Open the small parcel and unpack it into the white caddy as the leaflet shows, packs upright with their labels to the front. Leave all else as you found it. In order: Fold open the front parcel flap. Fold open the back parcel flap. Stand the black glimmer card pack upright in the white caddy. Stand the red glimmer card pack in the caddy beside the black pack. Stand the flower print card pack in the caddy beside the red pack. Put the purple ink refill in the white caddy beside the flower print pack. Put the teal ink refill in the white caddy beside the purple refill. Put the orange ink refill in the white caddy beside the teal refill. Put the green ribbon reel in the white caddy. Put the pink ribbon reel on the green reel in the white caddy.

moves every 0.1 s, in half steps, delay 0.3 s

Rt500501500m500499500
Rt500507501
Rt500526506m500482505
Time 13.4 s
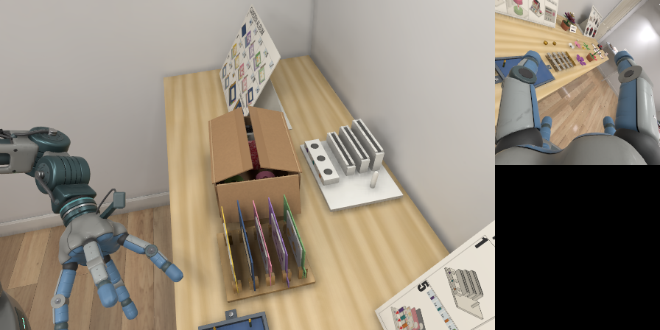C544 R443631309552534422417500445160t500407658i593500658m500593658r407500658e359579345

Rt500527506
Rt500526503m500482505
Rt500517500m500482504
Rt500513498m500482502
Rt500512497m500482502
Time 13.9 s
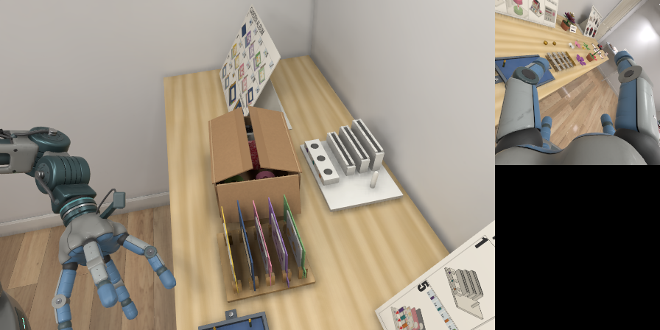C544 R443631309552534422417500445135t500427663i593500658m500582661r407500658e359579345

Rt500511497m500482501
Rt500510496m500482500
Rm500482499
Rm500482498
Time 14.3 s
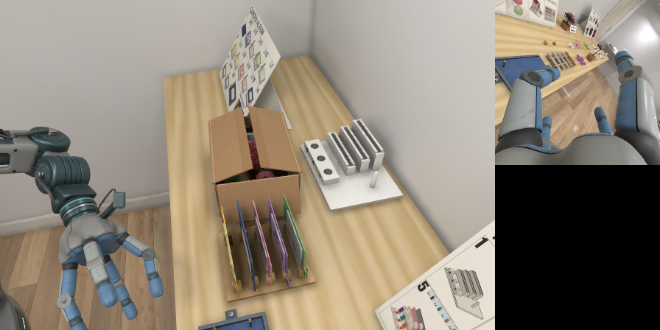C544 R443631309552534422417500445096t500447662i593500658m500562665r407500658e359579345

Rm500482497
Rm500483496
R500496500m500483495
R500486500m500483494e500486500
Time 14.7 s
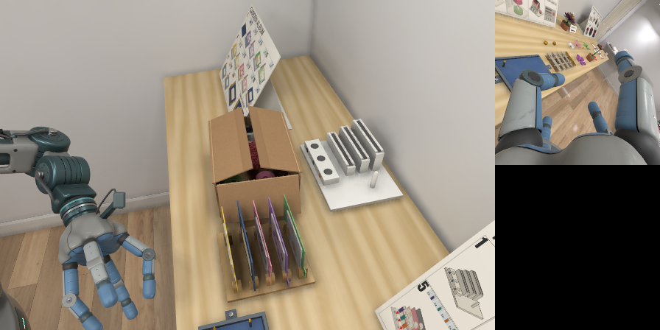C544 R443631309552534422417500445066t500457658i593500658m500542664r407500658e359579345

R500472500m500484494e500470500
R500458500m500484493e500460500
R500448500m500485492e496456498
R500448500m500485491e498456498
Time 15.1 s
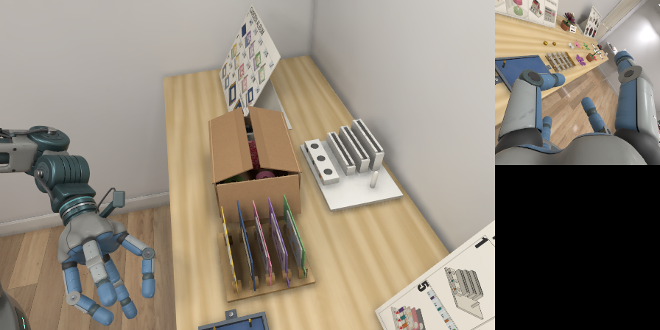C544 R443630309552534422417500445046t500457658i593500658m500522659r407500658e359578345

R500456498m500486491e500458500
R502460500m500486490e500458500
R500460500m500487489e502458500
R500460500m500487489e500458500
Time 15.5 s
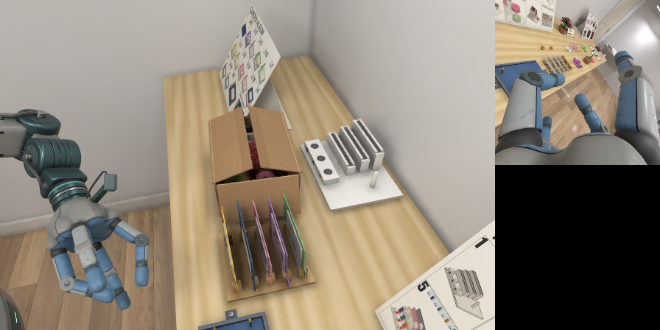C544 R443618309552534422417500445026t500457658i593500658m500502650r407500658e359567345

R500458500m500488488e500458500
R500458500m500490489e500458500
R500458500m500493491e500458500
R500460500m500496493e500458500
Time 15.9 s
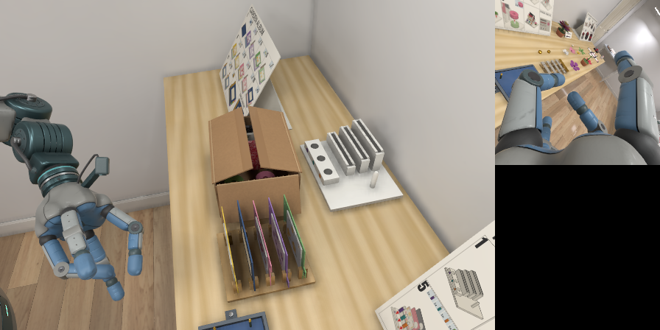C544 R443611309552534422417500445012t500457658i593500658m500488639r407500658e359560345

R500464500m500498494e502460502
R500476498m500498495e504466504
Rm500499495
R500498500m500499495
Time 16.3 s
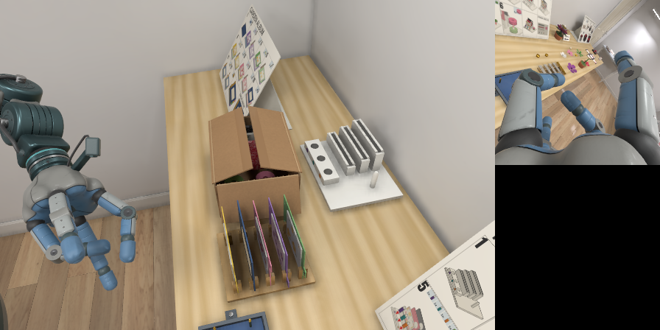C544 R443602309552534422417500445002t500457658i593500658m500478628r407500658e359551345

Rm500499495
Rm500499494
Rm500499494
Rm500499494 B500500501
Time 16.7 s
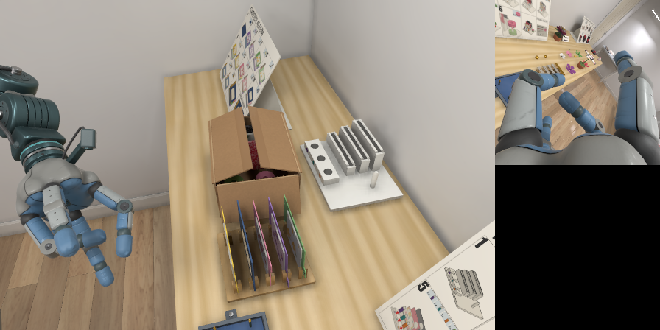C544 R443599309552534422417500445001t500457658i593500658m500477622r407500658e359547345

Rm500500494 B500500508
Rm500500494 B500500520
Rm500500494 B500500535
R498500502m500500494 B500500547
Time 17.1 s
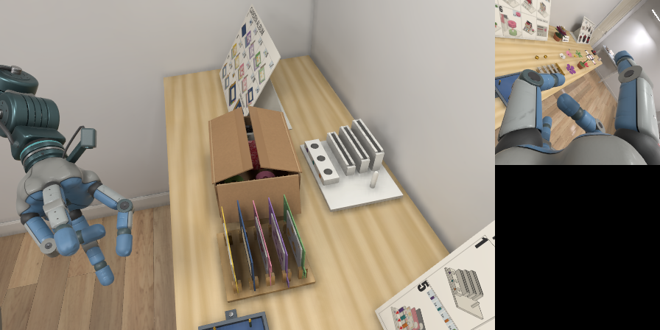C544 R443599309552534422417500445000t500457658i593500658m500476615r407500658e359547345

Rm500500494 B500500557
R500500502m500500494 B500500564
Rm500500494 B500500570
Rm500501494 B500500573
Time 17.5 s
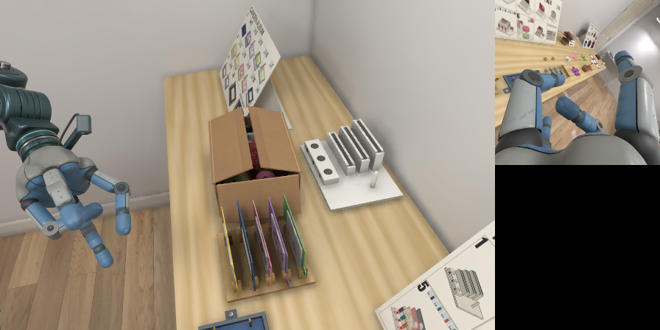C544 R440599319559534427422500437000t500457658i593500658m500476608r407500658e353547347

Rm500501495 B500500574
B500500572
B500500567
B500500560
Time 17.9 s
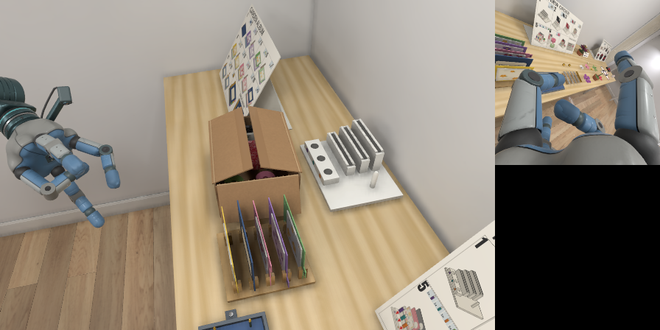C544 R431599340573534441437500422000t500457658i593500658m500476601r407500658e340547350

B500500551
B500500540
B500500527
R501500498 B500500513
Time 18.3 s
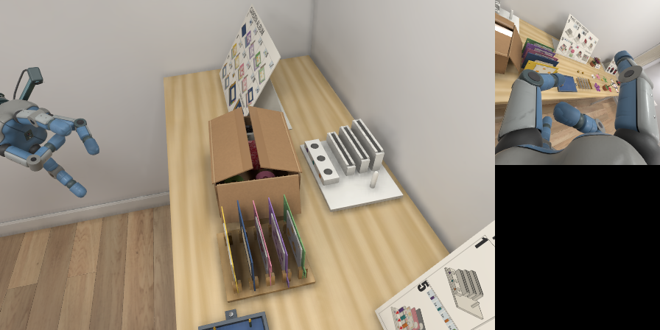C544 R417599359583534457454500411000t500457658i593500658m500476598r407500658e326547350

R504500498 B503500503
B510500499
R502500501 B521500499
B531500499
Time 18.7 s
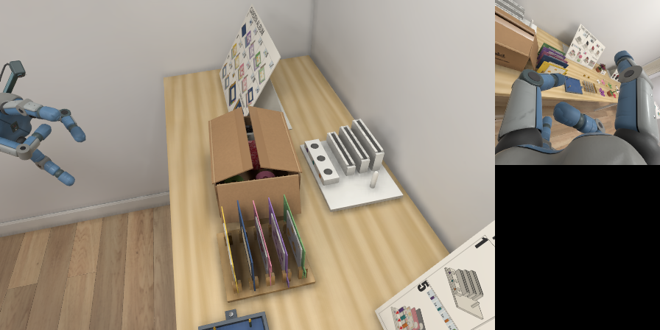C544 R410599366587534465463500407000t500457658i593500658m500476598r407500658e320547348

B540500499
B548500499
B555500500
B561500500
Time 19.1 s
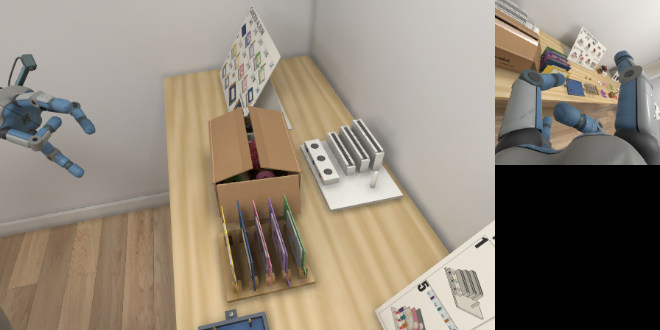C544 R414598373587534465463500407000t500457658i593500658m500476598r407500658e324547356

B565500499
B566500499
B566500500
B565500500
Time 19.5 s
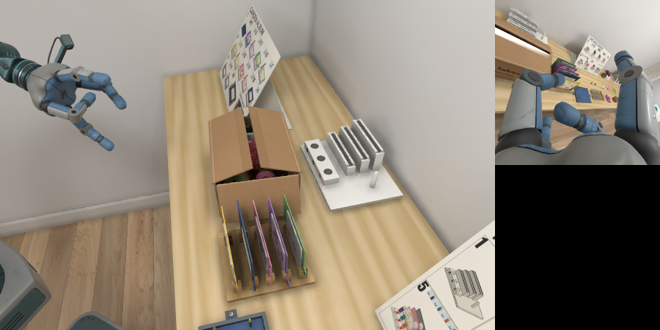C544 R425598394587534465462500407000t500457658i593500658m500476598r407500658e335547377

B562500500
B558500499
B551500500
B543500500
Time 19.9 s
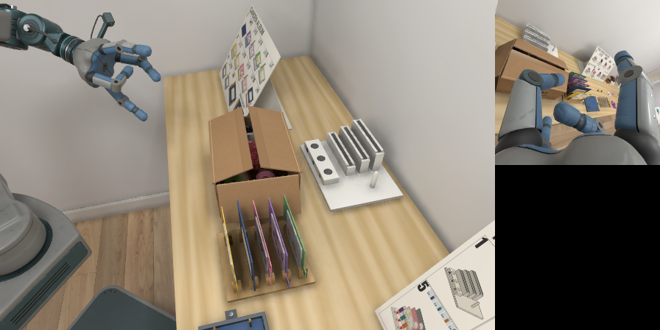C544 R438598420587534464462500407000t500457658i593500658m500476598r407500658e348547403

B535500500
B526500500
B515500500
hold
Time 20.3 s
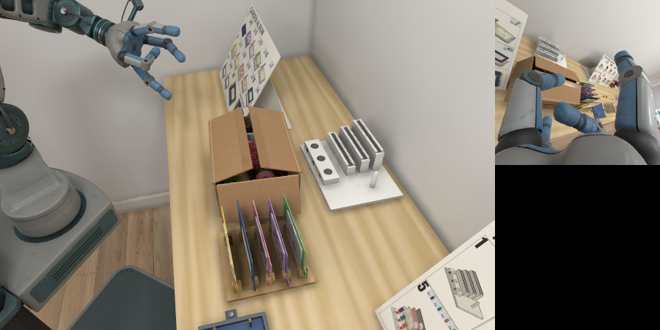C544 R449599440587534464462499407000t500457658i593500658m500476598r407500658e359547423

hold
hold
hold
hold
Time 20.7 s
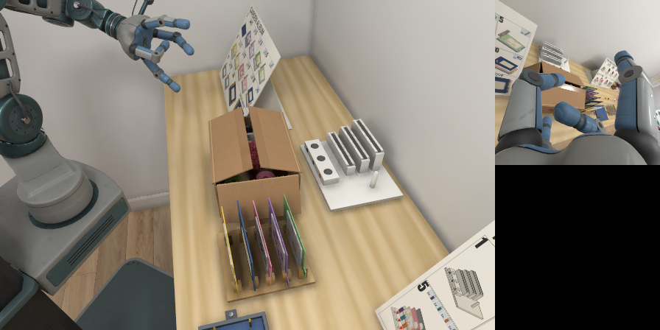C544 R452598447587534464462500408000t500457658i593500658m500476598r407500658e362547430

hold
E496504
E476523
E446551
E418578
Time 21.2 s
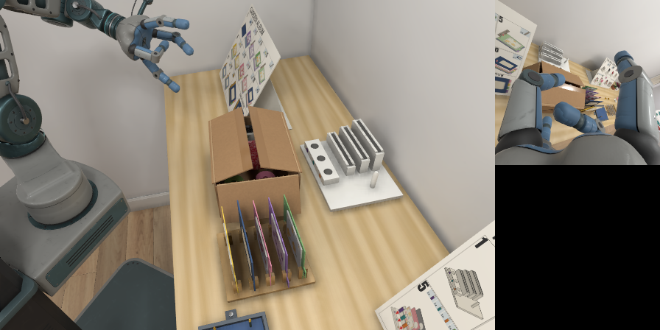C544 R452598447587534464462500407000t500457658i593500658m500476598r407500658e362547430

E405590
E413583
E440557
hold
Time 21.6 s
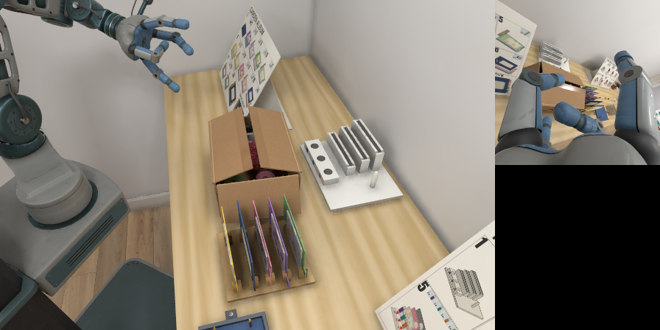C544 R452598447587534464462500407000t500457658i593500658m500476598r407500658e362547430

hold
hold
hold
hold
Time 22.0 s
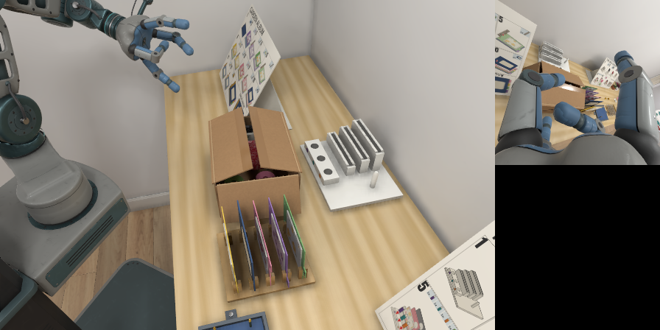C544 R452598447587534464462500407000t500457658i593500658m500476598r407500658e362547430

hold
Rt500506500r500500499
Rt500509504r504500501
Rt500513502r518500505
Rt500522494
Rt500528488r518500505
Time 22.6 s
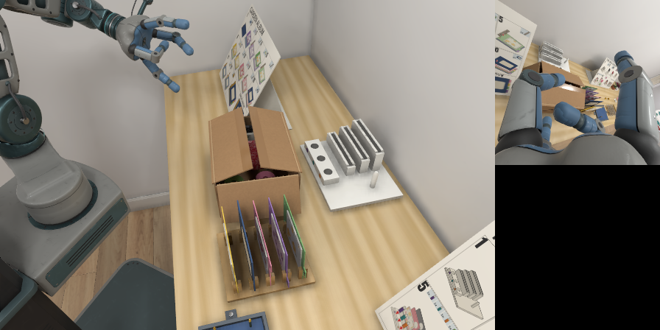C544 R452598447587534464462500407000t500458658i593500658m500476598r407500657e362547430

Rt500526488r518500503
Rt500520490r517500502
Rt500518491r514500501
Rt500517490r510500500
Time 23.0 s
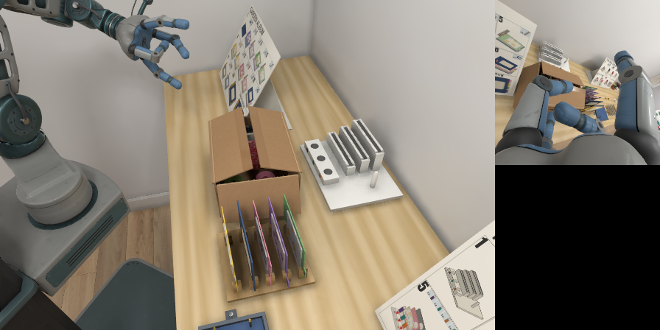C544 R452598447587534464462500407000t500481654i593500658m500476598r423500662e362547430

Rt500516490r508500499
Rt500515488r507500499
Rt500514489r507500499
R502500500500498500500r506500499
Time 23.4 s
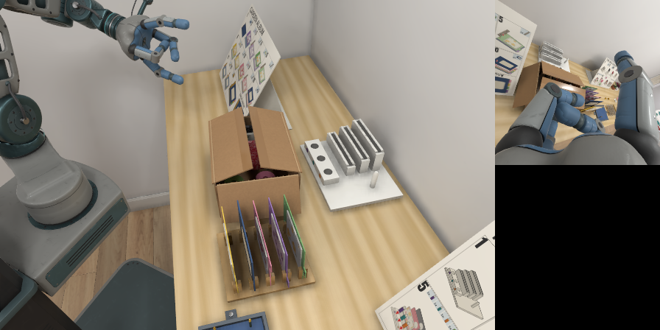C544 R452598447587534464462500407000t500506642i593500658m500476598r440500664e362547430

R508502500495488503500r506500499
R516504499493478507500r505500499
R524506494490470510500r505500498
R526508491487468512500r504500498
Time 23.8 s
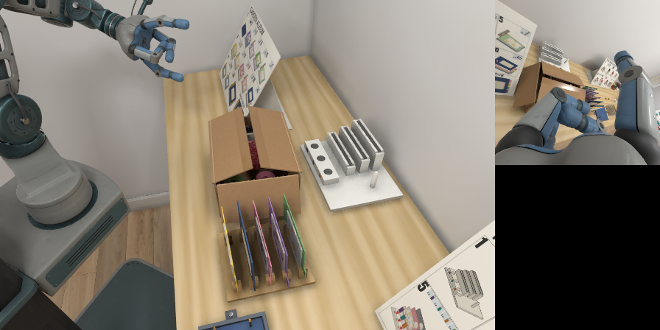C544 R452598447587534465463500407000t500517635i593500658m500480598r448500663e362547430

R527510487485468513500r504500498
R528510483485468515500r505500498
R529510479485468515500r505500498
R529510475485470515500r505500498
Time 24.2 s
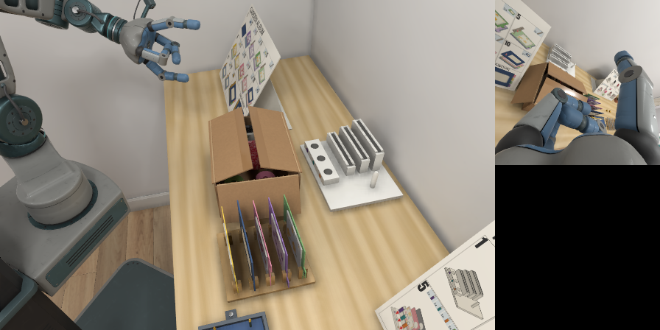C544 R457600446590538479481490402000t500518634i593500658m500480597r454500661e360544420

R528512473483470515500r503500498
R528514471483470515500
R529512469485468515500r501500499
R531512469485468515500e483504525
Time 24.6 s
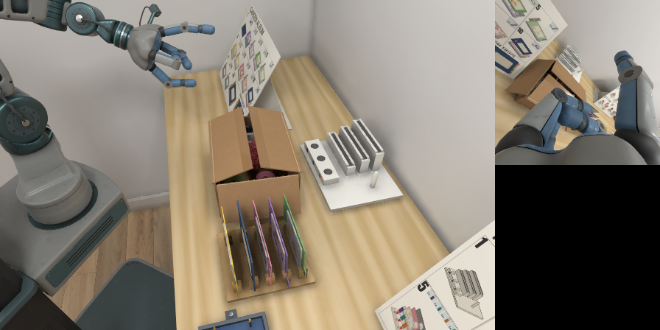C544 R463603442589546494505477403000t500518634i593500658m500480597r459500659e356543410

R529512467485468515500e502498541
R527512465485468515500
R531512465485468515500
R532516464487468514500
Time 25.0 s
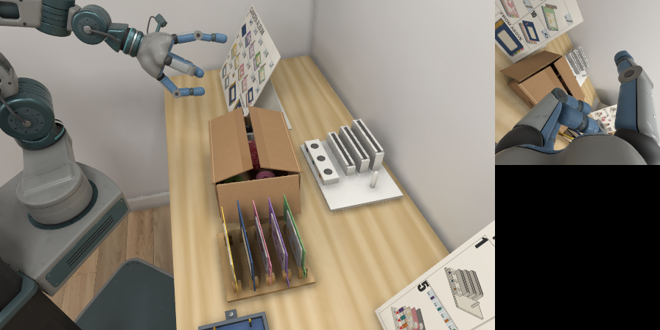C544 R469606437583555507529467410000t500518634i593500658m500480597r461500657e351545411

R532516462489468512500
R532516464489466512500
R532516464489464512500e591498506
R530516463490464508500e596500499
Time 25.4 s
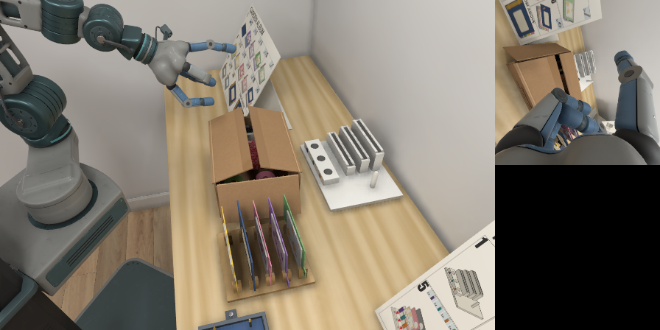C544 R475609430574565518552462424000t500518634i593500658m500480597r461500657e359544419

R532516464493464507500e598500487
R532516464495464507500e601502473
R532516462495464507500e599506463
R530518463495464505500e595508454
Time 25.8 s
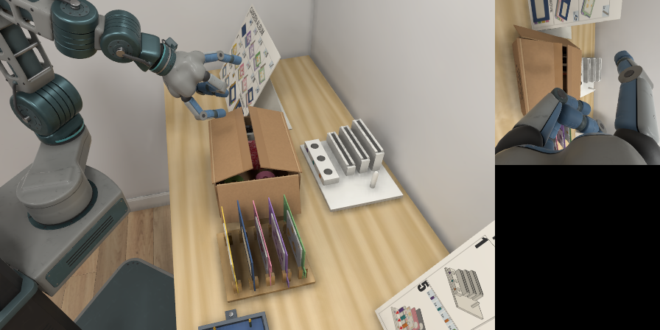C544 R481612422563572530572460443000t500518634i593500658m500480597r461500657e377543421

R528516463497462504500
R526516462500462502500
R526518460500464502500
R522518460500464500500
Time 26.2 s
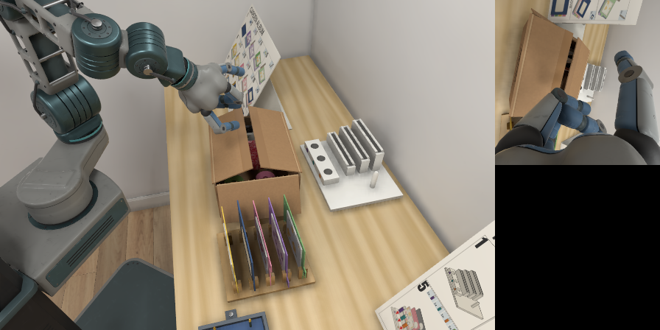C544 R487616415550576541586462467000t500518634i593500658m500480597r461500657e398544414

R518516459500462500500
R516516458502462500500
R513516456502464498500
R507516454504464499500e573518429
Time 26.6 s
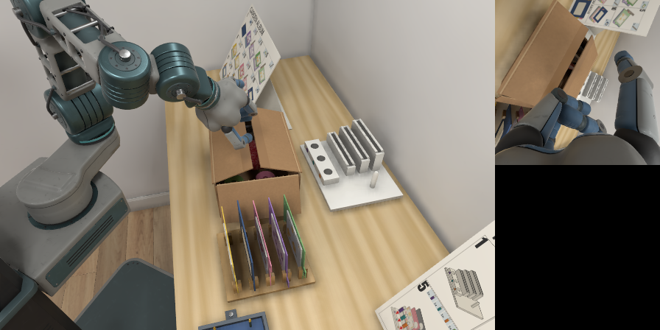C544 R492619407536577552592462492000t500518634i593500658m500480597r461500657e416549400

R500516451504462499500e571498429
R494516446504464501500
R482512445504468501500
R474510454502472500500
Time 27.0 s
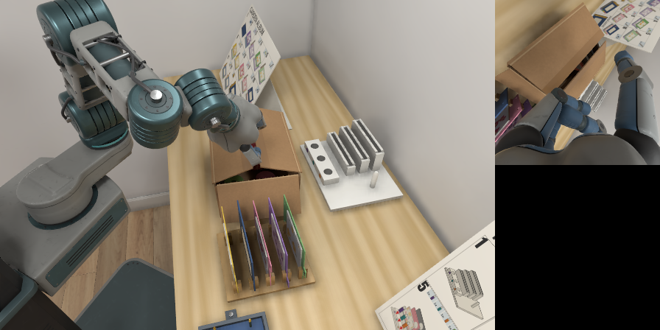C544 R494622398521576561591461518000t500518634i593500658m500480597r461500657e432554386

R484506470502482500500
hold
hold
hold
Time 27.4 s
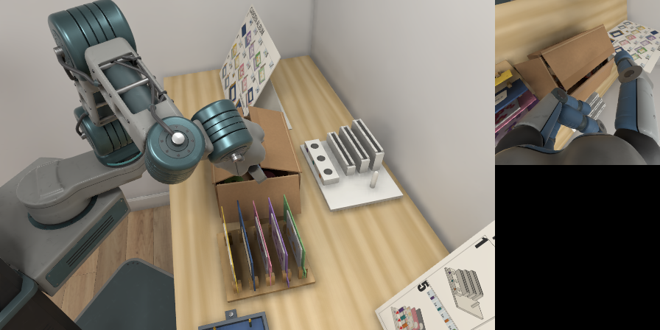C544 R491625387505575566584461538000t500518634i593500658m500480597r461500657e442552371

hold
R498526508499494496500e499494506
R495550515500486492500e502498509
R493558523500484492500
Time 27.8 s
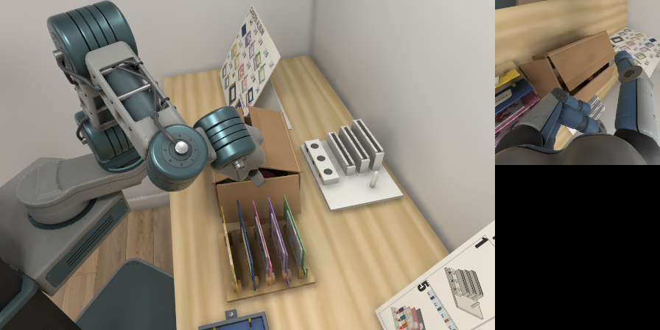C544 R490625386503575566582461541000t500518634i593500658m500480597r461500657e443552369

R495554527499484494500
R493540537498488502500
R492522541498492508500
R487492536496492507500
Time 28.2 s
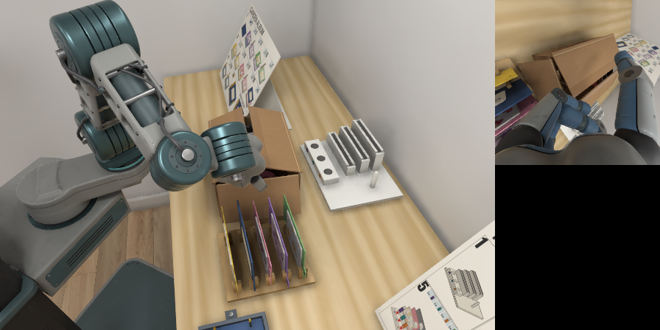C544 R489634389501574567577457547000t500518634i593500658m500480597r461500657e443552370

R476464526493490505500
R457444512489488496500
R442438503484488489500
R427446498480490490500
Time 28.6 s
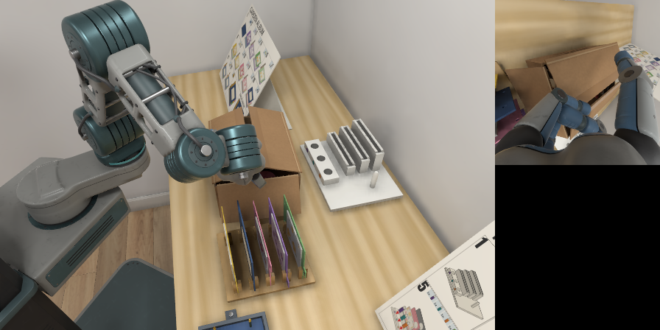C544 R487639396493575566574459553000t500518634i593500658m500480597r461500657e445553375

R417460496476490497500
R413480495474488507500r501500500
R412498493476484516500
R416520491482482521500
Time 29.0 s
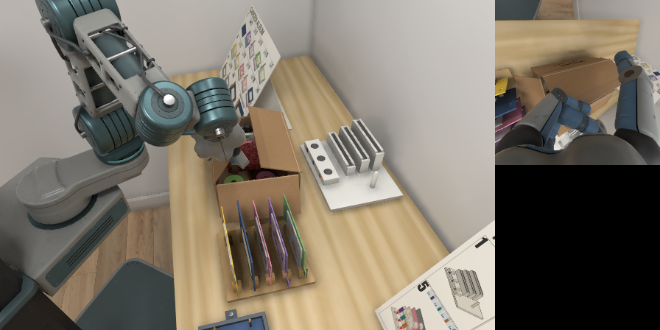C544 R476627397493582556568462563000t500518634i593500658m500480597r461500657e431546387

R425536489487480522500
R450532494487482516500
R482516498484484507500
R522480502486486497500r499500500
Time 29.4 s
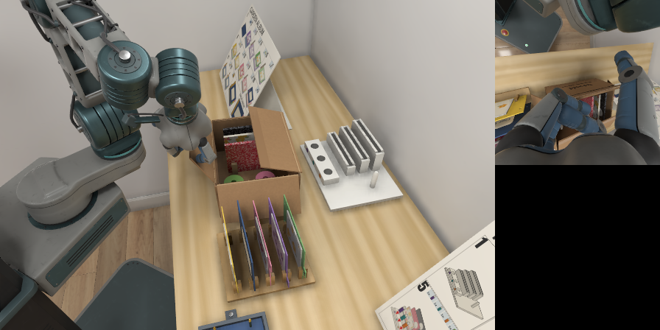C544 R457627395482589541563478575000t500518634i593500658m500481597r461500657e418543402

R553450509492488488500
R567444522498490481500
R568454538503494476500
R560470549507496477500
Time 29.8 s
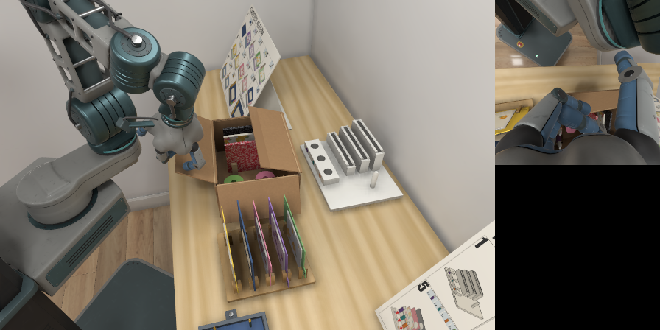C544 R452629395473591531554488583000t500518634i593500658m500481597r462500657e414543407

R547482548508498479500r501500500
R529492530507500487500
R510498510505500495500
hold
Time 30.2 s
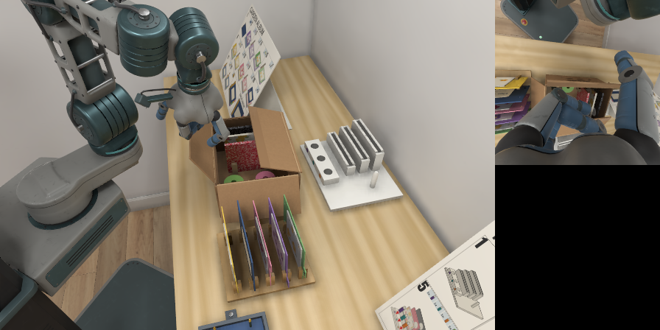C544 R466619402485595529547481586000t500518634i593500658m500481597r461500658e417543405

hold
R502510513498512508500
R506520524495524515500
R506524530494528519500
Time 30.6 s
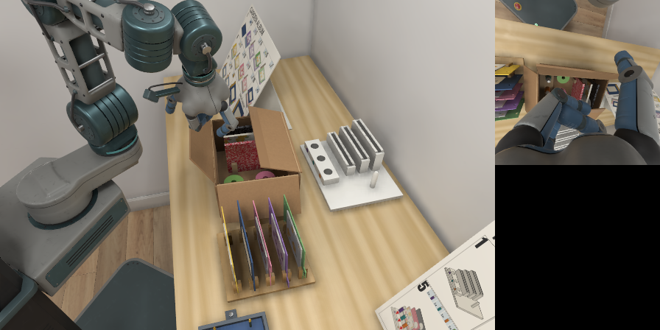C544 R470618406490594532545476586000t500518634i593500658m500481597r461500657e417543405

R506522530494528521500
R506522530494530521500
R508524530492530521500
R506524530492530521500
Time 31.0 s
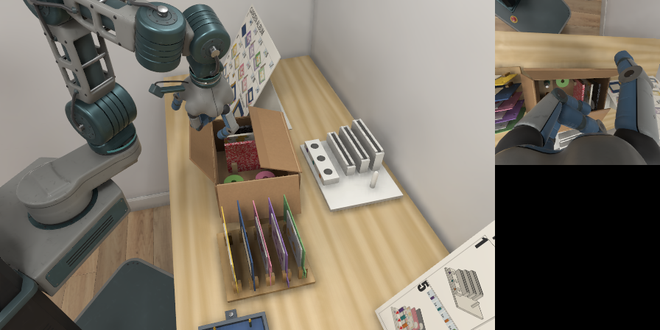C544 R471622410486594531559483579000t500518634i593500658m500481597r461500657e419544405

R507522528492530521500
R507522528490528520500
R506522530490528520500
R506522532490528520500
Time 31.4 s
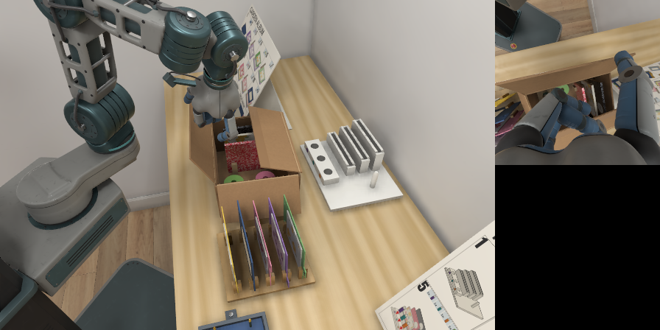C544 R472627416477593530576499564000t500518634i593500658m500481597r461500657e425545405

R509524528489528522500
R509524528487528522500
R506524530488528520500
R504526529488528520500
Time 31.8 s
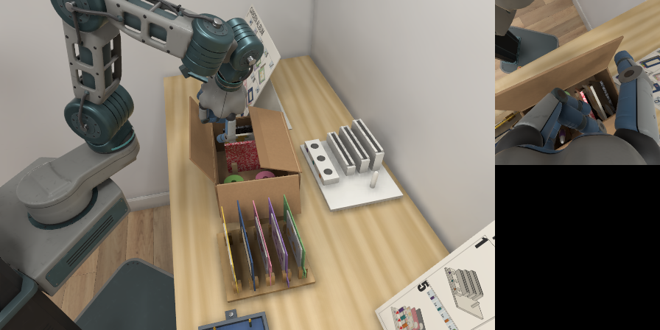C544 R473631422468591528587516546000t500518634i593500658m500481597r461500657e432547405

R505532525490526518500
R505546515496516511500
R497558504499506504500
R484548499
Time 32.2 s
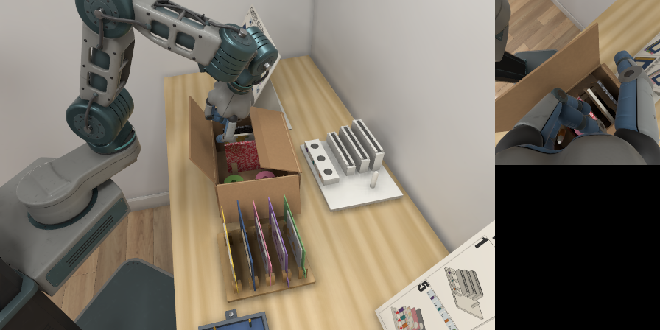C544 R474637429459587527591534525000t500518634i593500658m500481597r461500657e442550405

R472528496
R464510495
R460502496
R458498496r497500501
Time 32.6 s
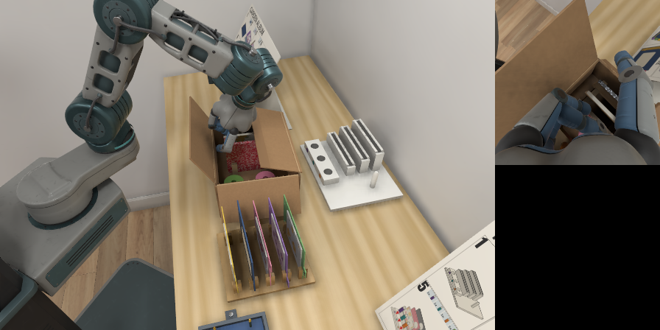C544 R472648430456585528590540518000t500518634i593500658m500481597r461500657e444553407

R462494496r496500501
R486476499r495500501
R514456501r495500501
R528440502r499500500
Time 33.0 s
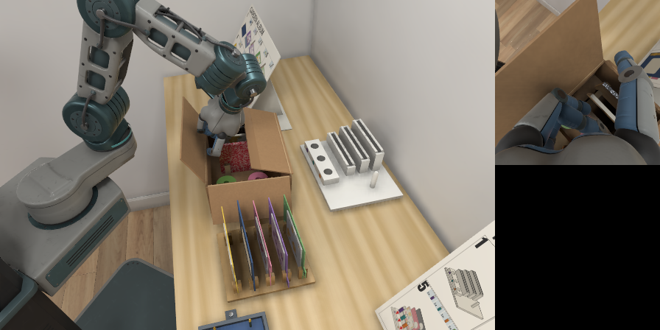C544 R465649429457586528590539518000t500518634i593500658m500481597r462500657e438551408

R526436501r502500500
R516458501r503500499
R506486499
hold
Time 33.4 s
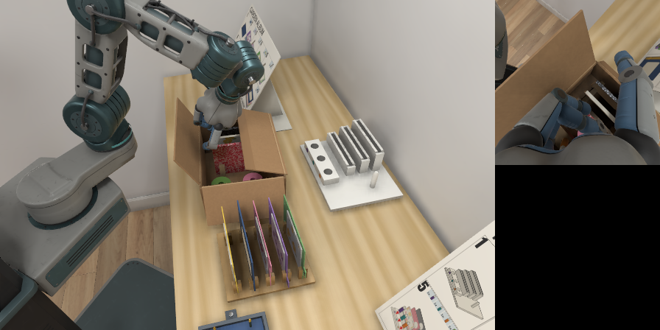C544 R466640430457586528590539518000t500518634i593500658m500481597r458500658e436549407

R500500500r501500500
hold
R501500496500502498500
R506496481504506491500
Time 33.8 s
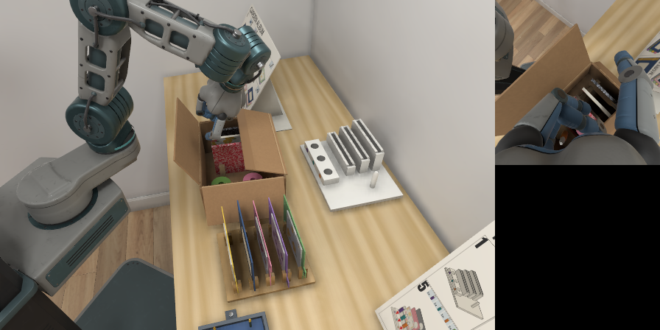C544 R468635430457586528590539518000t500518634i593500658m500481597r460500657e438549405

R512492462506510481500
R519488447507512473500
R522488441508514471500
R524486440508516471500
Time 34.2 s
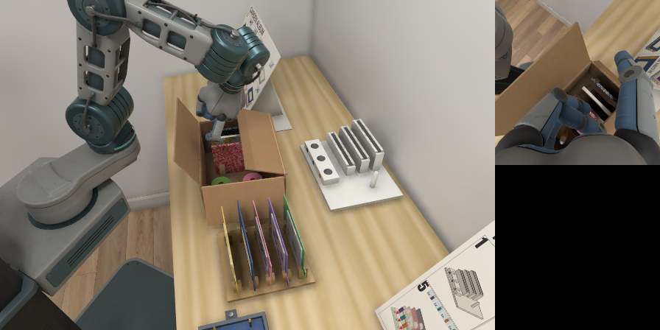C544 R469635428460587530592537516000t500518634i593500658m500481597r461500658e436548405

R525486438508516471500
R524486440508514471500
R524486440507514473500
R524486440509516473500
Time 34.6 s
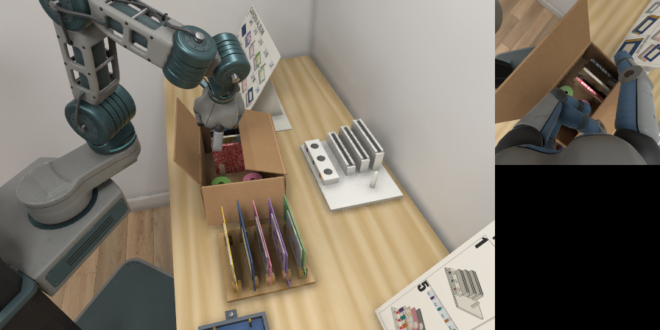C544 R474632416482590539598516508000t500518634i593500658m500481597r461500658e426545403

R525486438512516472500
R524486440512516472500
R524486440511514474500
R519486445511514476500
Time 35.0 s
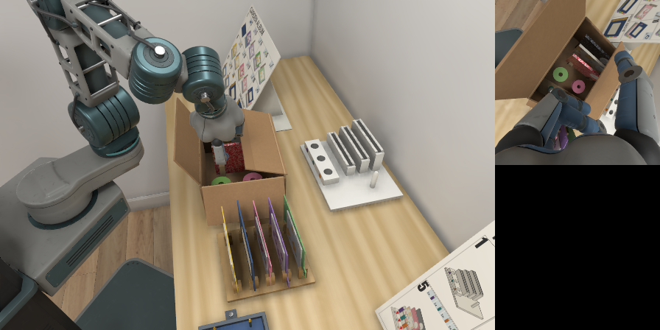C544 R480629404506589545600495497000t500518634i593500658m500481597r461500658e422544400

R516488452511512478500
R508494471507506487500
hold
hold
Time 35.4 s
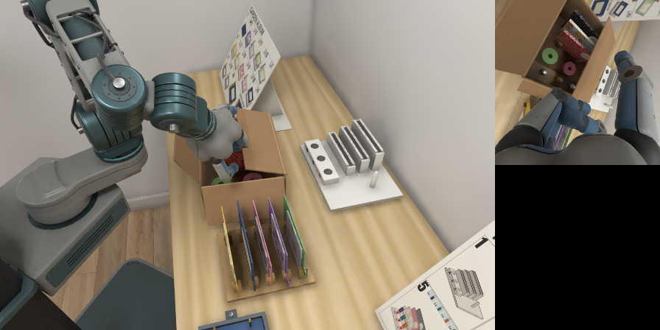C544 R486626391528582551596476485000t500518634i593500658m500481597r461500658e423544394

hold
hold
hold
R508522510499498496500
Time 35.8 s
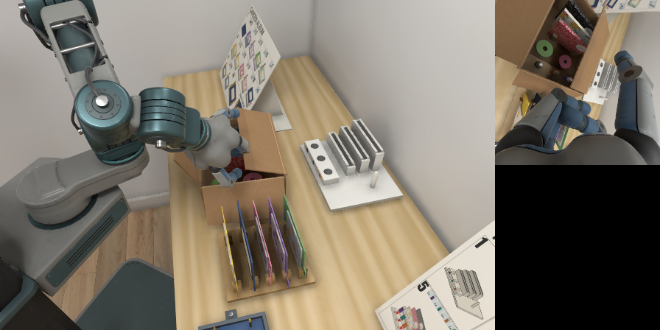C544 R487625387534578552594471482000t500518634i593500658m500481597r461500658e424544391

R517546518500496492500
R520554524498496491500
R519552528497498493500
R511540535
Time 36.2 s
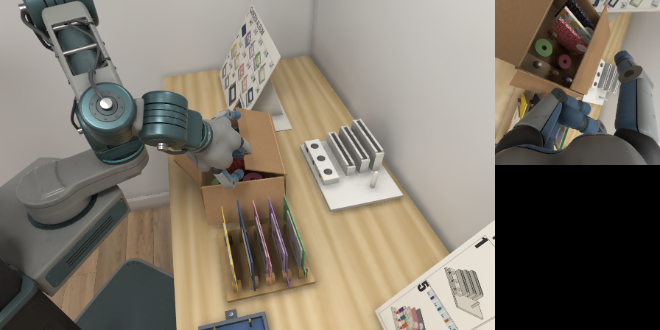C544 R488628389535578553594469483000t500518634i593500658m500481597r461500658e424544391

R506526540
R504504542497496495500
R507484538492490490500
R517462528484486487500
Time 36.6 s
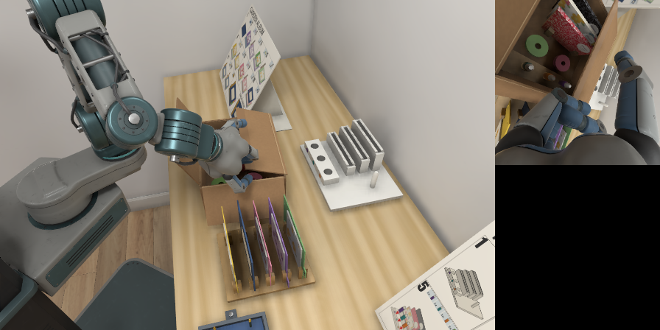C544 R492638395537577553593466485000t500518634i593500658m500481597r461500658e427545390

R531448518477484483500
R550448514470486488500
R564456515467492491500r501500499
R574472517467494491500
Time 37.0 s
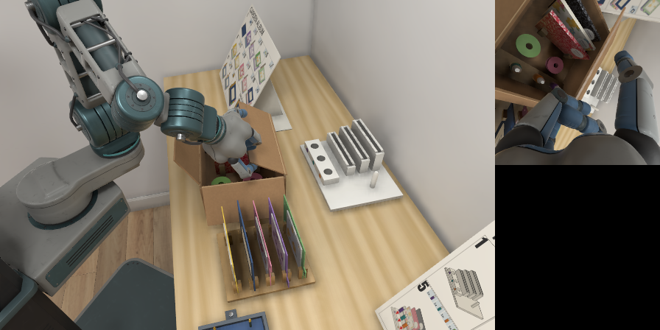C544 R494633402539578549591458495000t500518634i593500658m500481597r461500658e423544397

R578490518467492491500r502500499
R578510516467488491500
R571524512469482492500r500500501
R540524504473480493500
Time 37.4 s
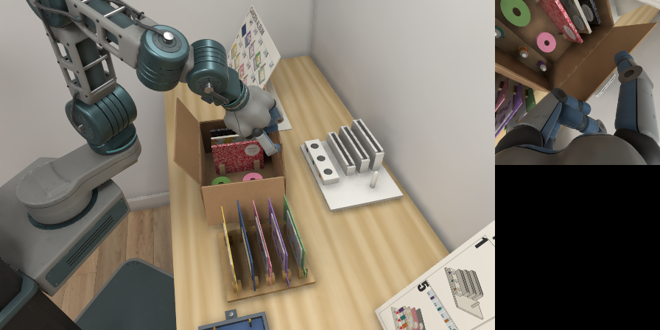C544 R508626405541585533587453513000t500518634i593500658m500481597r462500657e421544404

R505512497476478495500r498500501
R463488491480476498500
R430470492484474499500
R416466504485470501500
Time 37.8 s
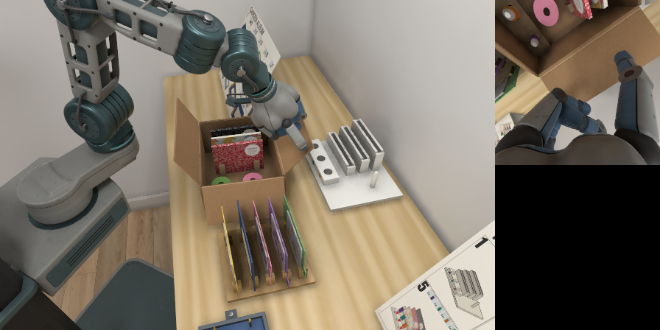C544 R520630406542589520582454534000t500518634i593500658m500481597r462500657e428546405

R415470520487468504500
R427478528489472504500
R441484531493476503500
R465492522497486504500
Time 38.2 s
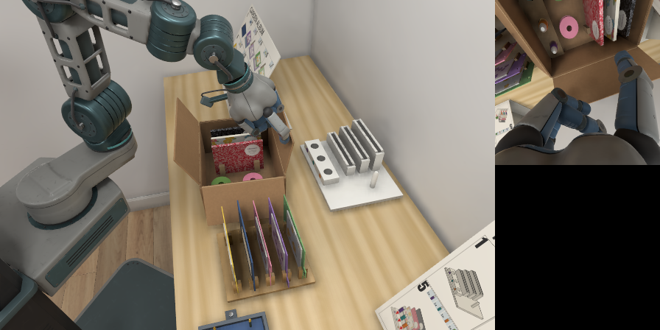C544 R505624406539591518572458556000t500518634i593500658m500481597r461500658e417544409

R488498508
hold
hold
Ri501500498r489500500
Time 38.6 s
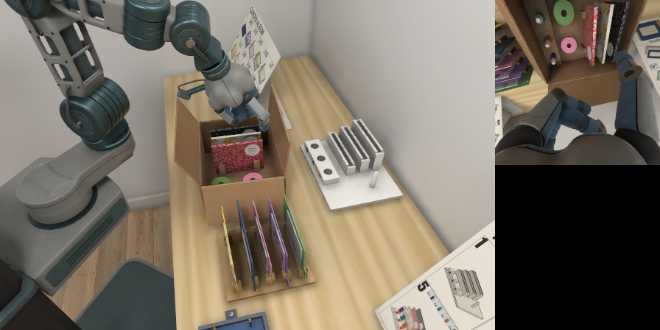C544 R495621412535592519564462567000t500518634i593500658m500481597r461500658e406543414

Rr483500502
Ri500500499r483500502
Ri496500501r483500501
Ri494500501r483500500
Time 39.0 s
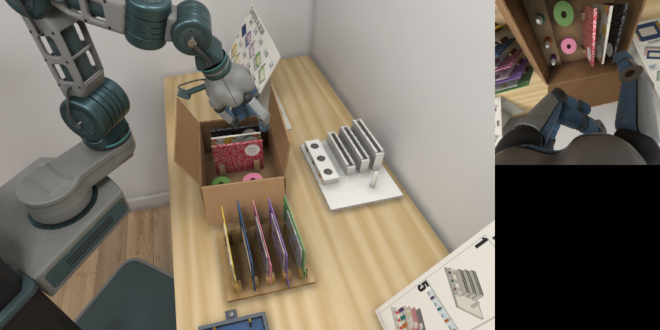C544 R495621412534592519564462567000t500518634i593500657m500481597r457500658e406543414

Rr483500499
Ri495500501r484500499
Ri496500501r487500499
Ri497500500r490500499
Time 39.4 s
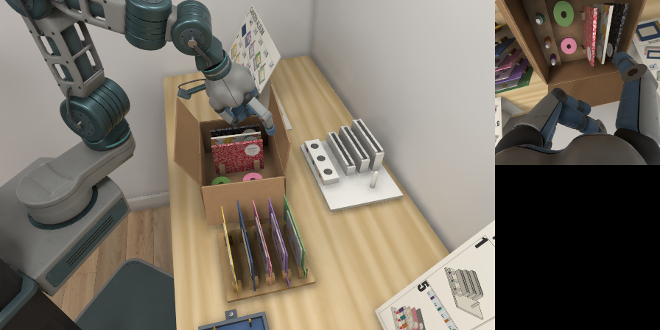C544 R495621412534592519564462567000t500518634i590500657m500481597r436500659e406543413

Rr491500499
Rr493500499
hold
R498500502500498500500
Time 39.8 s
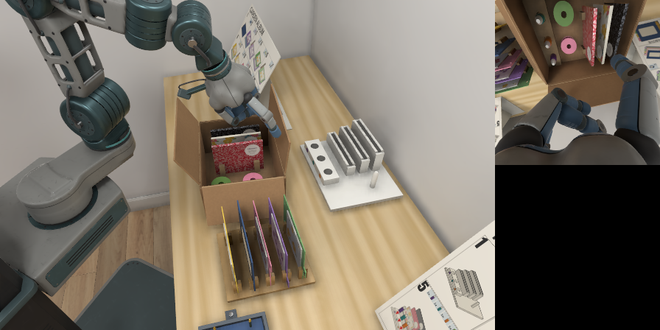C544 R495621412534592519564462567000t500518634i585500658m500481597r421500658e406543413

R491496515500486498500
R486494528502474498500
R481498535504466501500
R480506539504462501500
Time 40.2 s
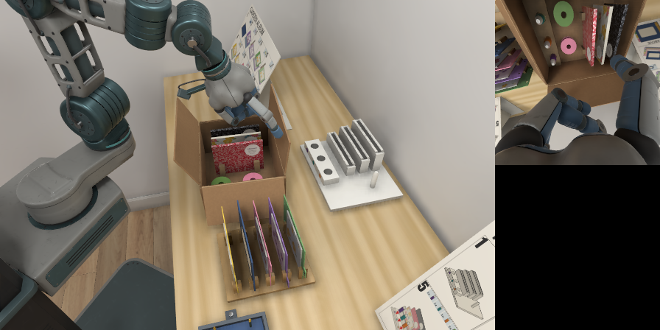C544 R495621412534592520563462568000t500518634i585500657m500481597r416500658e406543414

R478512540505462503500
R476518540507462505500
R478524540507462505500
R478528540507462505500e531502496
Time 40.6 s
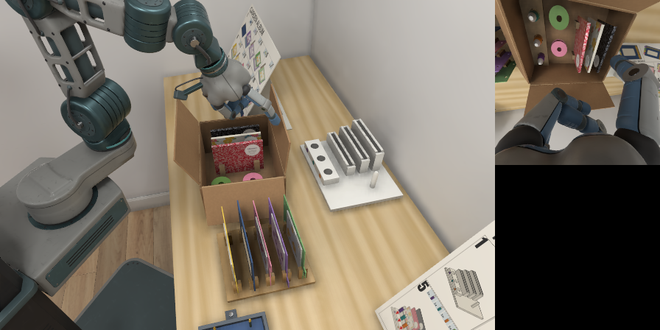C544 R491621420528591529544460581000t500518634i585500657m500481597r416500658e406543413

R477530542509462506500
R479532545509464506500
R487532542509464504500
R491532545509464504500
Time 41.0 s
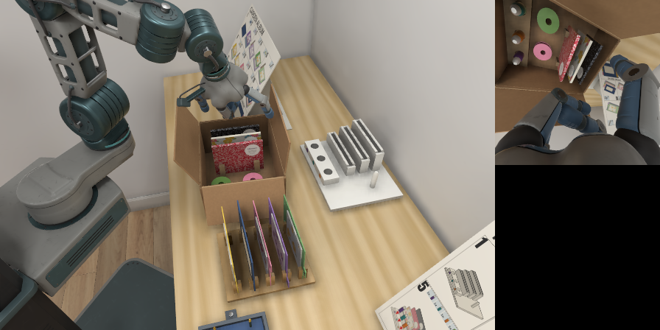C544 R485626429514591540521458588000t500518634i585500657m500481597r416500658e411543412

R498530549510466502500
R507526544508470502500
R507516528504482501500
hold
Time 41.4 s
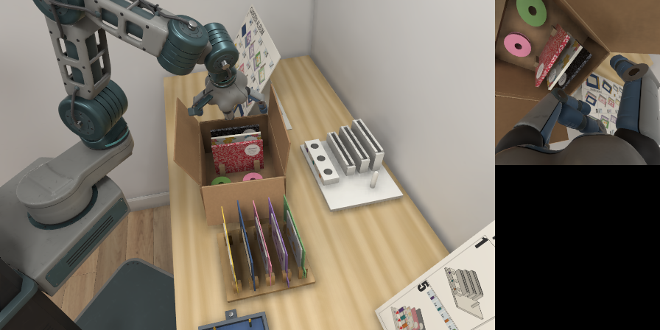C544 R482633439500588548499452588000t500518634i585500657m500481597r416500658e421545410

hold
hold
R500522500
R500546500500502500500
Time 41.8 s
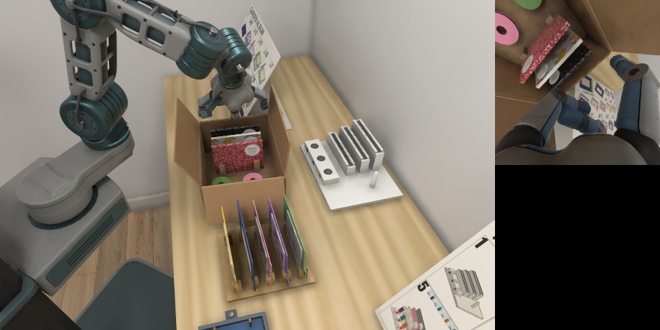C544 R483636444494587550489450586000t500518634i585500657m500481597r416500658e428547409

R500558500
R498558500
R498554500
R500546500
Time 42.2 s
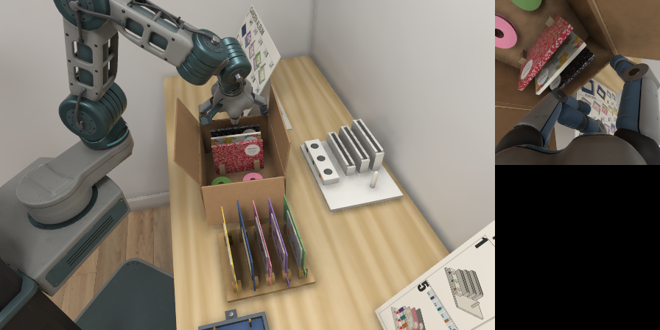C544 R483642444494586550490450586000t500518634i585500657m500481597r416500658e430548409

R500536500
R498526500
R500514500
hold
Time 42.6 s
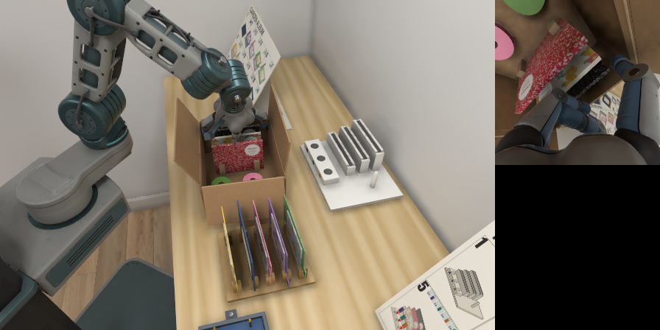C544 R482653444494586550490450586000t500518634i585500657m500481597r416500658e435550409

R500502500t500510489
Rt500514485
Rt500512487i493500500r506500500
Rt500506494i491500501m500495500r508500501
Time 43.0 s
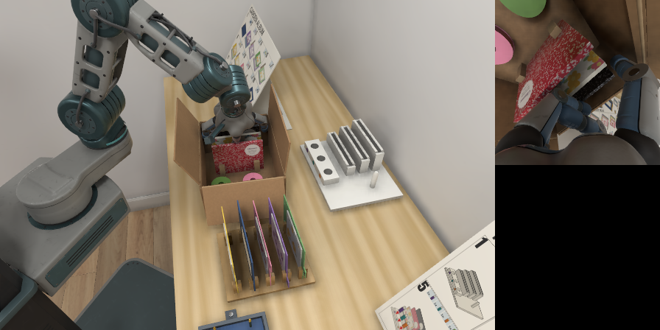C544 R482656444494587550490450586000t500518633i585500657m500481597r416500658e437551409

Rt500503497i491500501m500495499r508500501
Rt500503498i491500501r508500501
Ri490500501r509500501
Rt500503497i489500501r509500501
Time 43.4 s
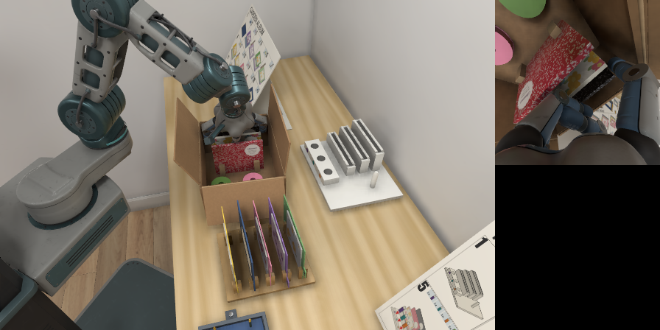C544 R482656444494587550490450586000t500521630i579500658m500482596r421500658e437551409

Rr509500501
Rt500504496
Ri491500501m500495500
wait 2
R500472500
R502442500500502500500
R500420502496506497500
R499410504493510495500
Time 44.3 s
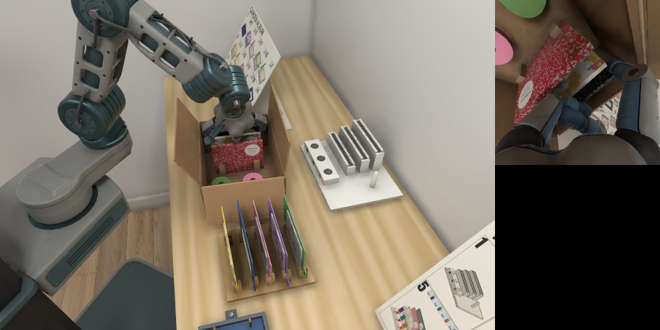C544 R482655444494587550490450586000t500519632i577500658m500481597r422500658e437551409

R499400504489516492500
R499394504487522491500
R499392506488524489500
R500392508488524487500
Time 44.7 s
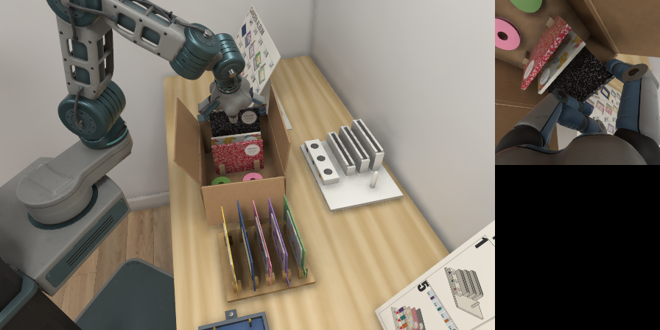C544 R483638445500589546494454588000t500519632i577500658m500481597r422500658e426546411

R501392506488524487500
R503394505488526487500
R516402503493528486500
R527414499495528487500
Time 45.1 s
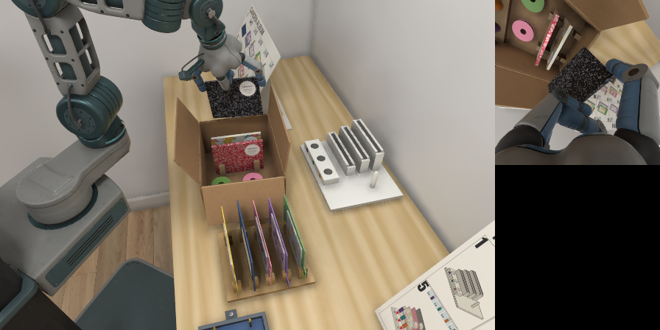C544 R483614445516592536507462592000t500519632i577500658m500481597r422500658e408543415

R521448498498518491500
hold
hold
hold
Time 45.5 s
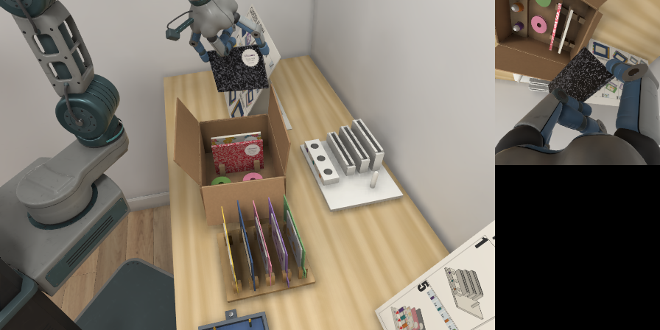C544 R487594445531591526522466591000t500519632i577500658m500481597r422500658e400543416

hold
hold
R533494498502506500500
R566488499506514501500
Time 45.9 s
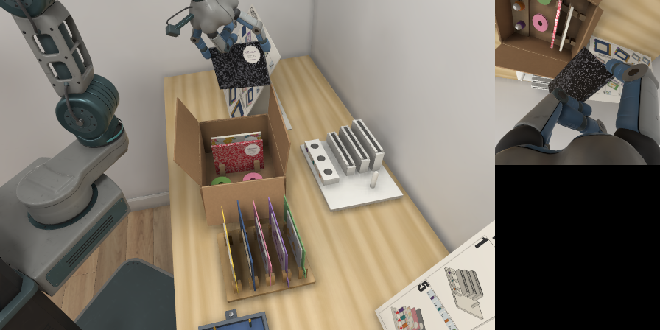C544 R487594445531591526522466591000t500519632i577500658m500481597r422500658e400543416

R592488498510522500500
R602490498512526500500
R606498499510528500500
R611510498510530500500
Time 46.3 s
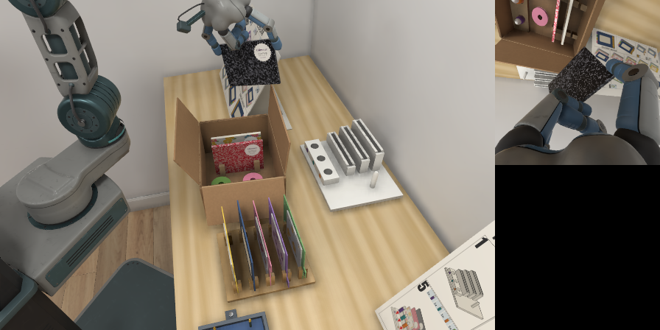C544 R496593445532591527529464589000t500519632i577500658m500481597r422500658e406543415

R606526499510532502500
R600538500508534502500
R594554500506536501500
R588564499504536501500
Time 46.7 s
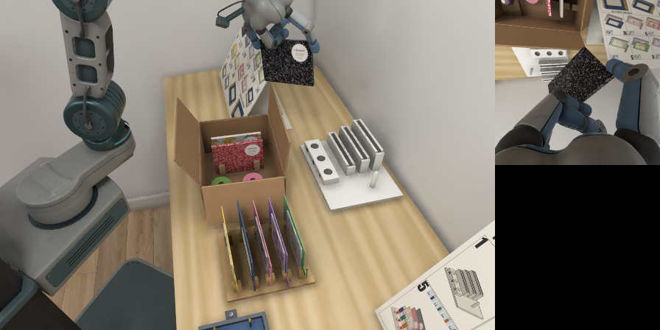C544 R519593445536589526547458578000t500519632i577500658m500481597r422500658e426546414

R582568498502536500500e557546530
R578570495502534500500
R576568497502532498500
R577562493501532496500
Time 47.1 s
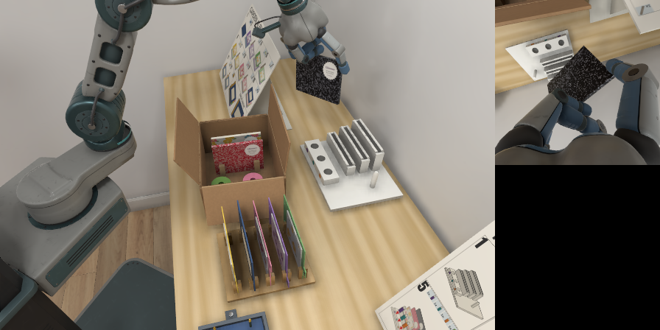C544 R539605445539590519567458561000t500519632i577500658m500481597r422500658e442552416

R575556494501530496500
R570550496503528495500
R571546494503526495500
R569540491503524495500
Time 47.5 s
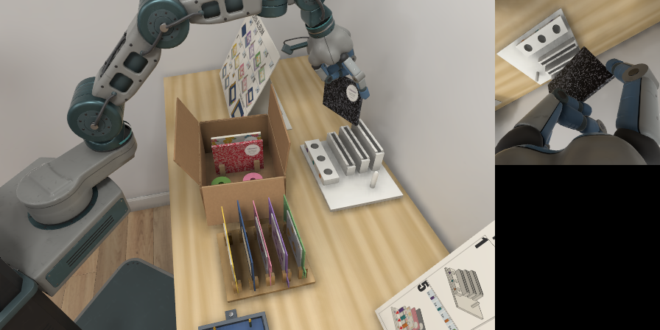C544 R558621443543590510580457541000t500519632i577500658m500481597r422500658e459567422

R561534492503520495500
R548526493503516495500
R527514497
R510504500501504496500
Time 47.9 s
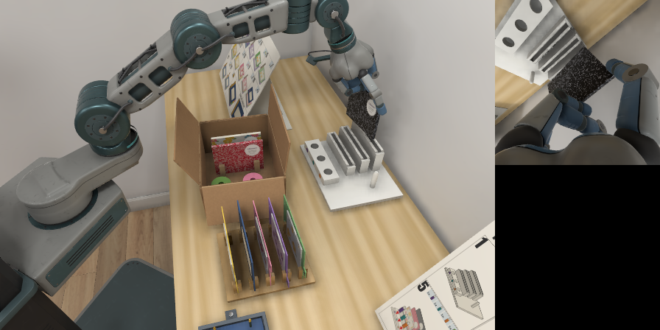C544 R571629442546589505585454527000t500519632i577500658m500481597r422500658e469576423

hold
hold
R500506498500500498500
R501514496501500496500
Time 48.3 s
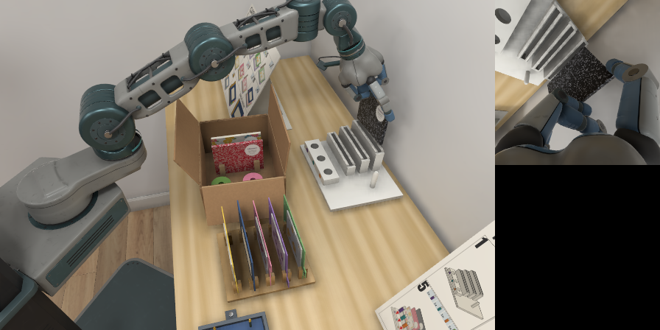C544 R576632441548587503585452521000t500519632i577500658m500481597r422500658e475584422

R498518500
R500520500
R499520504
R498518508
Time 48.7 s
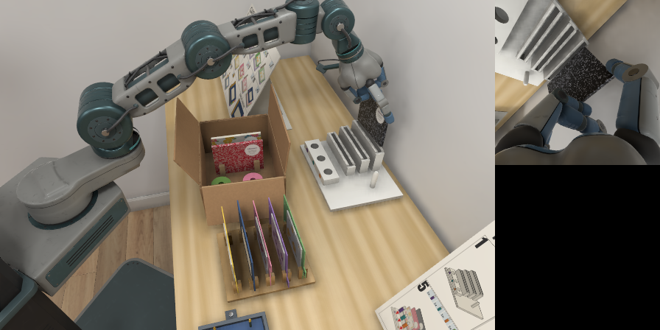C544 R576634441550587503584451521000t500519632i577500658m500481597r422500658e474583423

R499516504504500501500
R501518494508500502500
R500524488510500502500
R500528490512500502500
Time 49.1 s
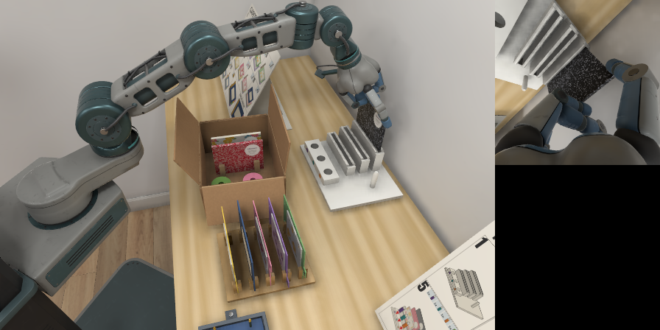C544 R575638442550587503584451521000t500519632i577500658m500481597r422500658e473583423

R501524494
R501516494
R500508500
hold
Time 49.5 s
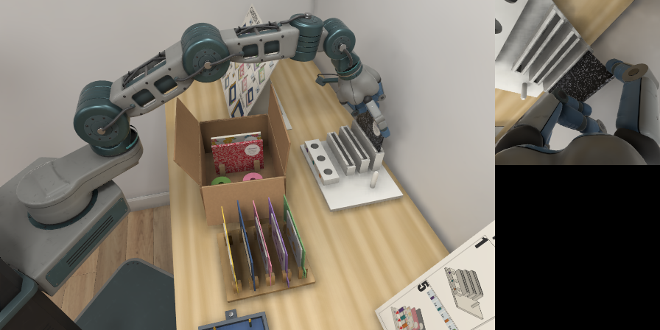C544 R576644440549587509585451517000t500519632i577500658m500481597r422500658e473583420

R500498500
hold
hold
hold
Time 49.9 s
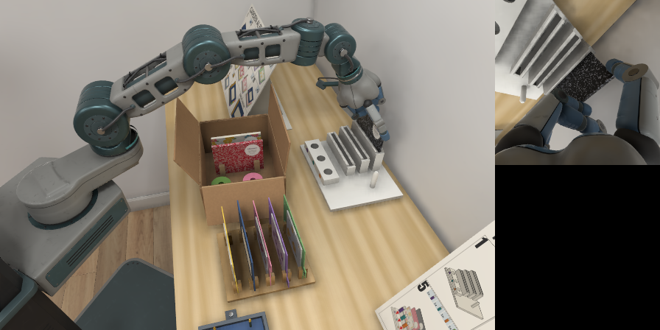C544 R576645440548587510585451517000t500519632i577500658m500481597r422500658e474584419

Ri504500501r496500501
Rr497500501
hold
Ri506500500r494500500
Ri505500499r496500499
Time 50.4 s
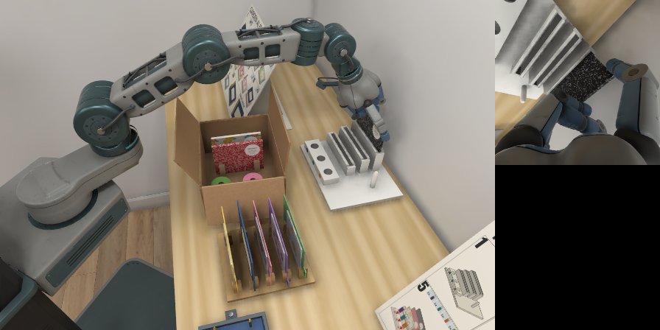C544 R576645440549587510585451517000t500519632i579500658m500481597r419500659e474584419

hold
hold
hold
hold
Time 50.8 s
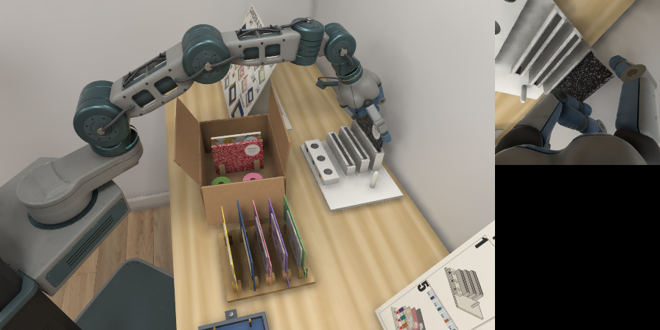C544 R576645440549587510585451517000t500519632i584500658m500481597r415500658e474583419

R496470501500498500500
R487438502500494502500e491482496
R469418502501482504500
R452416507503472507500
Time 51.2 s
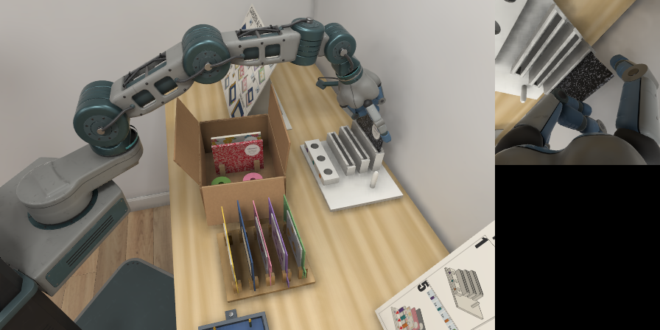C544 R576645440548587510585451517000t500519632i585500658m500481597r415500658e474583419

R438416504503466507500
R428422502501462506500
R419438498499460506500
R409456494497460504500
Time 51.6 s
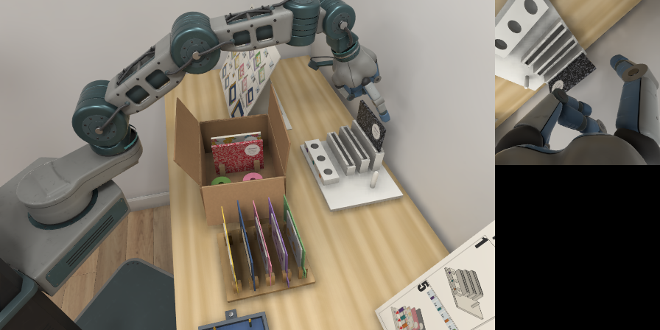C544 R568627441544588517583452529000t500519632i585500658m500481597r415500658e470576417

R402472489498460502500
R395484485496460499500
R392498480494460499500
R390504480492462498500
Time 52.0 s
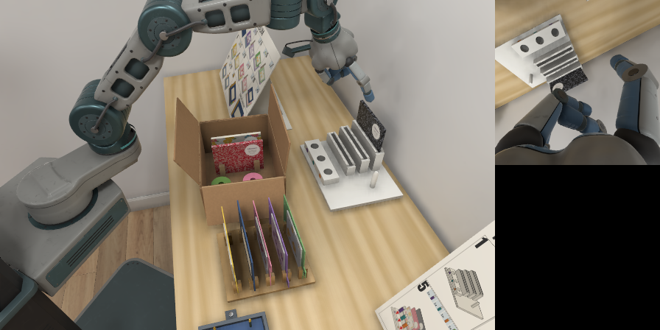C544 R550615441537589527572454552000t500519632i585500658m500481597r415500658e459563411

R390508480492462498500
R390508478493462496500
R391510476495462497500
R390510478495462497500
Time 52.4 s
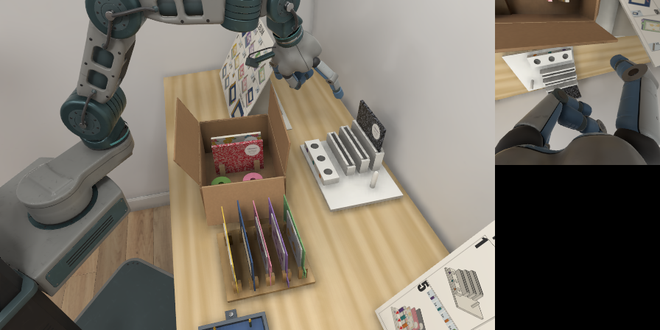C544 R528615437531589533553455572000t500519632i585500658m500481597r415500658e441553411

R392512478495460497500
R394514479495460497500
R406522481496460499500
R422534482495462503500
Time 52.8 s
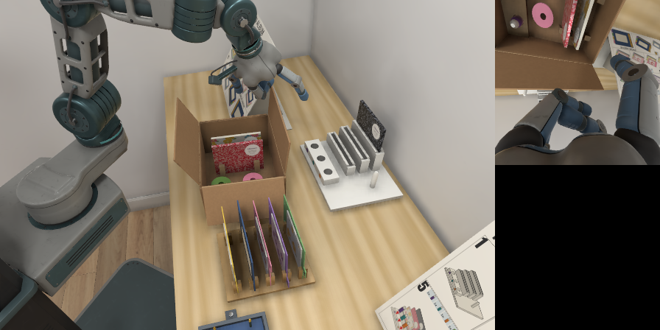C544 R504616432525589537529457585000t500519632i585500658m500481597r415500658e423547411

R447550487496462509500
R469562492497464516500
R495566497498470518500
R510560500500476518500
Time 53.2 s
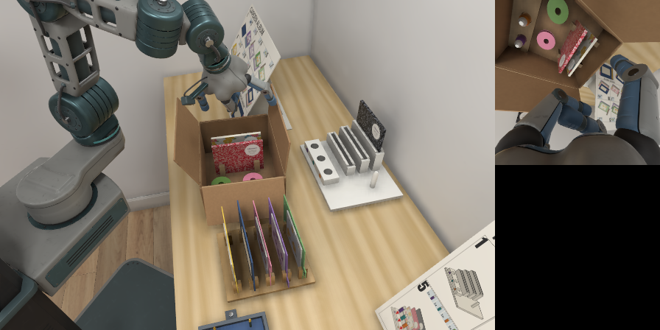C544 R486622428516590540504459591000t500519632i585500658m500481597r415500658e412544413

R510538502500486512500
hold
hold
hold
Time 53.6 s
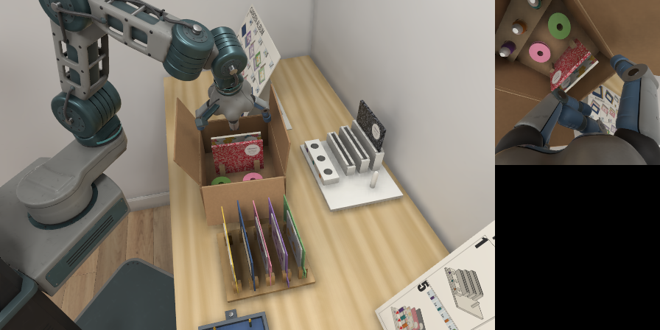C544 R484635427496591541490459591000t500519632i585500658m500481597r415500658e424548408

R502522498
R500544500
R498556502e510518502
R498558500
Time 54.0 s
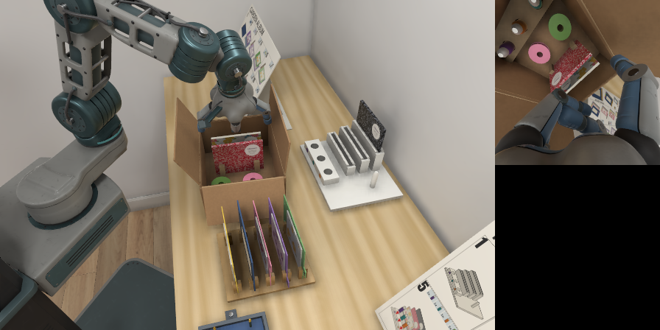C544 R484636428495591540489460591000t500519632i585500658m500481597r415500658e426548408

R498554500
R500548500
R500538500
R500526500
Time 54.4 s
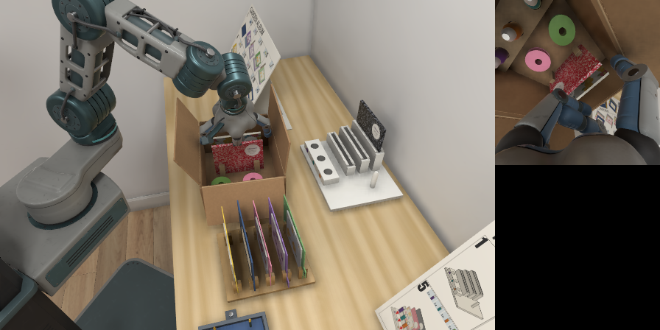C544 R484648428495591541489459591000t500519632i585500658m500481597r415500658e429552408

R500512500
R500504500
hold
hold
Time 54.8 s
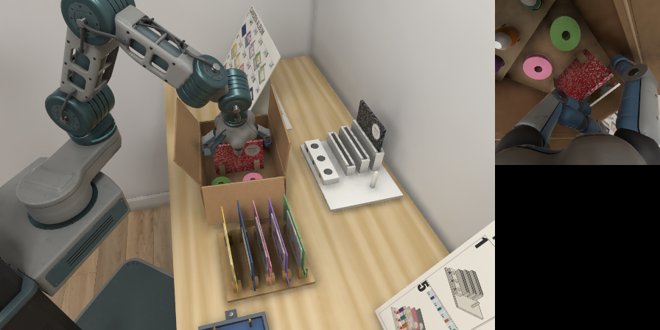C544 R484655427495591540489459591000t500519632i585500658m500481597r415500658e432554407

Ri492500501r508500501
hold
Ri492500501
Ri493500500r507500500
Ri493500500r507500500
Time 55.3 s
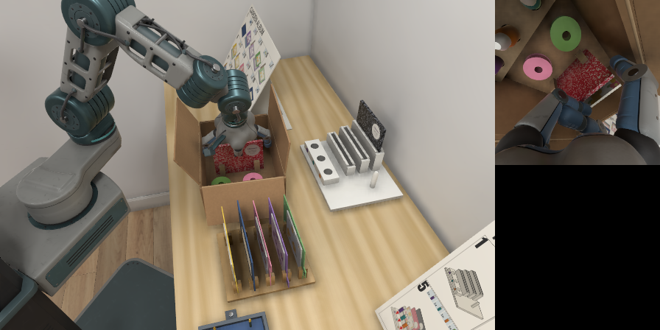C544 R484656427495591540489460591000t500519632i582500658m500481596r418500658e432554407

Ri492500500
hold
hold
Ri494500501r507500501
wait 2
R500472500
R500442500500502500500
R498418500497504495500
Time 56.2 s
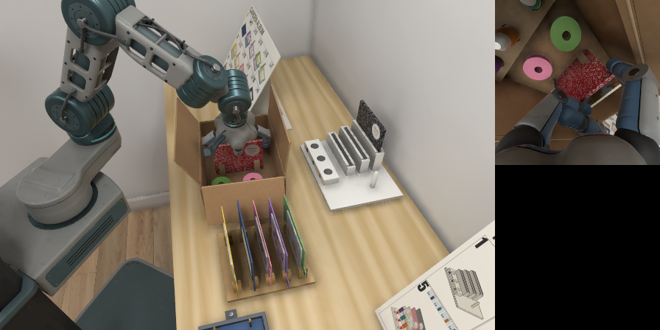C544 R484656428495591540489460591000t500519632i577500658m500481597r422500658e432554407

R496408501495506493500
R492400500492510488500
R492394500491514486500
R490392500489516485500
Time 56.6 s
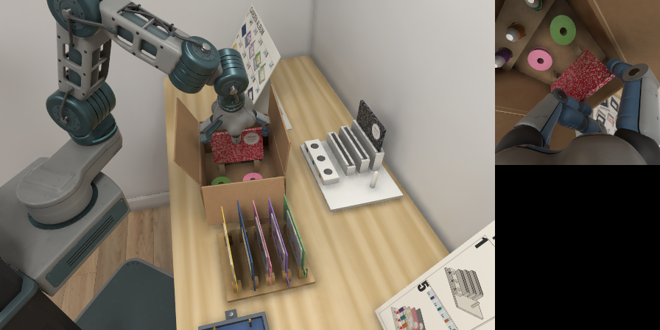C544 R484642427498592539490461592000t500519632i577500658m500481596r422500658e427551409

R490392500489516484500
R494394499489516484500
R498394500489516484500
R512402500491520484500
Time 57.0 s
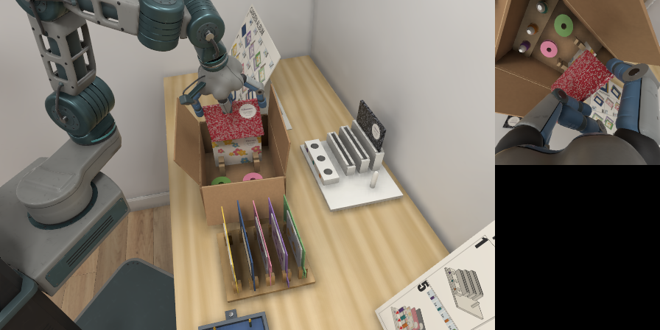C544 R482620427512594531497469595000t500519632i577500658m500481596r422500658e411545414

R523414498495520485500
R518448500498512489500
R508482500499504496500
hold
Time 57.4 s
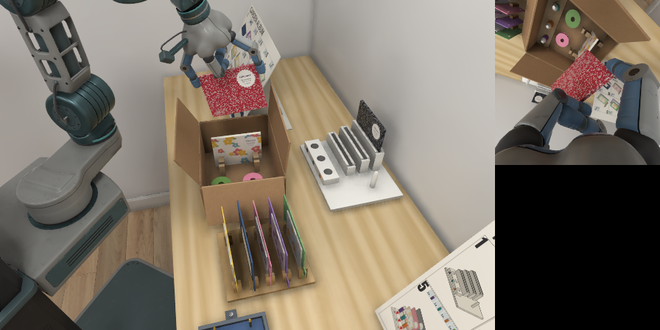C544 R484598427528594521507476597000t500519632i577500658m500481596r422500658e399543418

hold
hold
hold
R530492502505506497500
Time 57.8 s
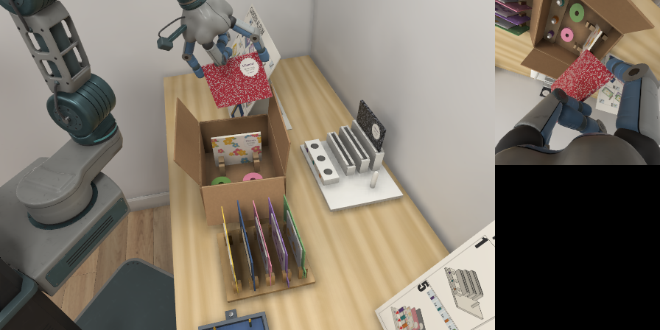C544 R485593427532593519509477597000t500519632i577500658m500481596r422500658e399543418

R564484505507514493500
R591482506510520490500
R600484510513522488500
R604492512512526490500
R607506513511530494500
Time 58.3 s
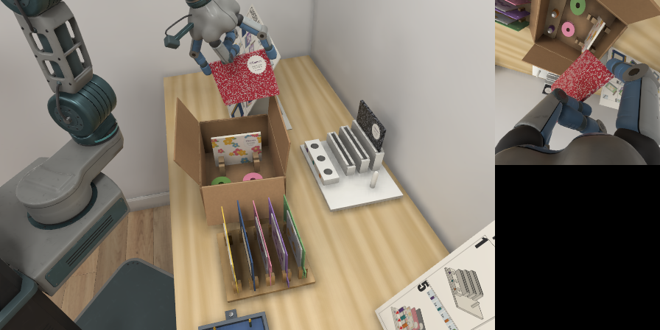C544 R492592427534592520514474596000t500519632i578500658m500481596r422500658e403543417

R605526517511534498500
R598544518510536502500
R588558520507536505500
R580570520504536509500e578546526
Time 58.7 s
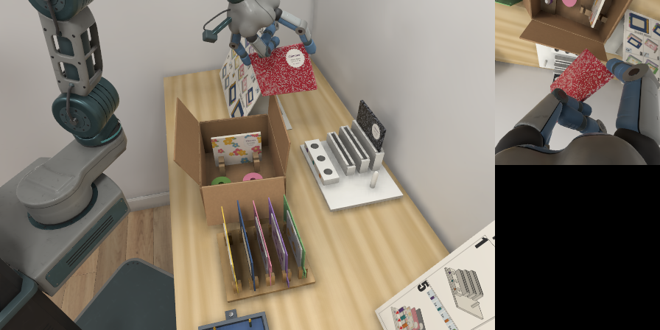C544 R514590430543588520530465589000t500519632i578500658m500481596r422500658e418545415

R573576521502538511500e580550530
R571576520502538509500e578554530
R568572516505538507500e575554525
R567570513505538505500e573554521
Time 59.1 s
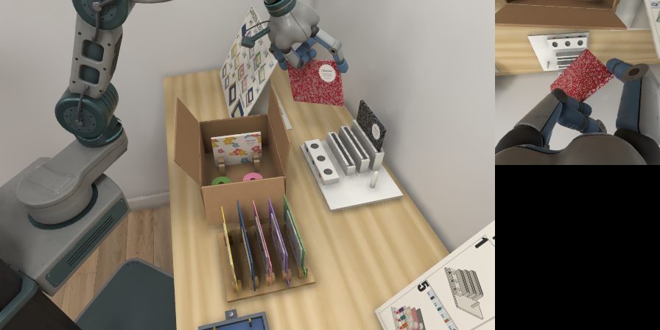C544 R533602433542590514554463576000t500519632i578500658m500481596r422500658e435553417

R565566513507538504500e570554516
R563564511508536502500
R560560508508536500500
R556556505511534498500
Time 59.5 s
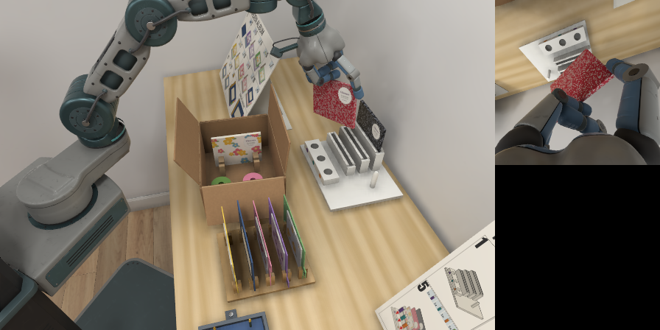C544 R548618437538592505575466557000t500519632i578500658m500481596r422500658e452564422

R550546504511530496500
R540534502509524496500
R522518502505514497500
R508506502
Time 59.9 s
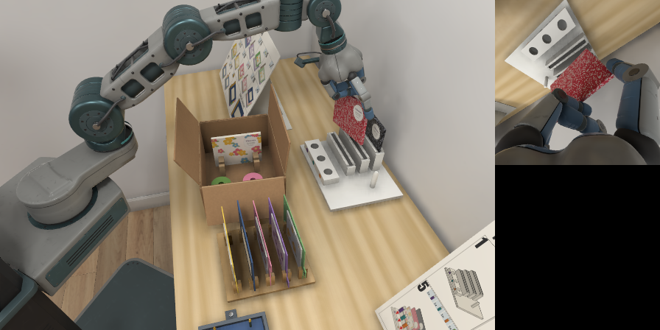C544 R561631439537593501587464533000t500519632i578500658m500481596r422500658e466576424

hold
hold
R500508498500500498500
R500516500501500496500
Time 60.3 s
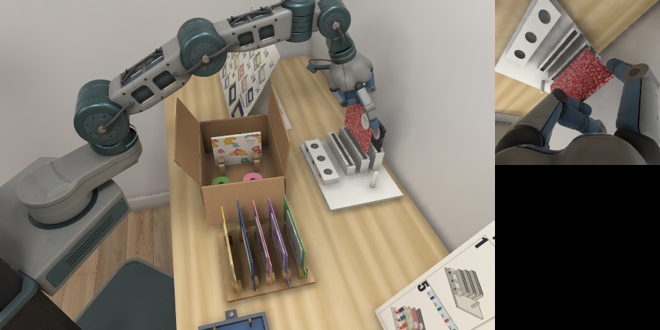C544 R567636439539592500590462521000t500519632i578500658m500481596r422500658e471582424

R498520502
R498520502500498498500
R499518504
R498516508
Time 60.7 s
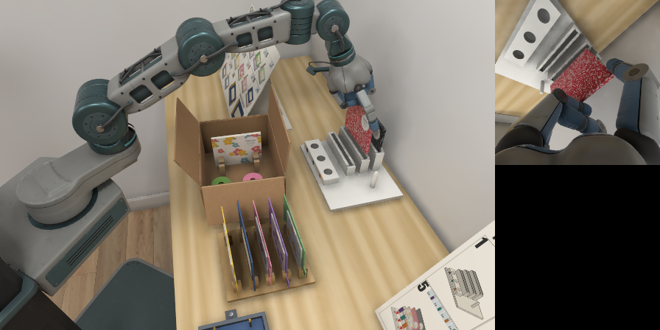C544 R567637439540591501589460521000t500519632i577500658m500481596r422500658e470582424

R499518504504500501500
R501522494508500502500
R500526488512500502500
R500528488512500502500
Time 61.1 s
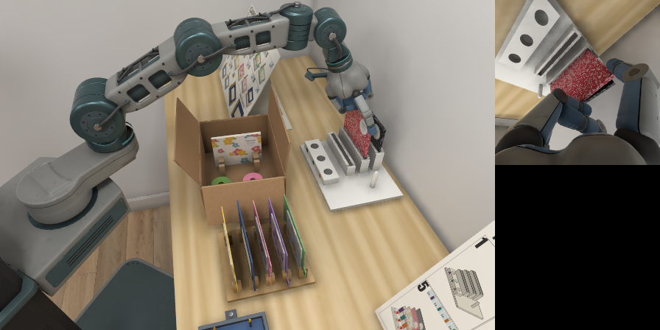C544 R566642440541591501589460521000t500519632i578500658m500481596r422500658e469582425

R502522492e500514488
R501516496e503510496
Re500504500
hold
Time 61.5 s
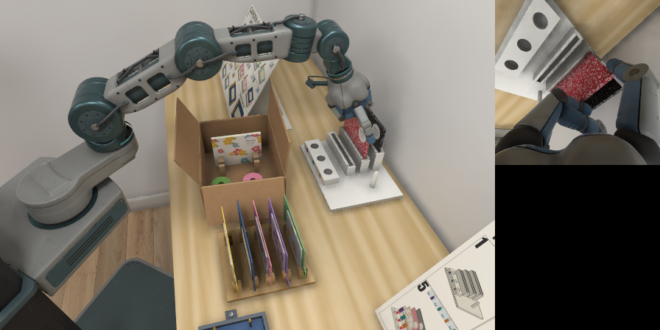C544 R567648438540591508590460518000t500519632i577500658m500481596r422500658e470584421

hold
R500500500
Ri505500500r495500500
Ri504500501r496500501
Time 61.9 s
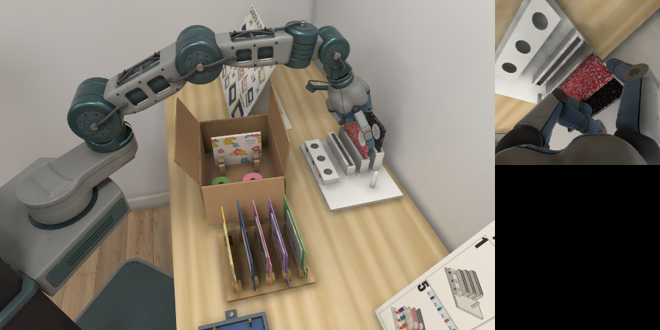C544 R567649438540591508590460518000t500519632i577500658m500481596r422500658e470584421

Ri503500501r497500501
Ri504500500r496500500
Ri504500500
Ri503500499
hold
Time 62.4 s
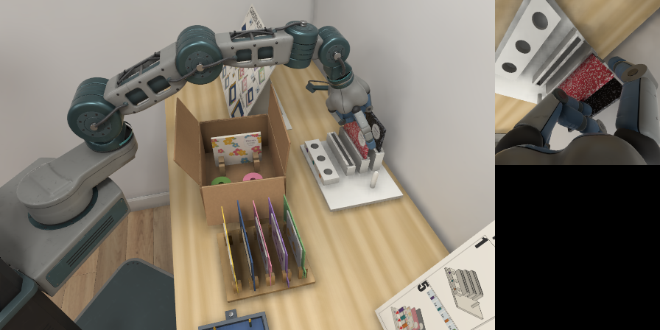C544 R567649438540591508590460518000t500519632i581500658m500481596r418500658e470584421

hold
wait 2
R496472499500498500500
R488442498500494500500
R466422495498484500500
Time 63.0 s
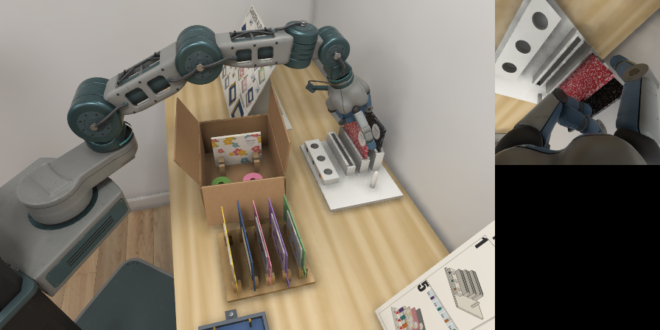C544 R567649438540591508590460518000t500519632i585500657m500481596r416500658e470584421

R446420493494472499500
R434418491495466497500
R431420490495464497500
R427428489494462499500
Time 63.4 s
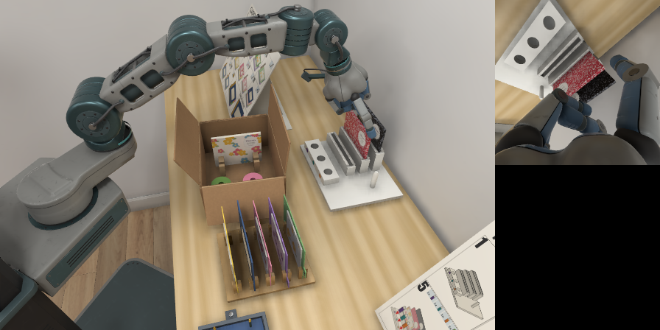C544 R562637437539591511588459526000t500519632i585500657m500481596r415500658e467578420

R420440492494462499500
R414452491496462499500
R409464494496462501500
R405478493496462501500
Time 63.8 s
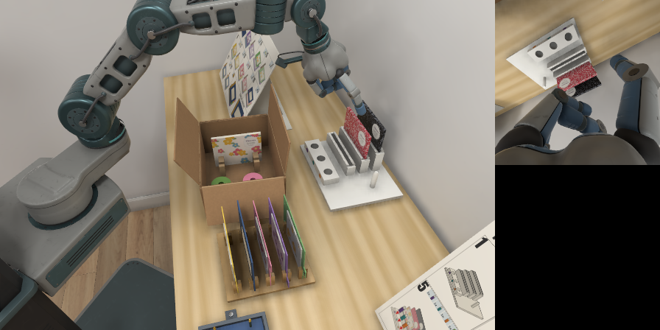C544 R547621435539591517576458550000t500519632i585500657m500481596r415500658e453565417

R399490496498460502500
R394498497500460502500
R394504497500462502500
R394510497500462502500
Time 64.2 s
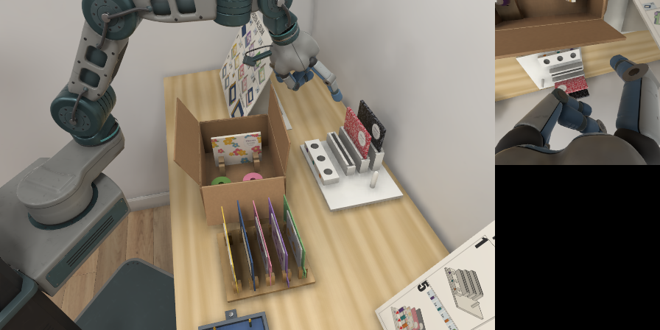C544 R527614434534591524559459570000t500519632i585500657m500481596r415500658e437555415

R393512497500462502500
R398514498502462502500
R408520500502460502500e458498496
R424530503501460504500
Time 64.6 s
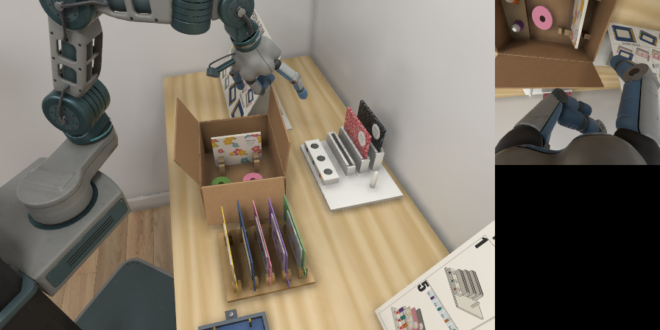C544 R504615434527591532537459584000t500519632i585500657m500481596r415500658e421549414

R440540504500462508500
R464552507500462510500
R482560509500464510500
R498562508500468512500
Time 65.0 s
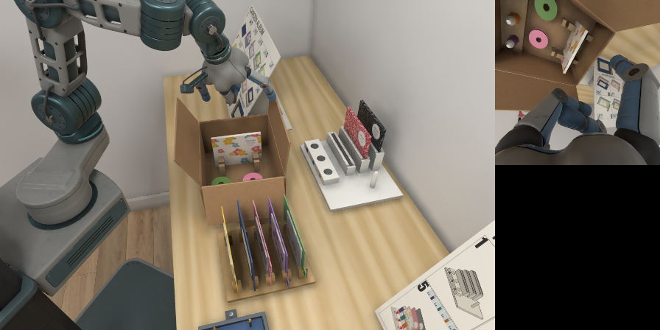C544 R486620434516591539512459590000t500519632i585500657m500481596r415500658e411548414

R509556508500474512500
R511534504499486506500
R504512503500496502500
hold
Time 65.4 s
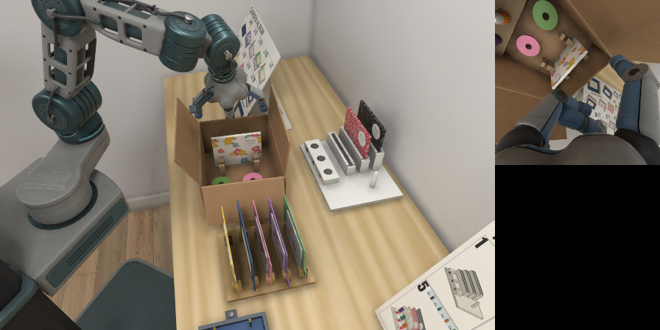C544 R482632436498591541492459591000t500519632i585500657m500481596r415500658e419551412

hold
hold
hold
R500520500
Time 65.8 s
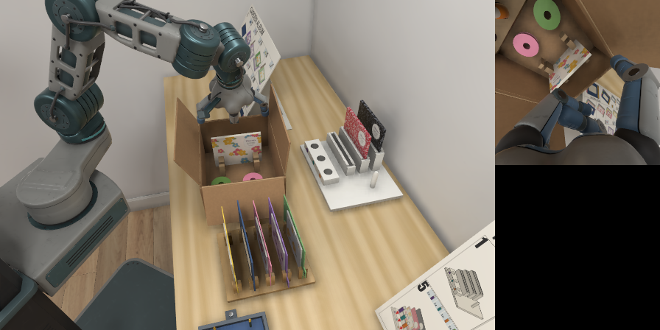C544 R483635436495591541489459591000t500519632i585500657m500481596r415500658e424553411

R502544498
R500556498
R500558500498500498500
R500554500
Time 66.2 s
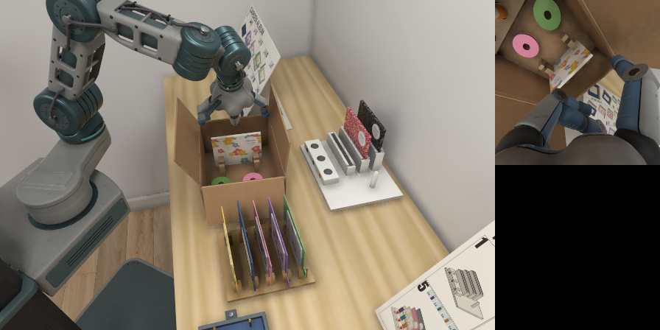C544 R483640436495591541490459591000t500519632i585500657m500481596r415500658e425555411

R500548500
R500538500
R500526500
R500512500
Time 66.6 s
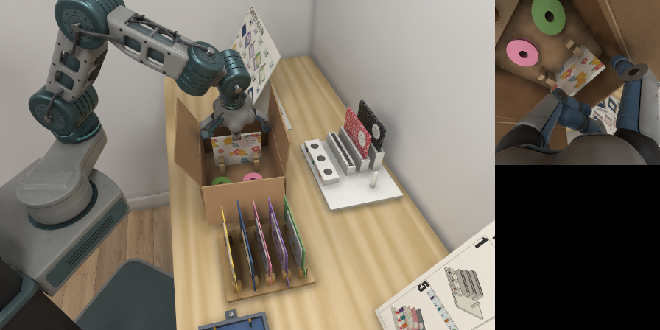C544 R483650436495591541489459591000t500519632i585500657m500481596r415500658e426557411

R500504500
hold
hold
Ri493500501r505500500
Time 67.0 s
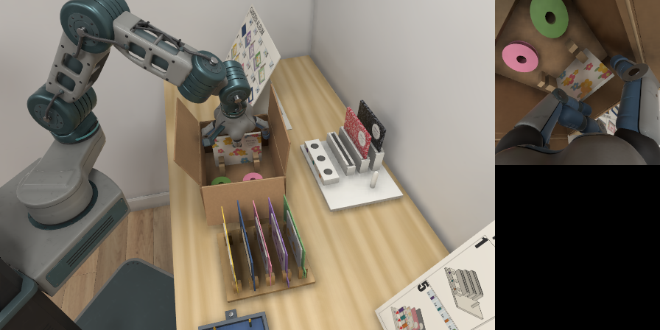C544 R483655436496591540489460591000t500519632i585500657m500481596r415500658e428559411

Ri491500501r507500501
Ri491500501r507500501
Ri492500500r507500500
Ri491500500r507500500
Ri489500501
Ri486500501r507500501
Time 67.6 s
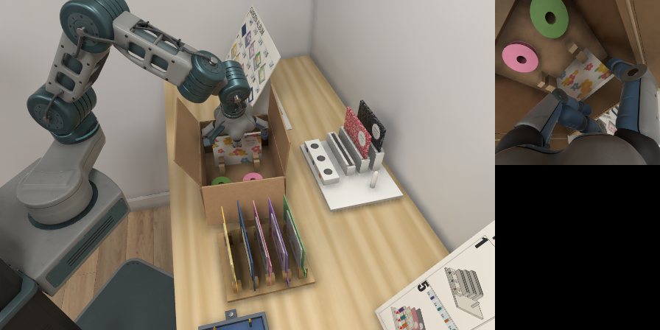C544 R483655436496592540489460591000t500519632i578500658m500481596r421500658e427559411

Ri483500501
hold
Rr509500502
hold
hold
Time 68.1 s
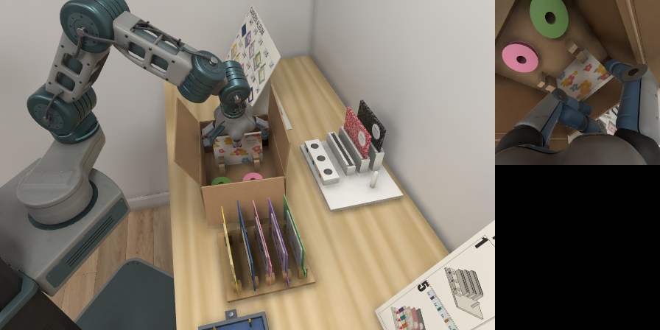C544 R483655436496592540489460591000t500519632i574500658m500481596r420500657e427559411

R500472500
R500442500
R496420499498504500500
R492412498494508499500
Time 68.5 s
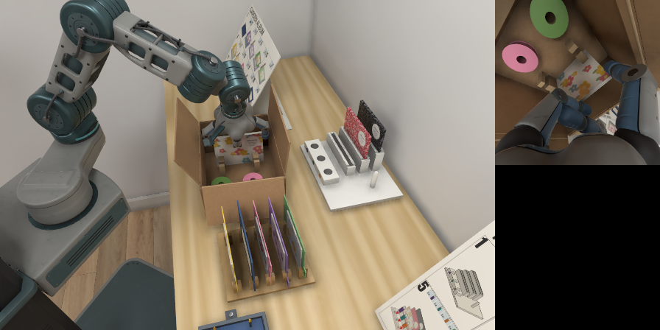C544 R483655436496591540489460591000t500519632i572500658m500481596r418500657e427559411

R488404500492514498500
R484398501491520496500
R484394501489524496500
R482394500491524496500
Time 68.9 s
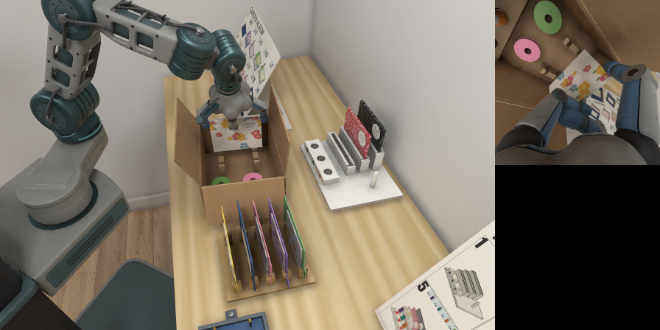C544 R482638436498593537493463593000t500519632i572500658m500481596r418500657e421553412

R486396499491524496500
R492398498491524494500
R505406497491528494500
R517420495493530495500
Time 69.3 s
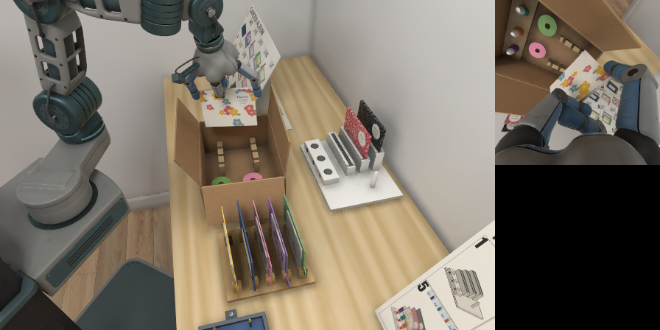C544 R479615436508595529509470595000t500519632i572500658m500481596r418500657e409547416

R517454495497520495500
R509486498
hold
hold
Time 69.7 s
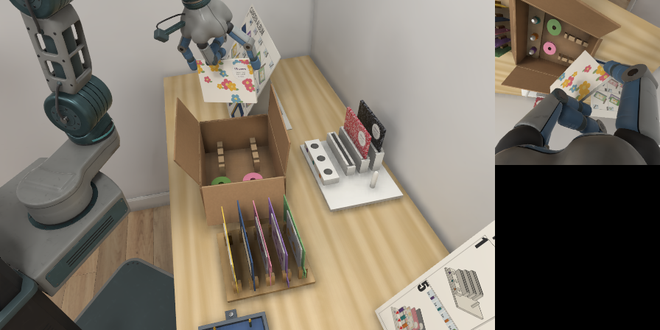C544 R480596435518596520527475593000t500519632i572500658m500481596r418500657e406544417

hold
hold
R526490501505508497500
R557480499510518492500
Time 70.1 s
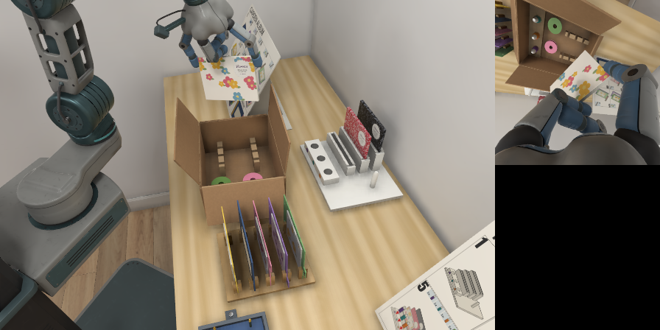C544 R481596434518596521527475593000t500519632i572500658m500481596r418500657e407544416

R582478498513524488500
R590478500513528486500
R598484501513530486500
R602494502510532490500
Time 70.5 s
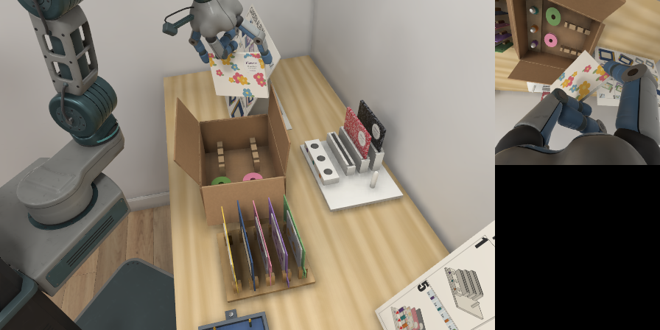C544 R489593434524594523534470589000t500519632i572500658m500481596r418500657e410544415

R601510504507532493500
R598524507503532496500e558532516
R594536511500530500500
R589548514498530502500
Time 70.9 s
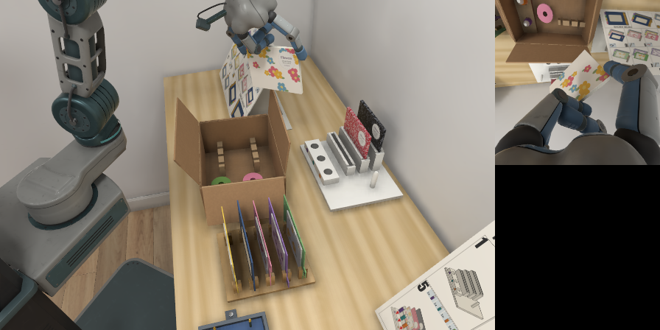C544 R510591435535591524551460577000t500519632i572500658m500481596r418500657e421547414

R581556512495528503500
R573560513495528503500
R566564509496528501500
R560566506498528500500
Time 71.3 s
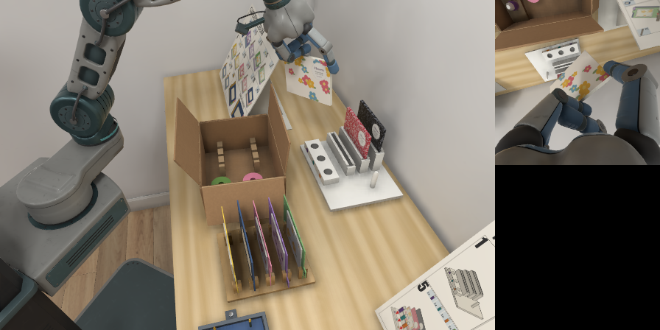C544 R530600437537592515567462564000t500519632i572500658m500481596r418500657e435554417

R552566506500526500500
R546566505502526500500
R540568502502524498500
R536566501502524498500
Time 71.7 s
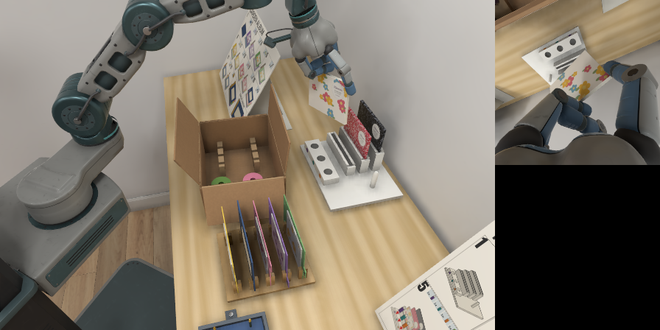C544 R544614438537593507579465550000t500519632i572500658m500481596r418500657e448565423

R533564500505524497500
R529562500505522497500e523536509
R522554500504518499500e519534506
R518544502504514499500e514528503
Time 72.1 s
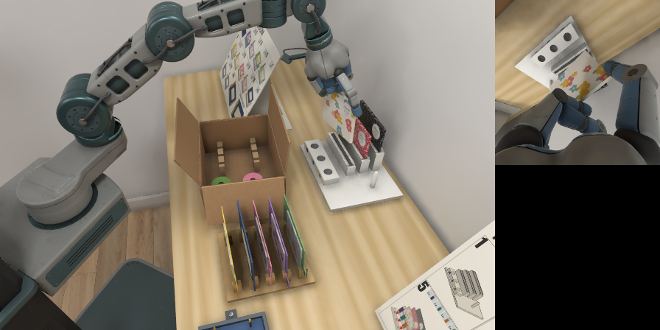C544 R552628438537593502587464534000t500519632i572500658m500481596r418500657e456574426

R511526498502508498500
hold
hold
hold
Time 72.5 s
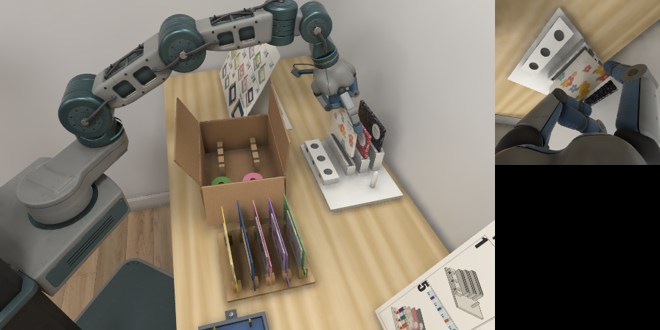C544 R557639438538593500590463522000t500519632i572500658m500481596r418500657e461581427

R500500500
R500504500
R498512500500500498500
R498520498
R498522500500500498500
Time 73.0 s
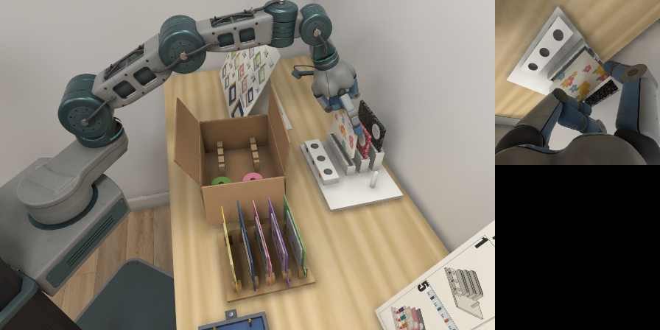C544 R557639438538592500590463521000t500519632i572500658m500481596r418500657e461581427

R499522504
R498518508
R498516508502500500500
R500518500504500501500
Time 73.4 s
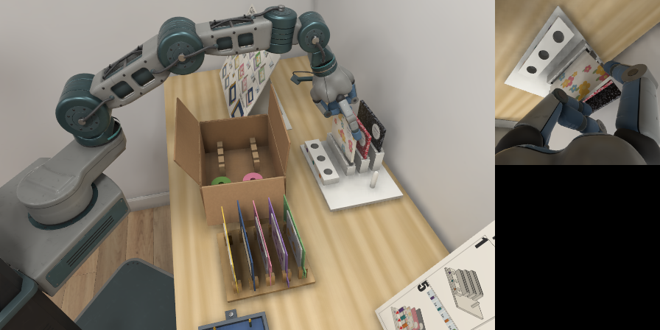C544 R557644438539592500590461521000t500519632i572500658m500481596r418500657e460582428

R502522490508500502500
R502526488512500502500
R502526488510500502500
R499520494
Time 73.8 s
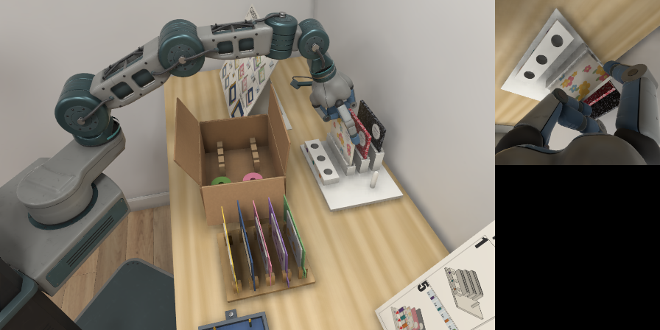C544 R557648439539592503590461520000t500519632i572500658m500481596r417500657e460584427

R500512500
hold
hold
hold
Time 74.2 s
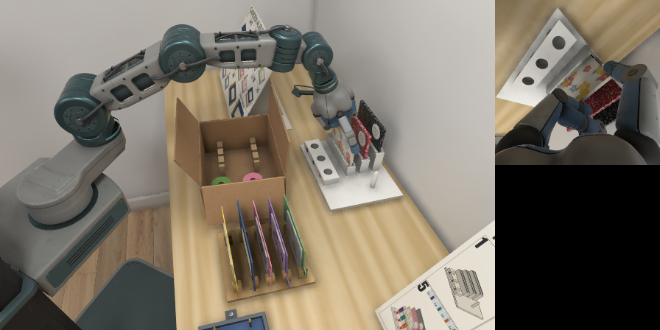C544 R557653437538592507590461518000t500519632i572500658m500481596r417500657e461585424

R498500500i507500500r500500502
Ri508500500r502500503
Ri509500499r505500503
R500502500i508500499r502500502
Ri502500500r497500500
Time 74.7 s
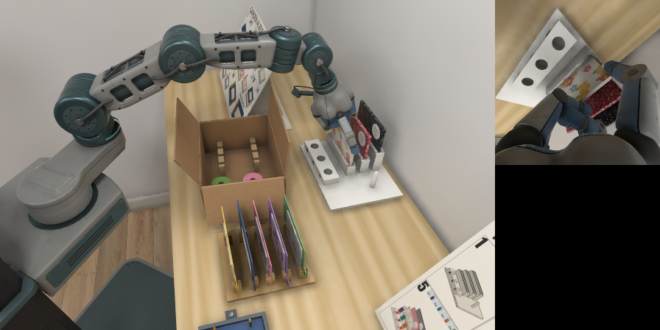C544 R557653437538592507590461518000t500519632i574500658m500481596r417500658e461585424

Ri498500500r492500498
Rr487500496
Rr493500497
Rr498500499
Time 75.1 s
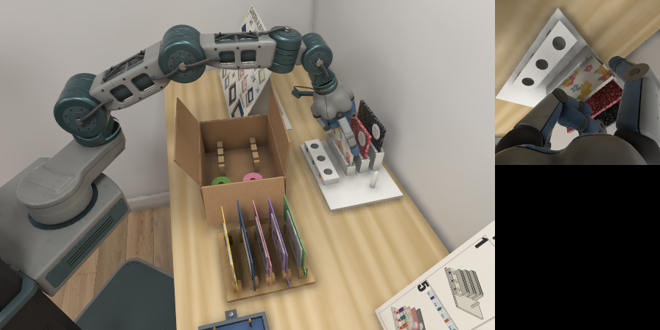C544 R557653437538592507590461518000t500519632i582500657m500481596r417500659e461585424

Rr502500501
Rr502500501
hold
hold
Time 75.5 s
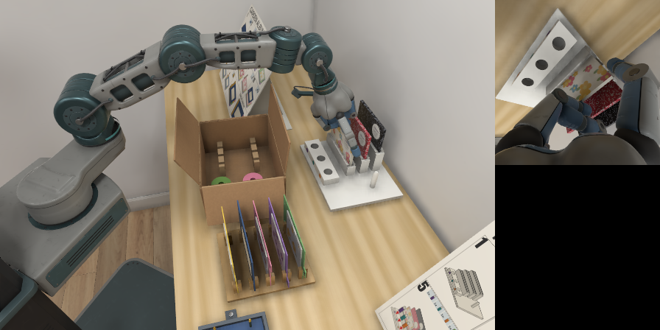C544 R557653437538592507590461518000t500519632i579500658m500481596r409500657e461585424

Rr501500500
R500494500
R496472497
R491450494
R482442488e476476495
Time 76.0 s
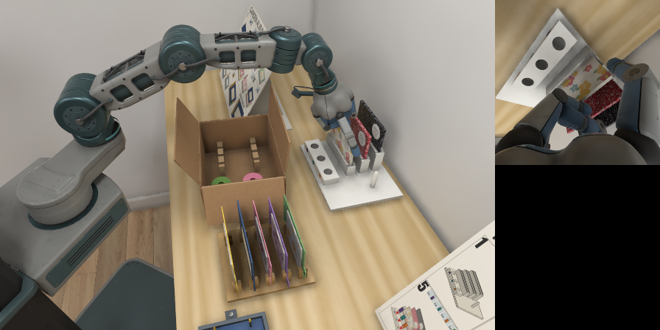C544 R557653437538592507590461518000t500519632i579500658m500481596r411500657e461585424

R474448485
R482468490
hold
hold
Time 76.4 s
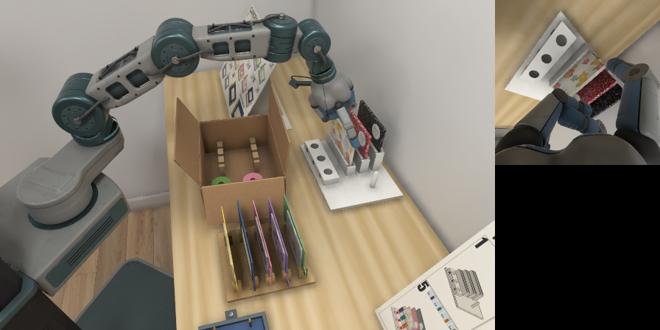C544 R554643435538592507590461518000t500519632i579500658m500481596r411500657e459581423

hold
Ri490500501r504500500
Ri483500502r518500504
Ri483500502
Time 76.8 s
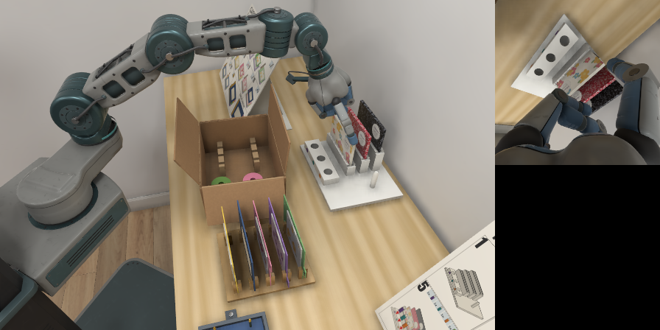C544 R553641435538592507590461518000t500519632i579500658m500481596r411500657e456579423

Ri485500502r518500504
Ri487500501r518500502
Ri487500501r518500501
Ri487500501r518500501
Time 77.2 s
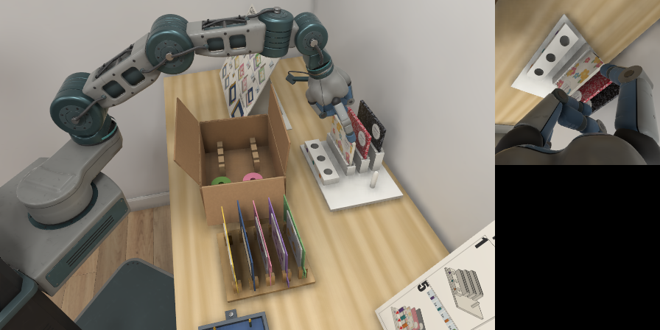C544 R553641435538592507590461518000t500519632i564500659m500481596r425500661e456579423

Ri488500500r518500499
Ri488500500r518500499
Ri488500500r517500498
Ri488500499r515500498
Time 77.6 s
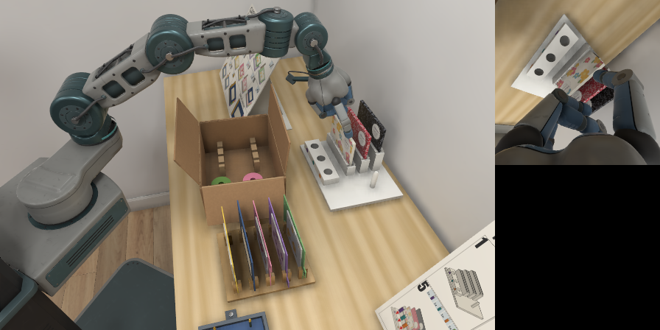C544 R553641435538592507590461518000t500519632i549500661m500481596r445500662e456579423

Ri488500499r514500498
R498496498500502500500i488500498r513500498
R484478491504508499500i488500498r513500498
R467456483506516499500i489500498r510500498
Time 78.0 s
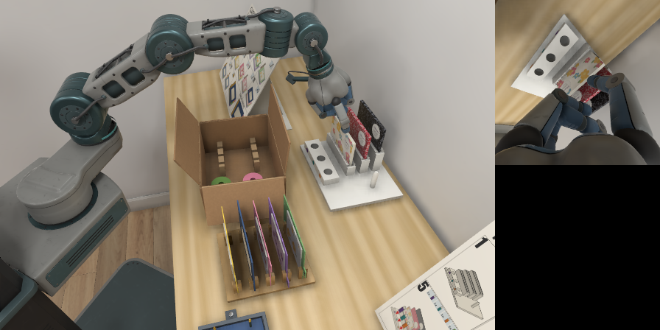C544 R553641435538592507590461518000t500519632i536500660m500481596r464500661e456579423

R452436476508522500500
R445428471510526500500i496500499
R438428465512530500500
R434432460510530500500
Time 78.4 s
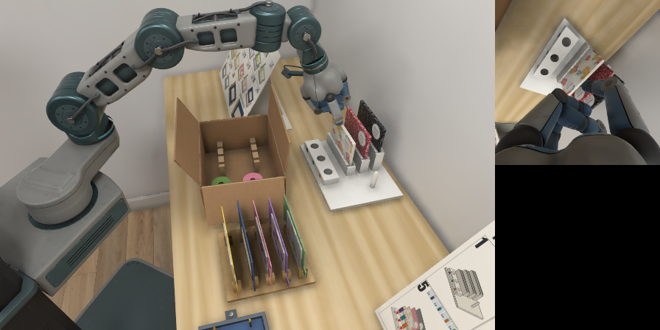C544 R548634432539592507591460510000t500519632i522500658m500481596r478500658e452575422

R429444455508532500500
R426456451508532502500
R421470446505534503500
R420484441504534503500
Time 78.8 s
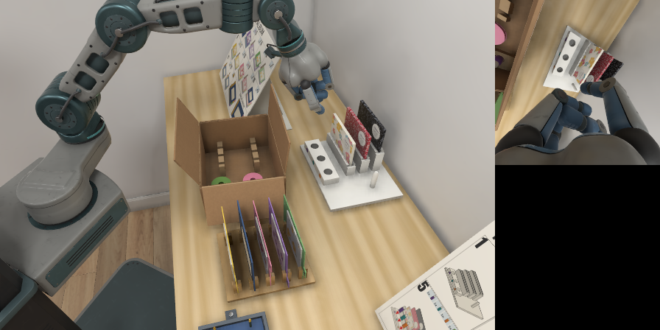C544 R535619425542591506590459487000t500519632i520500658m500481596r479500658e438564420

R420498441503532505500
R422508440501532504500e434486491
R428524441497532504500e440492494
R433540448496534501500e447490498
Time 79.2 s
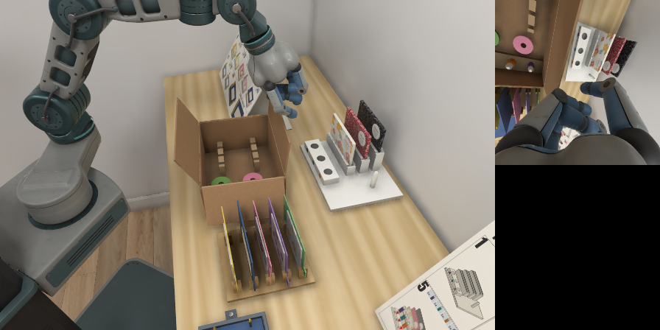C544 R518614413542591500585461463000t500519632i520500658m500481596r479500658e421556418

R446558463494536499500
R460574476492534498500
R479582492492530498500
R495584505493526496500
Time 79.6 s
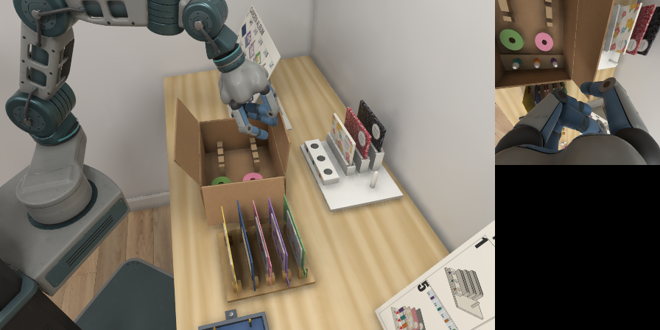C544 R503620401540591490573462444000t500519632i520500658m500481596r479500658e407553416

R505576515493520496500
R507562516493514496500
R506536509
hold
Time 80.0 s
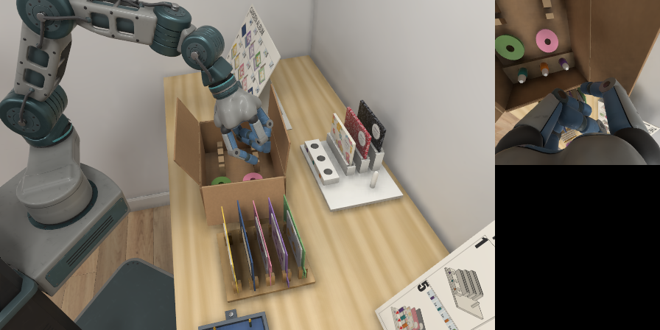C544 R499637399538590477560457432000t500519632i520500658m500481596r479500658e406554418

hold
hold
R502522500
R502544498
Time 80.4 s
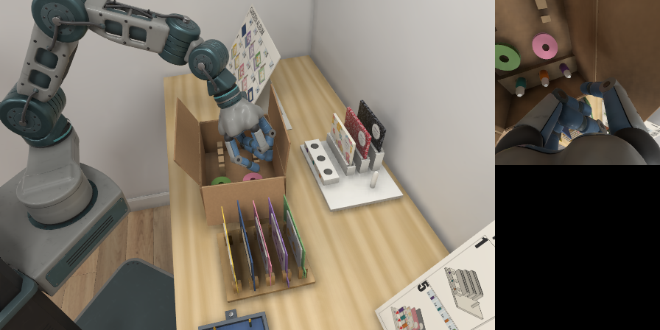C544 R500643401538588473556455431000t500519632i520500658m500481596r479500658e410557421

R505558497500502500500
R507558497
R505556497
R503548496
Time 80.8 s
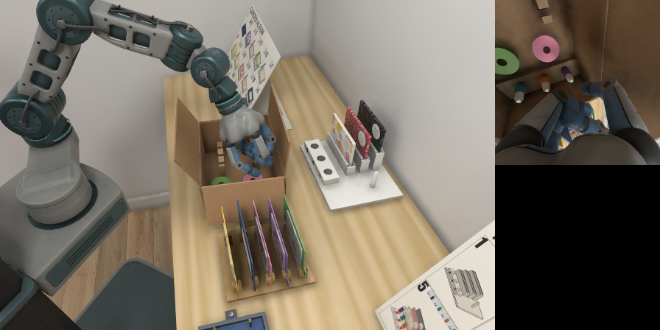C544 R501650401538589473556455431000t500519632i520500658m500481596r479500658e412559421

R502538498e511520498
R502528500
R500514500
hold
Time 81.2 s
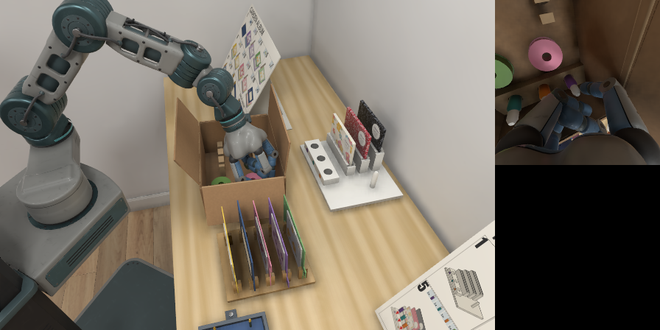C544 R502661400538589473555455430000t500519632i520500658m500481596r479500658e417563421

hold
R500500500
Ri493500500r507500500
hold
Ri493500500r507500500
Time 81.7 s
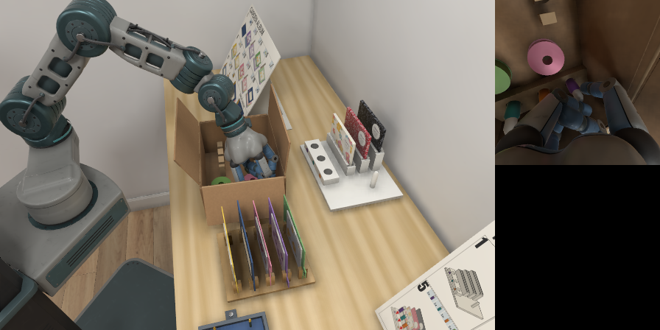C544 R502664400538588473555455430000t500519632i520500658m500481596r479500658e418566420

Ri493500500r507500500
hold
Rr507500500
Ri491500498r509500498
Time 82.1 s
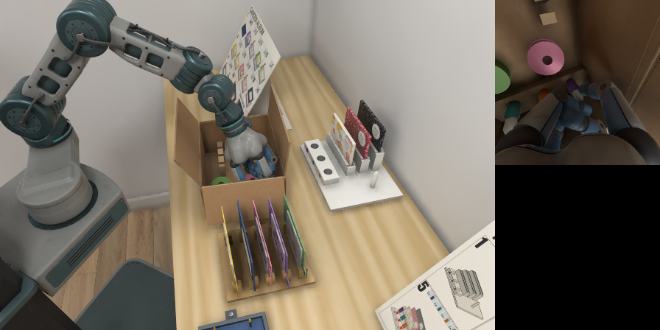C544 R502664400538588473555455430000t500519632i516500659m500481596r484500659e418566420

Rr510500497
Ri490500497
hold
hold
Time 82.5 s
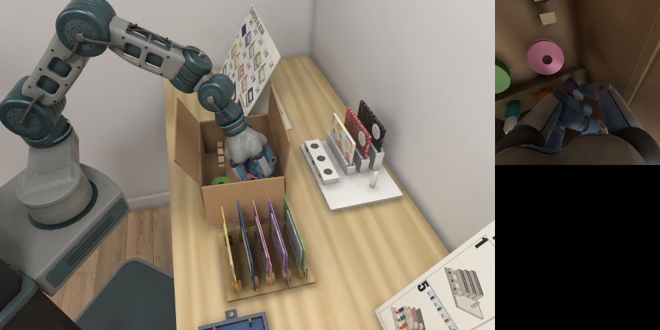C544 R502663400538588473555455430000t500519632i516500661m500481596r485500661e418565420

R500482500
R500456500
R501430504504500499500
R500414508508498500500
R500406508510498500500
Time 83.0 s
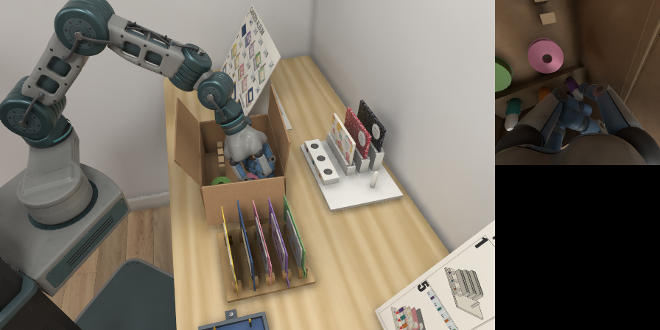C544 R502660400538588473556455430000t500519632i515500661m500481596r485500662e417565420

R500402508511498498500
R500402510513500498500
R500402510512500500500
R502402511512498500500
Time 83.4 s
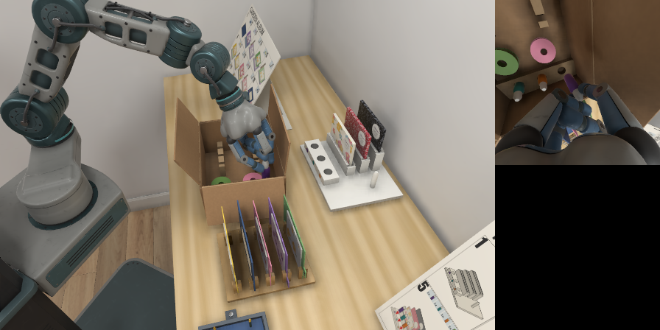C544 R502642402539589479556458428000t500519632i515500661m500481596r485500662e411558419

R504404511512498500500
R509410518512498500500e499496496
R516424524510500502500
R511454515
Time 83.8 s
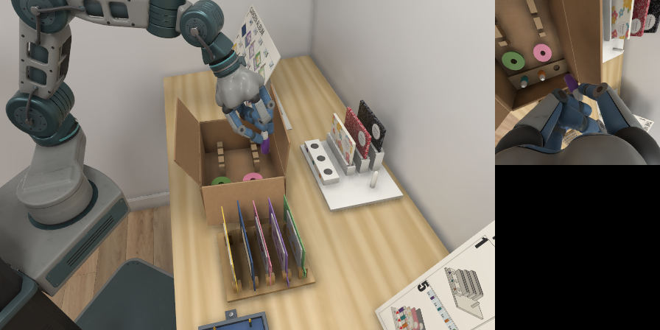C544 R502621404540591487556464426000t500519632i515500661m500481596r485500662e405552419

R507484505502500500500
hold
hold
R519482508502500498500
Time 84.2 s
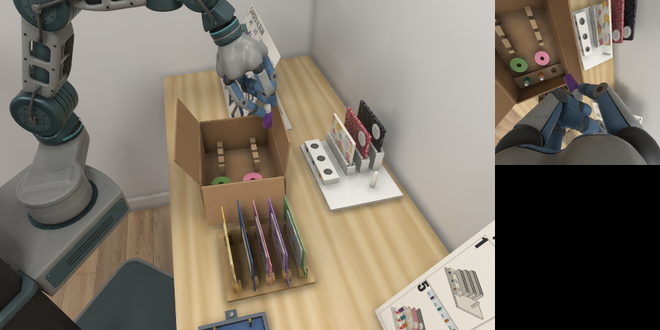C544 R504608408540591492557469424000t500519632i515500661m500481596r485500662e406551419

R541470518504502499500
R563484531
R575510544502500500500
R576536550500498500500
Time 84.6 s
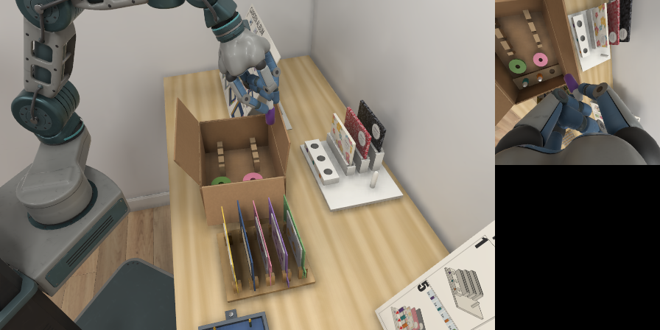C544 R506605409541591493556469423000t500519632i515500661m500481596r485500662e407551419

R570554549498498500500
R564562547498498500500
R558566546496496501500
R550570545494496501500
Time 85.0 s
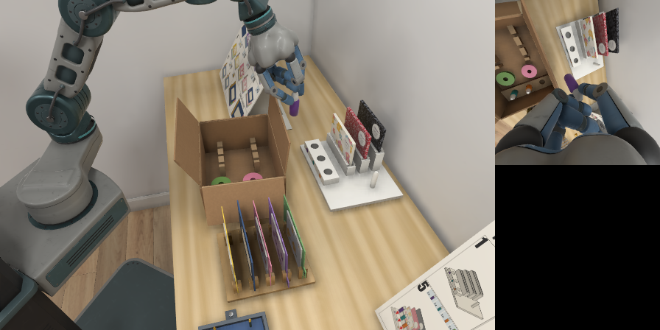C544 R522609418539592493557470423000t500519632i515500661m500481596r485500662e423556422

R542570545494498501500
R534568544492500500500
R526570542490502498500
R520568541488502498500e527546540
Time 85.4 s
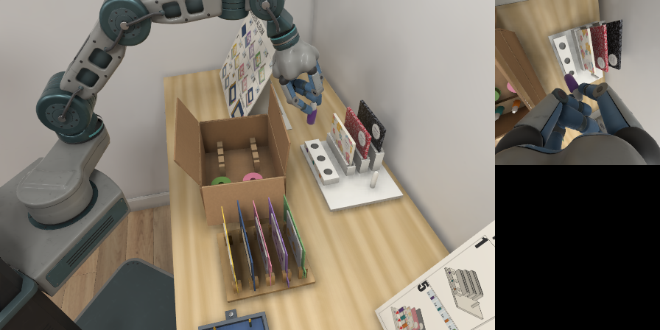C544 R533623428538592491559469425000t500519632i515500661m500481596r485500662e436564427

R513566539488502500500
R507566538488502500500
R504562533488502500500
R500552529488502500500
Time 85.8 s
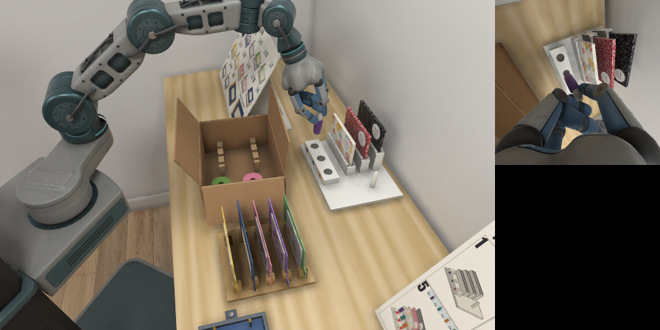C544 R539638436538591484558463427000t500519632i515500661m500481596r485500662e444573435

R500542522490502498500
R500524512494502499500
R499508504
hold
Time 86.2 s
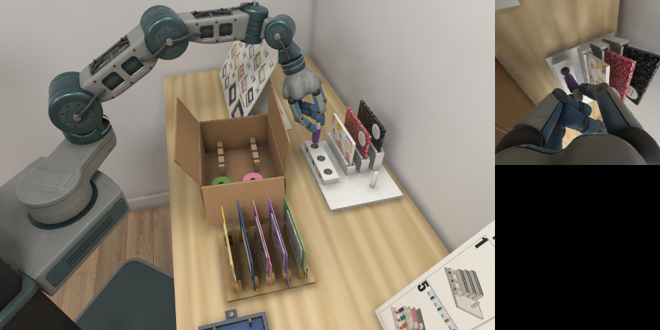C544 R539650443537589475557457430000t500519632i515500661m500481596r485500662e448581442

hold
R500508500
R500518500498500500500
R500524500
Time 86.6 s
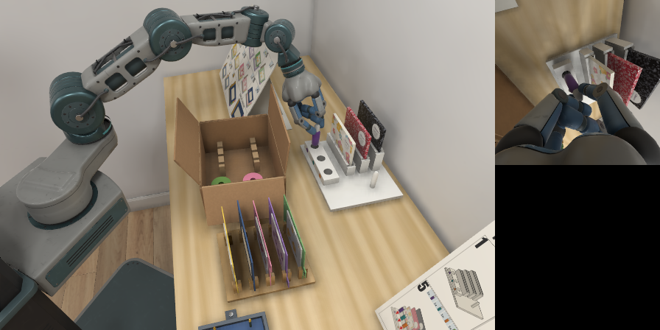C544 R539653444537589473556456430000t500519632i515500661m500481596r485500662e449583444

R500526500
R498528500
R500526498
R500516500
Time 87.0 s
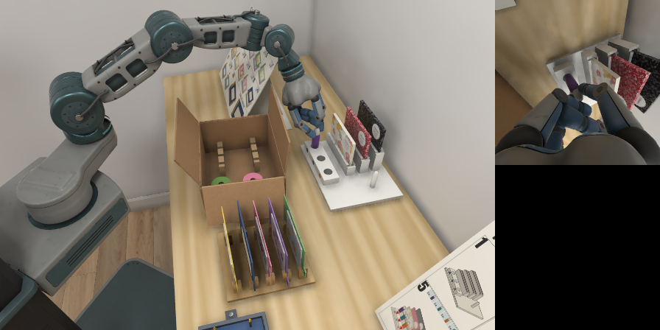C544 R540656444537589473556455430000t500519632i515500661m500481596r485500662e450584445

hold
hold
hold
Ri501500500r495500500
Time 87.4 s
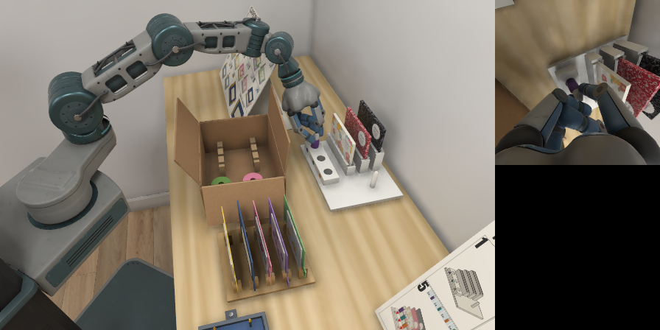C544 R539660444537589473556455430000t500519632i515500661m500481596r485500662e450586445

Ri502500499r493500500
Ri503500499r493500500
Ri502500499r495500500
Ri502500499r499500499
Ri502500499r499500499
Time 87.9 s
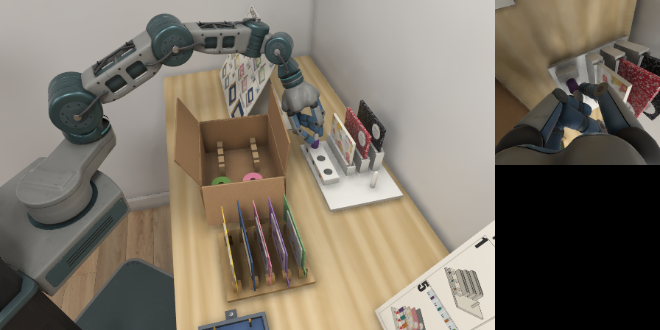C544 R539661444537589473556455430000t500519632i516500661m500481596r481500662e450586445

Ri503500499r498500499
Ri503500499r498500499
Ri501500498r499500498
Rr501500498
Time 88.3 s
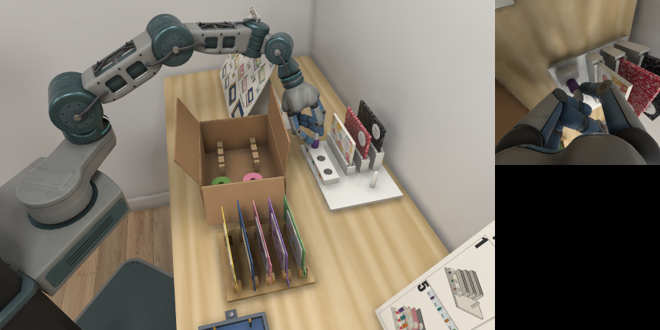C544 R539661444537589473556455430000t500519632i519500660m500481596r478500661e450586445

Rr502500498
hold
R500496500
R500472498502502500500
R499444494504504501500
R495420487510510502500
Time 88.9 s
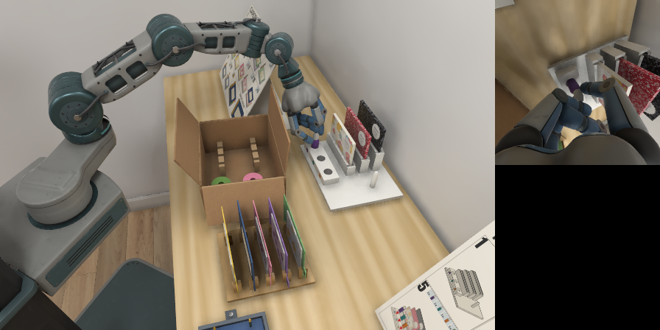C544 R539661444537589473556455430000t500519632i520500658m500481596r478500658e450586445

R492410478516518501500
R491404472520524502500e499464473
R492400468522526504500
R490400467522528504500
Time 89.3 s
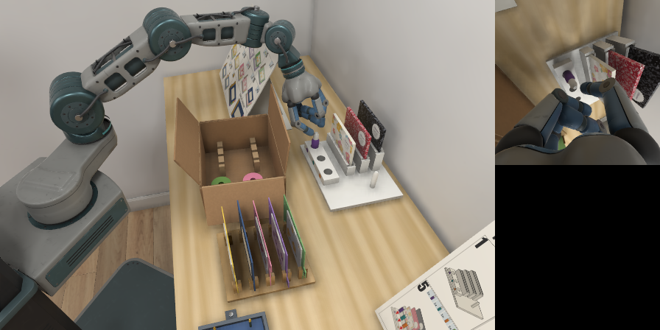C544 R539650443536590474554458427000t500519632i520500658m500481596r478500658e449581443

R488402467522528504500
R482408466521530506500
R478418465519530508500
R476444469513526509500
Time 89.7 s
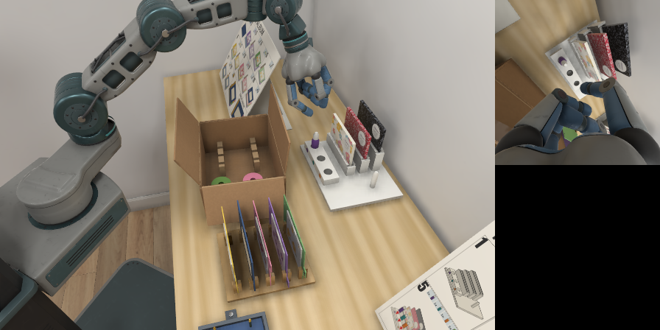C544 R537629436531594482539471413000t500519632i520500658m500481596r478500658e449572437

R472470476507522507500
R471482482503518507500
R469484482503518507500e505470452
R451494470500524510500e489474461
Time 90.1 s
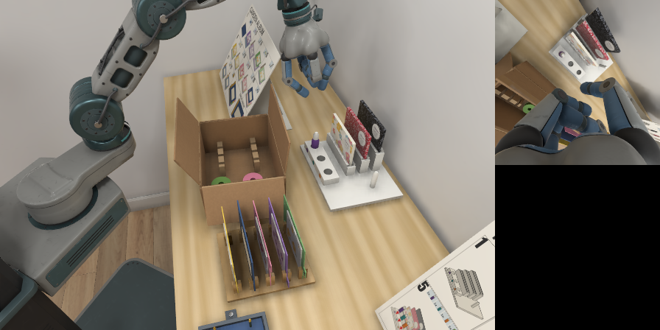C544 R533612430524596489521484404000t500519632i520500658m500481596r478500658e452562428

R429508459498530512500e462474486
R413524466491530513500e437470500
R409540468487530512500e432470503
R416548463485530513500
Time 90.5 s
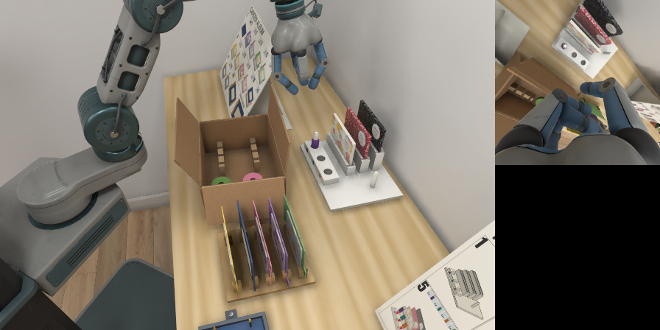C544 R525609425518598488507486401000t500519632i520500658m500481596r478500658e451555420

R420548464485530513500
R425548465483530513500
R428548463481530513500
R434550464481530513500
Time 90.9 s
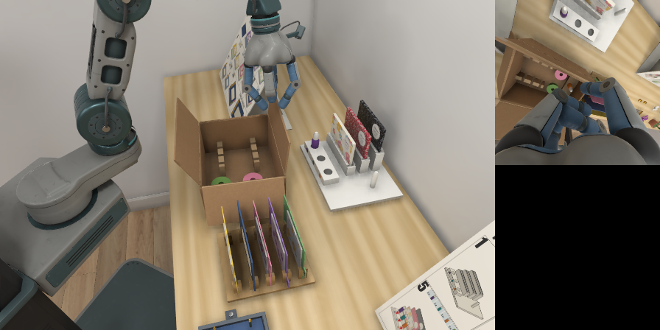C544 R507616417506597478487479403000t500519632i520500658m500481596r478500658e438550420

R438550465481528513500
R440548466479528512500
R444546464478528510500
R451542468480524508500
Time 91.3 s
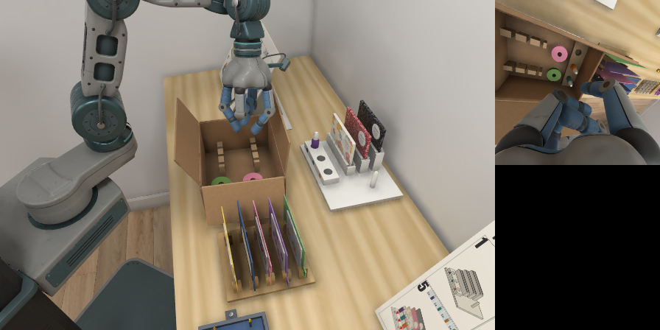C544 R489627408489593465466464413000t500519632i520500658m500481596r478500658e434549423

R460536474482520509500
R474522485489512506500
hold
R498500500
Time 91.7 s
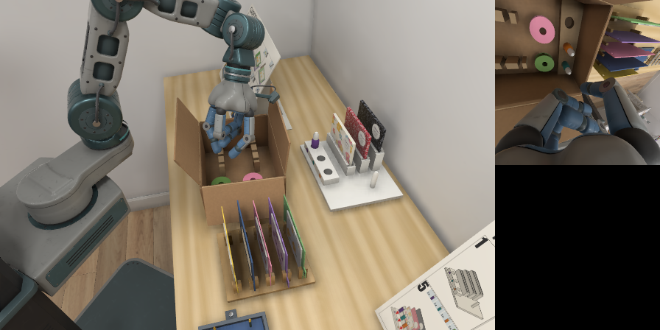C544 R479636401477587456455450426000t500519632i520500658m500481596r478500658e435551425

R500500500500500500500
R502504498
R501524496
R499548494
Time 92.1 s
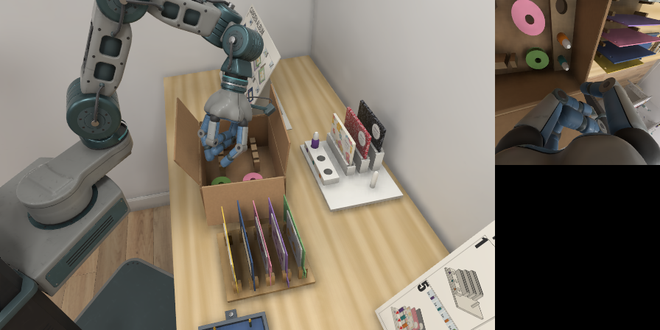C544 R475638399472584453453446431000t500519632i520500658m500481596r478500658e437552426

R497566493
R497572493
R497568493500500498500
R497562493
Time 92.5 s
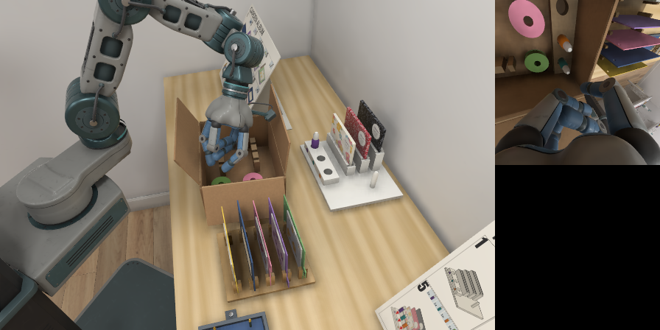C544 R475644398472584453453445431000t500519632i520500658m500481596r478500658e438554426

R497550493
R497538495
R498520500
R500506500
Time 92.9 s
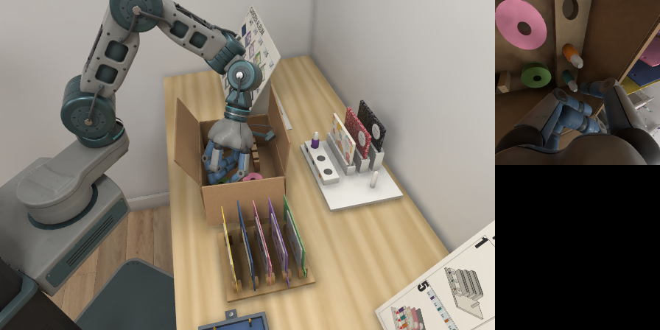C544 R475659397472583452452445431000t500519632i520500658m500481596r478500658e443558427

hold
hold
Ri493500500r508500499
Rr507500500
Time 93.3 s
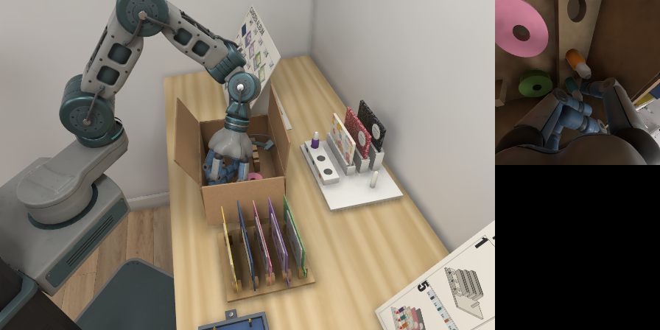C544 R474664396472584453452445431000t500519632i520500658m500481596r478500658e445560427

Ri493500500r507500500
Ri493500500r507500500
Ri493500500
Rr507500500
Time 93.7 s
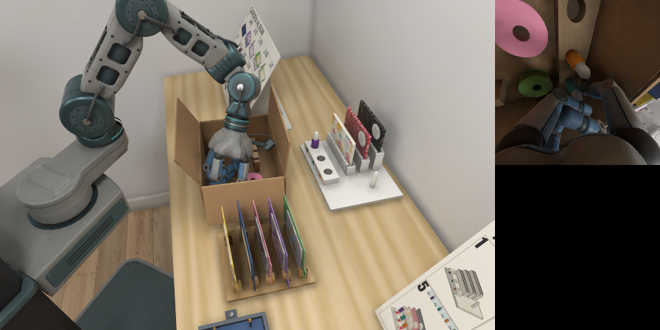C544 R474664396473584453452446431000t500519632i516500658m500481596r483500658e445560427

Ri490500497r507500499
Rr509500498
hold
hold
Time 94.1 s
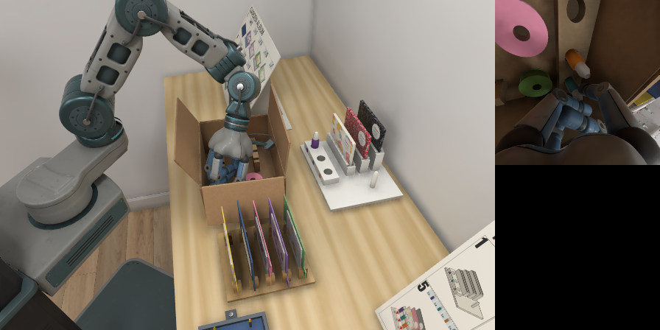C544 R474663396473584453452446431000t500519632i514500660m500481596r484500660e444560427

R500478500
R502450500502498498500
R505422505506492489500
R511406508512486482500
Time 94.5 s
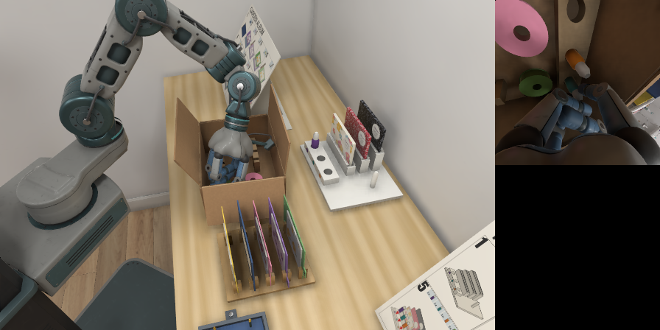C544 R475663396473584453452446431000t500519632i514500661m500481596r484500661e444560427

R512398511513484478500
R514398511513482476500
R516398513513480476500
R520400514513480478500
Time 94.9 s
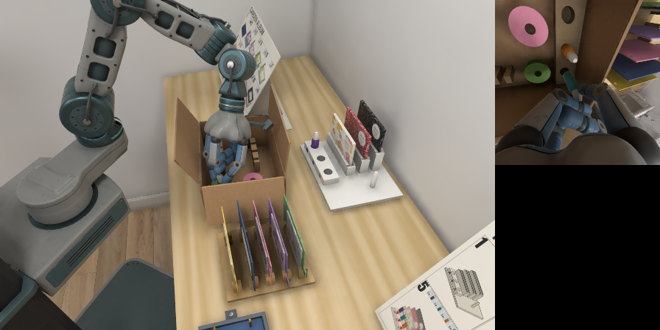C544 R476649397482588456453453426000t500519632i514500661m500481596r483500662e433551425

R527408516512480480500
R533420517511480484500
R522452511508486489500
R509484504
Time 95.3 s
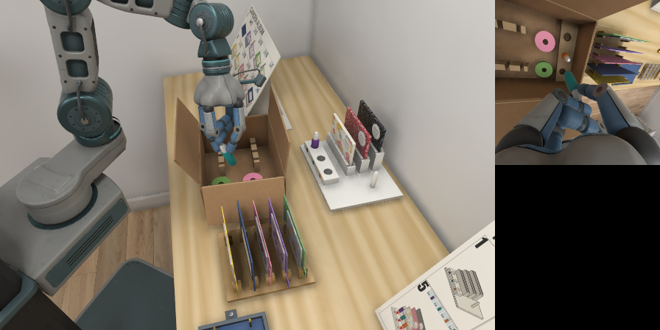C544 R480627400504593464457469415000t500519632i514500661m500481596r483500662e413545420

R502500500500500500500
hold
hold
R522484511498492500500
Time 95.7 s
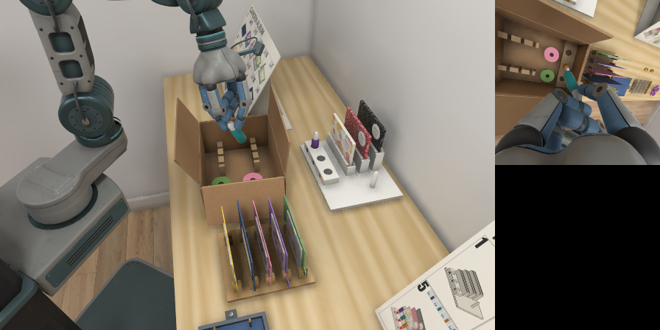C544 R485616403515594471464478410000t500519632i514500661m500481596r483500662e408544418

R548468524498482500500
R566460536496474499500
R578456540495468497500
R584460541495466497500
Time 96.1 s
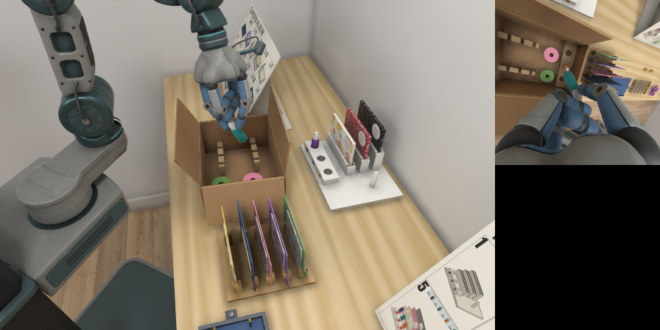C544 R487614404516594470466477409000t500519632i514500661m500481596r483500662e410544419

R590474540494466499500
R595502537494466501500
R593528533495466503500
R581554524495470503500
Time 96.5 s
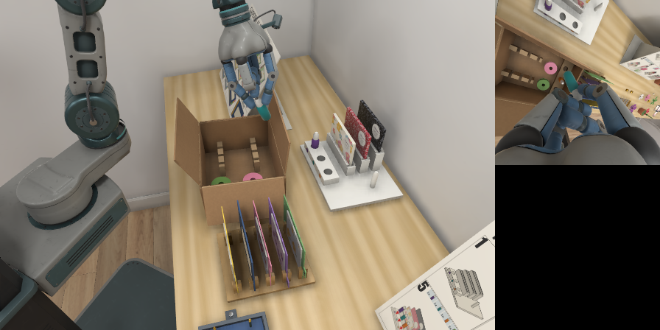C544 R502605412523593472486474404000t500519632i514500661m500481596r483500662e423546422

R570570516497474504500
R560578516495476503500
R554580517491476504500
R545580519487476504500
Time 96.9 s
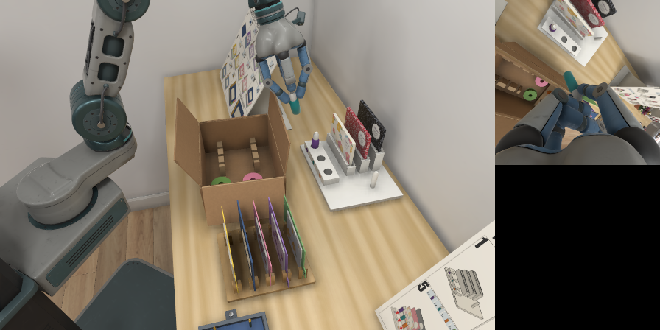C544 R522610419527593473509470405000t500519632i514500661m500481596r483500662e439552425

R538578522485478503500
R532574523483478503500
R530574524481478502500
R526570524479480504500
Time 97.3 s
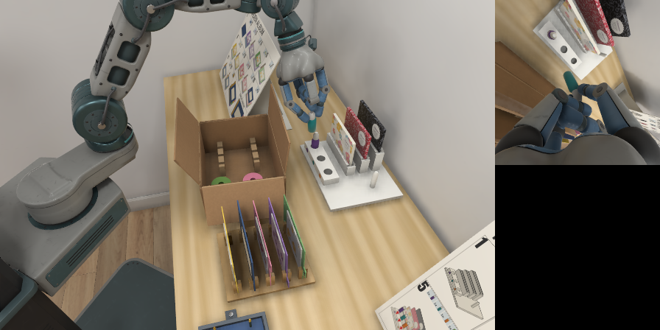C544 R533627422528592472526465410000t500519632i514500661m500481596r483500662e449558427

R522566523479482504500
R518558522481484504500
R515548519485486503500
R508528510491492502500
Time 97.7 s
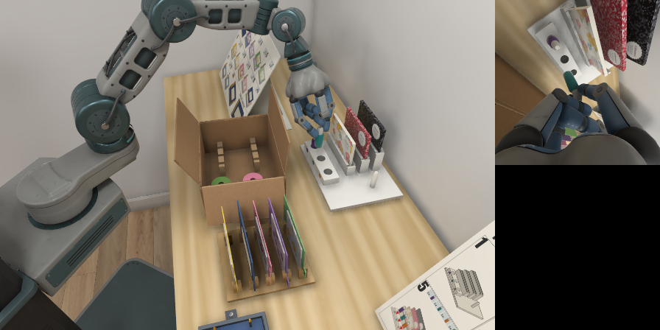C544 R539643427529588464541454421000t500519632i514500661m500481596r483500662e457568434

hold
hold
hold
R500500502
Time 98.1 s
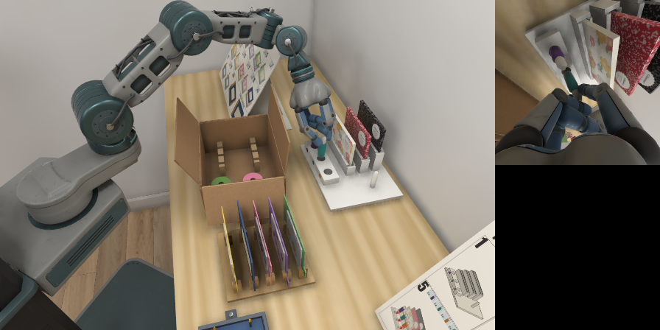C544 R543653431531585457549447431000t500519632i514500661m500481596r483500662e462578439

hold
R502498502
hold
hold
hold
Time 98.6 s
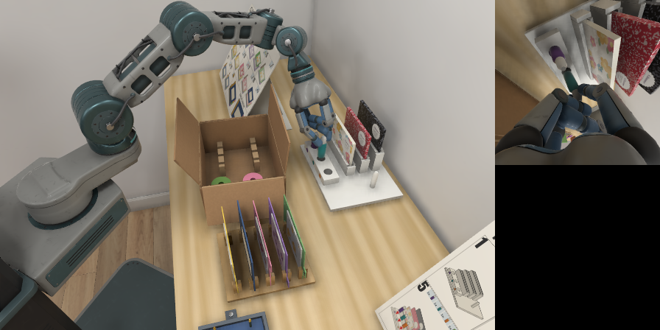C544 R542653431531585457549447431000t500519632i514500661m500481596r483500662e462578439

R500510498498500500500
R500520498496500499500
R500526500
R498526500
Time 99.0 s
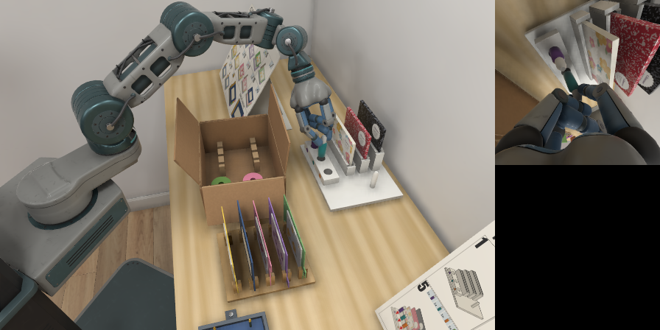C544 R543652431531585457549447431000t500519632i514500661m500481596r483500662e462578439

R500528498
R500528500
R500518502
hold
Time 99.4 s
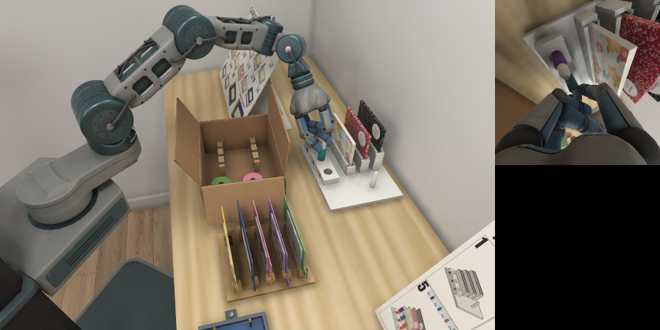C544 R543658430531584455549446432000t500519632i514500661m500481596r483500662e463580440

hold
hold
Ri504500500r496500500
Ri507500500r493500500
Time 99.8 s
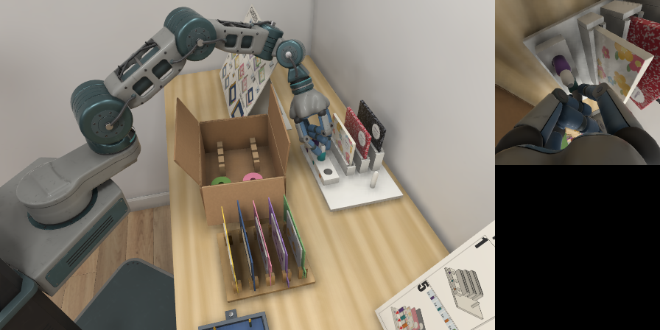C544 R543661431531584455549446432000t500519632i514500661m500481596r483500662e463581441

hold
Ri505500500
Ri501500499r498500499
Ri500500498r498500498
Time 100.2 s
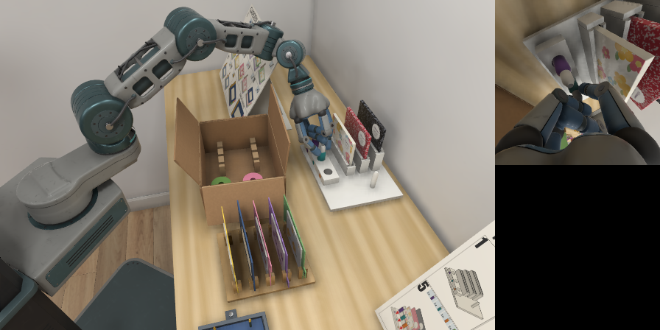C544 R543661431531584455549446432000t500519632i517500661m500481596r480500662e463581440

Ri500500498
Ri500500498r500500498
Rr502500498
Rr502500498
hold
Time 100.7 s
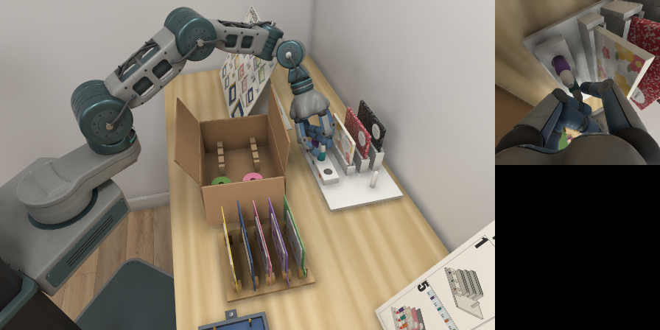C544 R543661431531584455549446432000t500519632i520500659m500481596r476500660e463581440

hold
hold
hold
R500500498
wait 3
R496472499
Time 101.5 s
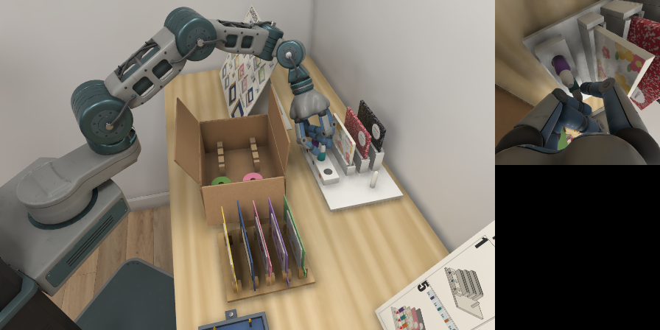C544 R543661430531584455549446432000t500519632i520500658m500481596r478500658e463581440

R492440498502498500500
R482418496506498501500
R473410493510498502500
R467404491514498501500
R464402489514500501500
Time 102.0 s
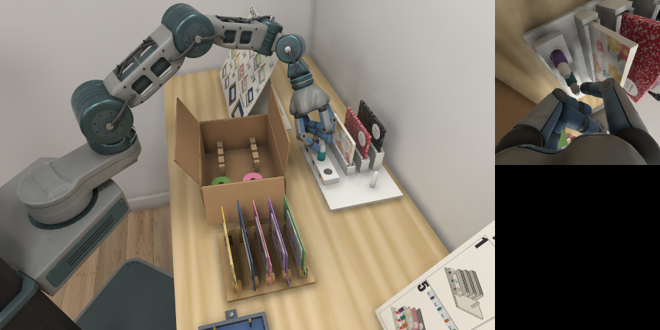C544 R542655430531584456549446432000t500519632i520500658m500481596r478500658e462578440

R460402488514500503500
R456406485513498505500
R447414477514498503500
R436424471512498502500
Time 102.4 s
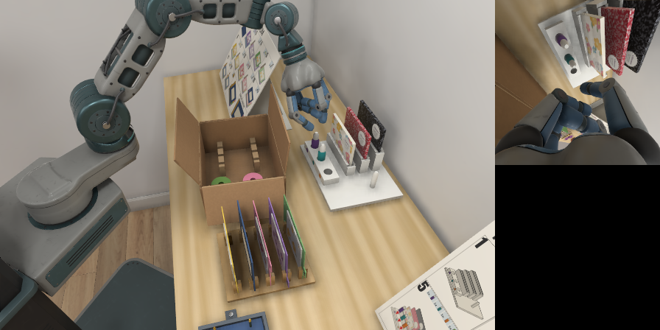C544 R535635429532588465551453428000t500519632i520500658m500481596r478500658e452563433

R424448460510498502500
R418474453
R416502449
R422526450
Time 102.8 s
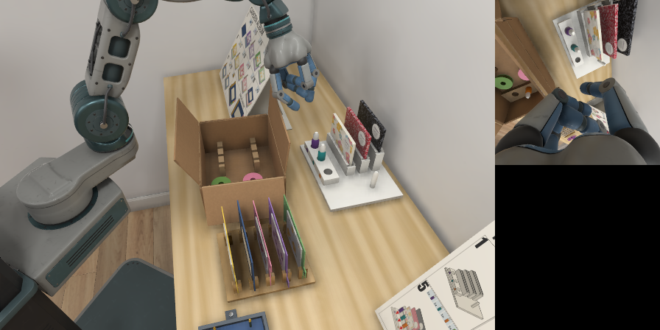C544 R524617424531591474553460425000t500519632i520500658m500481596r478500658e438551425

R430546451499500504500
R438554455499500506500
R445562460
R452566466497500505500
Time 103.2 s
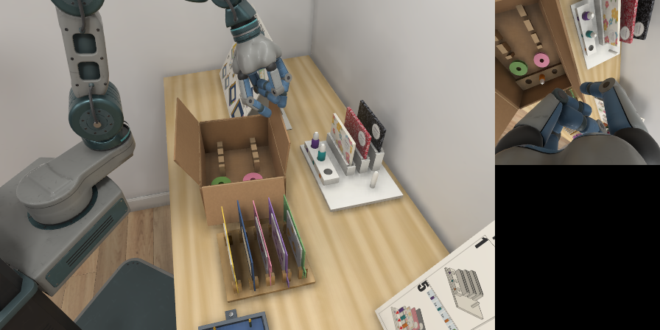C544 R507616414532592476553462424000t500519632i520500658m500481596r478500658e419544417

R456568467497500505500
R459568469497500505500
R465562473499502506500
R472550478
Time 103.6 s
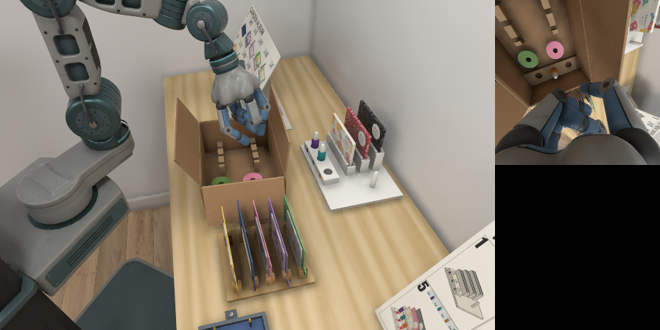C544 R495629405529593475554463425000t500519632i520500658m500481596r478500658e411543414

R484528489500500502500
hold
R500500500
hold
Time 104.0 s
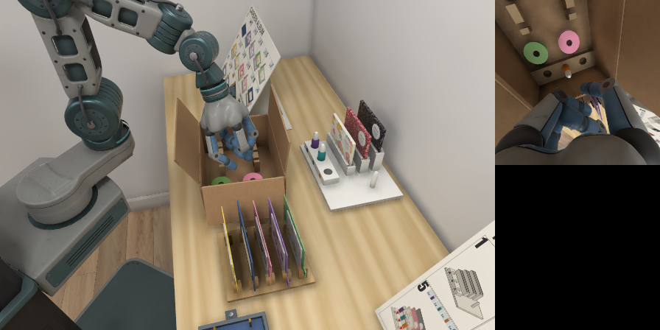C544 R487643399525593474555464425000t500519632i520500658m500481596r478500658e411543414

hold
hold
R500522498
R502544498
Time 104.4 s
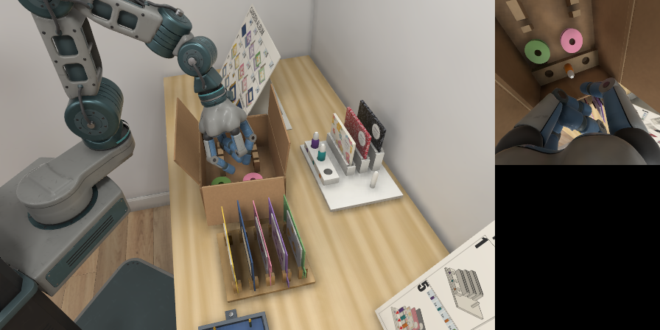C544 R486643399525593474555464425000t500519632i520500658m500481596r478500658e411543414

R506556499
R506558499
R503554496
R502548498
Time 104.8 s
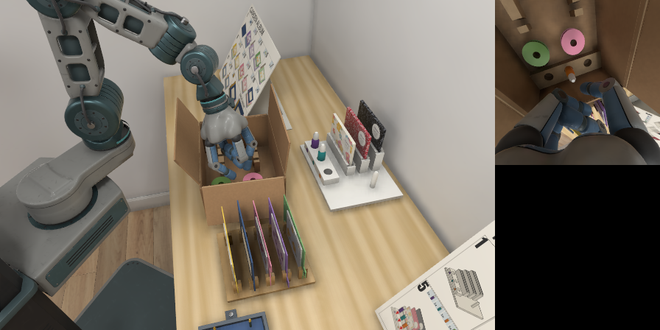C544 R487650399525593474555464425000t500519632i520500658m500481596r478500658e414544414

R500538498e531510510
R500528498e521510508
R500514500
hold
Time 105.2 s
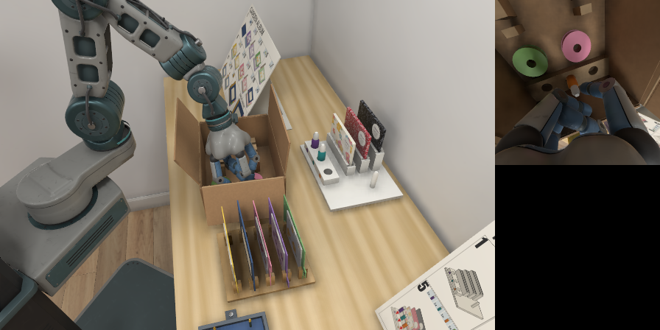C544 R488661398525593474555464425000t500519632i520500658m500481596r478500658e425545415

hold
hold
Ri493500500r507500500
hold
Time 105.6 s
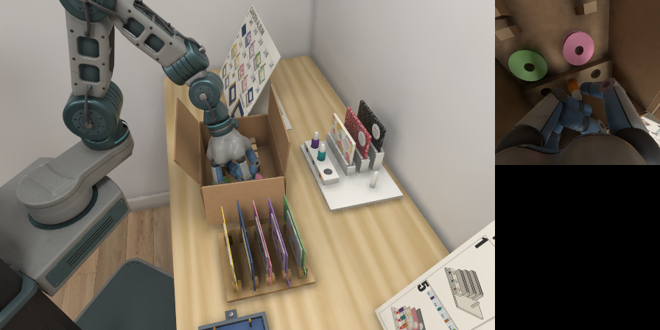C544 R488664398525593474555464425000t500519632i520500658m500481596r478500658e427547416

Ri493500500r507500500
Ri493500499r507500500
Ri493500500r507500500
hold
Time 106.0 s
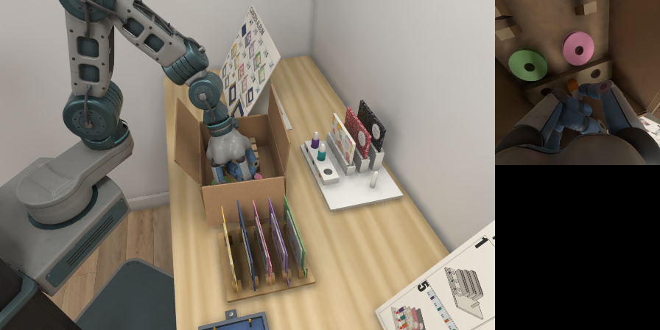C544 R488663398525593474555464425000t500519632i515500658m500481596r482500658e427547416

Ri491500498r508500499
Ri487500494r510500497
Ri486500494
hold
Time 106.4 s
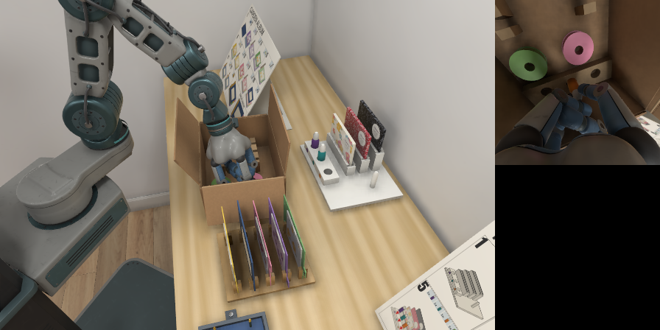C544 R488663398525593474555464425000t500519632i514500661m500481596r483500661e427547416

hold
R500478500
R504452501502498500500
R513426505505490497500
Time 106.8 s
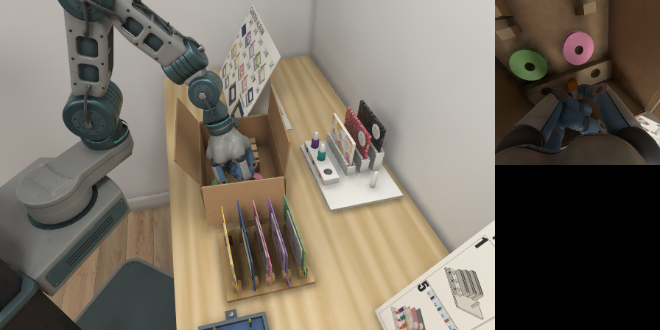C544 R488663398525593474555464425000t500519632i513500661m500481596r483500662e427547416

R523410509507482495500
R530404512509476494500
R532402514511474494500
R532402514509476494500
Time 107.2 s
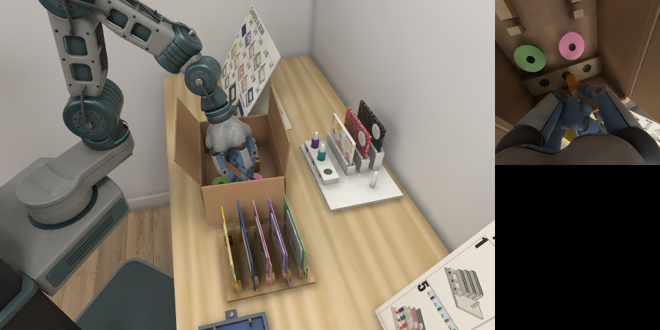C544 R490651399528593477559465427000t500519632i512500661m500481596r482500662e419544415

R532402513510476492500
R534404515510474490500
R534404513508476489500
R536408513506476489500
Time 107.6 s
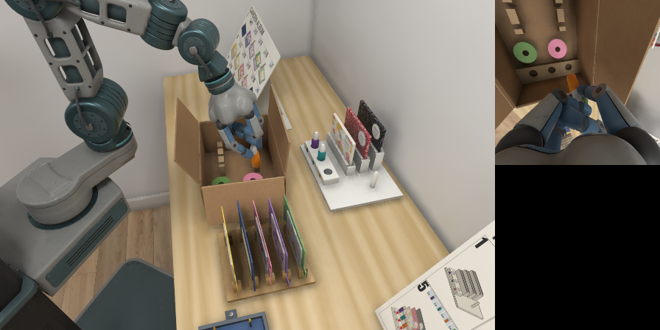C544 R496630402536593489569466436000t500519632i512500660m500481596r482500662e407543412

R536420513506476489500
R525452509
R509484504502494498500
R502498502
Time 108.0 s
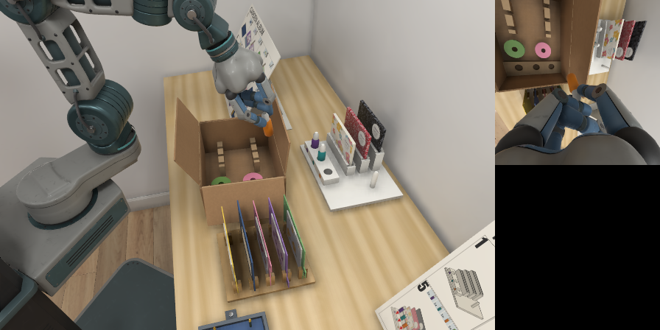C544 R504610406544590501577463447000t500519632i512500660m500481596r482500662e404544410

hold
hold
hold
R524488501504496499500
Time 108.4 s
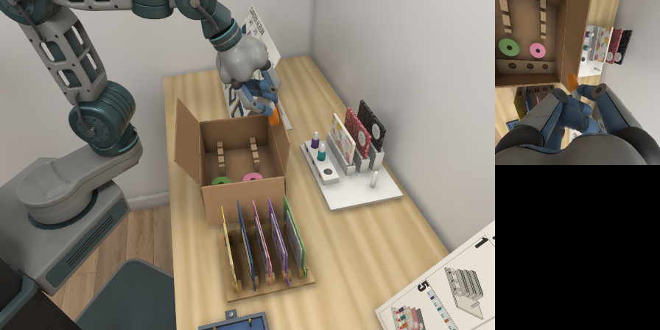C544 R506606407545589505579463451000t500519632i512500660m500481596r482500662e405544409

R551482502507490497500
R574506507502492498500
R582538516494496501500
R579560524489500502500
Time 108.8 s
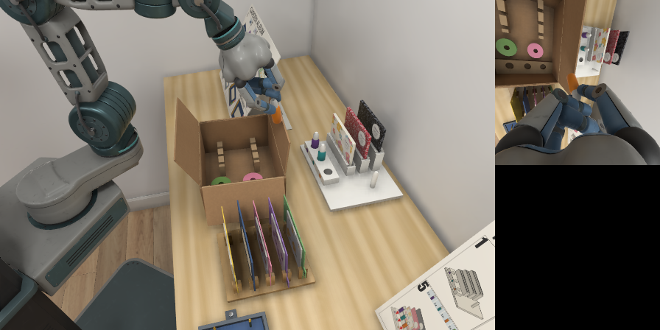C544 R509604407546589507579463452000t500519632i512500660m500481596r482500662e407544408

R571570522487500504500
R561572520485498503500
R555574519485494503500
R546574515487490504500
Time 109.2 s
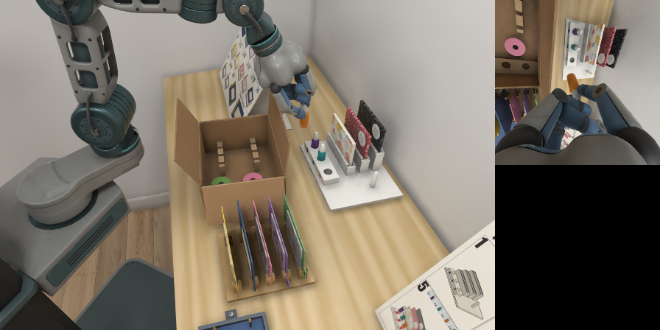C544 R526613410544590504581463455000t500519632i512500660m500481596r482500662e424544406

R540574512487488504500
R534572513489486504500
R528572512489482504500
R525568509491480504500
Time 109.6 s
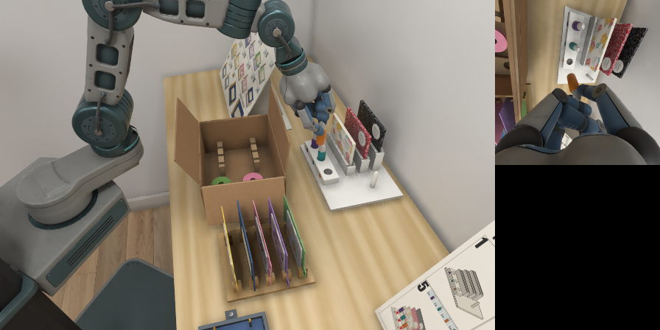C544 R537629413540592498585462463000t500519632i512500660m500481596r482500662e440549409

R521566508491480504500
R517558507493482503500
R513546507494486501500
R506524501496492501500
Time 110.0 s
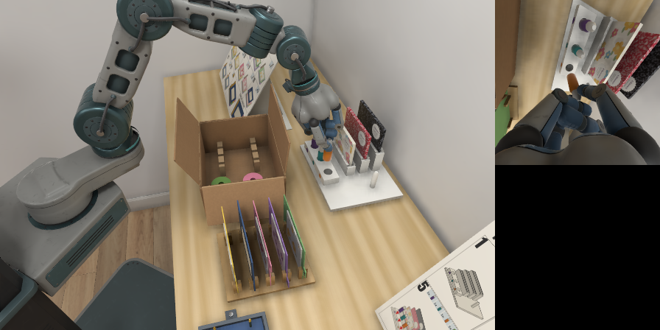C544 R543644416537593496590463478000t500519632i512500660m500481596r482500662e452555411

R502508500
hold
hold
R498508502
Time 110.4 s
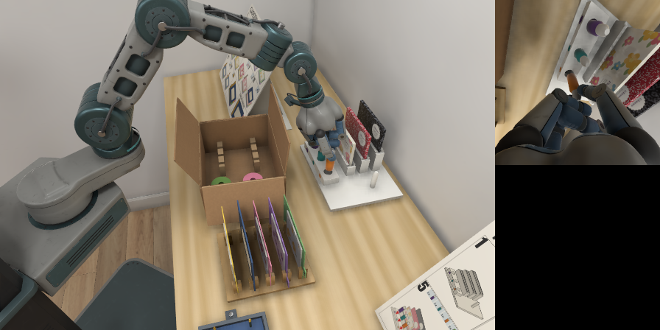C544 R545652417535593495593464487000t500519632i512500660m500481596r482500662e458559412

R497518504498500500500
R498526502
R500526502498500500500
R500528500
R500528500
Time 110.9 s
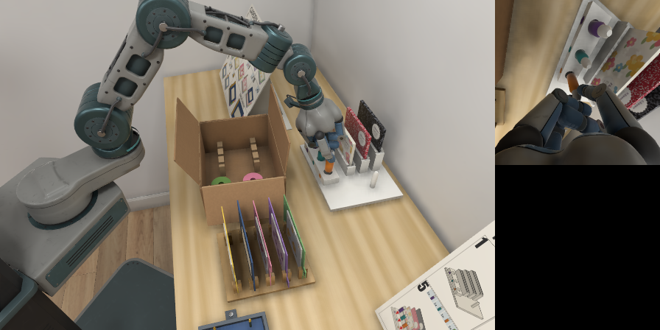C544 R545654417535593495592464487000t500519632i512500660m500481596r482500662e459560413

R500516500
hold
R498504500
hold
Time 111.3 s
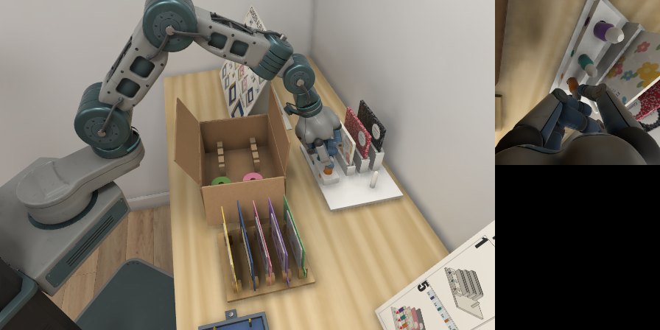C544 R545660417536593494592464488000t500519632i512500660m500481596r482500662e461562414

Ri504500500r496500500
Ri507500500r493500500
Rr493500500
Ri505500500
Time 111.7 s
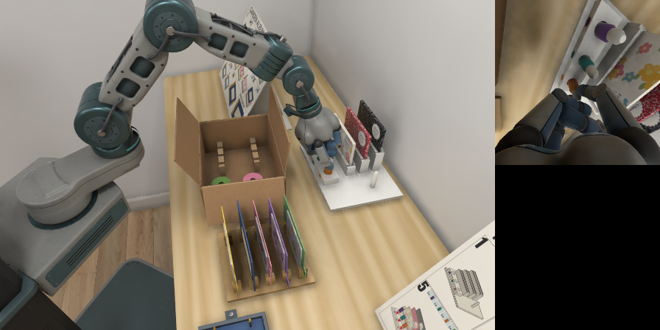C544 R545660417536593494592464488000t500519632i512500660m500481596r482500662e461562414

Ri501500499r497500499
Ri499500498r497500499
Ri499500498
Rr499500498
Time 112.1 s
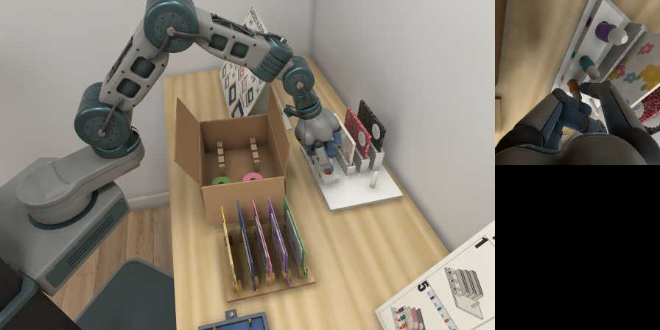C544 R545661417536593494592464488000t500519632i518500660m500481596r476500662e461562414

Ri500500499
Rr501500498
Rr502500498
Rr502500498
hold
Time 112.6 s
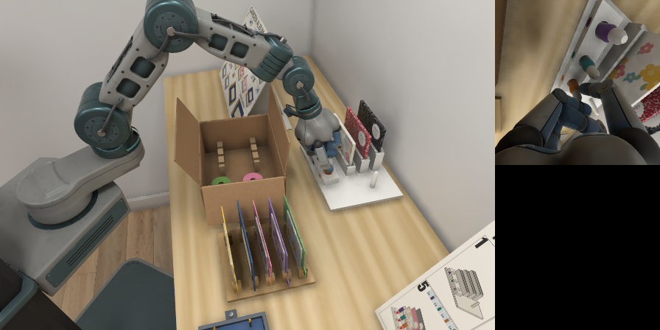C544 R545661417536593494592464488000t500519632i517500658m500481596r474500660e461562414

R500496500
R500482500
R500466500
R500454500
R500454500
R500470500
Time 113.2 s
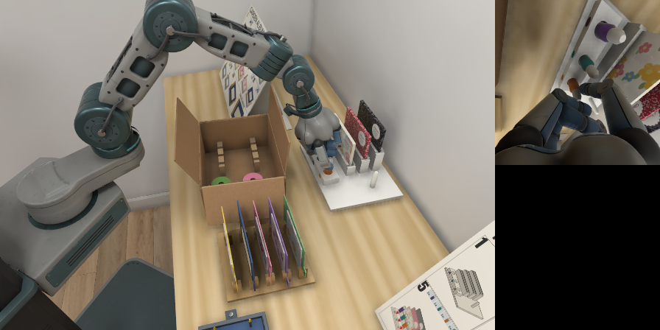C544 R545659417536593494592464488000t500519632i517500658m500481596r476500658e460562414

hold
hold
hold
Rt500497505i507500499r492500499
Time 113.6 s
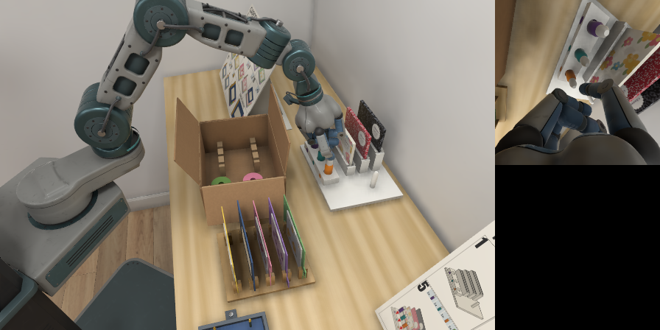C544 R545651417536593494592464488000t500519632i517500658m500481596r476500658e457559413

Rt500483517r493500499
Rt500479517i507500499m500496500r492500499
Rt500484508i507500499m500497501r490500500
Rt500486504i508500500
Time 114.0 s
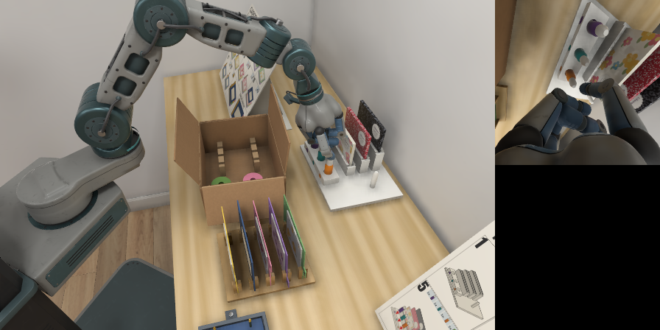C544 R545651417536593494592464488000t500516636i520500657m500480597r473500657e457559413

Rt500485504i509500500m500499501r494500501
Rt500483506i511500501
Rt500482505i509500500
Rt500482504i506500501
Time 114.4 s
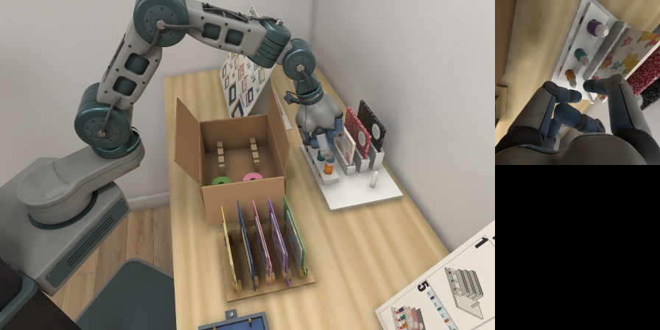C544 R545651417536593494592464488000t500495649i528500657m500477598r463500657e457559413

Rt500482503
Rt500481502
Rt500485501
R500494500
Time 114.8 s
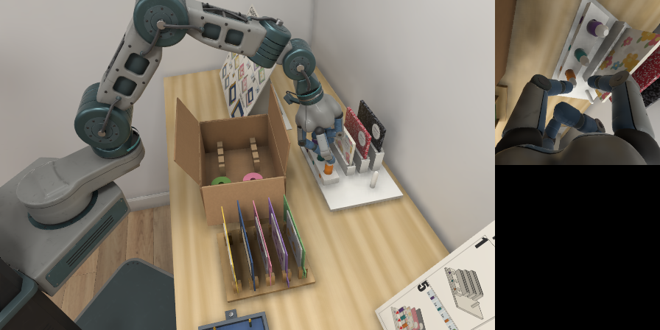C544 R545651417536593494592464488000t500473656i538500657m500477598r461500658e457559413

R497470505499496504500
R492442511499490506500
R489418516498486508500
R486406518498484510500
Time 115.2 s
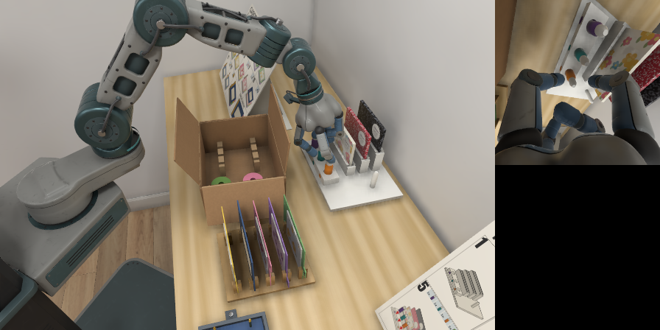C544 R545650417535593494593464488002t500456657i539500658m500477598r461500658e457559413

R486400520498482512500
R482400519498482512500
R470404516498480512500
R455414511495476515500
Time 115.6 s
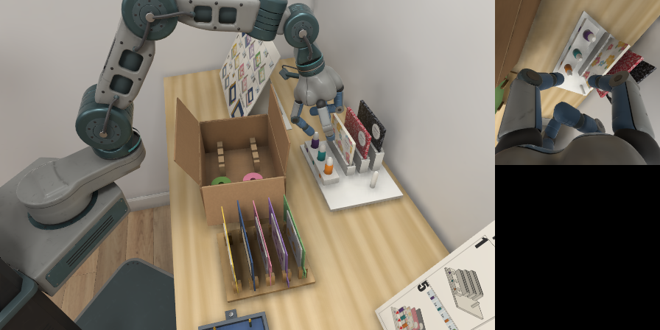C544 R542632421530595496595470499002t500455657i539500658m500477598r461500658e453555412

R434440501493472517500
R418470494492470519500
R407500486492470519500
R404522479490472518500
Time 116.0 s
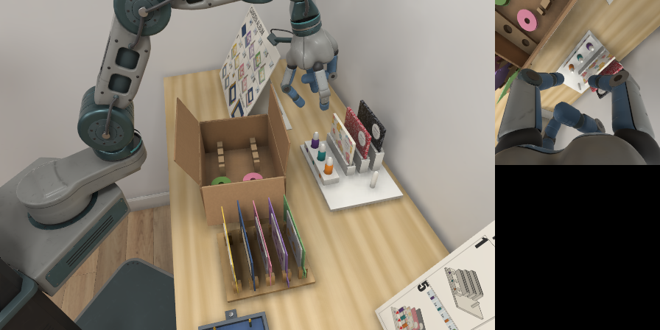C544 R534613423522598497596479515002t500455657i539500658m500477598r461500658e450553412

R407536475490474518500
R409542478490476518500
R413548478488476520500
R418554484487476522500
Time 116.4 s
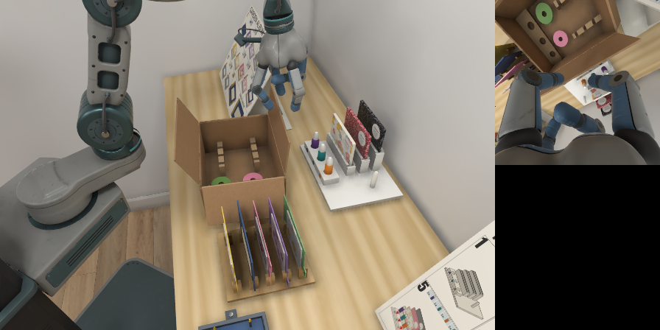C544 R515614420511599495593492537002t500455657i539500658m500477598r461500658e439548411

R425562489487476524500
R430566492485478526500
R437568498484478527500
R445572501484480527500
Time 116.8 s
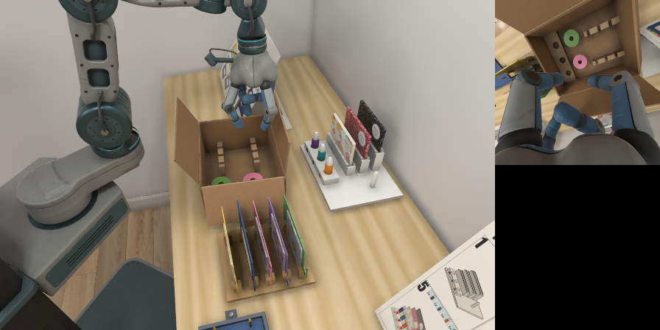C544 R496624416499599488585508553002t500455657i539500658m500477598r461500658e429545410

R453574503484482527500
R458574506484482527500
R466566507487484526500
R472554507489488522500
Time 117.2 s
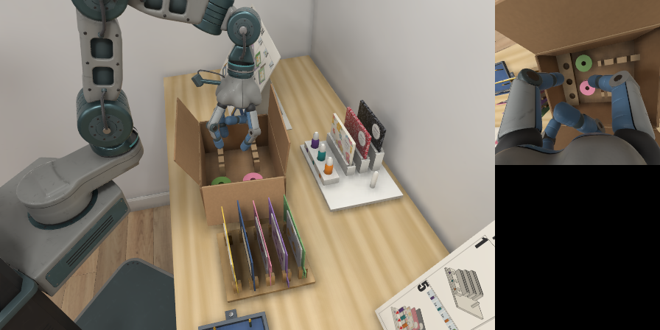C544 R483639415483595476572529563002t500455657i539500658m500477598r461500658e432546414

R485530503
R494510501499498504500
hold
hold
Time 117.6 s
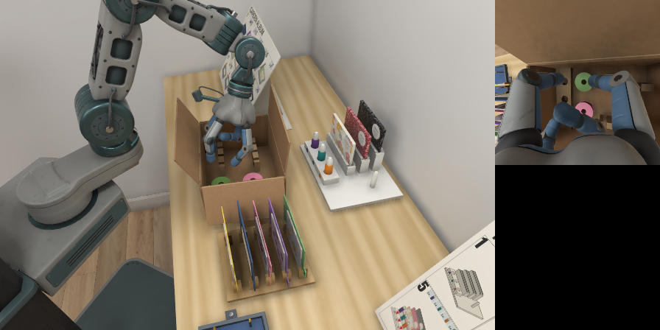C544 R476652415469588464558547566002t500455657i539500658m500477598r461500658e442551421

R498524498
R495548495
R493562493
R493564493500500498500
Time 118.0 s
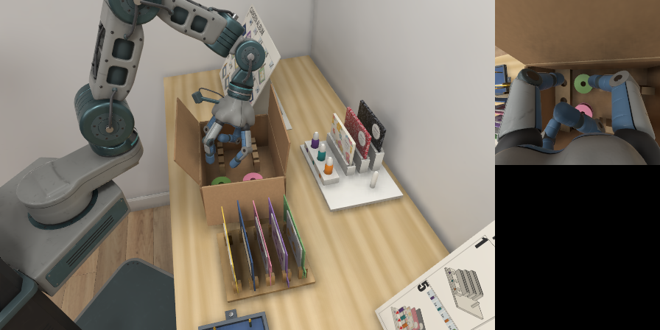C544 R476653415469588465558547567002t500455657i539500658m500477598r461500658e443552422

R491562492
R493554493
R495542495
R497530495
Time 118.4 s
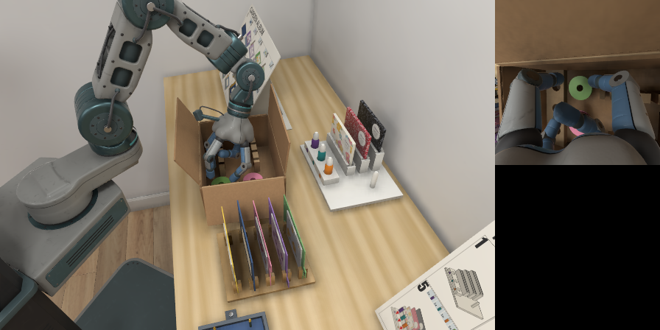C544 R474666414469588464558547566002t500455657i539500658m500477598r461500658e448555424

R498516498
hold
R500500500
hold
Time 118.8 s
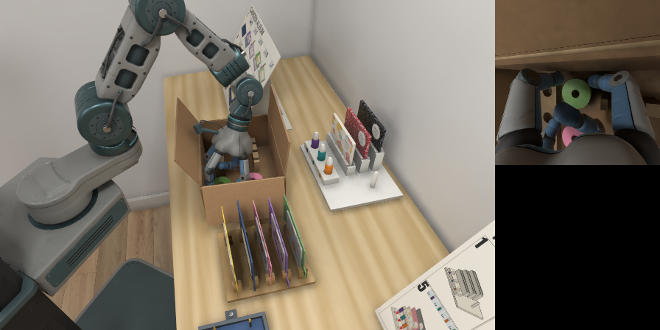C544 R473675413469588464558547566002t500455657i539500658m500477598r461500658e453559425

Ri490500500r509500500
hold
Rr509500500
Ri489500498r510500499
Ri487500497r511500498
Ri485500496r513500497
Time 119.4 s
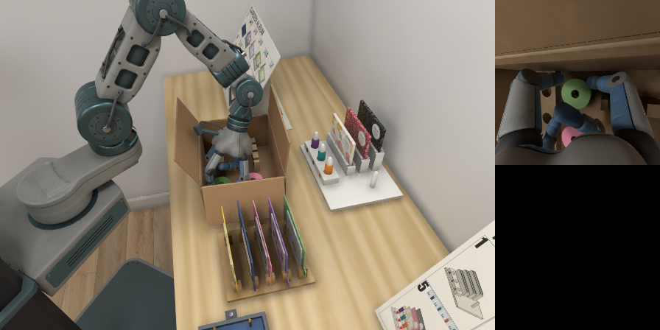C544 R473675413469588465558547567002t500455657i534500659m500477598r465500659e453559425

Ri484500494r515500495
Rr516500494
Ri484500494
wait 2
R502478502
R507454504500504498500
R516442501502514492500
R523440498503522486500
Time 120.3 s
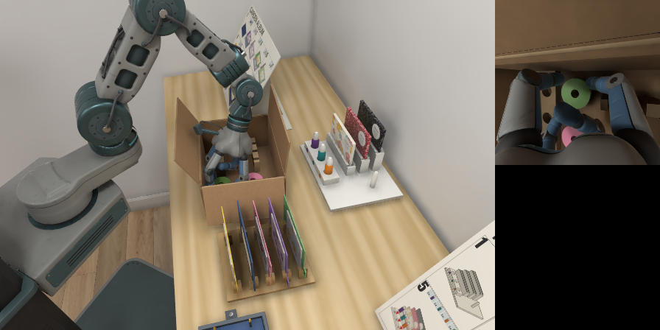C544 R473674413469588465558547566002t500455657i533500659m500477598r466500659e453559425

R527442495505528485500
R527448495505530483500
R528450493505532485500
R528450493507532485500
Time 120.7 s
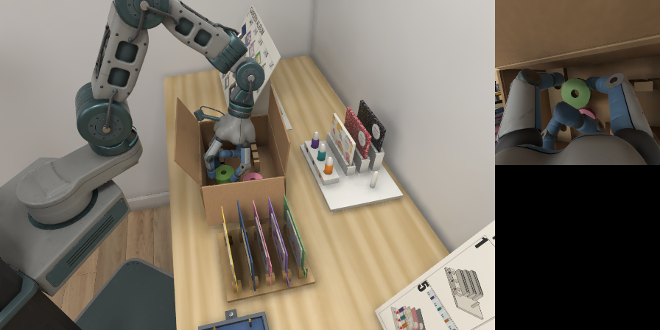C544 R477662413472591470569541560002t500455657i533500659m500477598r466500659e447554421

R528452493507532485500
R528452491507532487500
R530452494509532487500
R528452493509532487500
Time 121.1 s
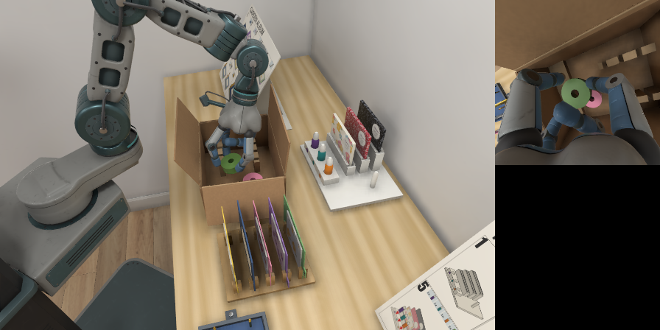C544 R483651412477595480585529543002t500455657i533500659m500477598r466500659e440549416

R528450493508532489500
R527450495510534490500
R528452493510534490500
R528452493510532492500
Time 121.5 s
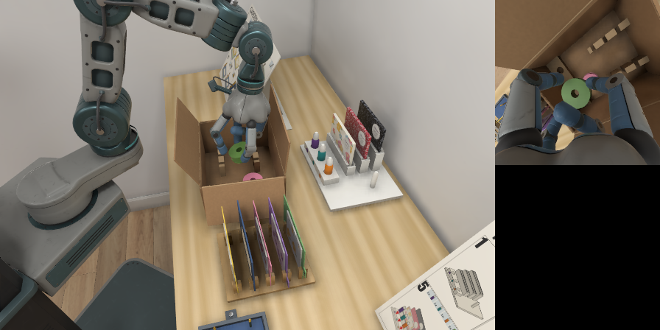C544 R490639411484598492596518520002t500455657i533500659m500477598r466500659e435547410

R528452493511532494500
R528452491511534494500
R528454491511534494500
R526460493511530494500
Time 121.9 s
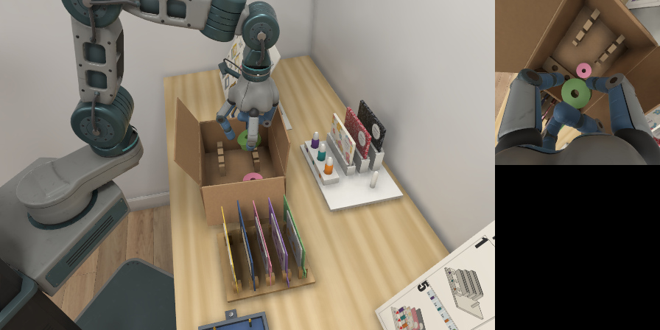C544 R496629410489599503599511496002t500455657i533500659m500477598r466500659e434546407

R517476495509518498500
hold
R500502500
hold
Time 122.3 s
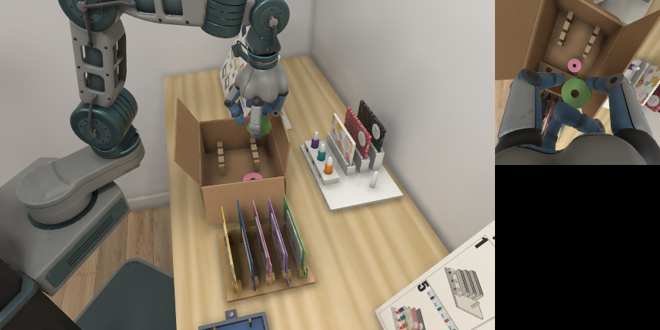C544 R501621409494599510597508477002t500455657i533500659m500477598r466500659e435546404

hold
hold
R506488501502512498500
R514476501505526497500
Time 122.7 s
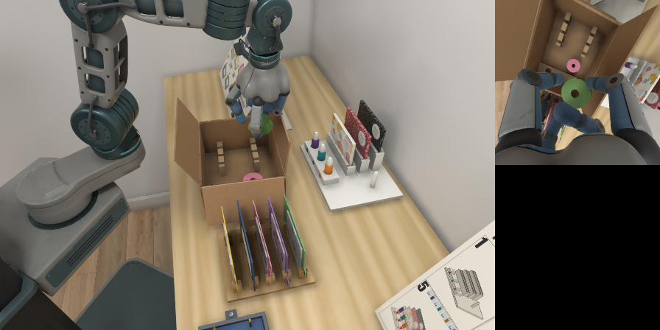C544 R501621409494599512597509476002t500455657i533500659m500477598r466500659e436546402

R522470500507534497500
R526472503509536498500
R530476502509536498500
R533480500509536498500
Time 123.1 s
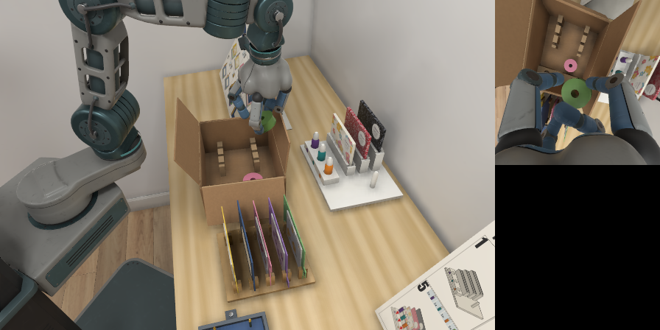C544 R504617409497599514593508465002t500455657i533500659m500477598r466500659e436546401

R536484501508536500500
R542488502510536500500
R551496502510536502500
R555502501510536502500
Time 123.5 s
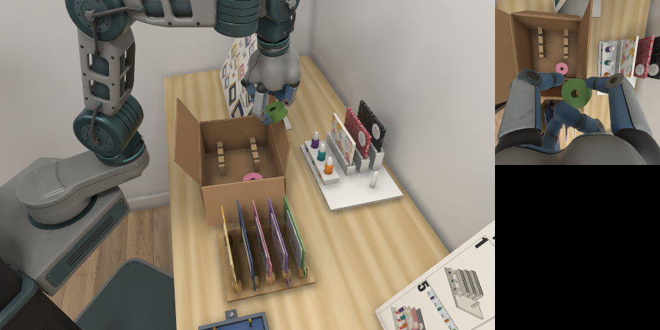C544 R510612410503598519581509441002t500455657i533500659m500477598r466500659e441547396

R563510500510536502500
R569516500508536502500
R570522498507536504500
R568528497507538504500
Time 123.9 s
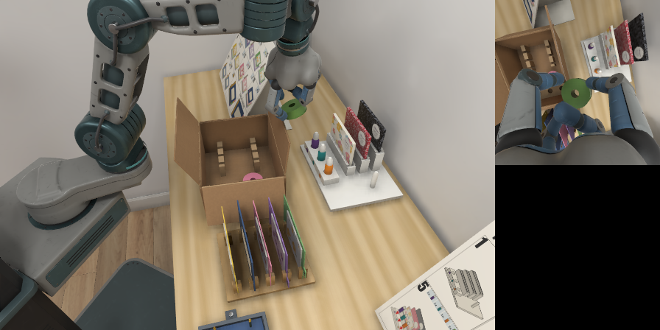C544 R521611411508597524562514423002t500455657i533500659m500477598r466500659e451550389

R564532496510538502500
R560534498510536502500
R556536495509536504500
R555540493509536504500
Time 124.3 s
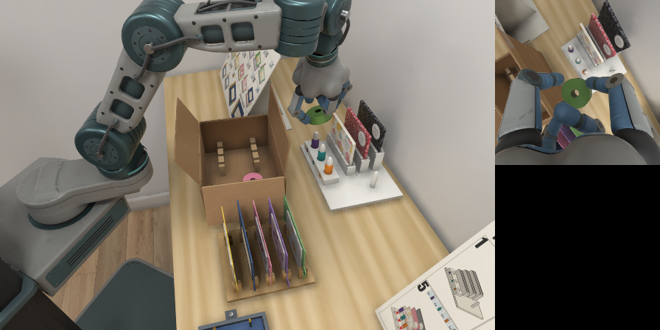C544 R536617410511596527538521410002t500455657i533500659m500477598r466500659e463556385

R551542492510536502500
R546544493510536502500
R545546491509536504500
R545548491509536504500
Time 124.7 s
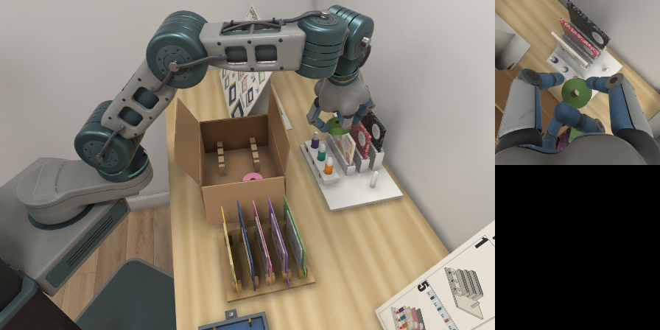C544 R548625409515594530513528405002t500455657i533500659m500477598r466500659e471563382

R543550490511536504500
R542550492511536504500
R543550490511534504500
R543550490511534504500
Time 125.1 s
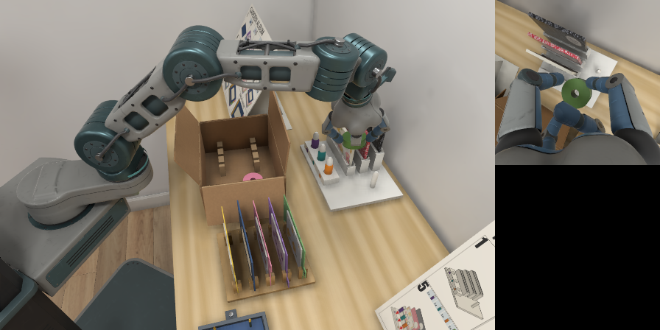C544 R557636408520593532486535407002t500455657i533500659m500477598r466500659e476568381

R541550490513534505500
R539548489513534505500
R534542493511530504500
R527532495508522502500
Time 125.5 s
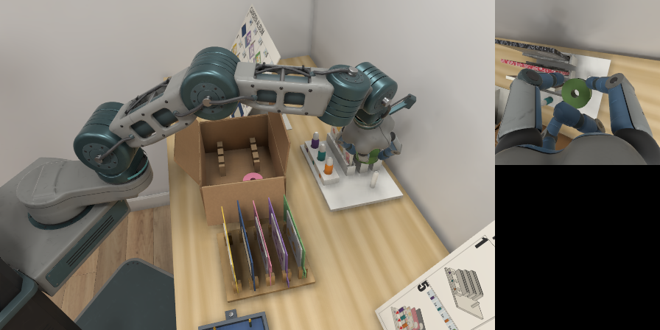C544 R566646406524591535462542418002t500455657i533500659m500477598r466500659e482577379

R517518497504512501500
hold
hold
R500498500500500498500
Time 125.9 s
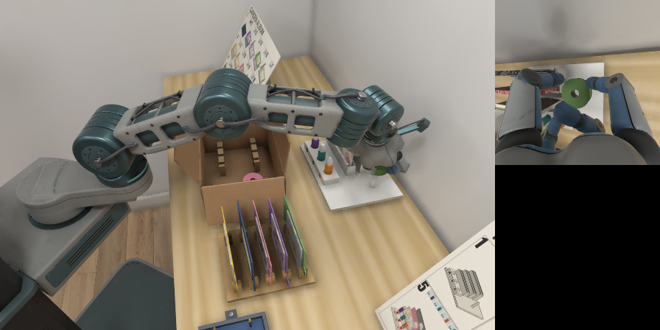C544 R573655404528589536445546430002t500455657i533500659m500477598r466500659e486586377

hold
hold
R498508500
R498518502500500498500
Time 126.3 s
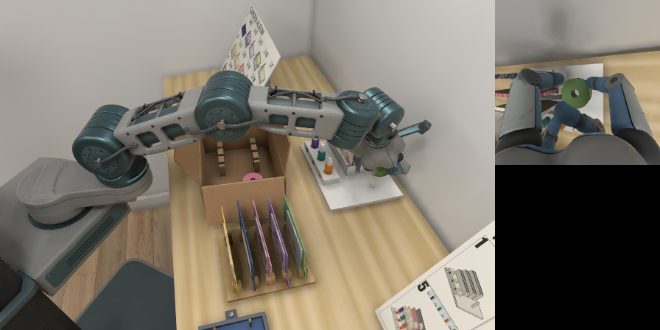C544 R573655404529589536445546431002t500455657i533500659m500477598r466500659e487587376

R500520502
R500520500
R500528500
R500538500
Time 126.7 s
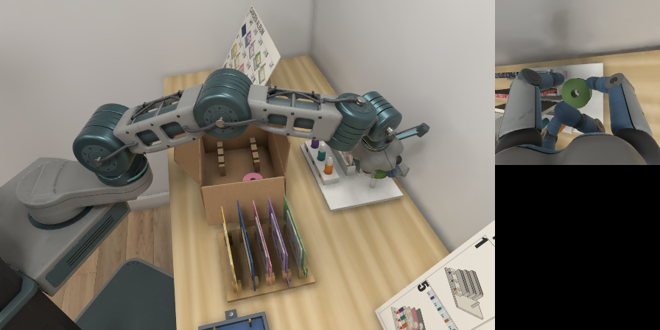C544 R573657404529588537445547431002t500455657i533500659m500477598r466500659e486586377

R500544500
R500544500
R500538500
R500530500
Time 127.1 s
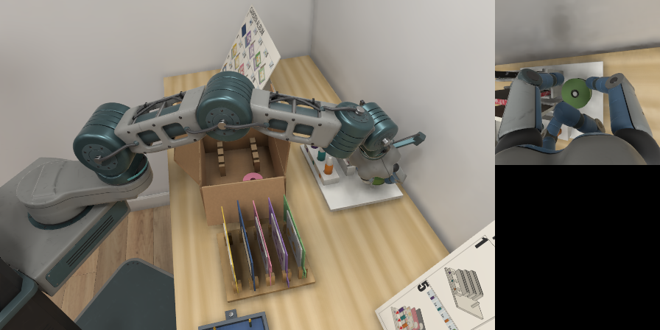C544 R573664404529588537445547431002t500455657i533500659m500477598r466500659e487588378

R500516500
R500504500
hold
hold
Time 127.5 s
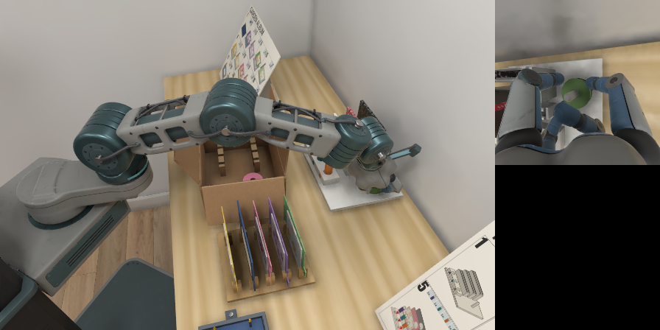C544 R573672404529588537445547431002t500455657i533500659m500477598r466500659e488591378

Ri508500500r496500500
Ri510500500r494500500
Rr493500500
Rr495500500
Ri499500499r499500499
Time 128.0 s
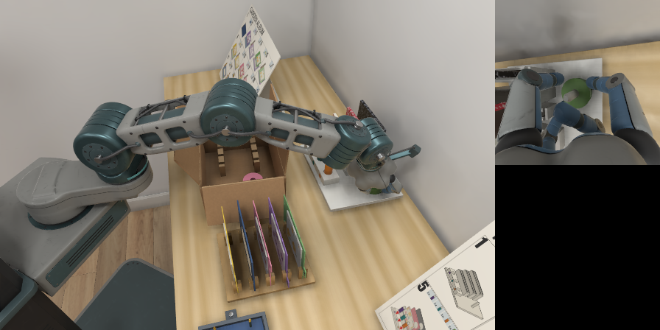C544 R573672404530588537445547431002t500455657i536500659m500477598r465500659e488592378

Ri497500499r501500499
Ri496500499r502500499
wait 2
R500474500
R498448500
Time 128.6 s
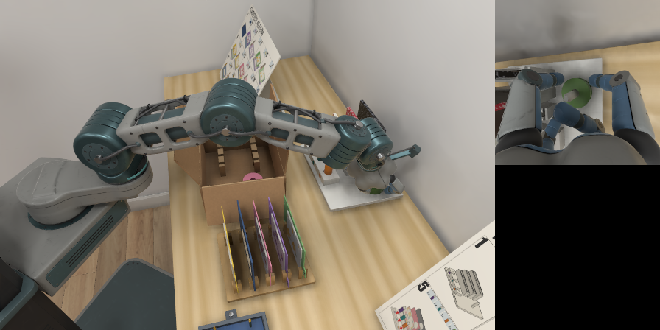C544 R573672404530588537445547431002t500455657i540500658m500477598r461500658e488592378

R492430500
R482426500
R461424500500498500500
R439424500
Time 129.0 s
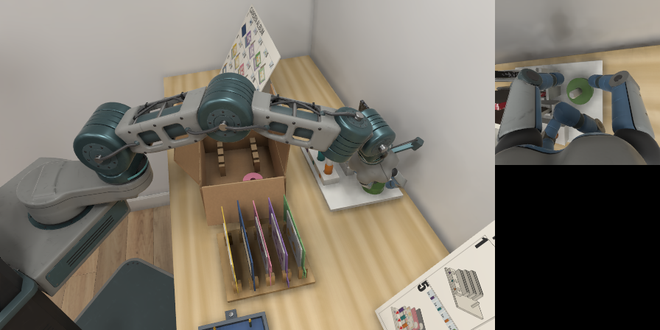C544 R573665404530588537446547431002t500455657i539500658m500477598r461500658e487589378

R427426500498498498500e432412525
R423428499e426420524
R422428501498498500500
R425428499498498500500
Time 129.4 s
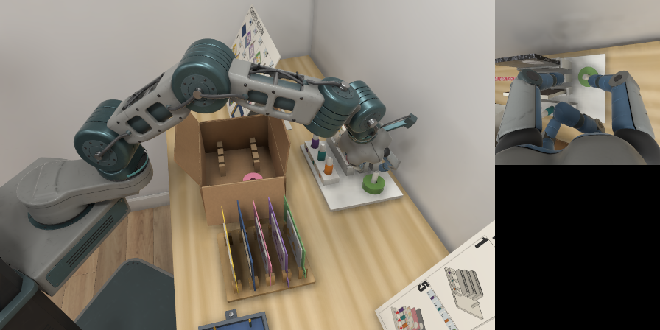C544 R563648404531588537446548430002t500455657i539500658m500477598r461500658e479573379

R425428499
R422428501498498500500
R421430498498498500500
R420434500
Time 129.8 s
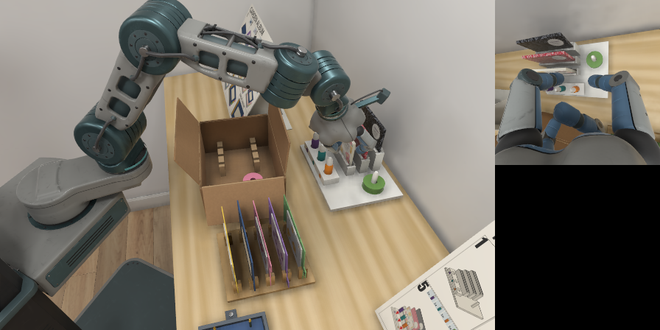C544 R547633404532588536448548429002t500455657i539500658m500477598r461500658e462557384

R414444503498498502500
R409454506
R402472511497498504500
R399492515497498505500
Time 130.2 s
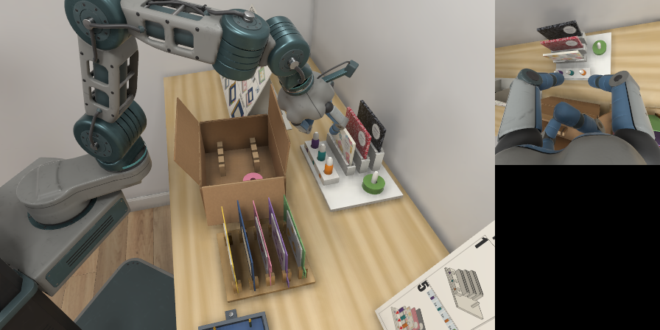C544 R530618404533587535449548429002t500455657i539500658m500477598r461500658e444547388

R405516518496500507500
R413538517496500507500
R429560517499498506500
R447574512501496506500
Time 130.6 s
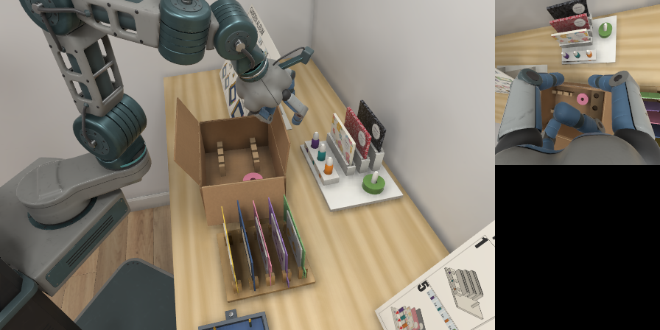C544 R509614406532588534449546427002t500455657i539500658m500477598r461500658e425543395

R464582509503496505500
R476586507504496503500
R486588507504496503500
R493584505504496501500e552500486
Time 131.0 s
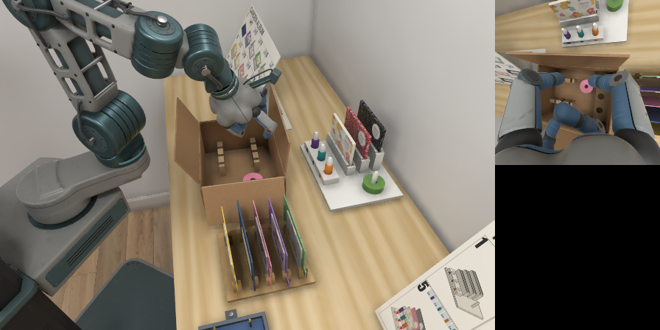C544 R495628409529590534449544427002t500455657i539500658m500477598r461500658e414544401

R495574503504496501500e555504491
R495560503504496501500e549506491
R498536502
hold
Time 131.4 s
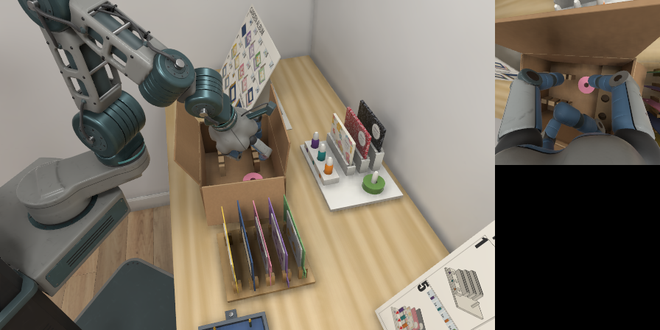C544 R493646411526589538450546427002t500455657i539500658m500477598r461500658e422543399

hold
hold
R501524504
R505548507e535514499
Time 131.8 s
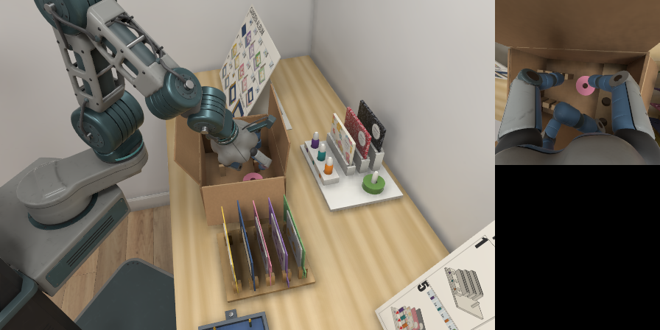C544 R492652411525588540451547426002t500455657i539500658m500477598r461500658e429544397

R506562509498502498500e545524499
R504566509498502498500e544528494
R503562505
R505554505
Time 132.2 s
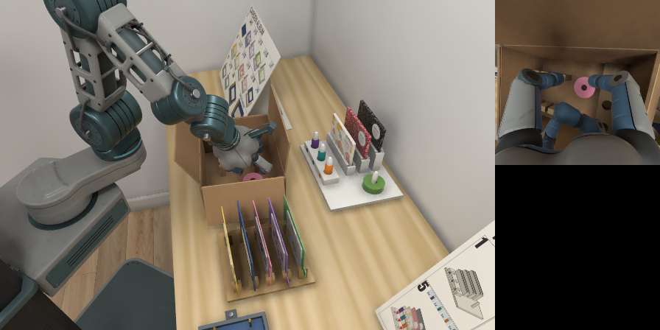C544 R493659412525588540451547427002t500455657i539500658m500477598r461500658e433546396

R505542507
R501532504
R500516502
hold
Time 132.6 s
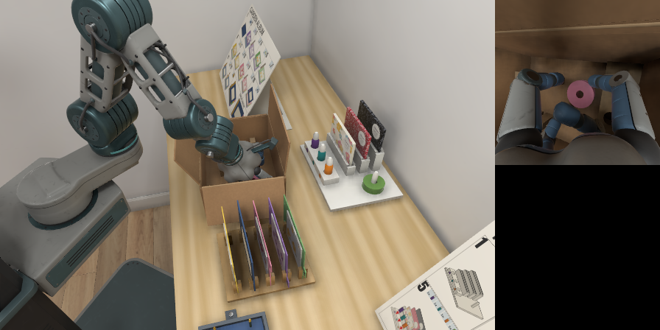C544 R494672414526588539451547427002t500455657i539500658m500477598r461500658e443552394

hold
R500500500i490500499r510500499
hold
hold
Ri490500499r510500499
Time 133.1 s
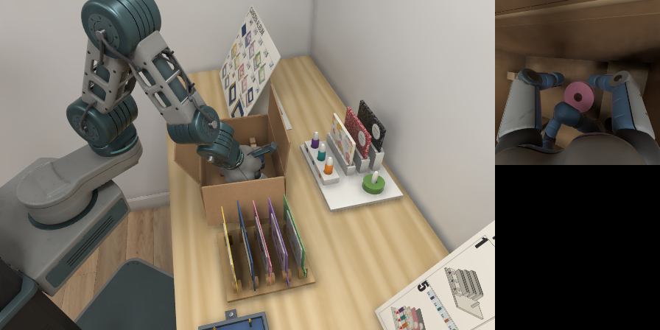C544 R494675414526588539451547427002t500455657i539500658m500477598r461500658e446554393

Ri489500499r510500499
hold
Ri486500496r512500497
Ri484500494r515500495
Rr516500494
hold
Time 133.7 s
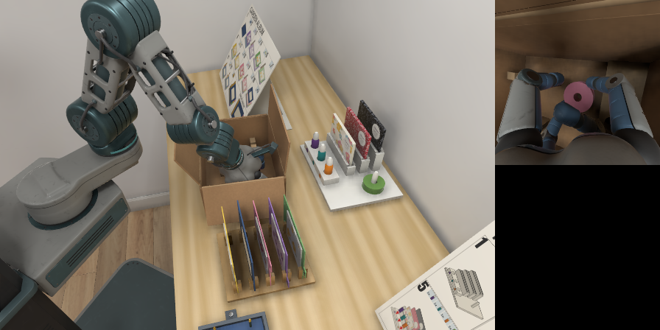C544 R494675414527588539451547427002t500455657i533500659m500477598r466500659e446554393

hold
R498478498
R497454495
R499430494498504500500
R503416495496510499500
R505406495494512499500
R505402495494512499500
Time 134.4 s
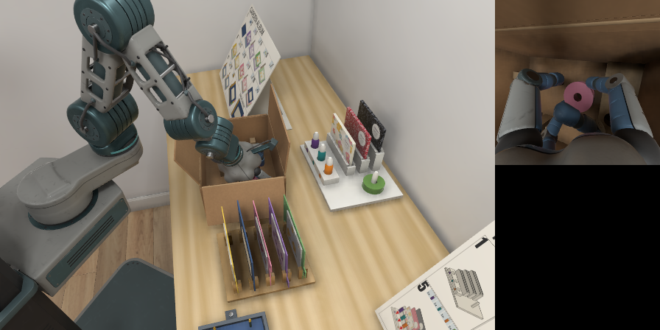C544 R494670414527588539451547427002t500455657i534500659m500477598r466500659e442551395

R507400495495514497500
R509400496495514497500
R511400496495514497500
R513402496495512497500
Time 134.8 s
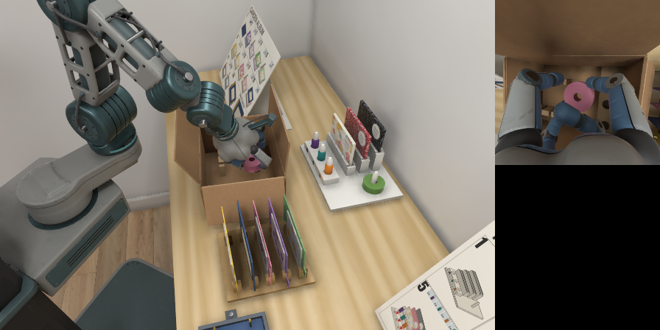C544 R494651412531589533446545429002t500455657i534500659m500477598r466500659e425545403

R521408496495512497500
R527420495495512497500
R521452496
R508482500
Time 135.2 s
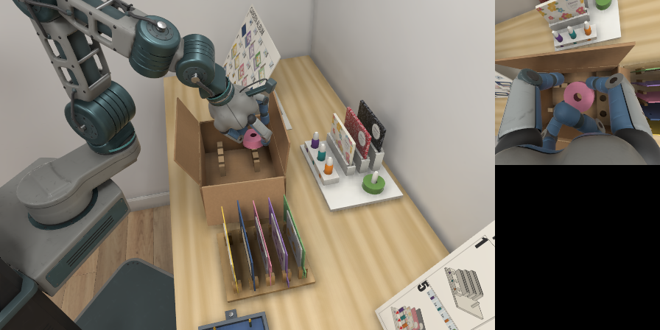C544 R497629411536589526440544433002t500455657i534500659m500477598r466500659e411543410

hold
hold
R524488501502496498500
R553476502502490498500
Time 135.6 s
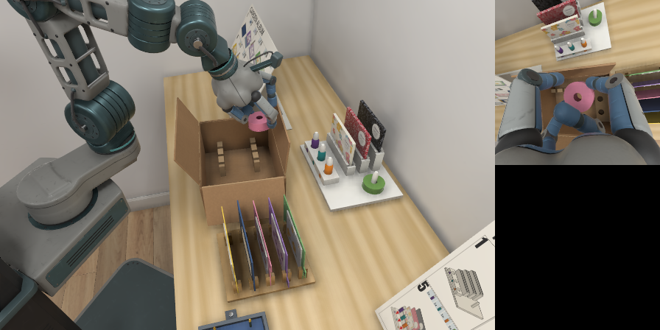C544 R500618410539590522437543435002t500455657i534500659m500477598r466500659e409543411

R578476499502488498500
R590486498502488498500
R593508492500490498500
R592530488498496500500
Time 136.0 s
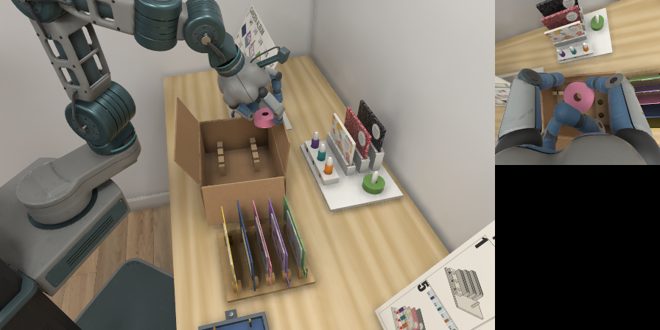C544 R506616411539589524440544433002t500455657i534500659m500477598r466500659e414543408

R585548484494502499500
R577560483492506498500
R571566483492508498500
R569568483492508500500
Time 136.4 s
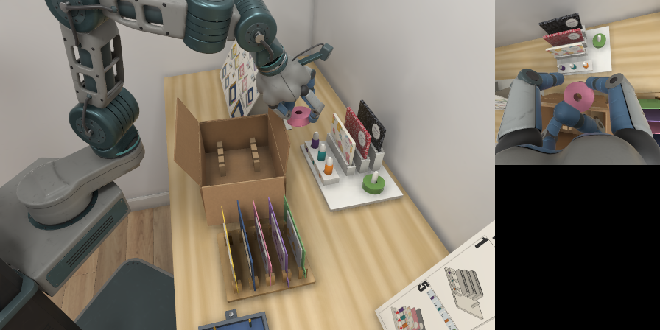C544 R525617409536589526444543430002t500455657i534500659m500477598r466500659e433546401

R569566483494508499500
R568562487496506499500
R567558493500504500500
R566554497506502501500
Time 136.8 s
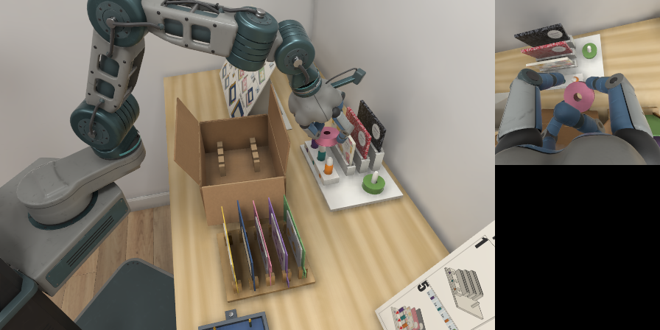C544 R543632405536591519440538430002t500455657i534500659m500477598r466500659e453555398

R566548499510500500500
R564544498510498500500
R562542504512496500500
R562538506516496501500
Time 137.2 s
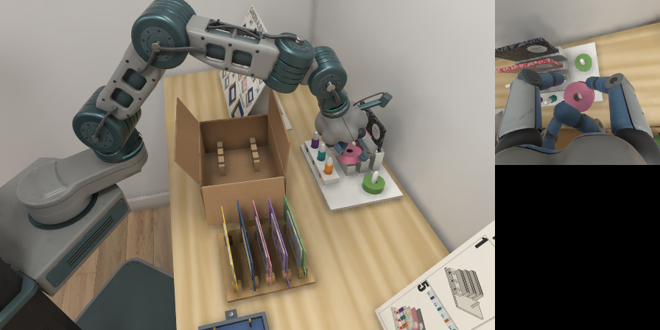C544 R555643404535592519438538432002t500455657i534500659m500477598r466500659e464562395

R554532505516496499500
R542524504515496499500
R522512504
hold
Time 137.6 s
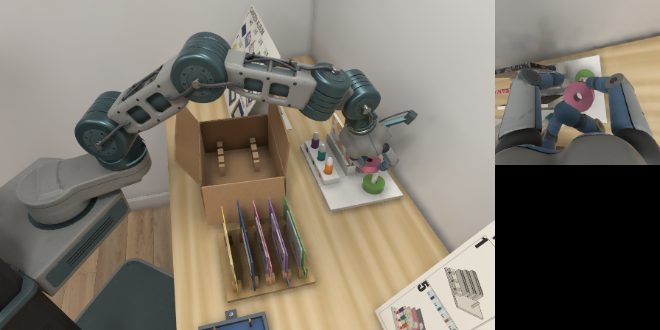C544 R569652405533590528438543434002t500455657i534500659m500477598r466500659e479577387

hold
hold
R500510500
R500518500
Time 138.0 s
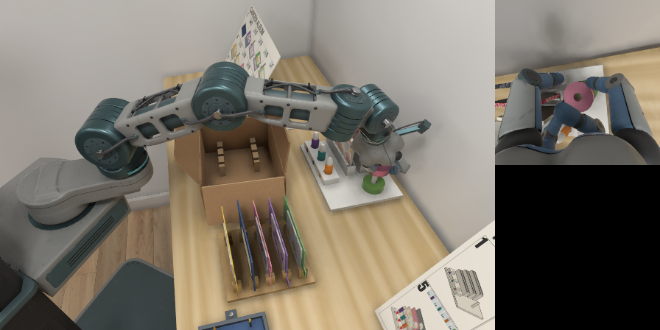C544 R574655406533588534440547435002t500455657i534500659m500477598r466500659e485585382

R500520502
R500520500
R500528500
R500538500
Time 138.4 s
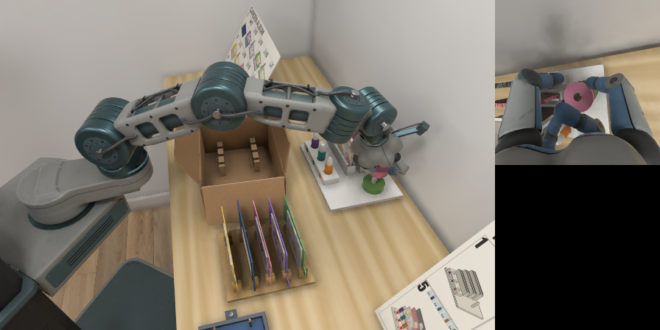C544 R574657406533588534440547436002t500455657i534500659m500477598r466500659e485586382

R498538502
R500530500
R500516500
hold
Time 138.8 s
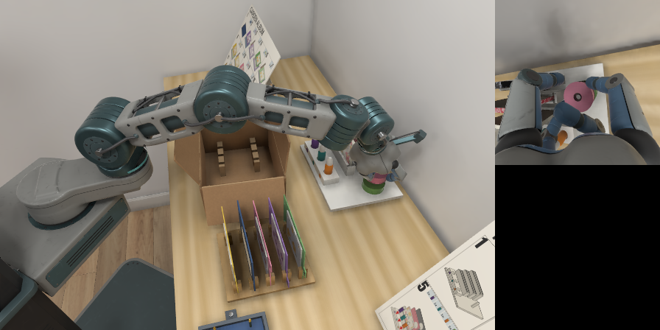C544 R574663406533588534440547436002t500455657i534500659m500477598r466500659e485588383

hold
Ri506500500r494500500
Ri510500500r490500500
hold
hold
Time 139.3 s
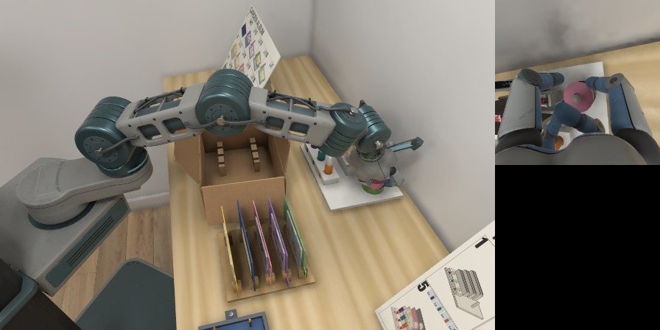C544 R574667406533588534440547436002t500455657i534500659m500477598r466500659e486590383

Ri500500499r501500499
Ri497500499r504500499
hold
Ri497500499
Rr501500499
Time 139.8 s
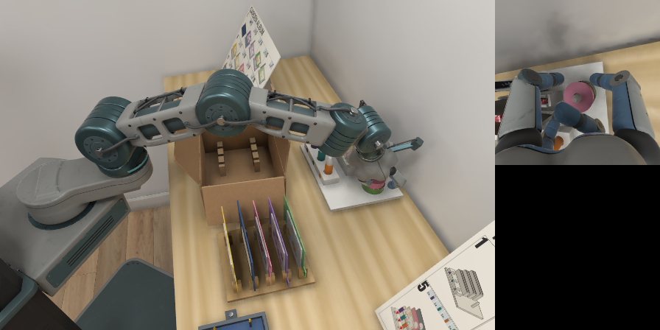C544 R574667406533588534440547436002t500455657i543500659m500477598r457500659e486590383

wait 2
R498474500
R495446497
R482428486
R468424475
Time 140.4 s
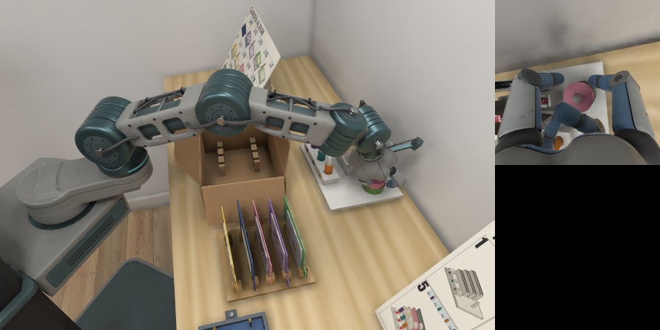C544 R574667406533588534440547436002t500455657i539500658m500477598r461500657e486590383

R461420470
R458418467
R458418467e462452488
R460416466e464458485
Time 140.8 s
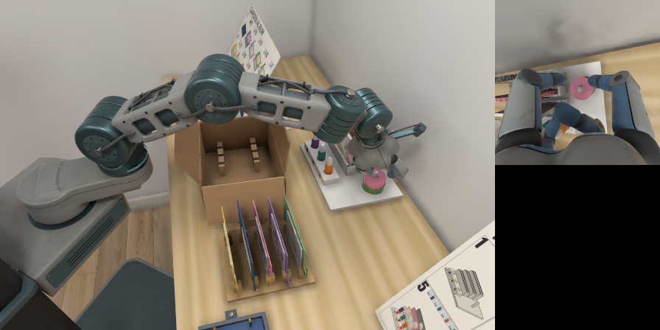C544 R571653403533588534440548436002t500455657i539500658m500477598r461500657e481580382

R462418468e467462479
R464422466e472466476
R467432469e478474475
R472446476e484482476
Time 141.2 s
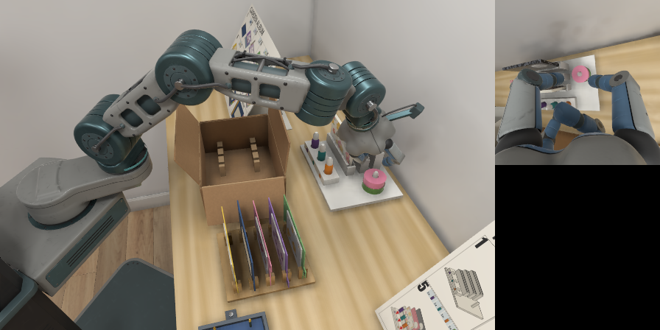C544 R562636396534588534440548436002t500455657i539500658m500477598r461500657e473568380

R482470486
hold
hold
hold
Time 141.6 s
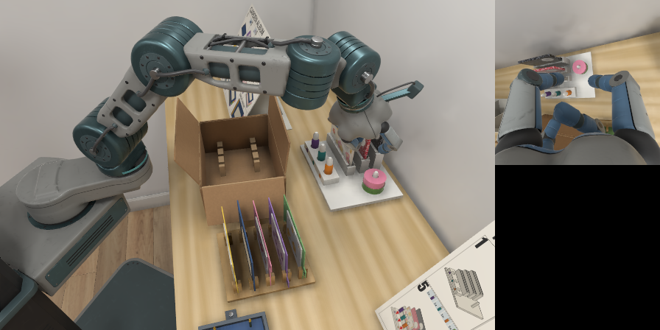C544 R555621390534588534440547436002t500455657i539500658m500477598r461500657e467562375

hold
hold
hold
hold
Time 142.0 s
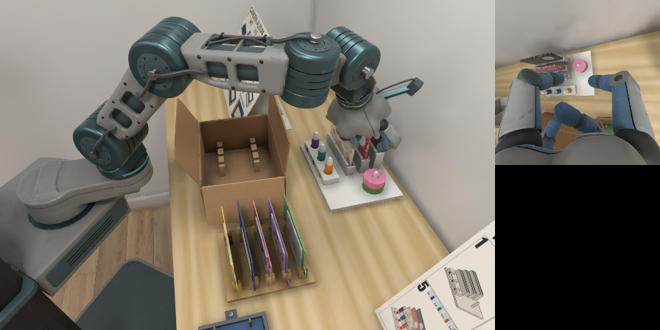C544 R555620389533588534440547436002t500455657i539500658m500477598r461500657e467562374

hold
hold
hold
hold
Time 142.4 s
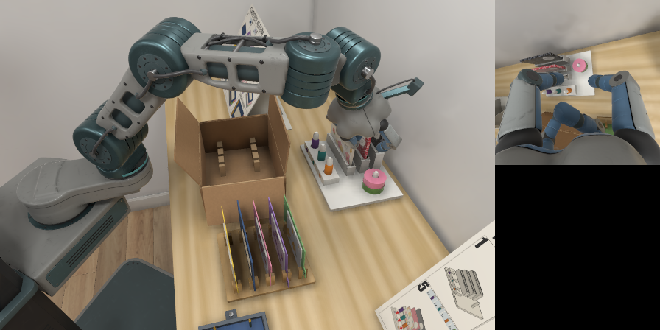C544 R555620389533588534440547436002t500455657i539500658m500477598r461500657e467562374

hold
hold
hold
hold
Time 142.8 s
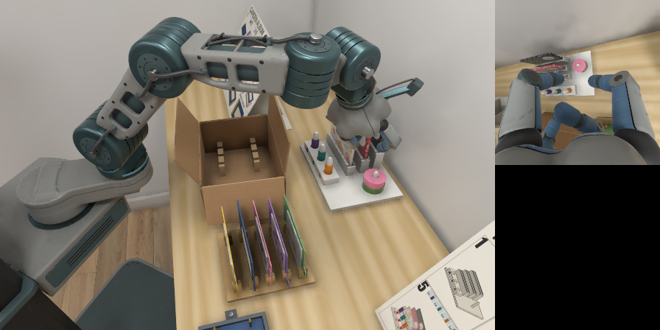C544 R555620389533588534440547436002t500455657i539500658m500477598r461500657e467562374

done
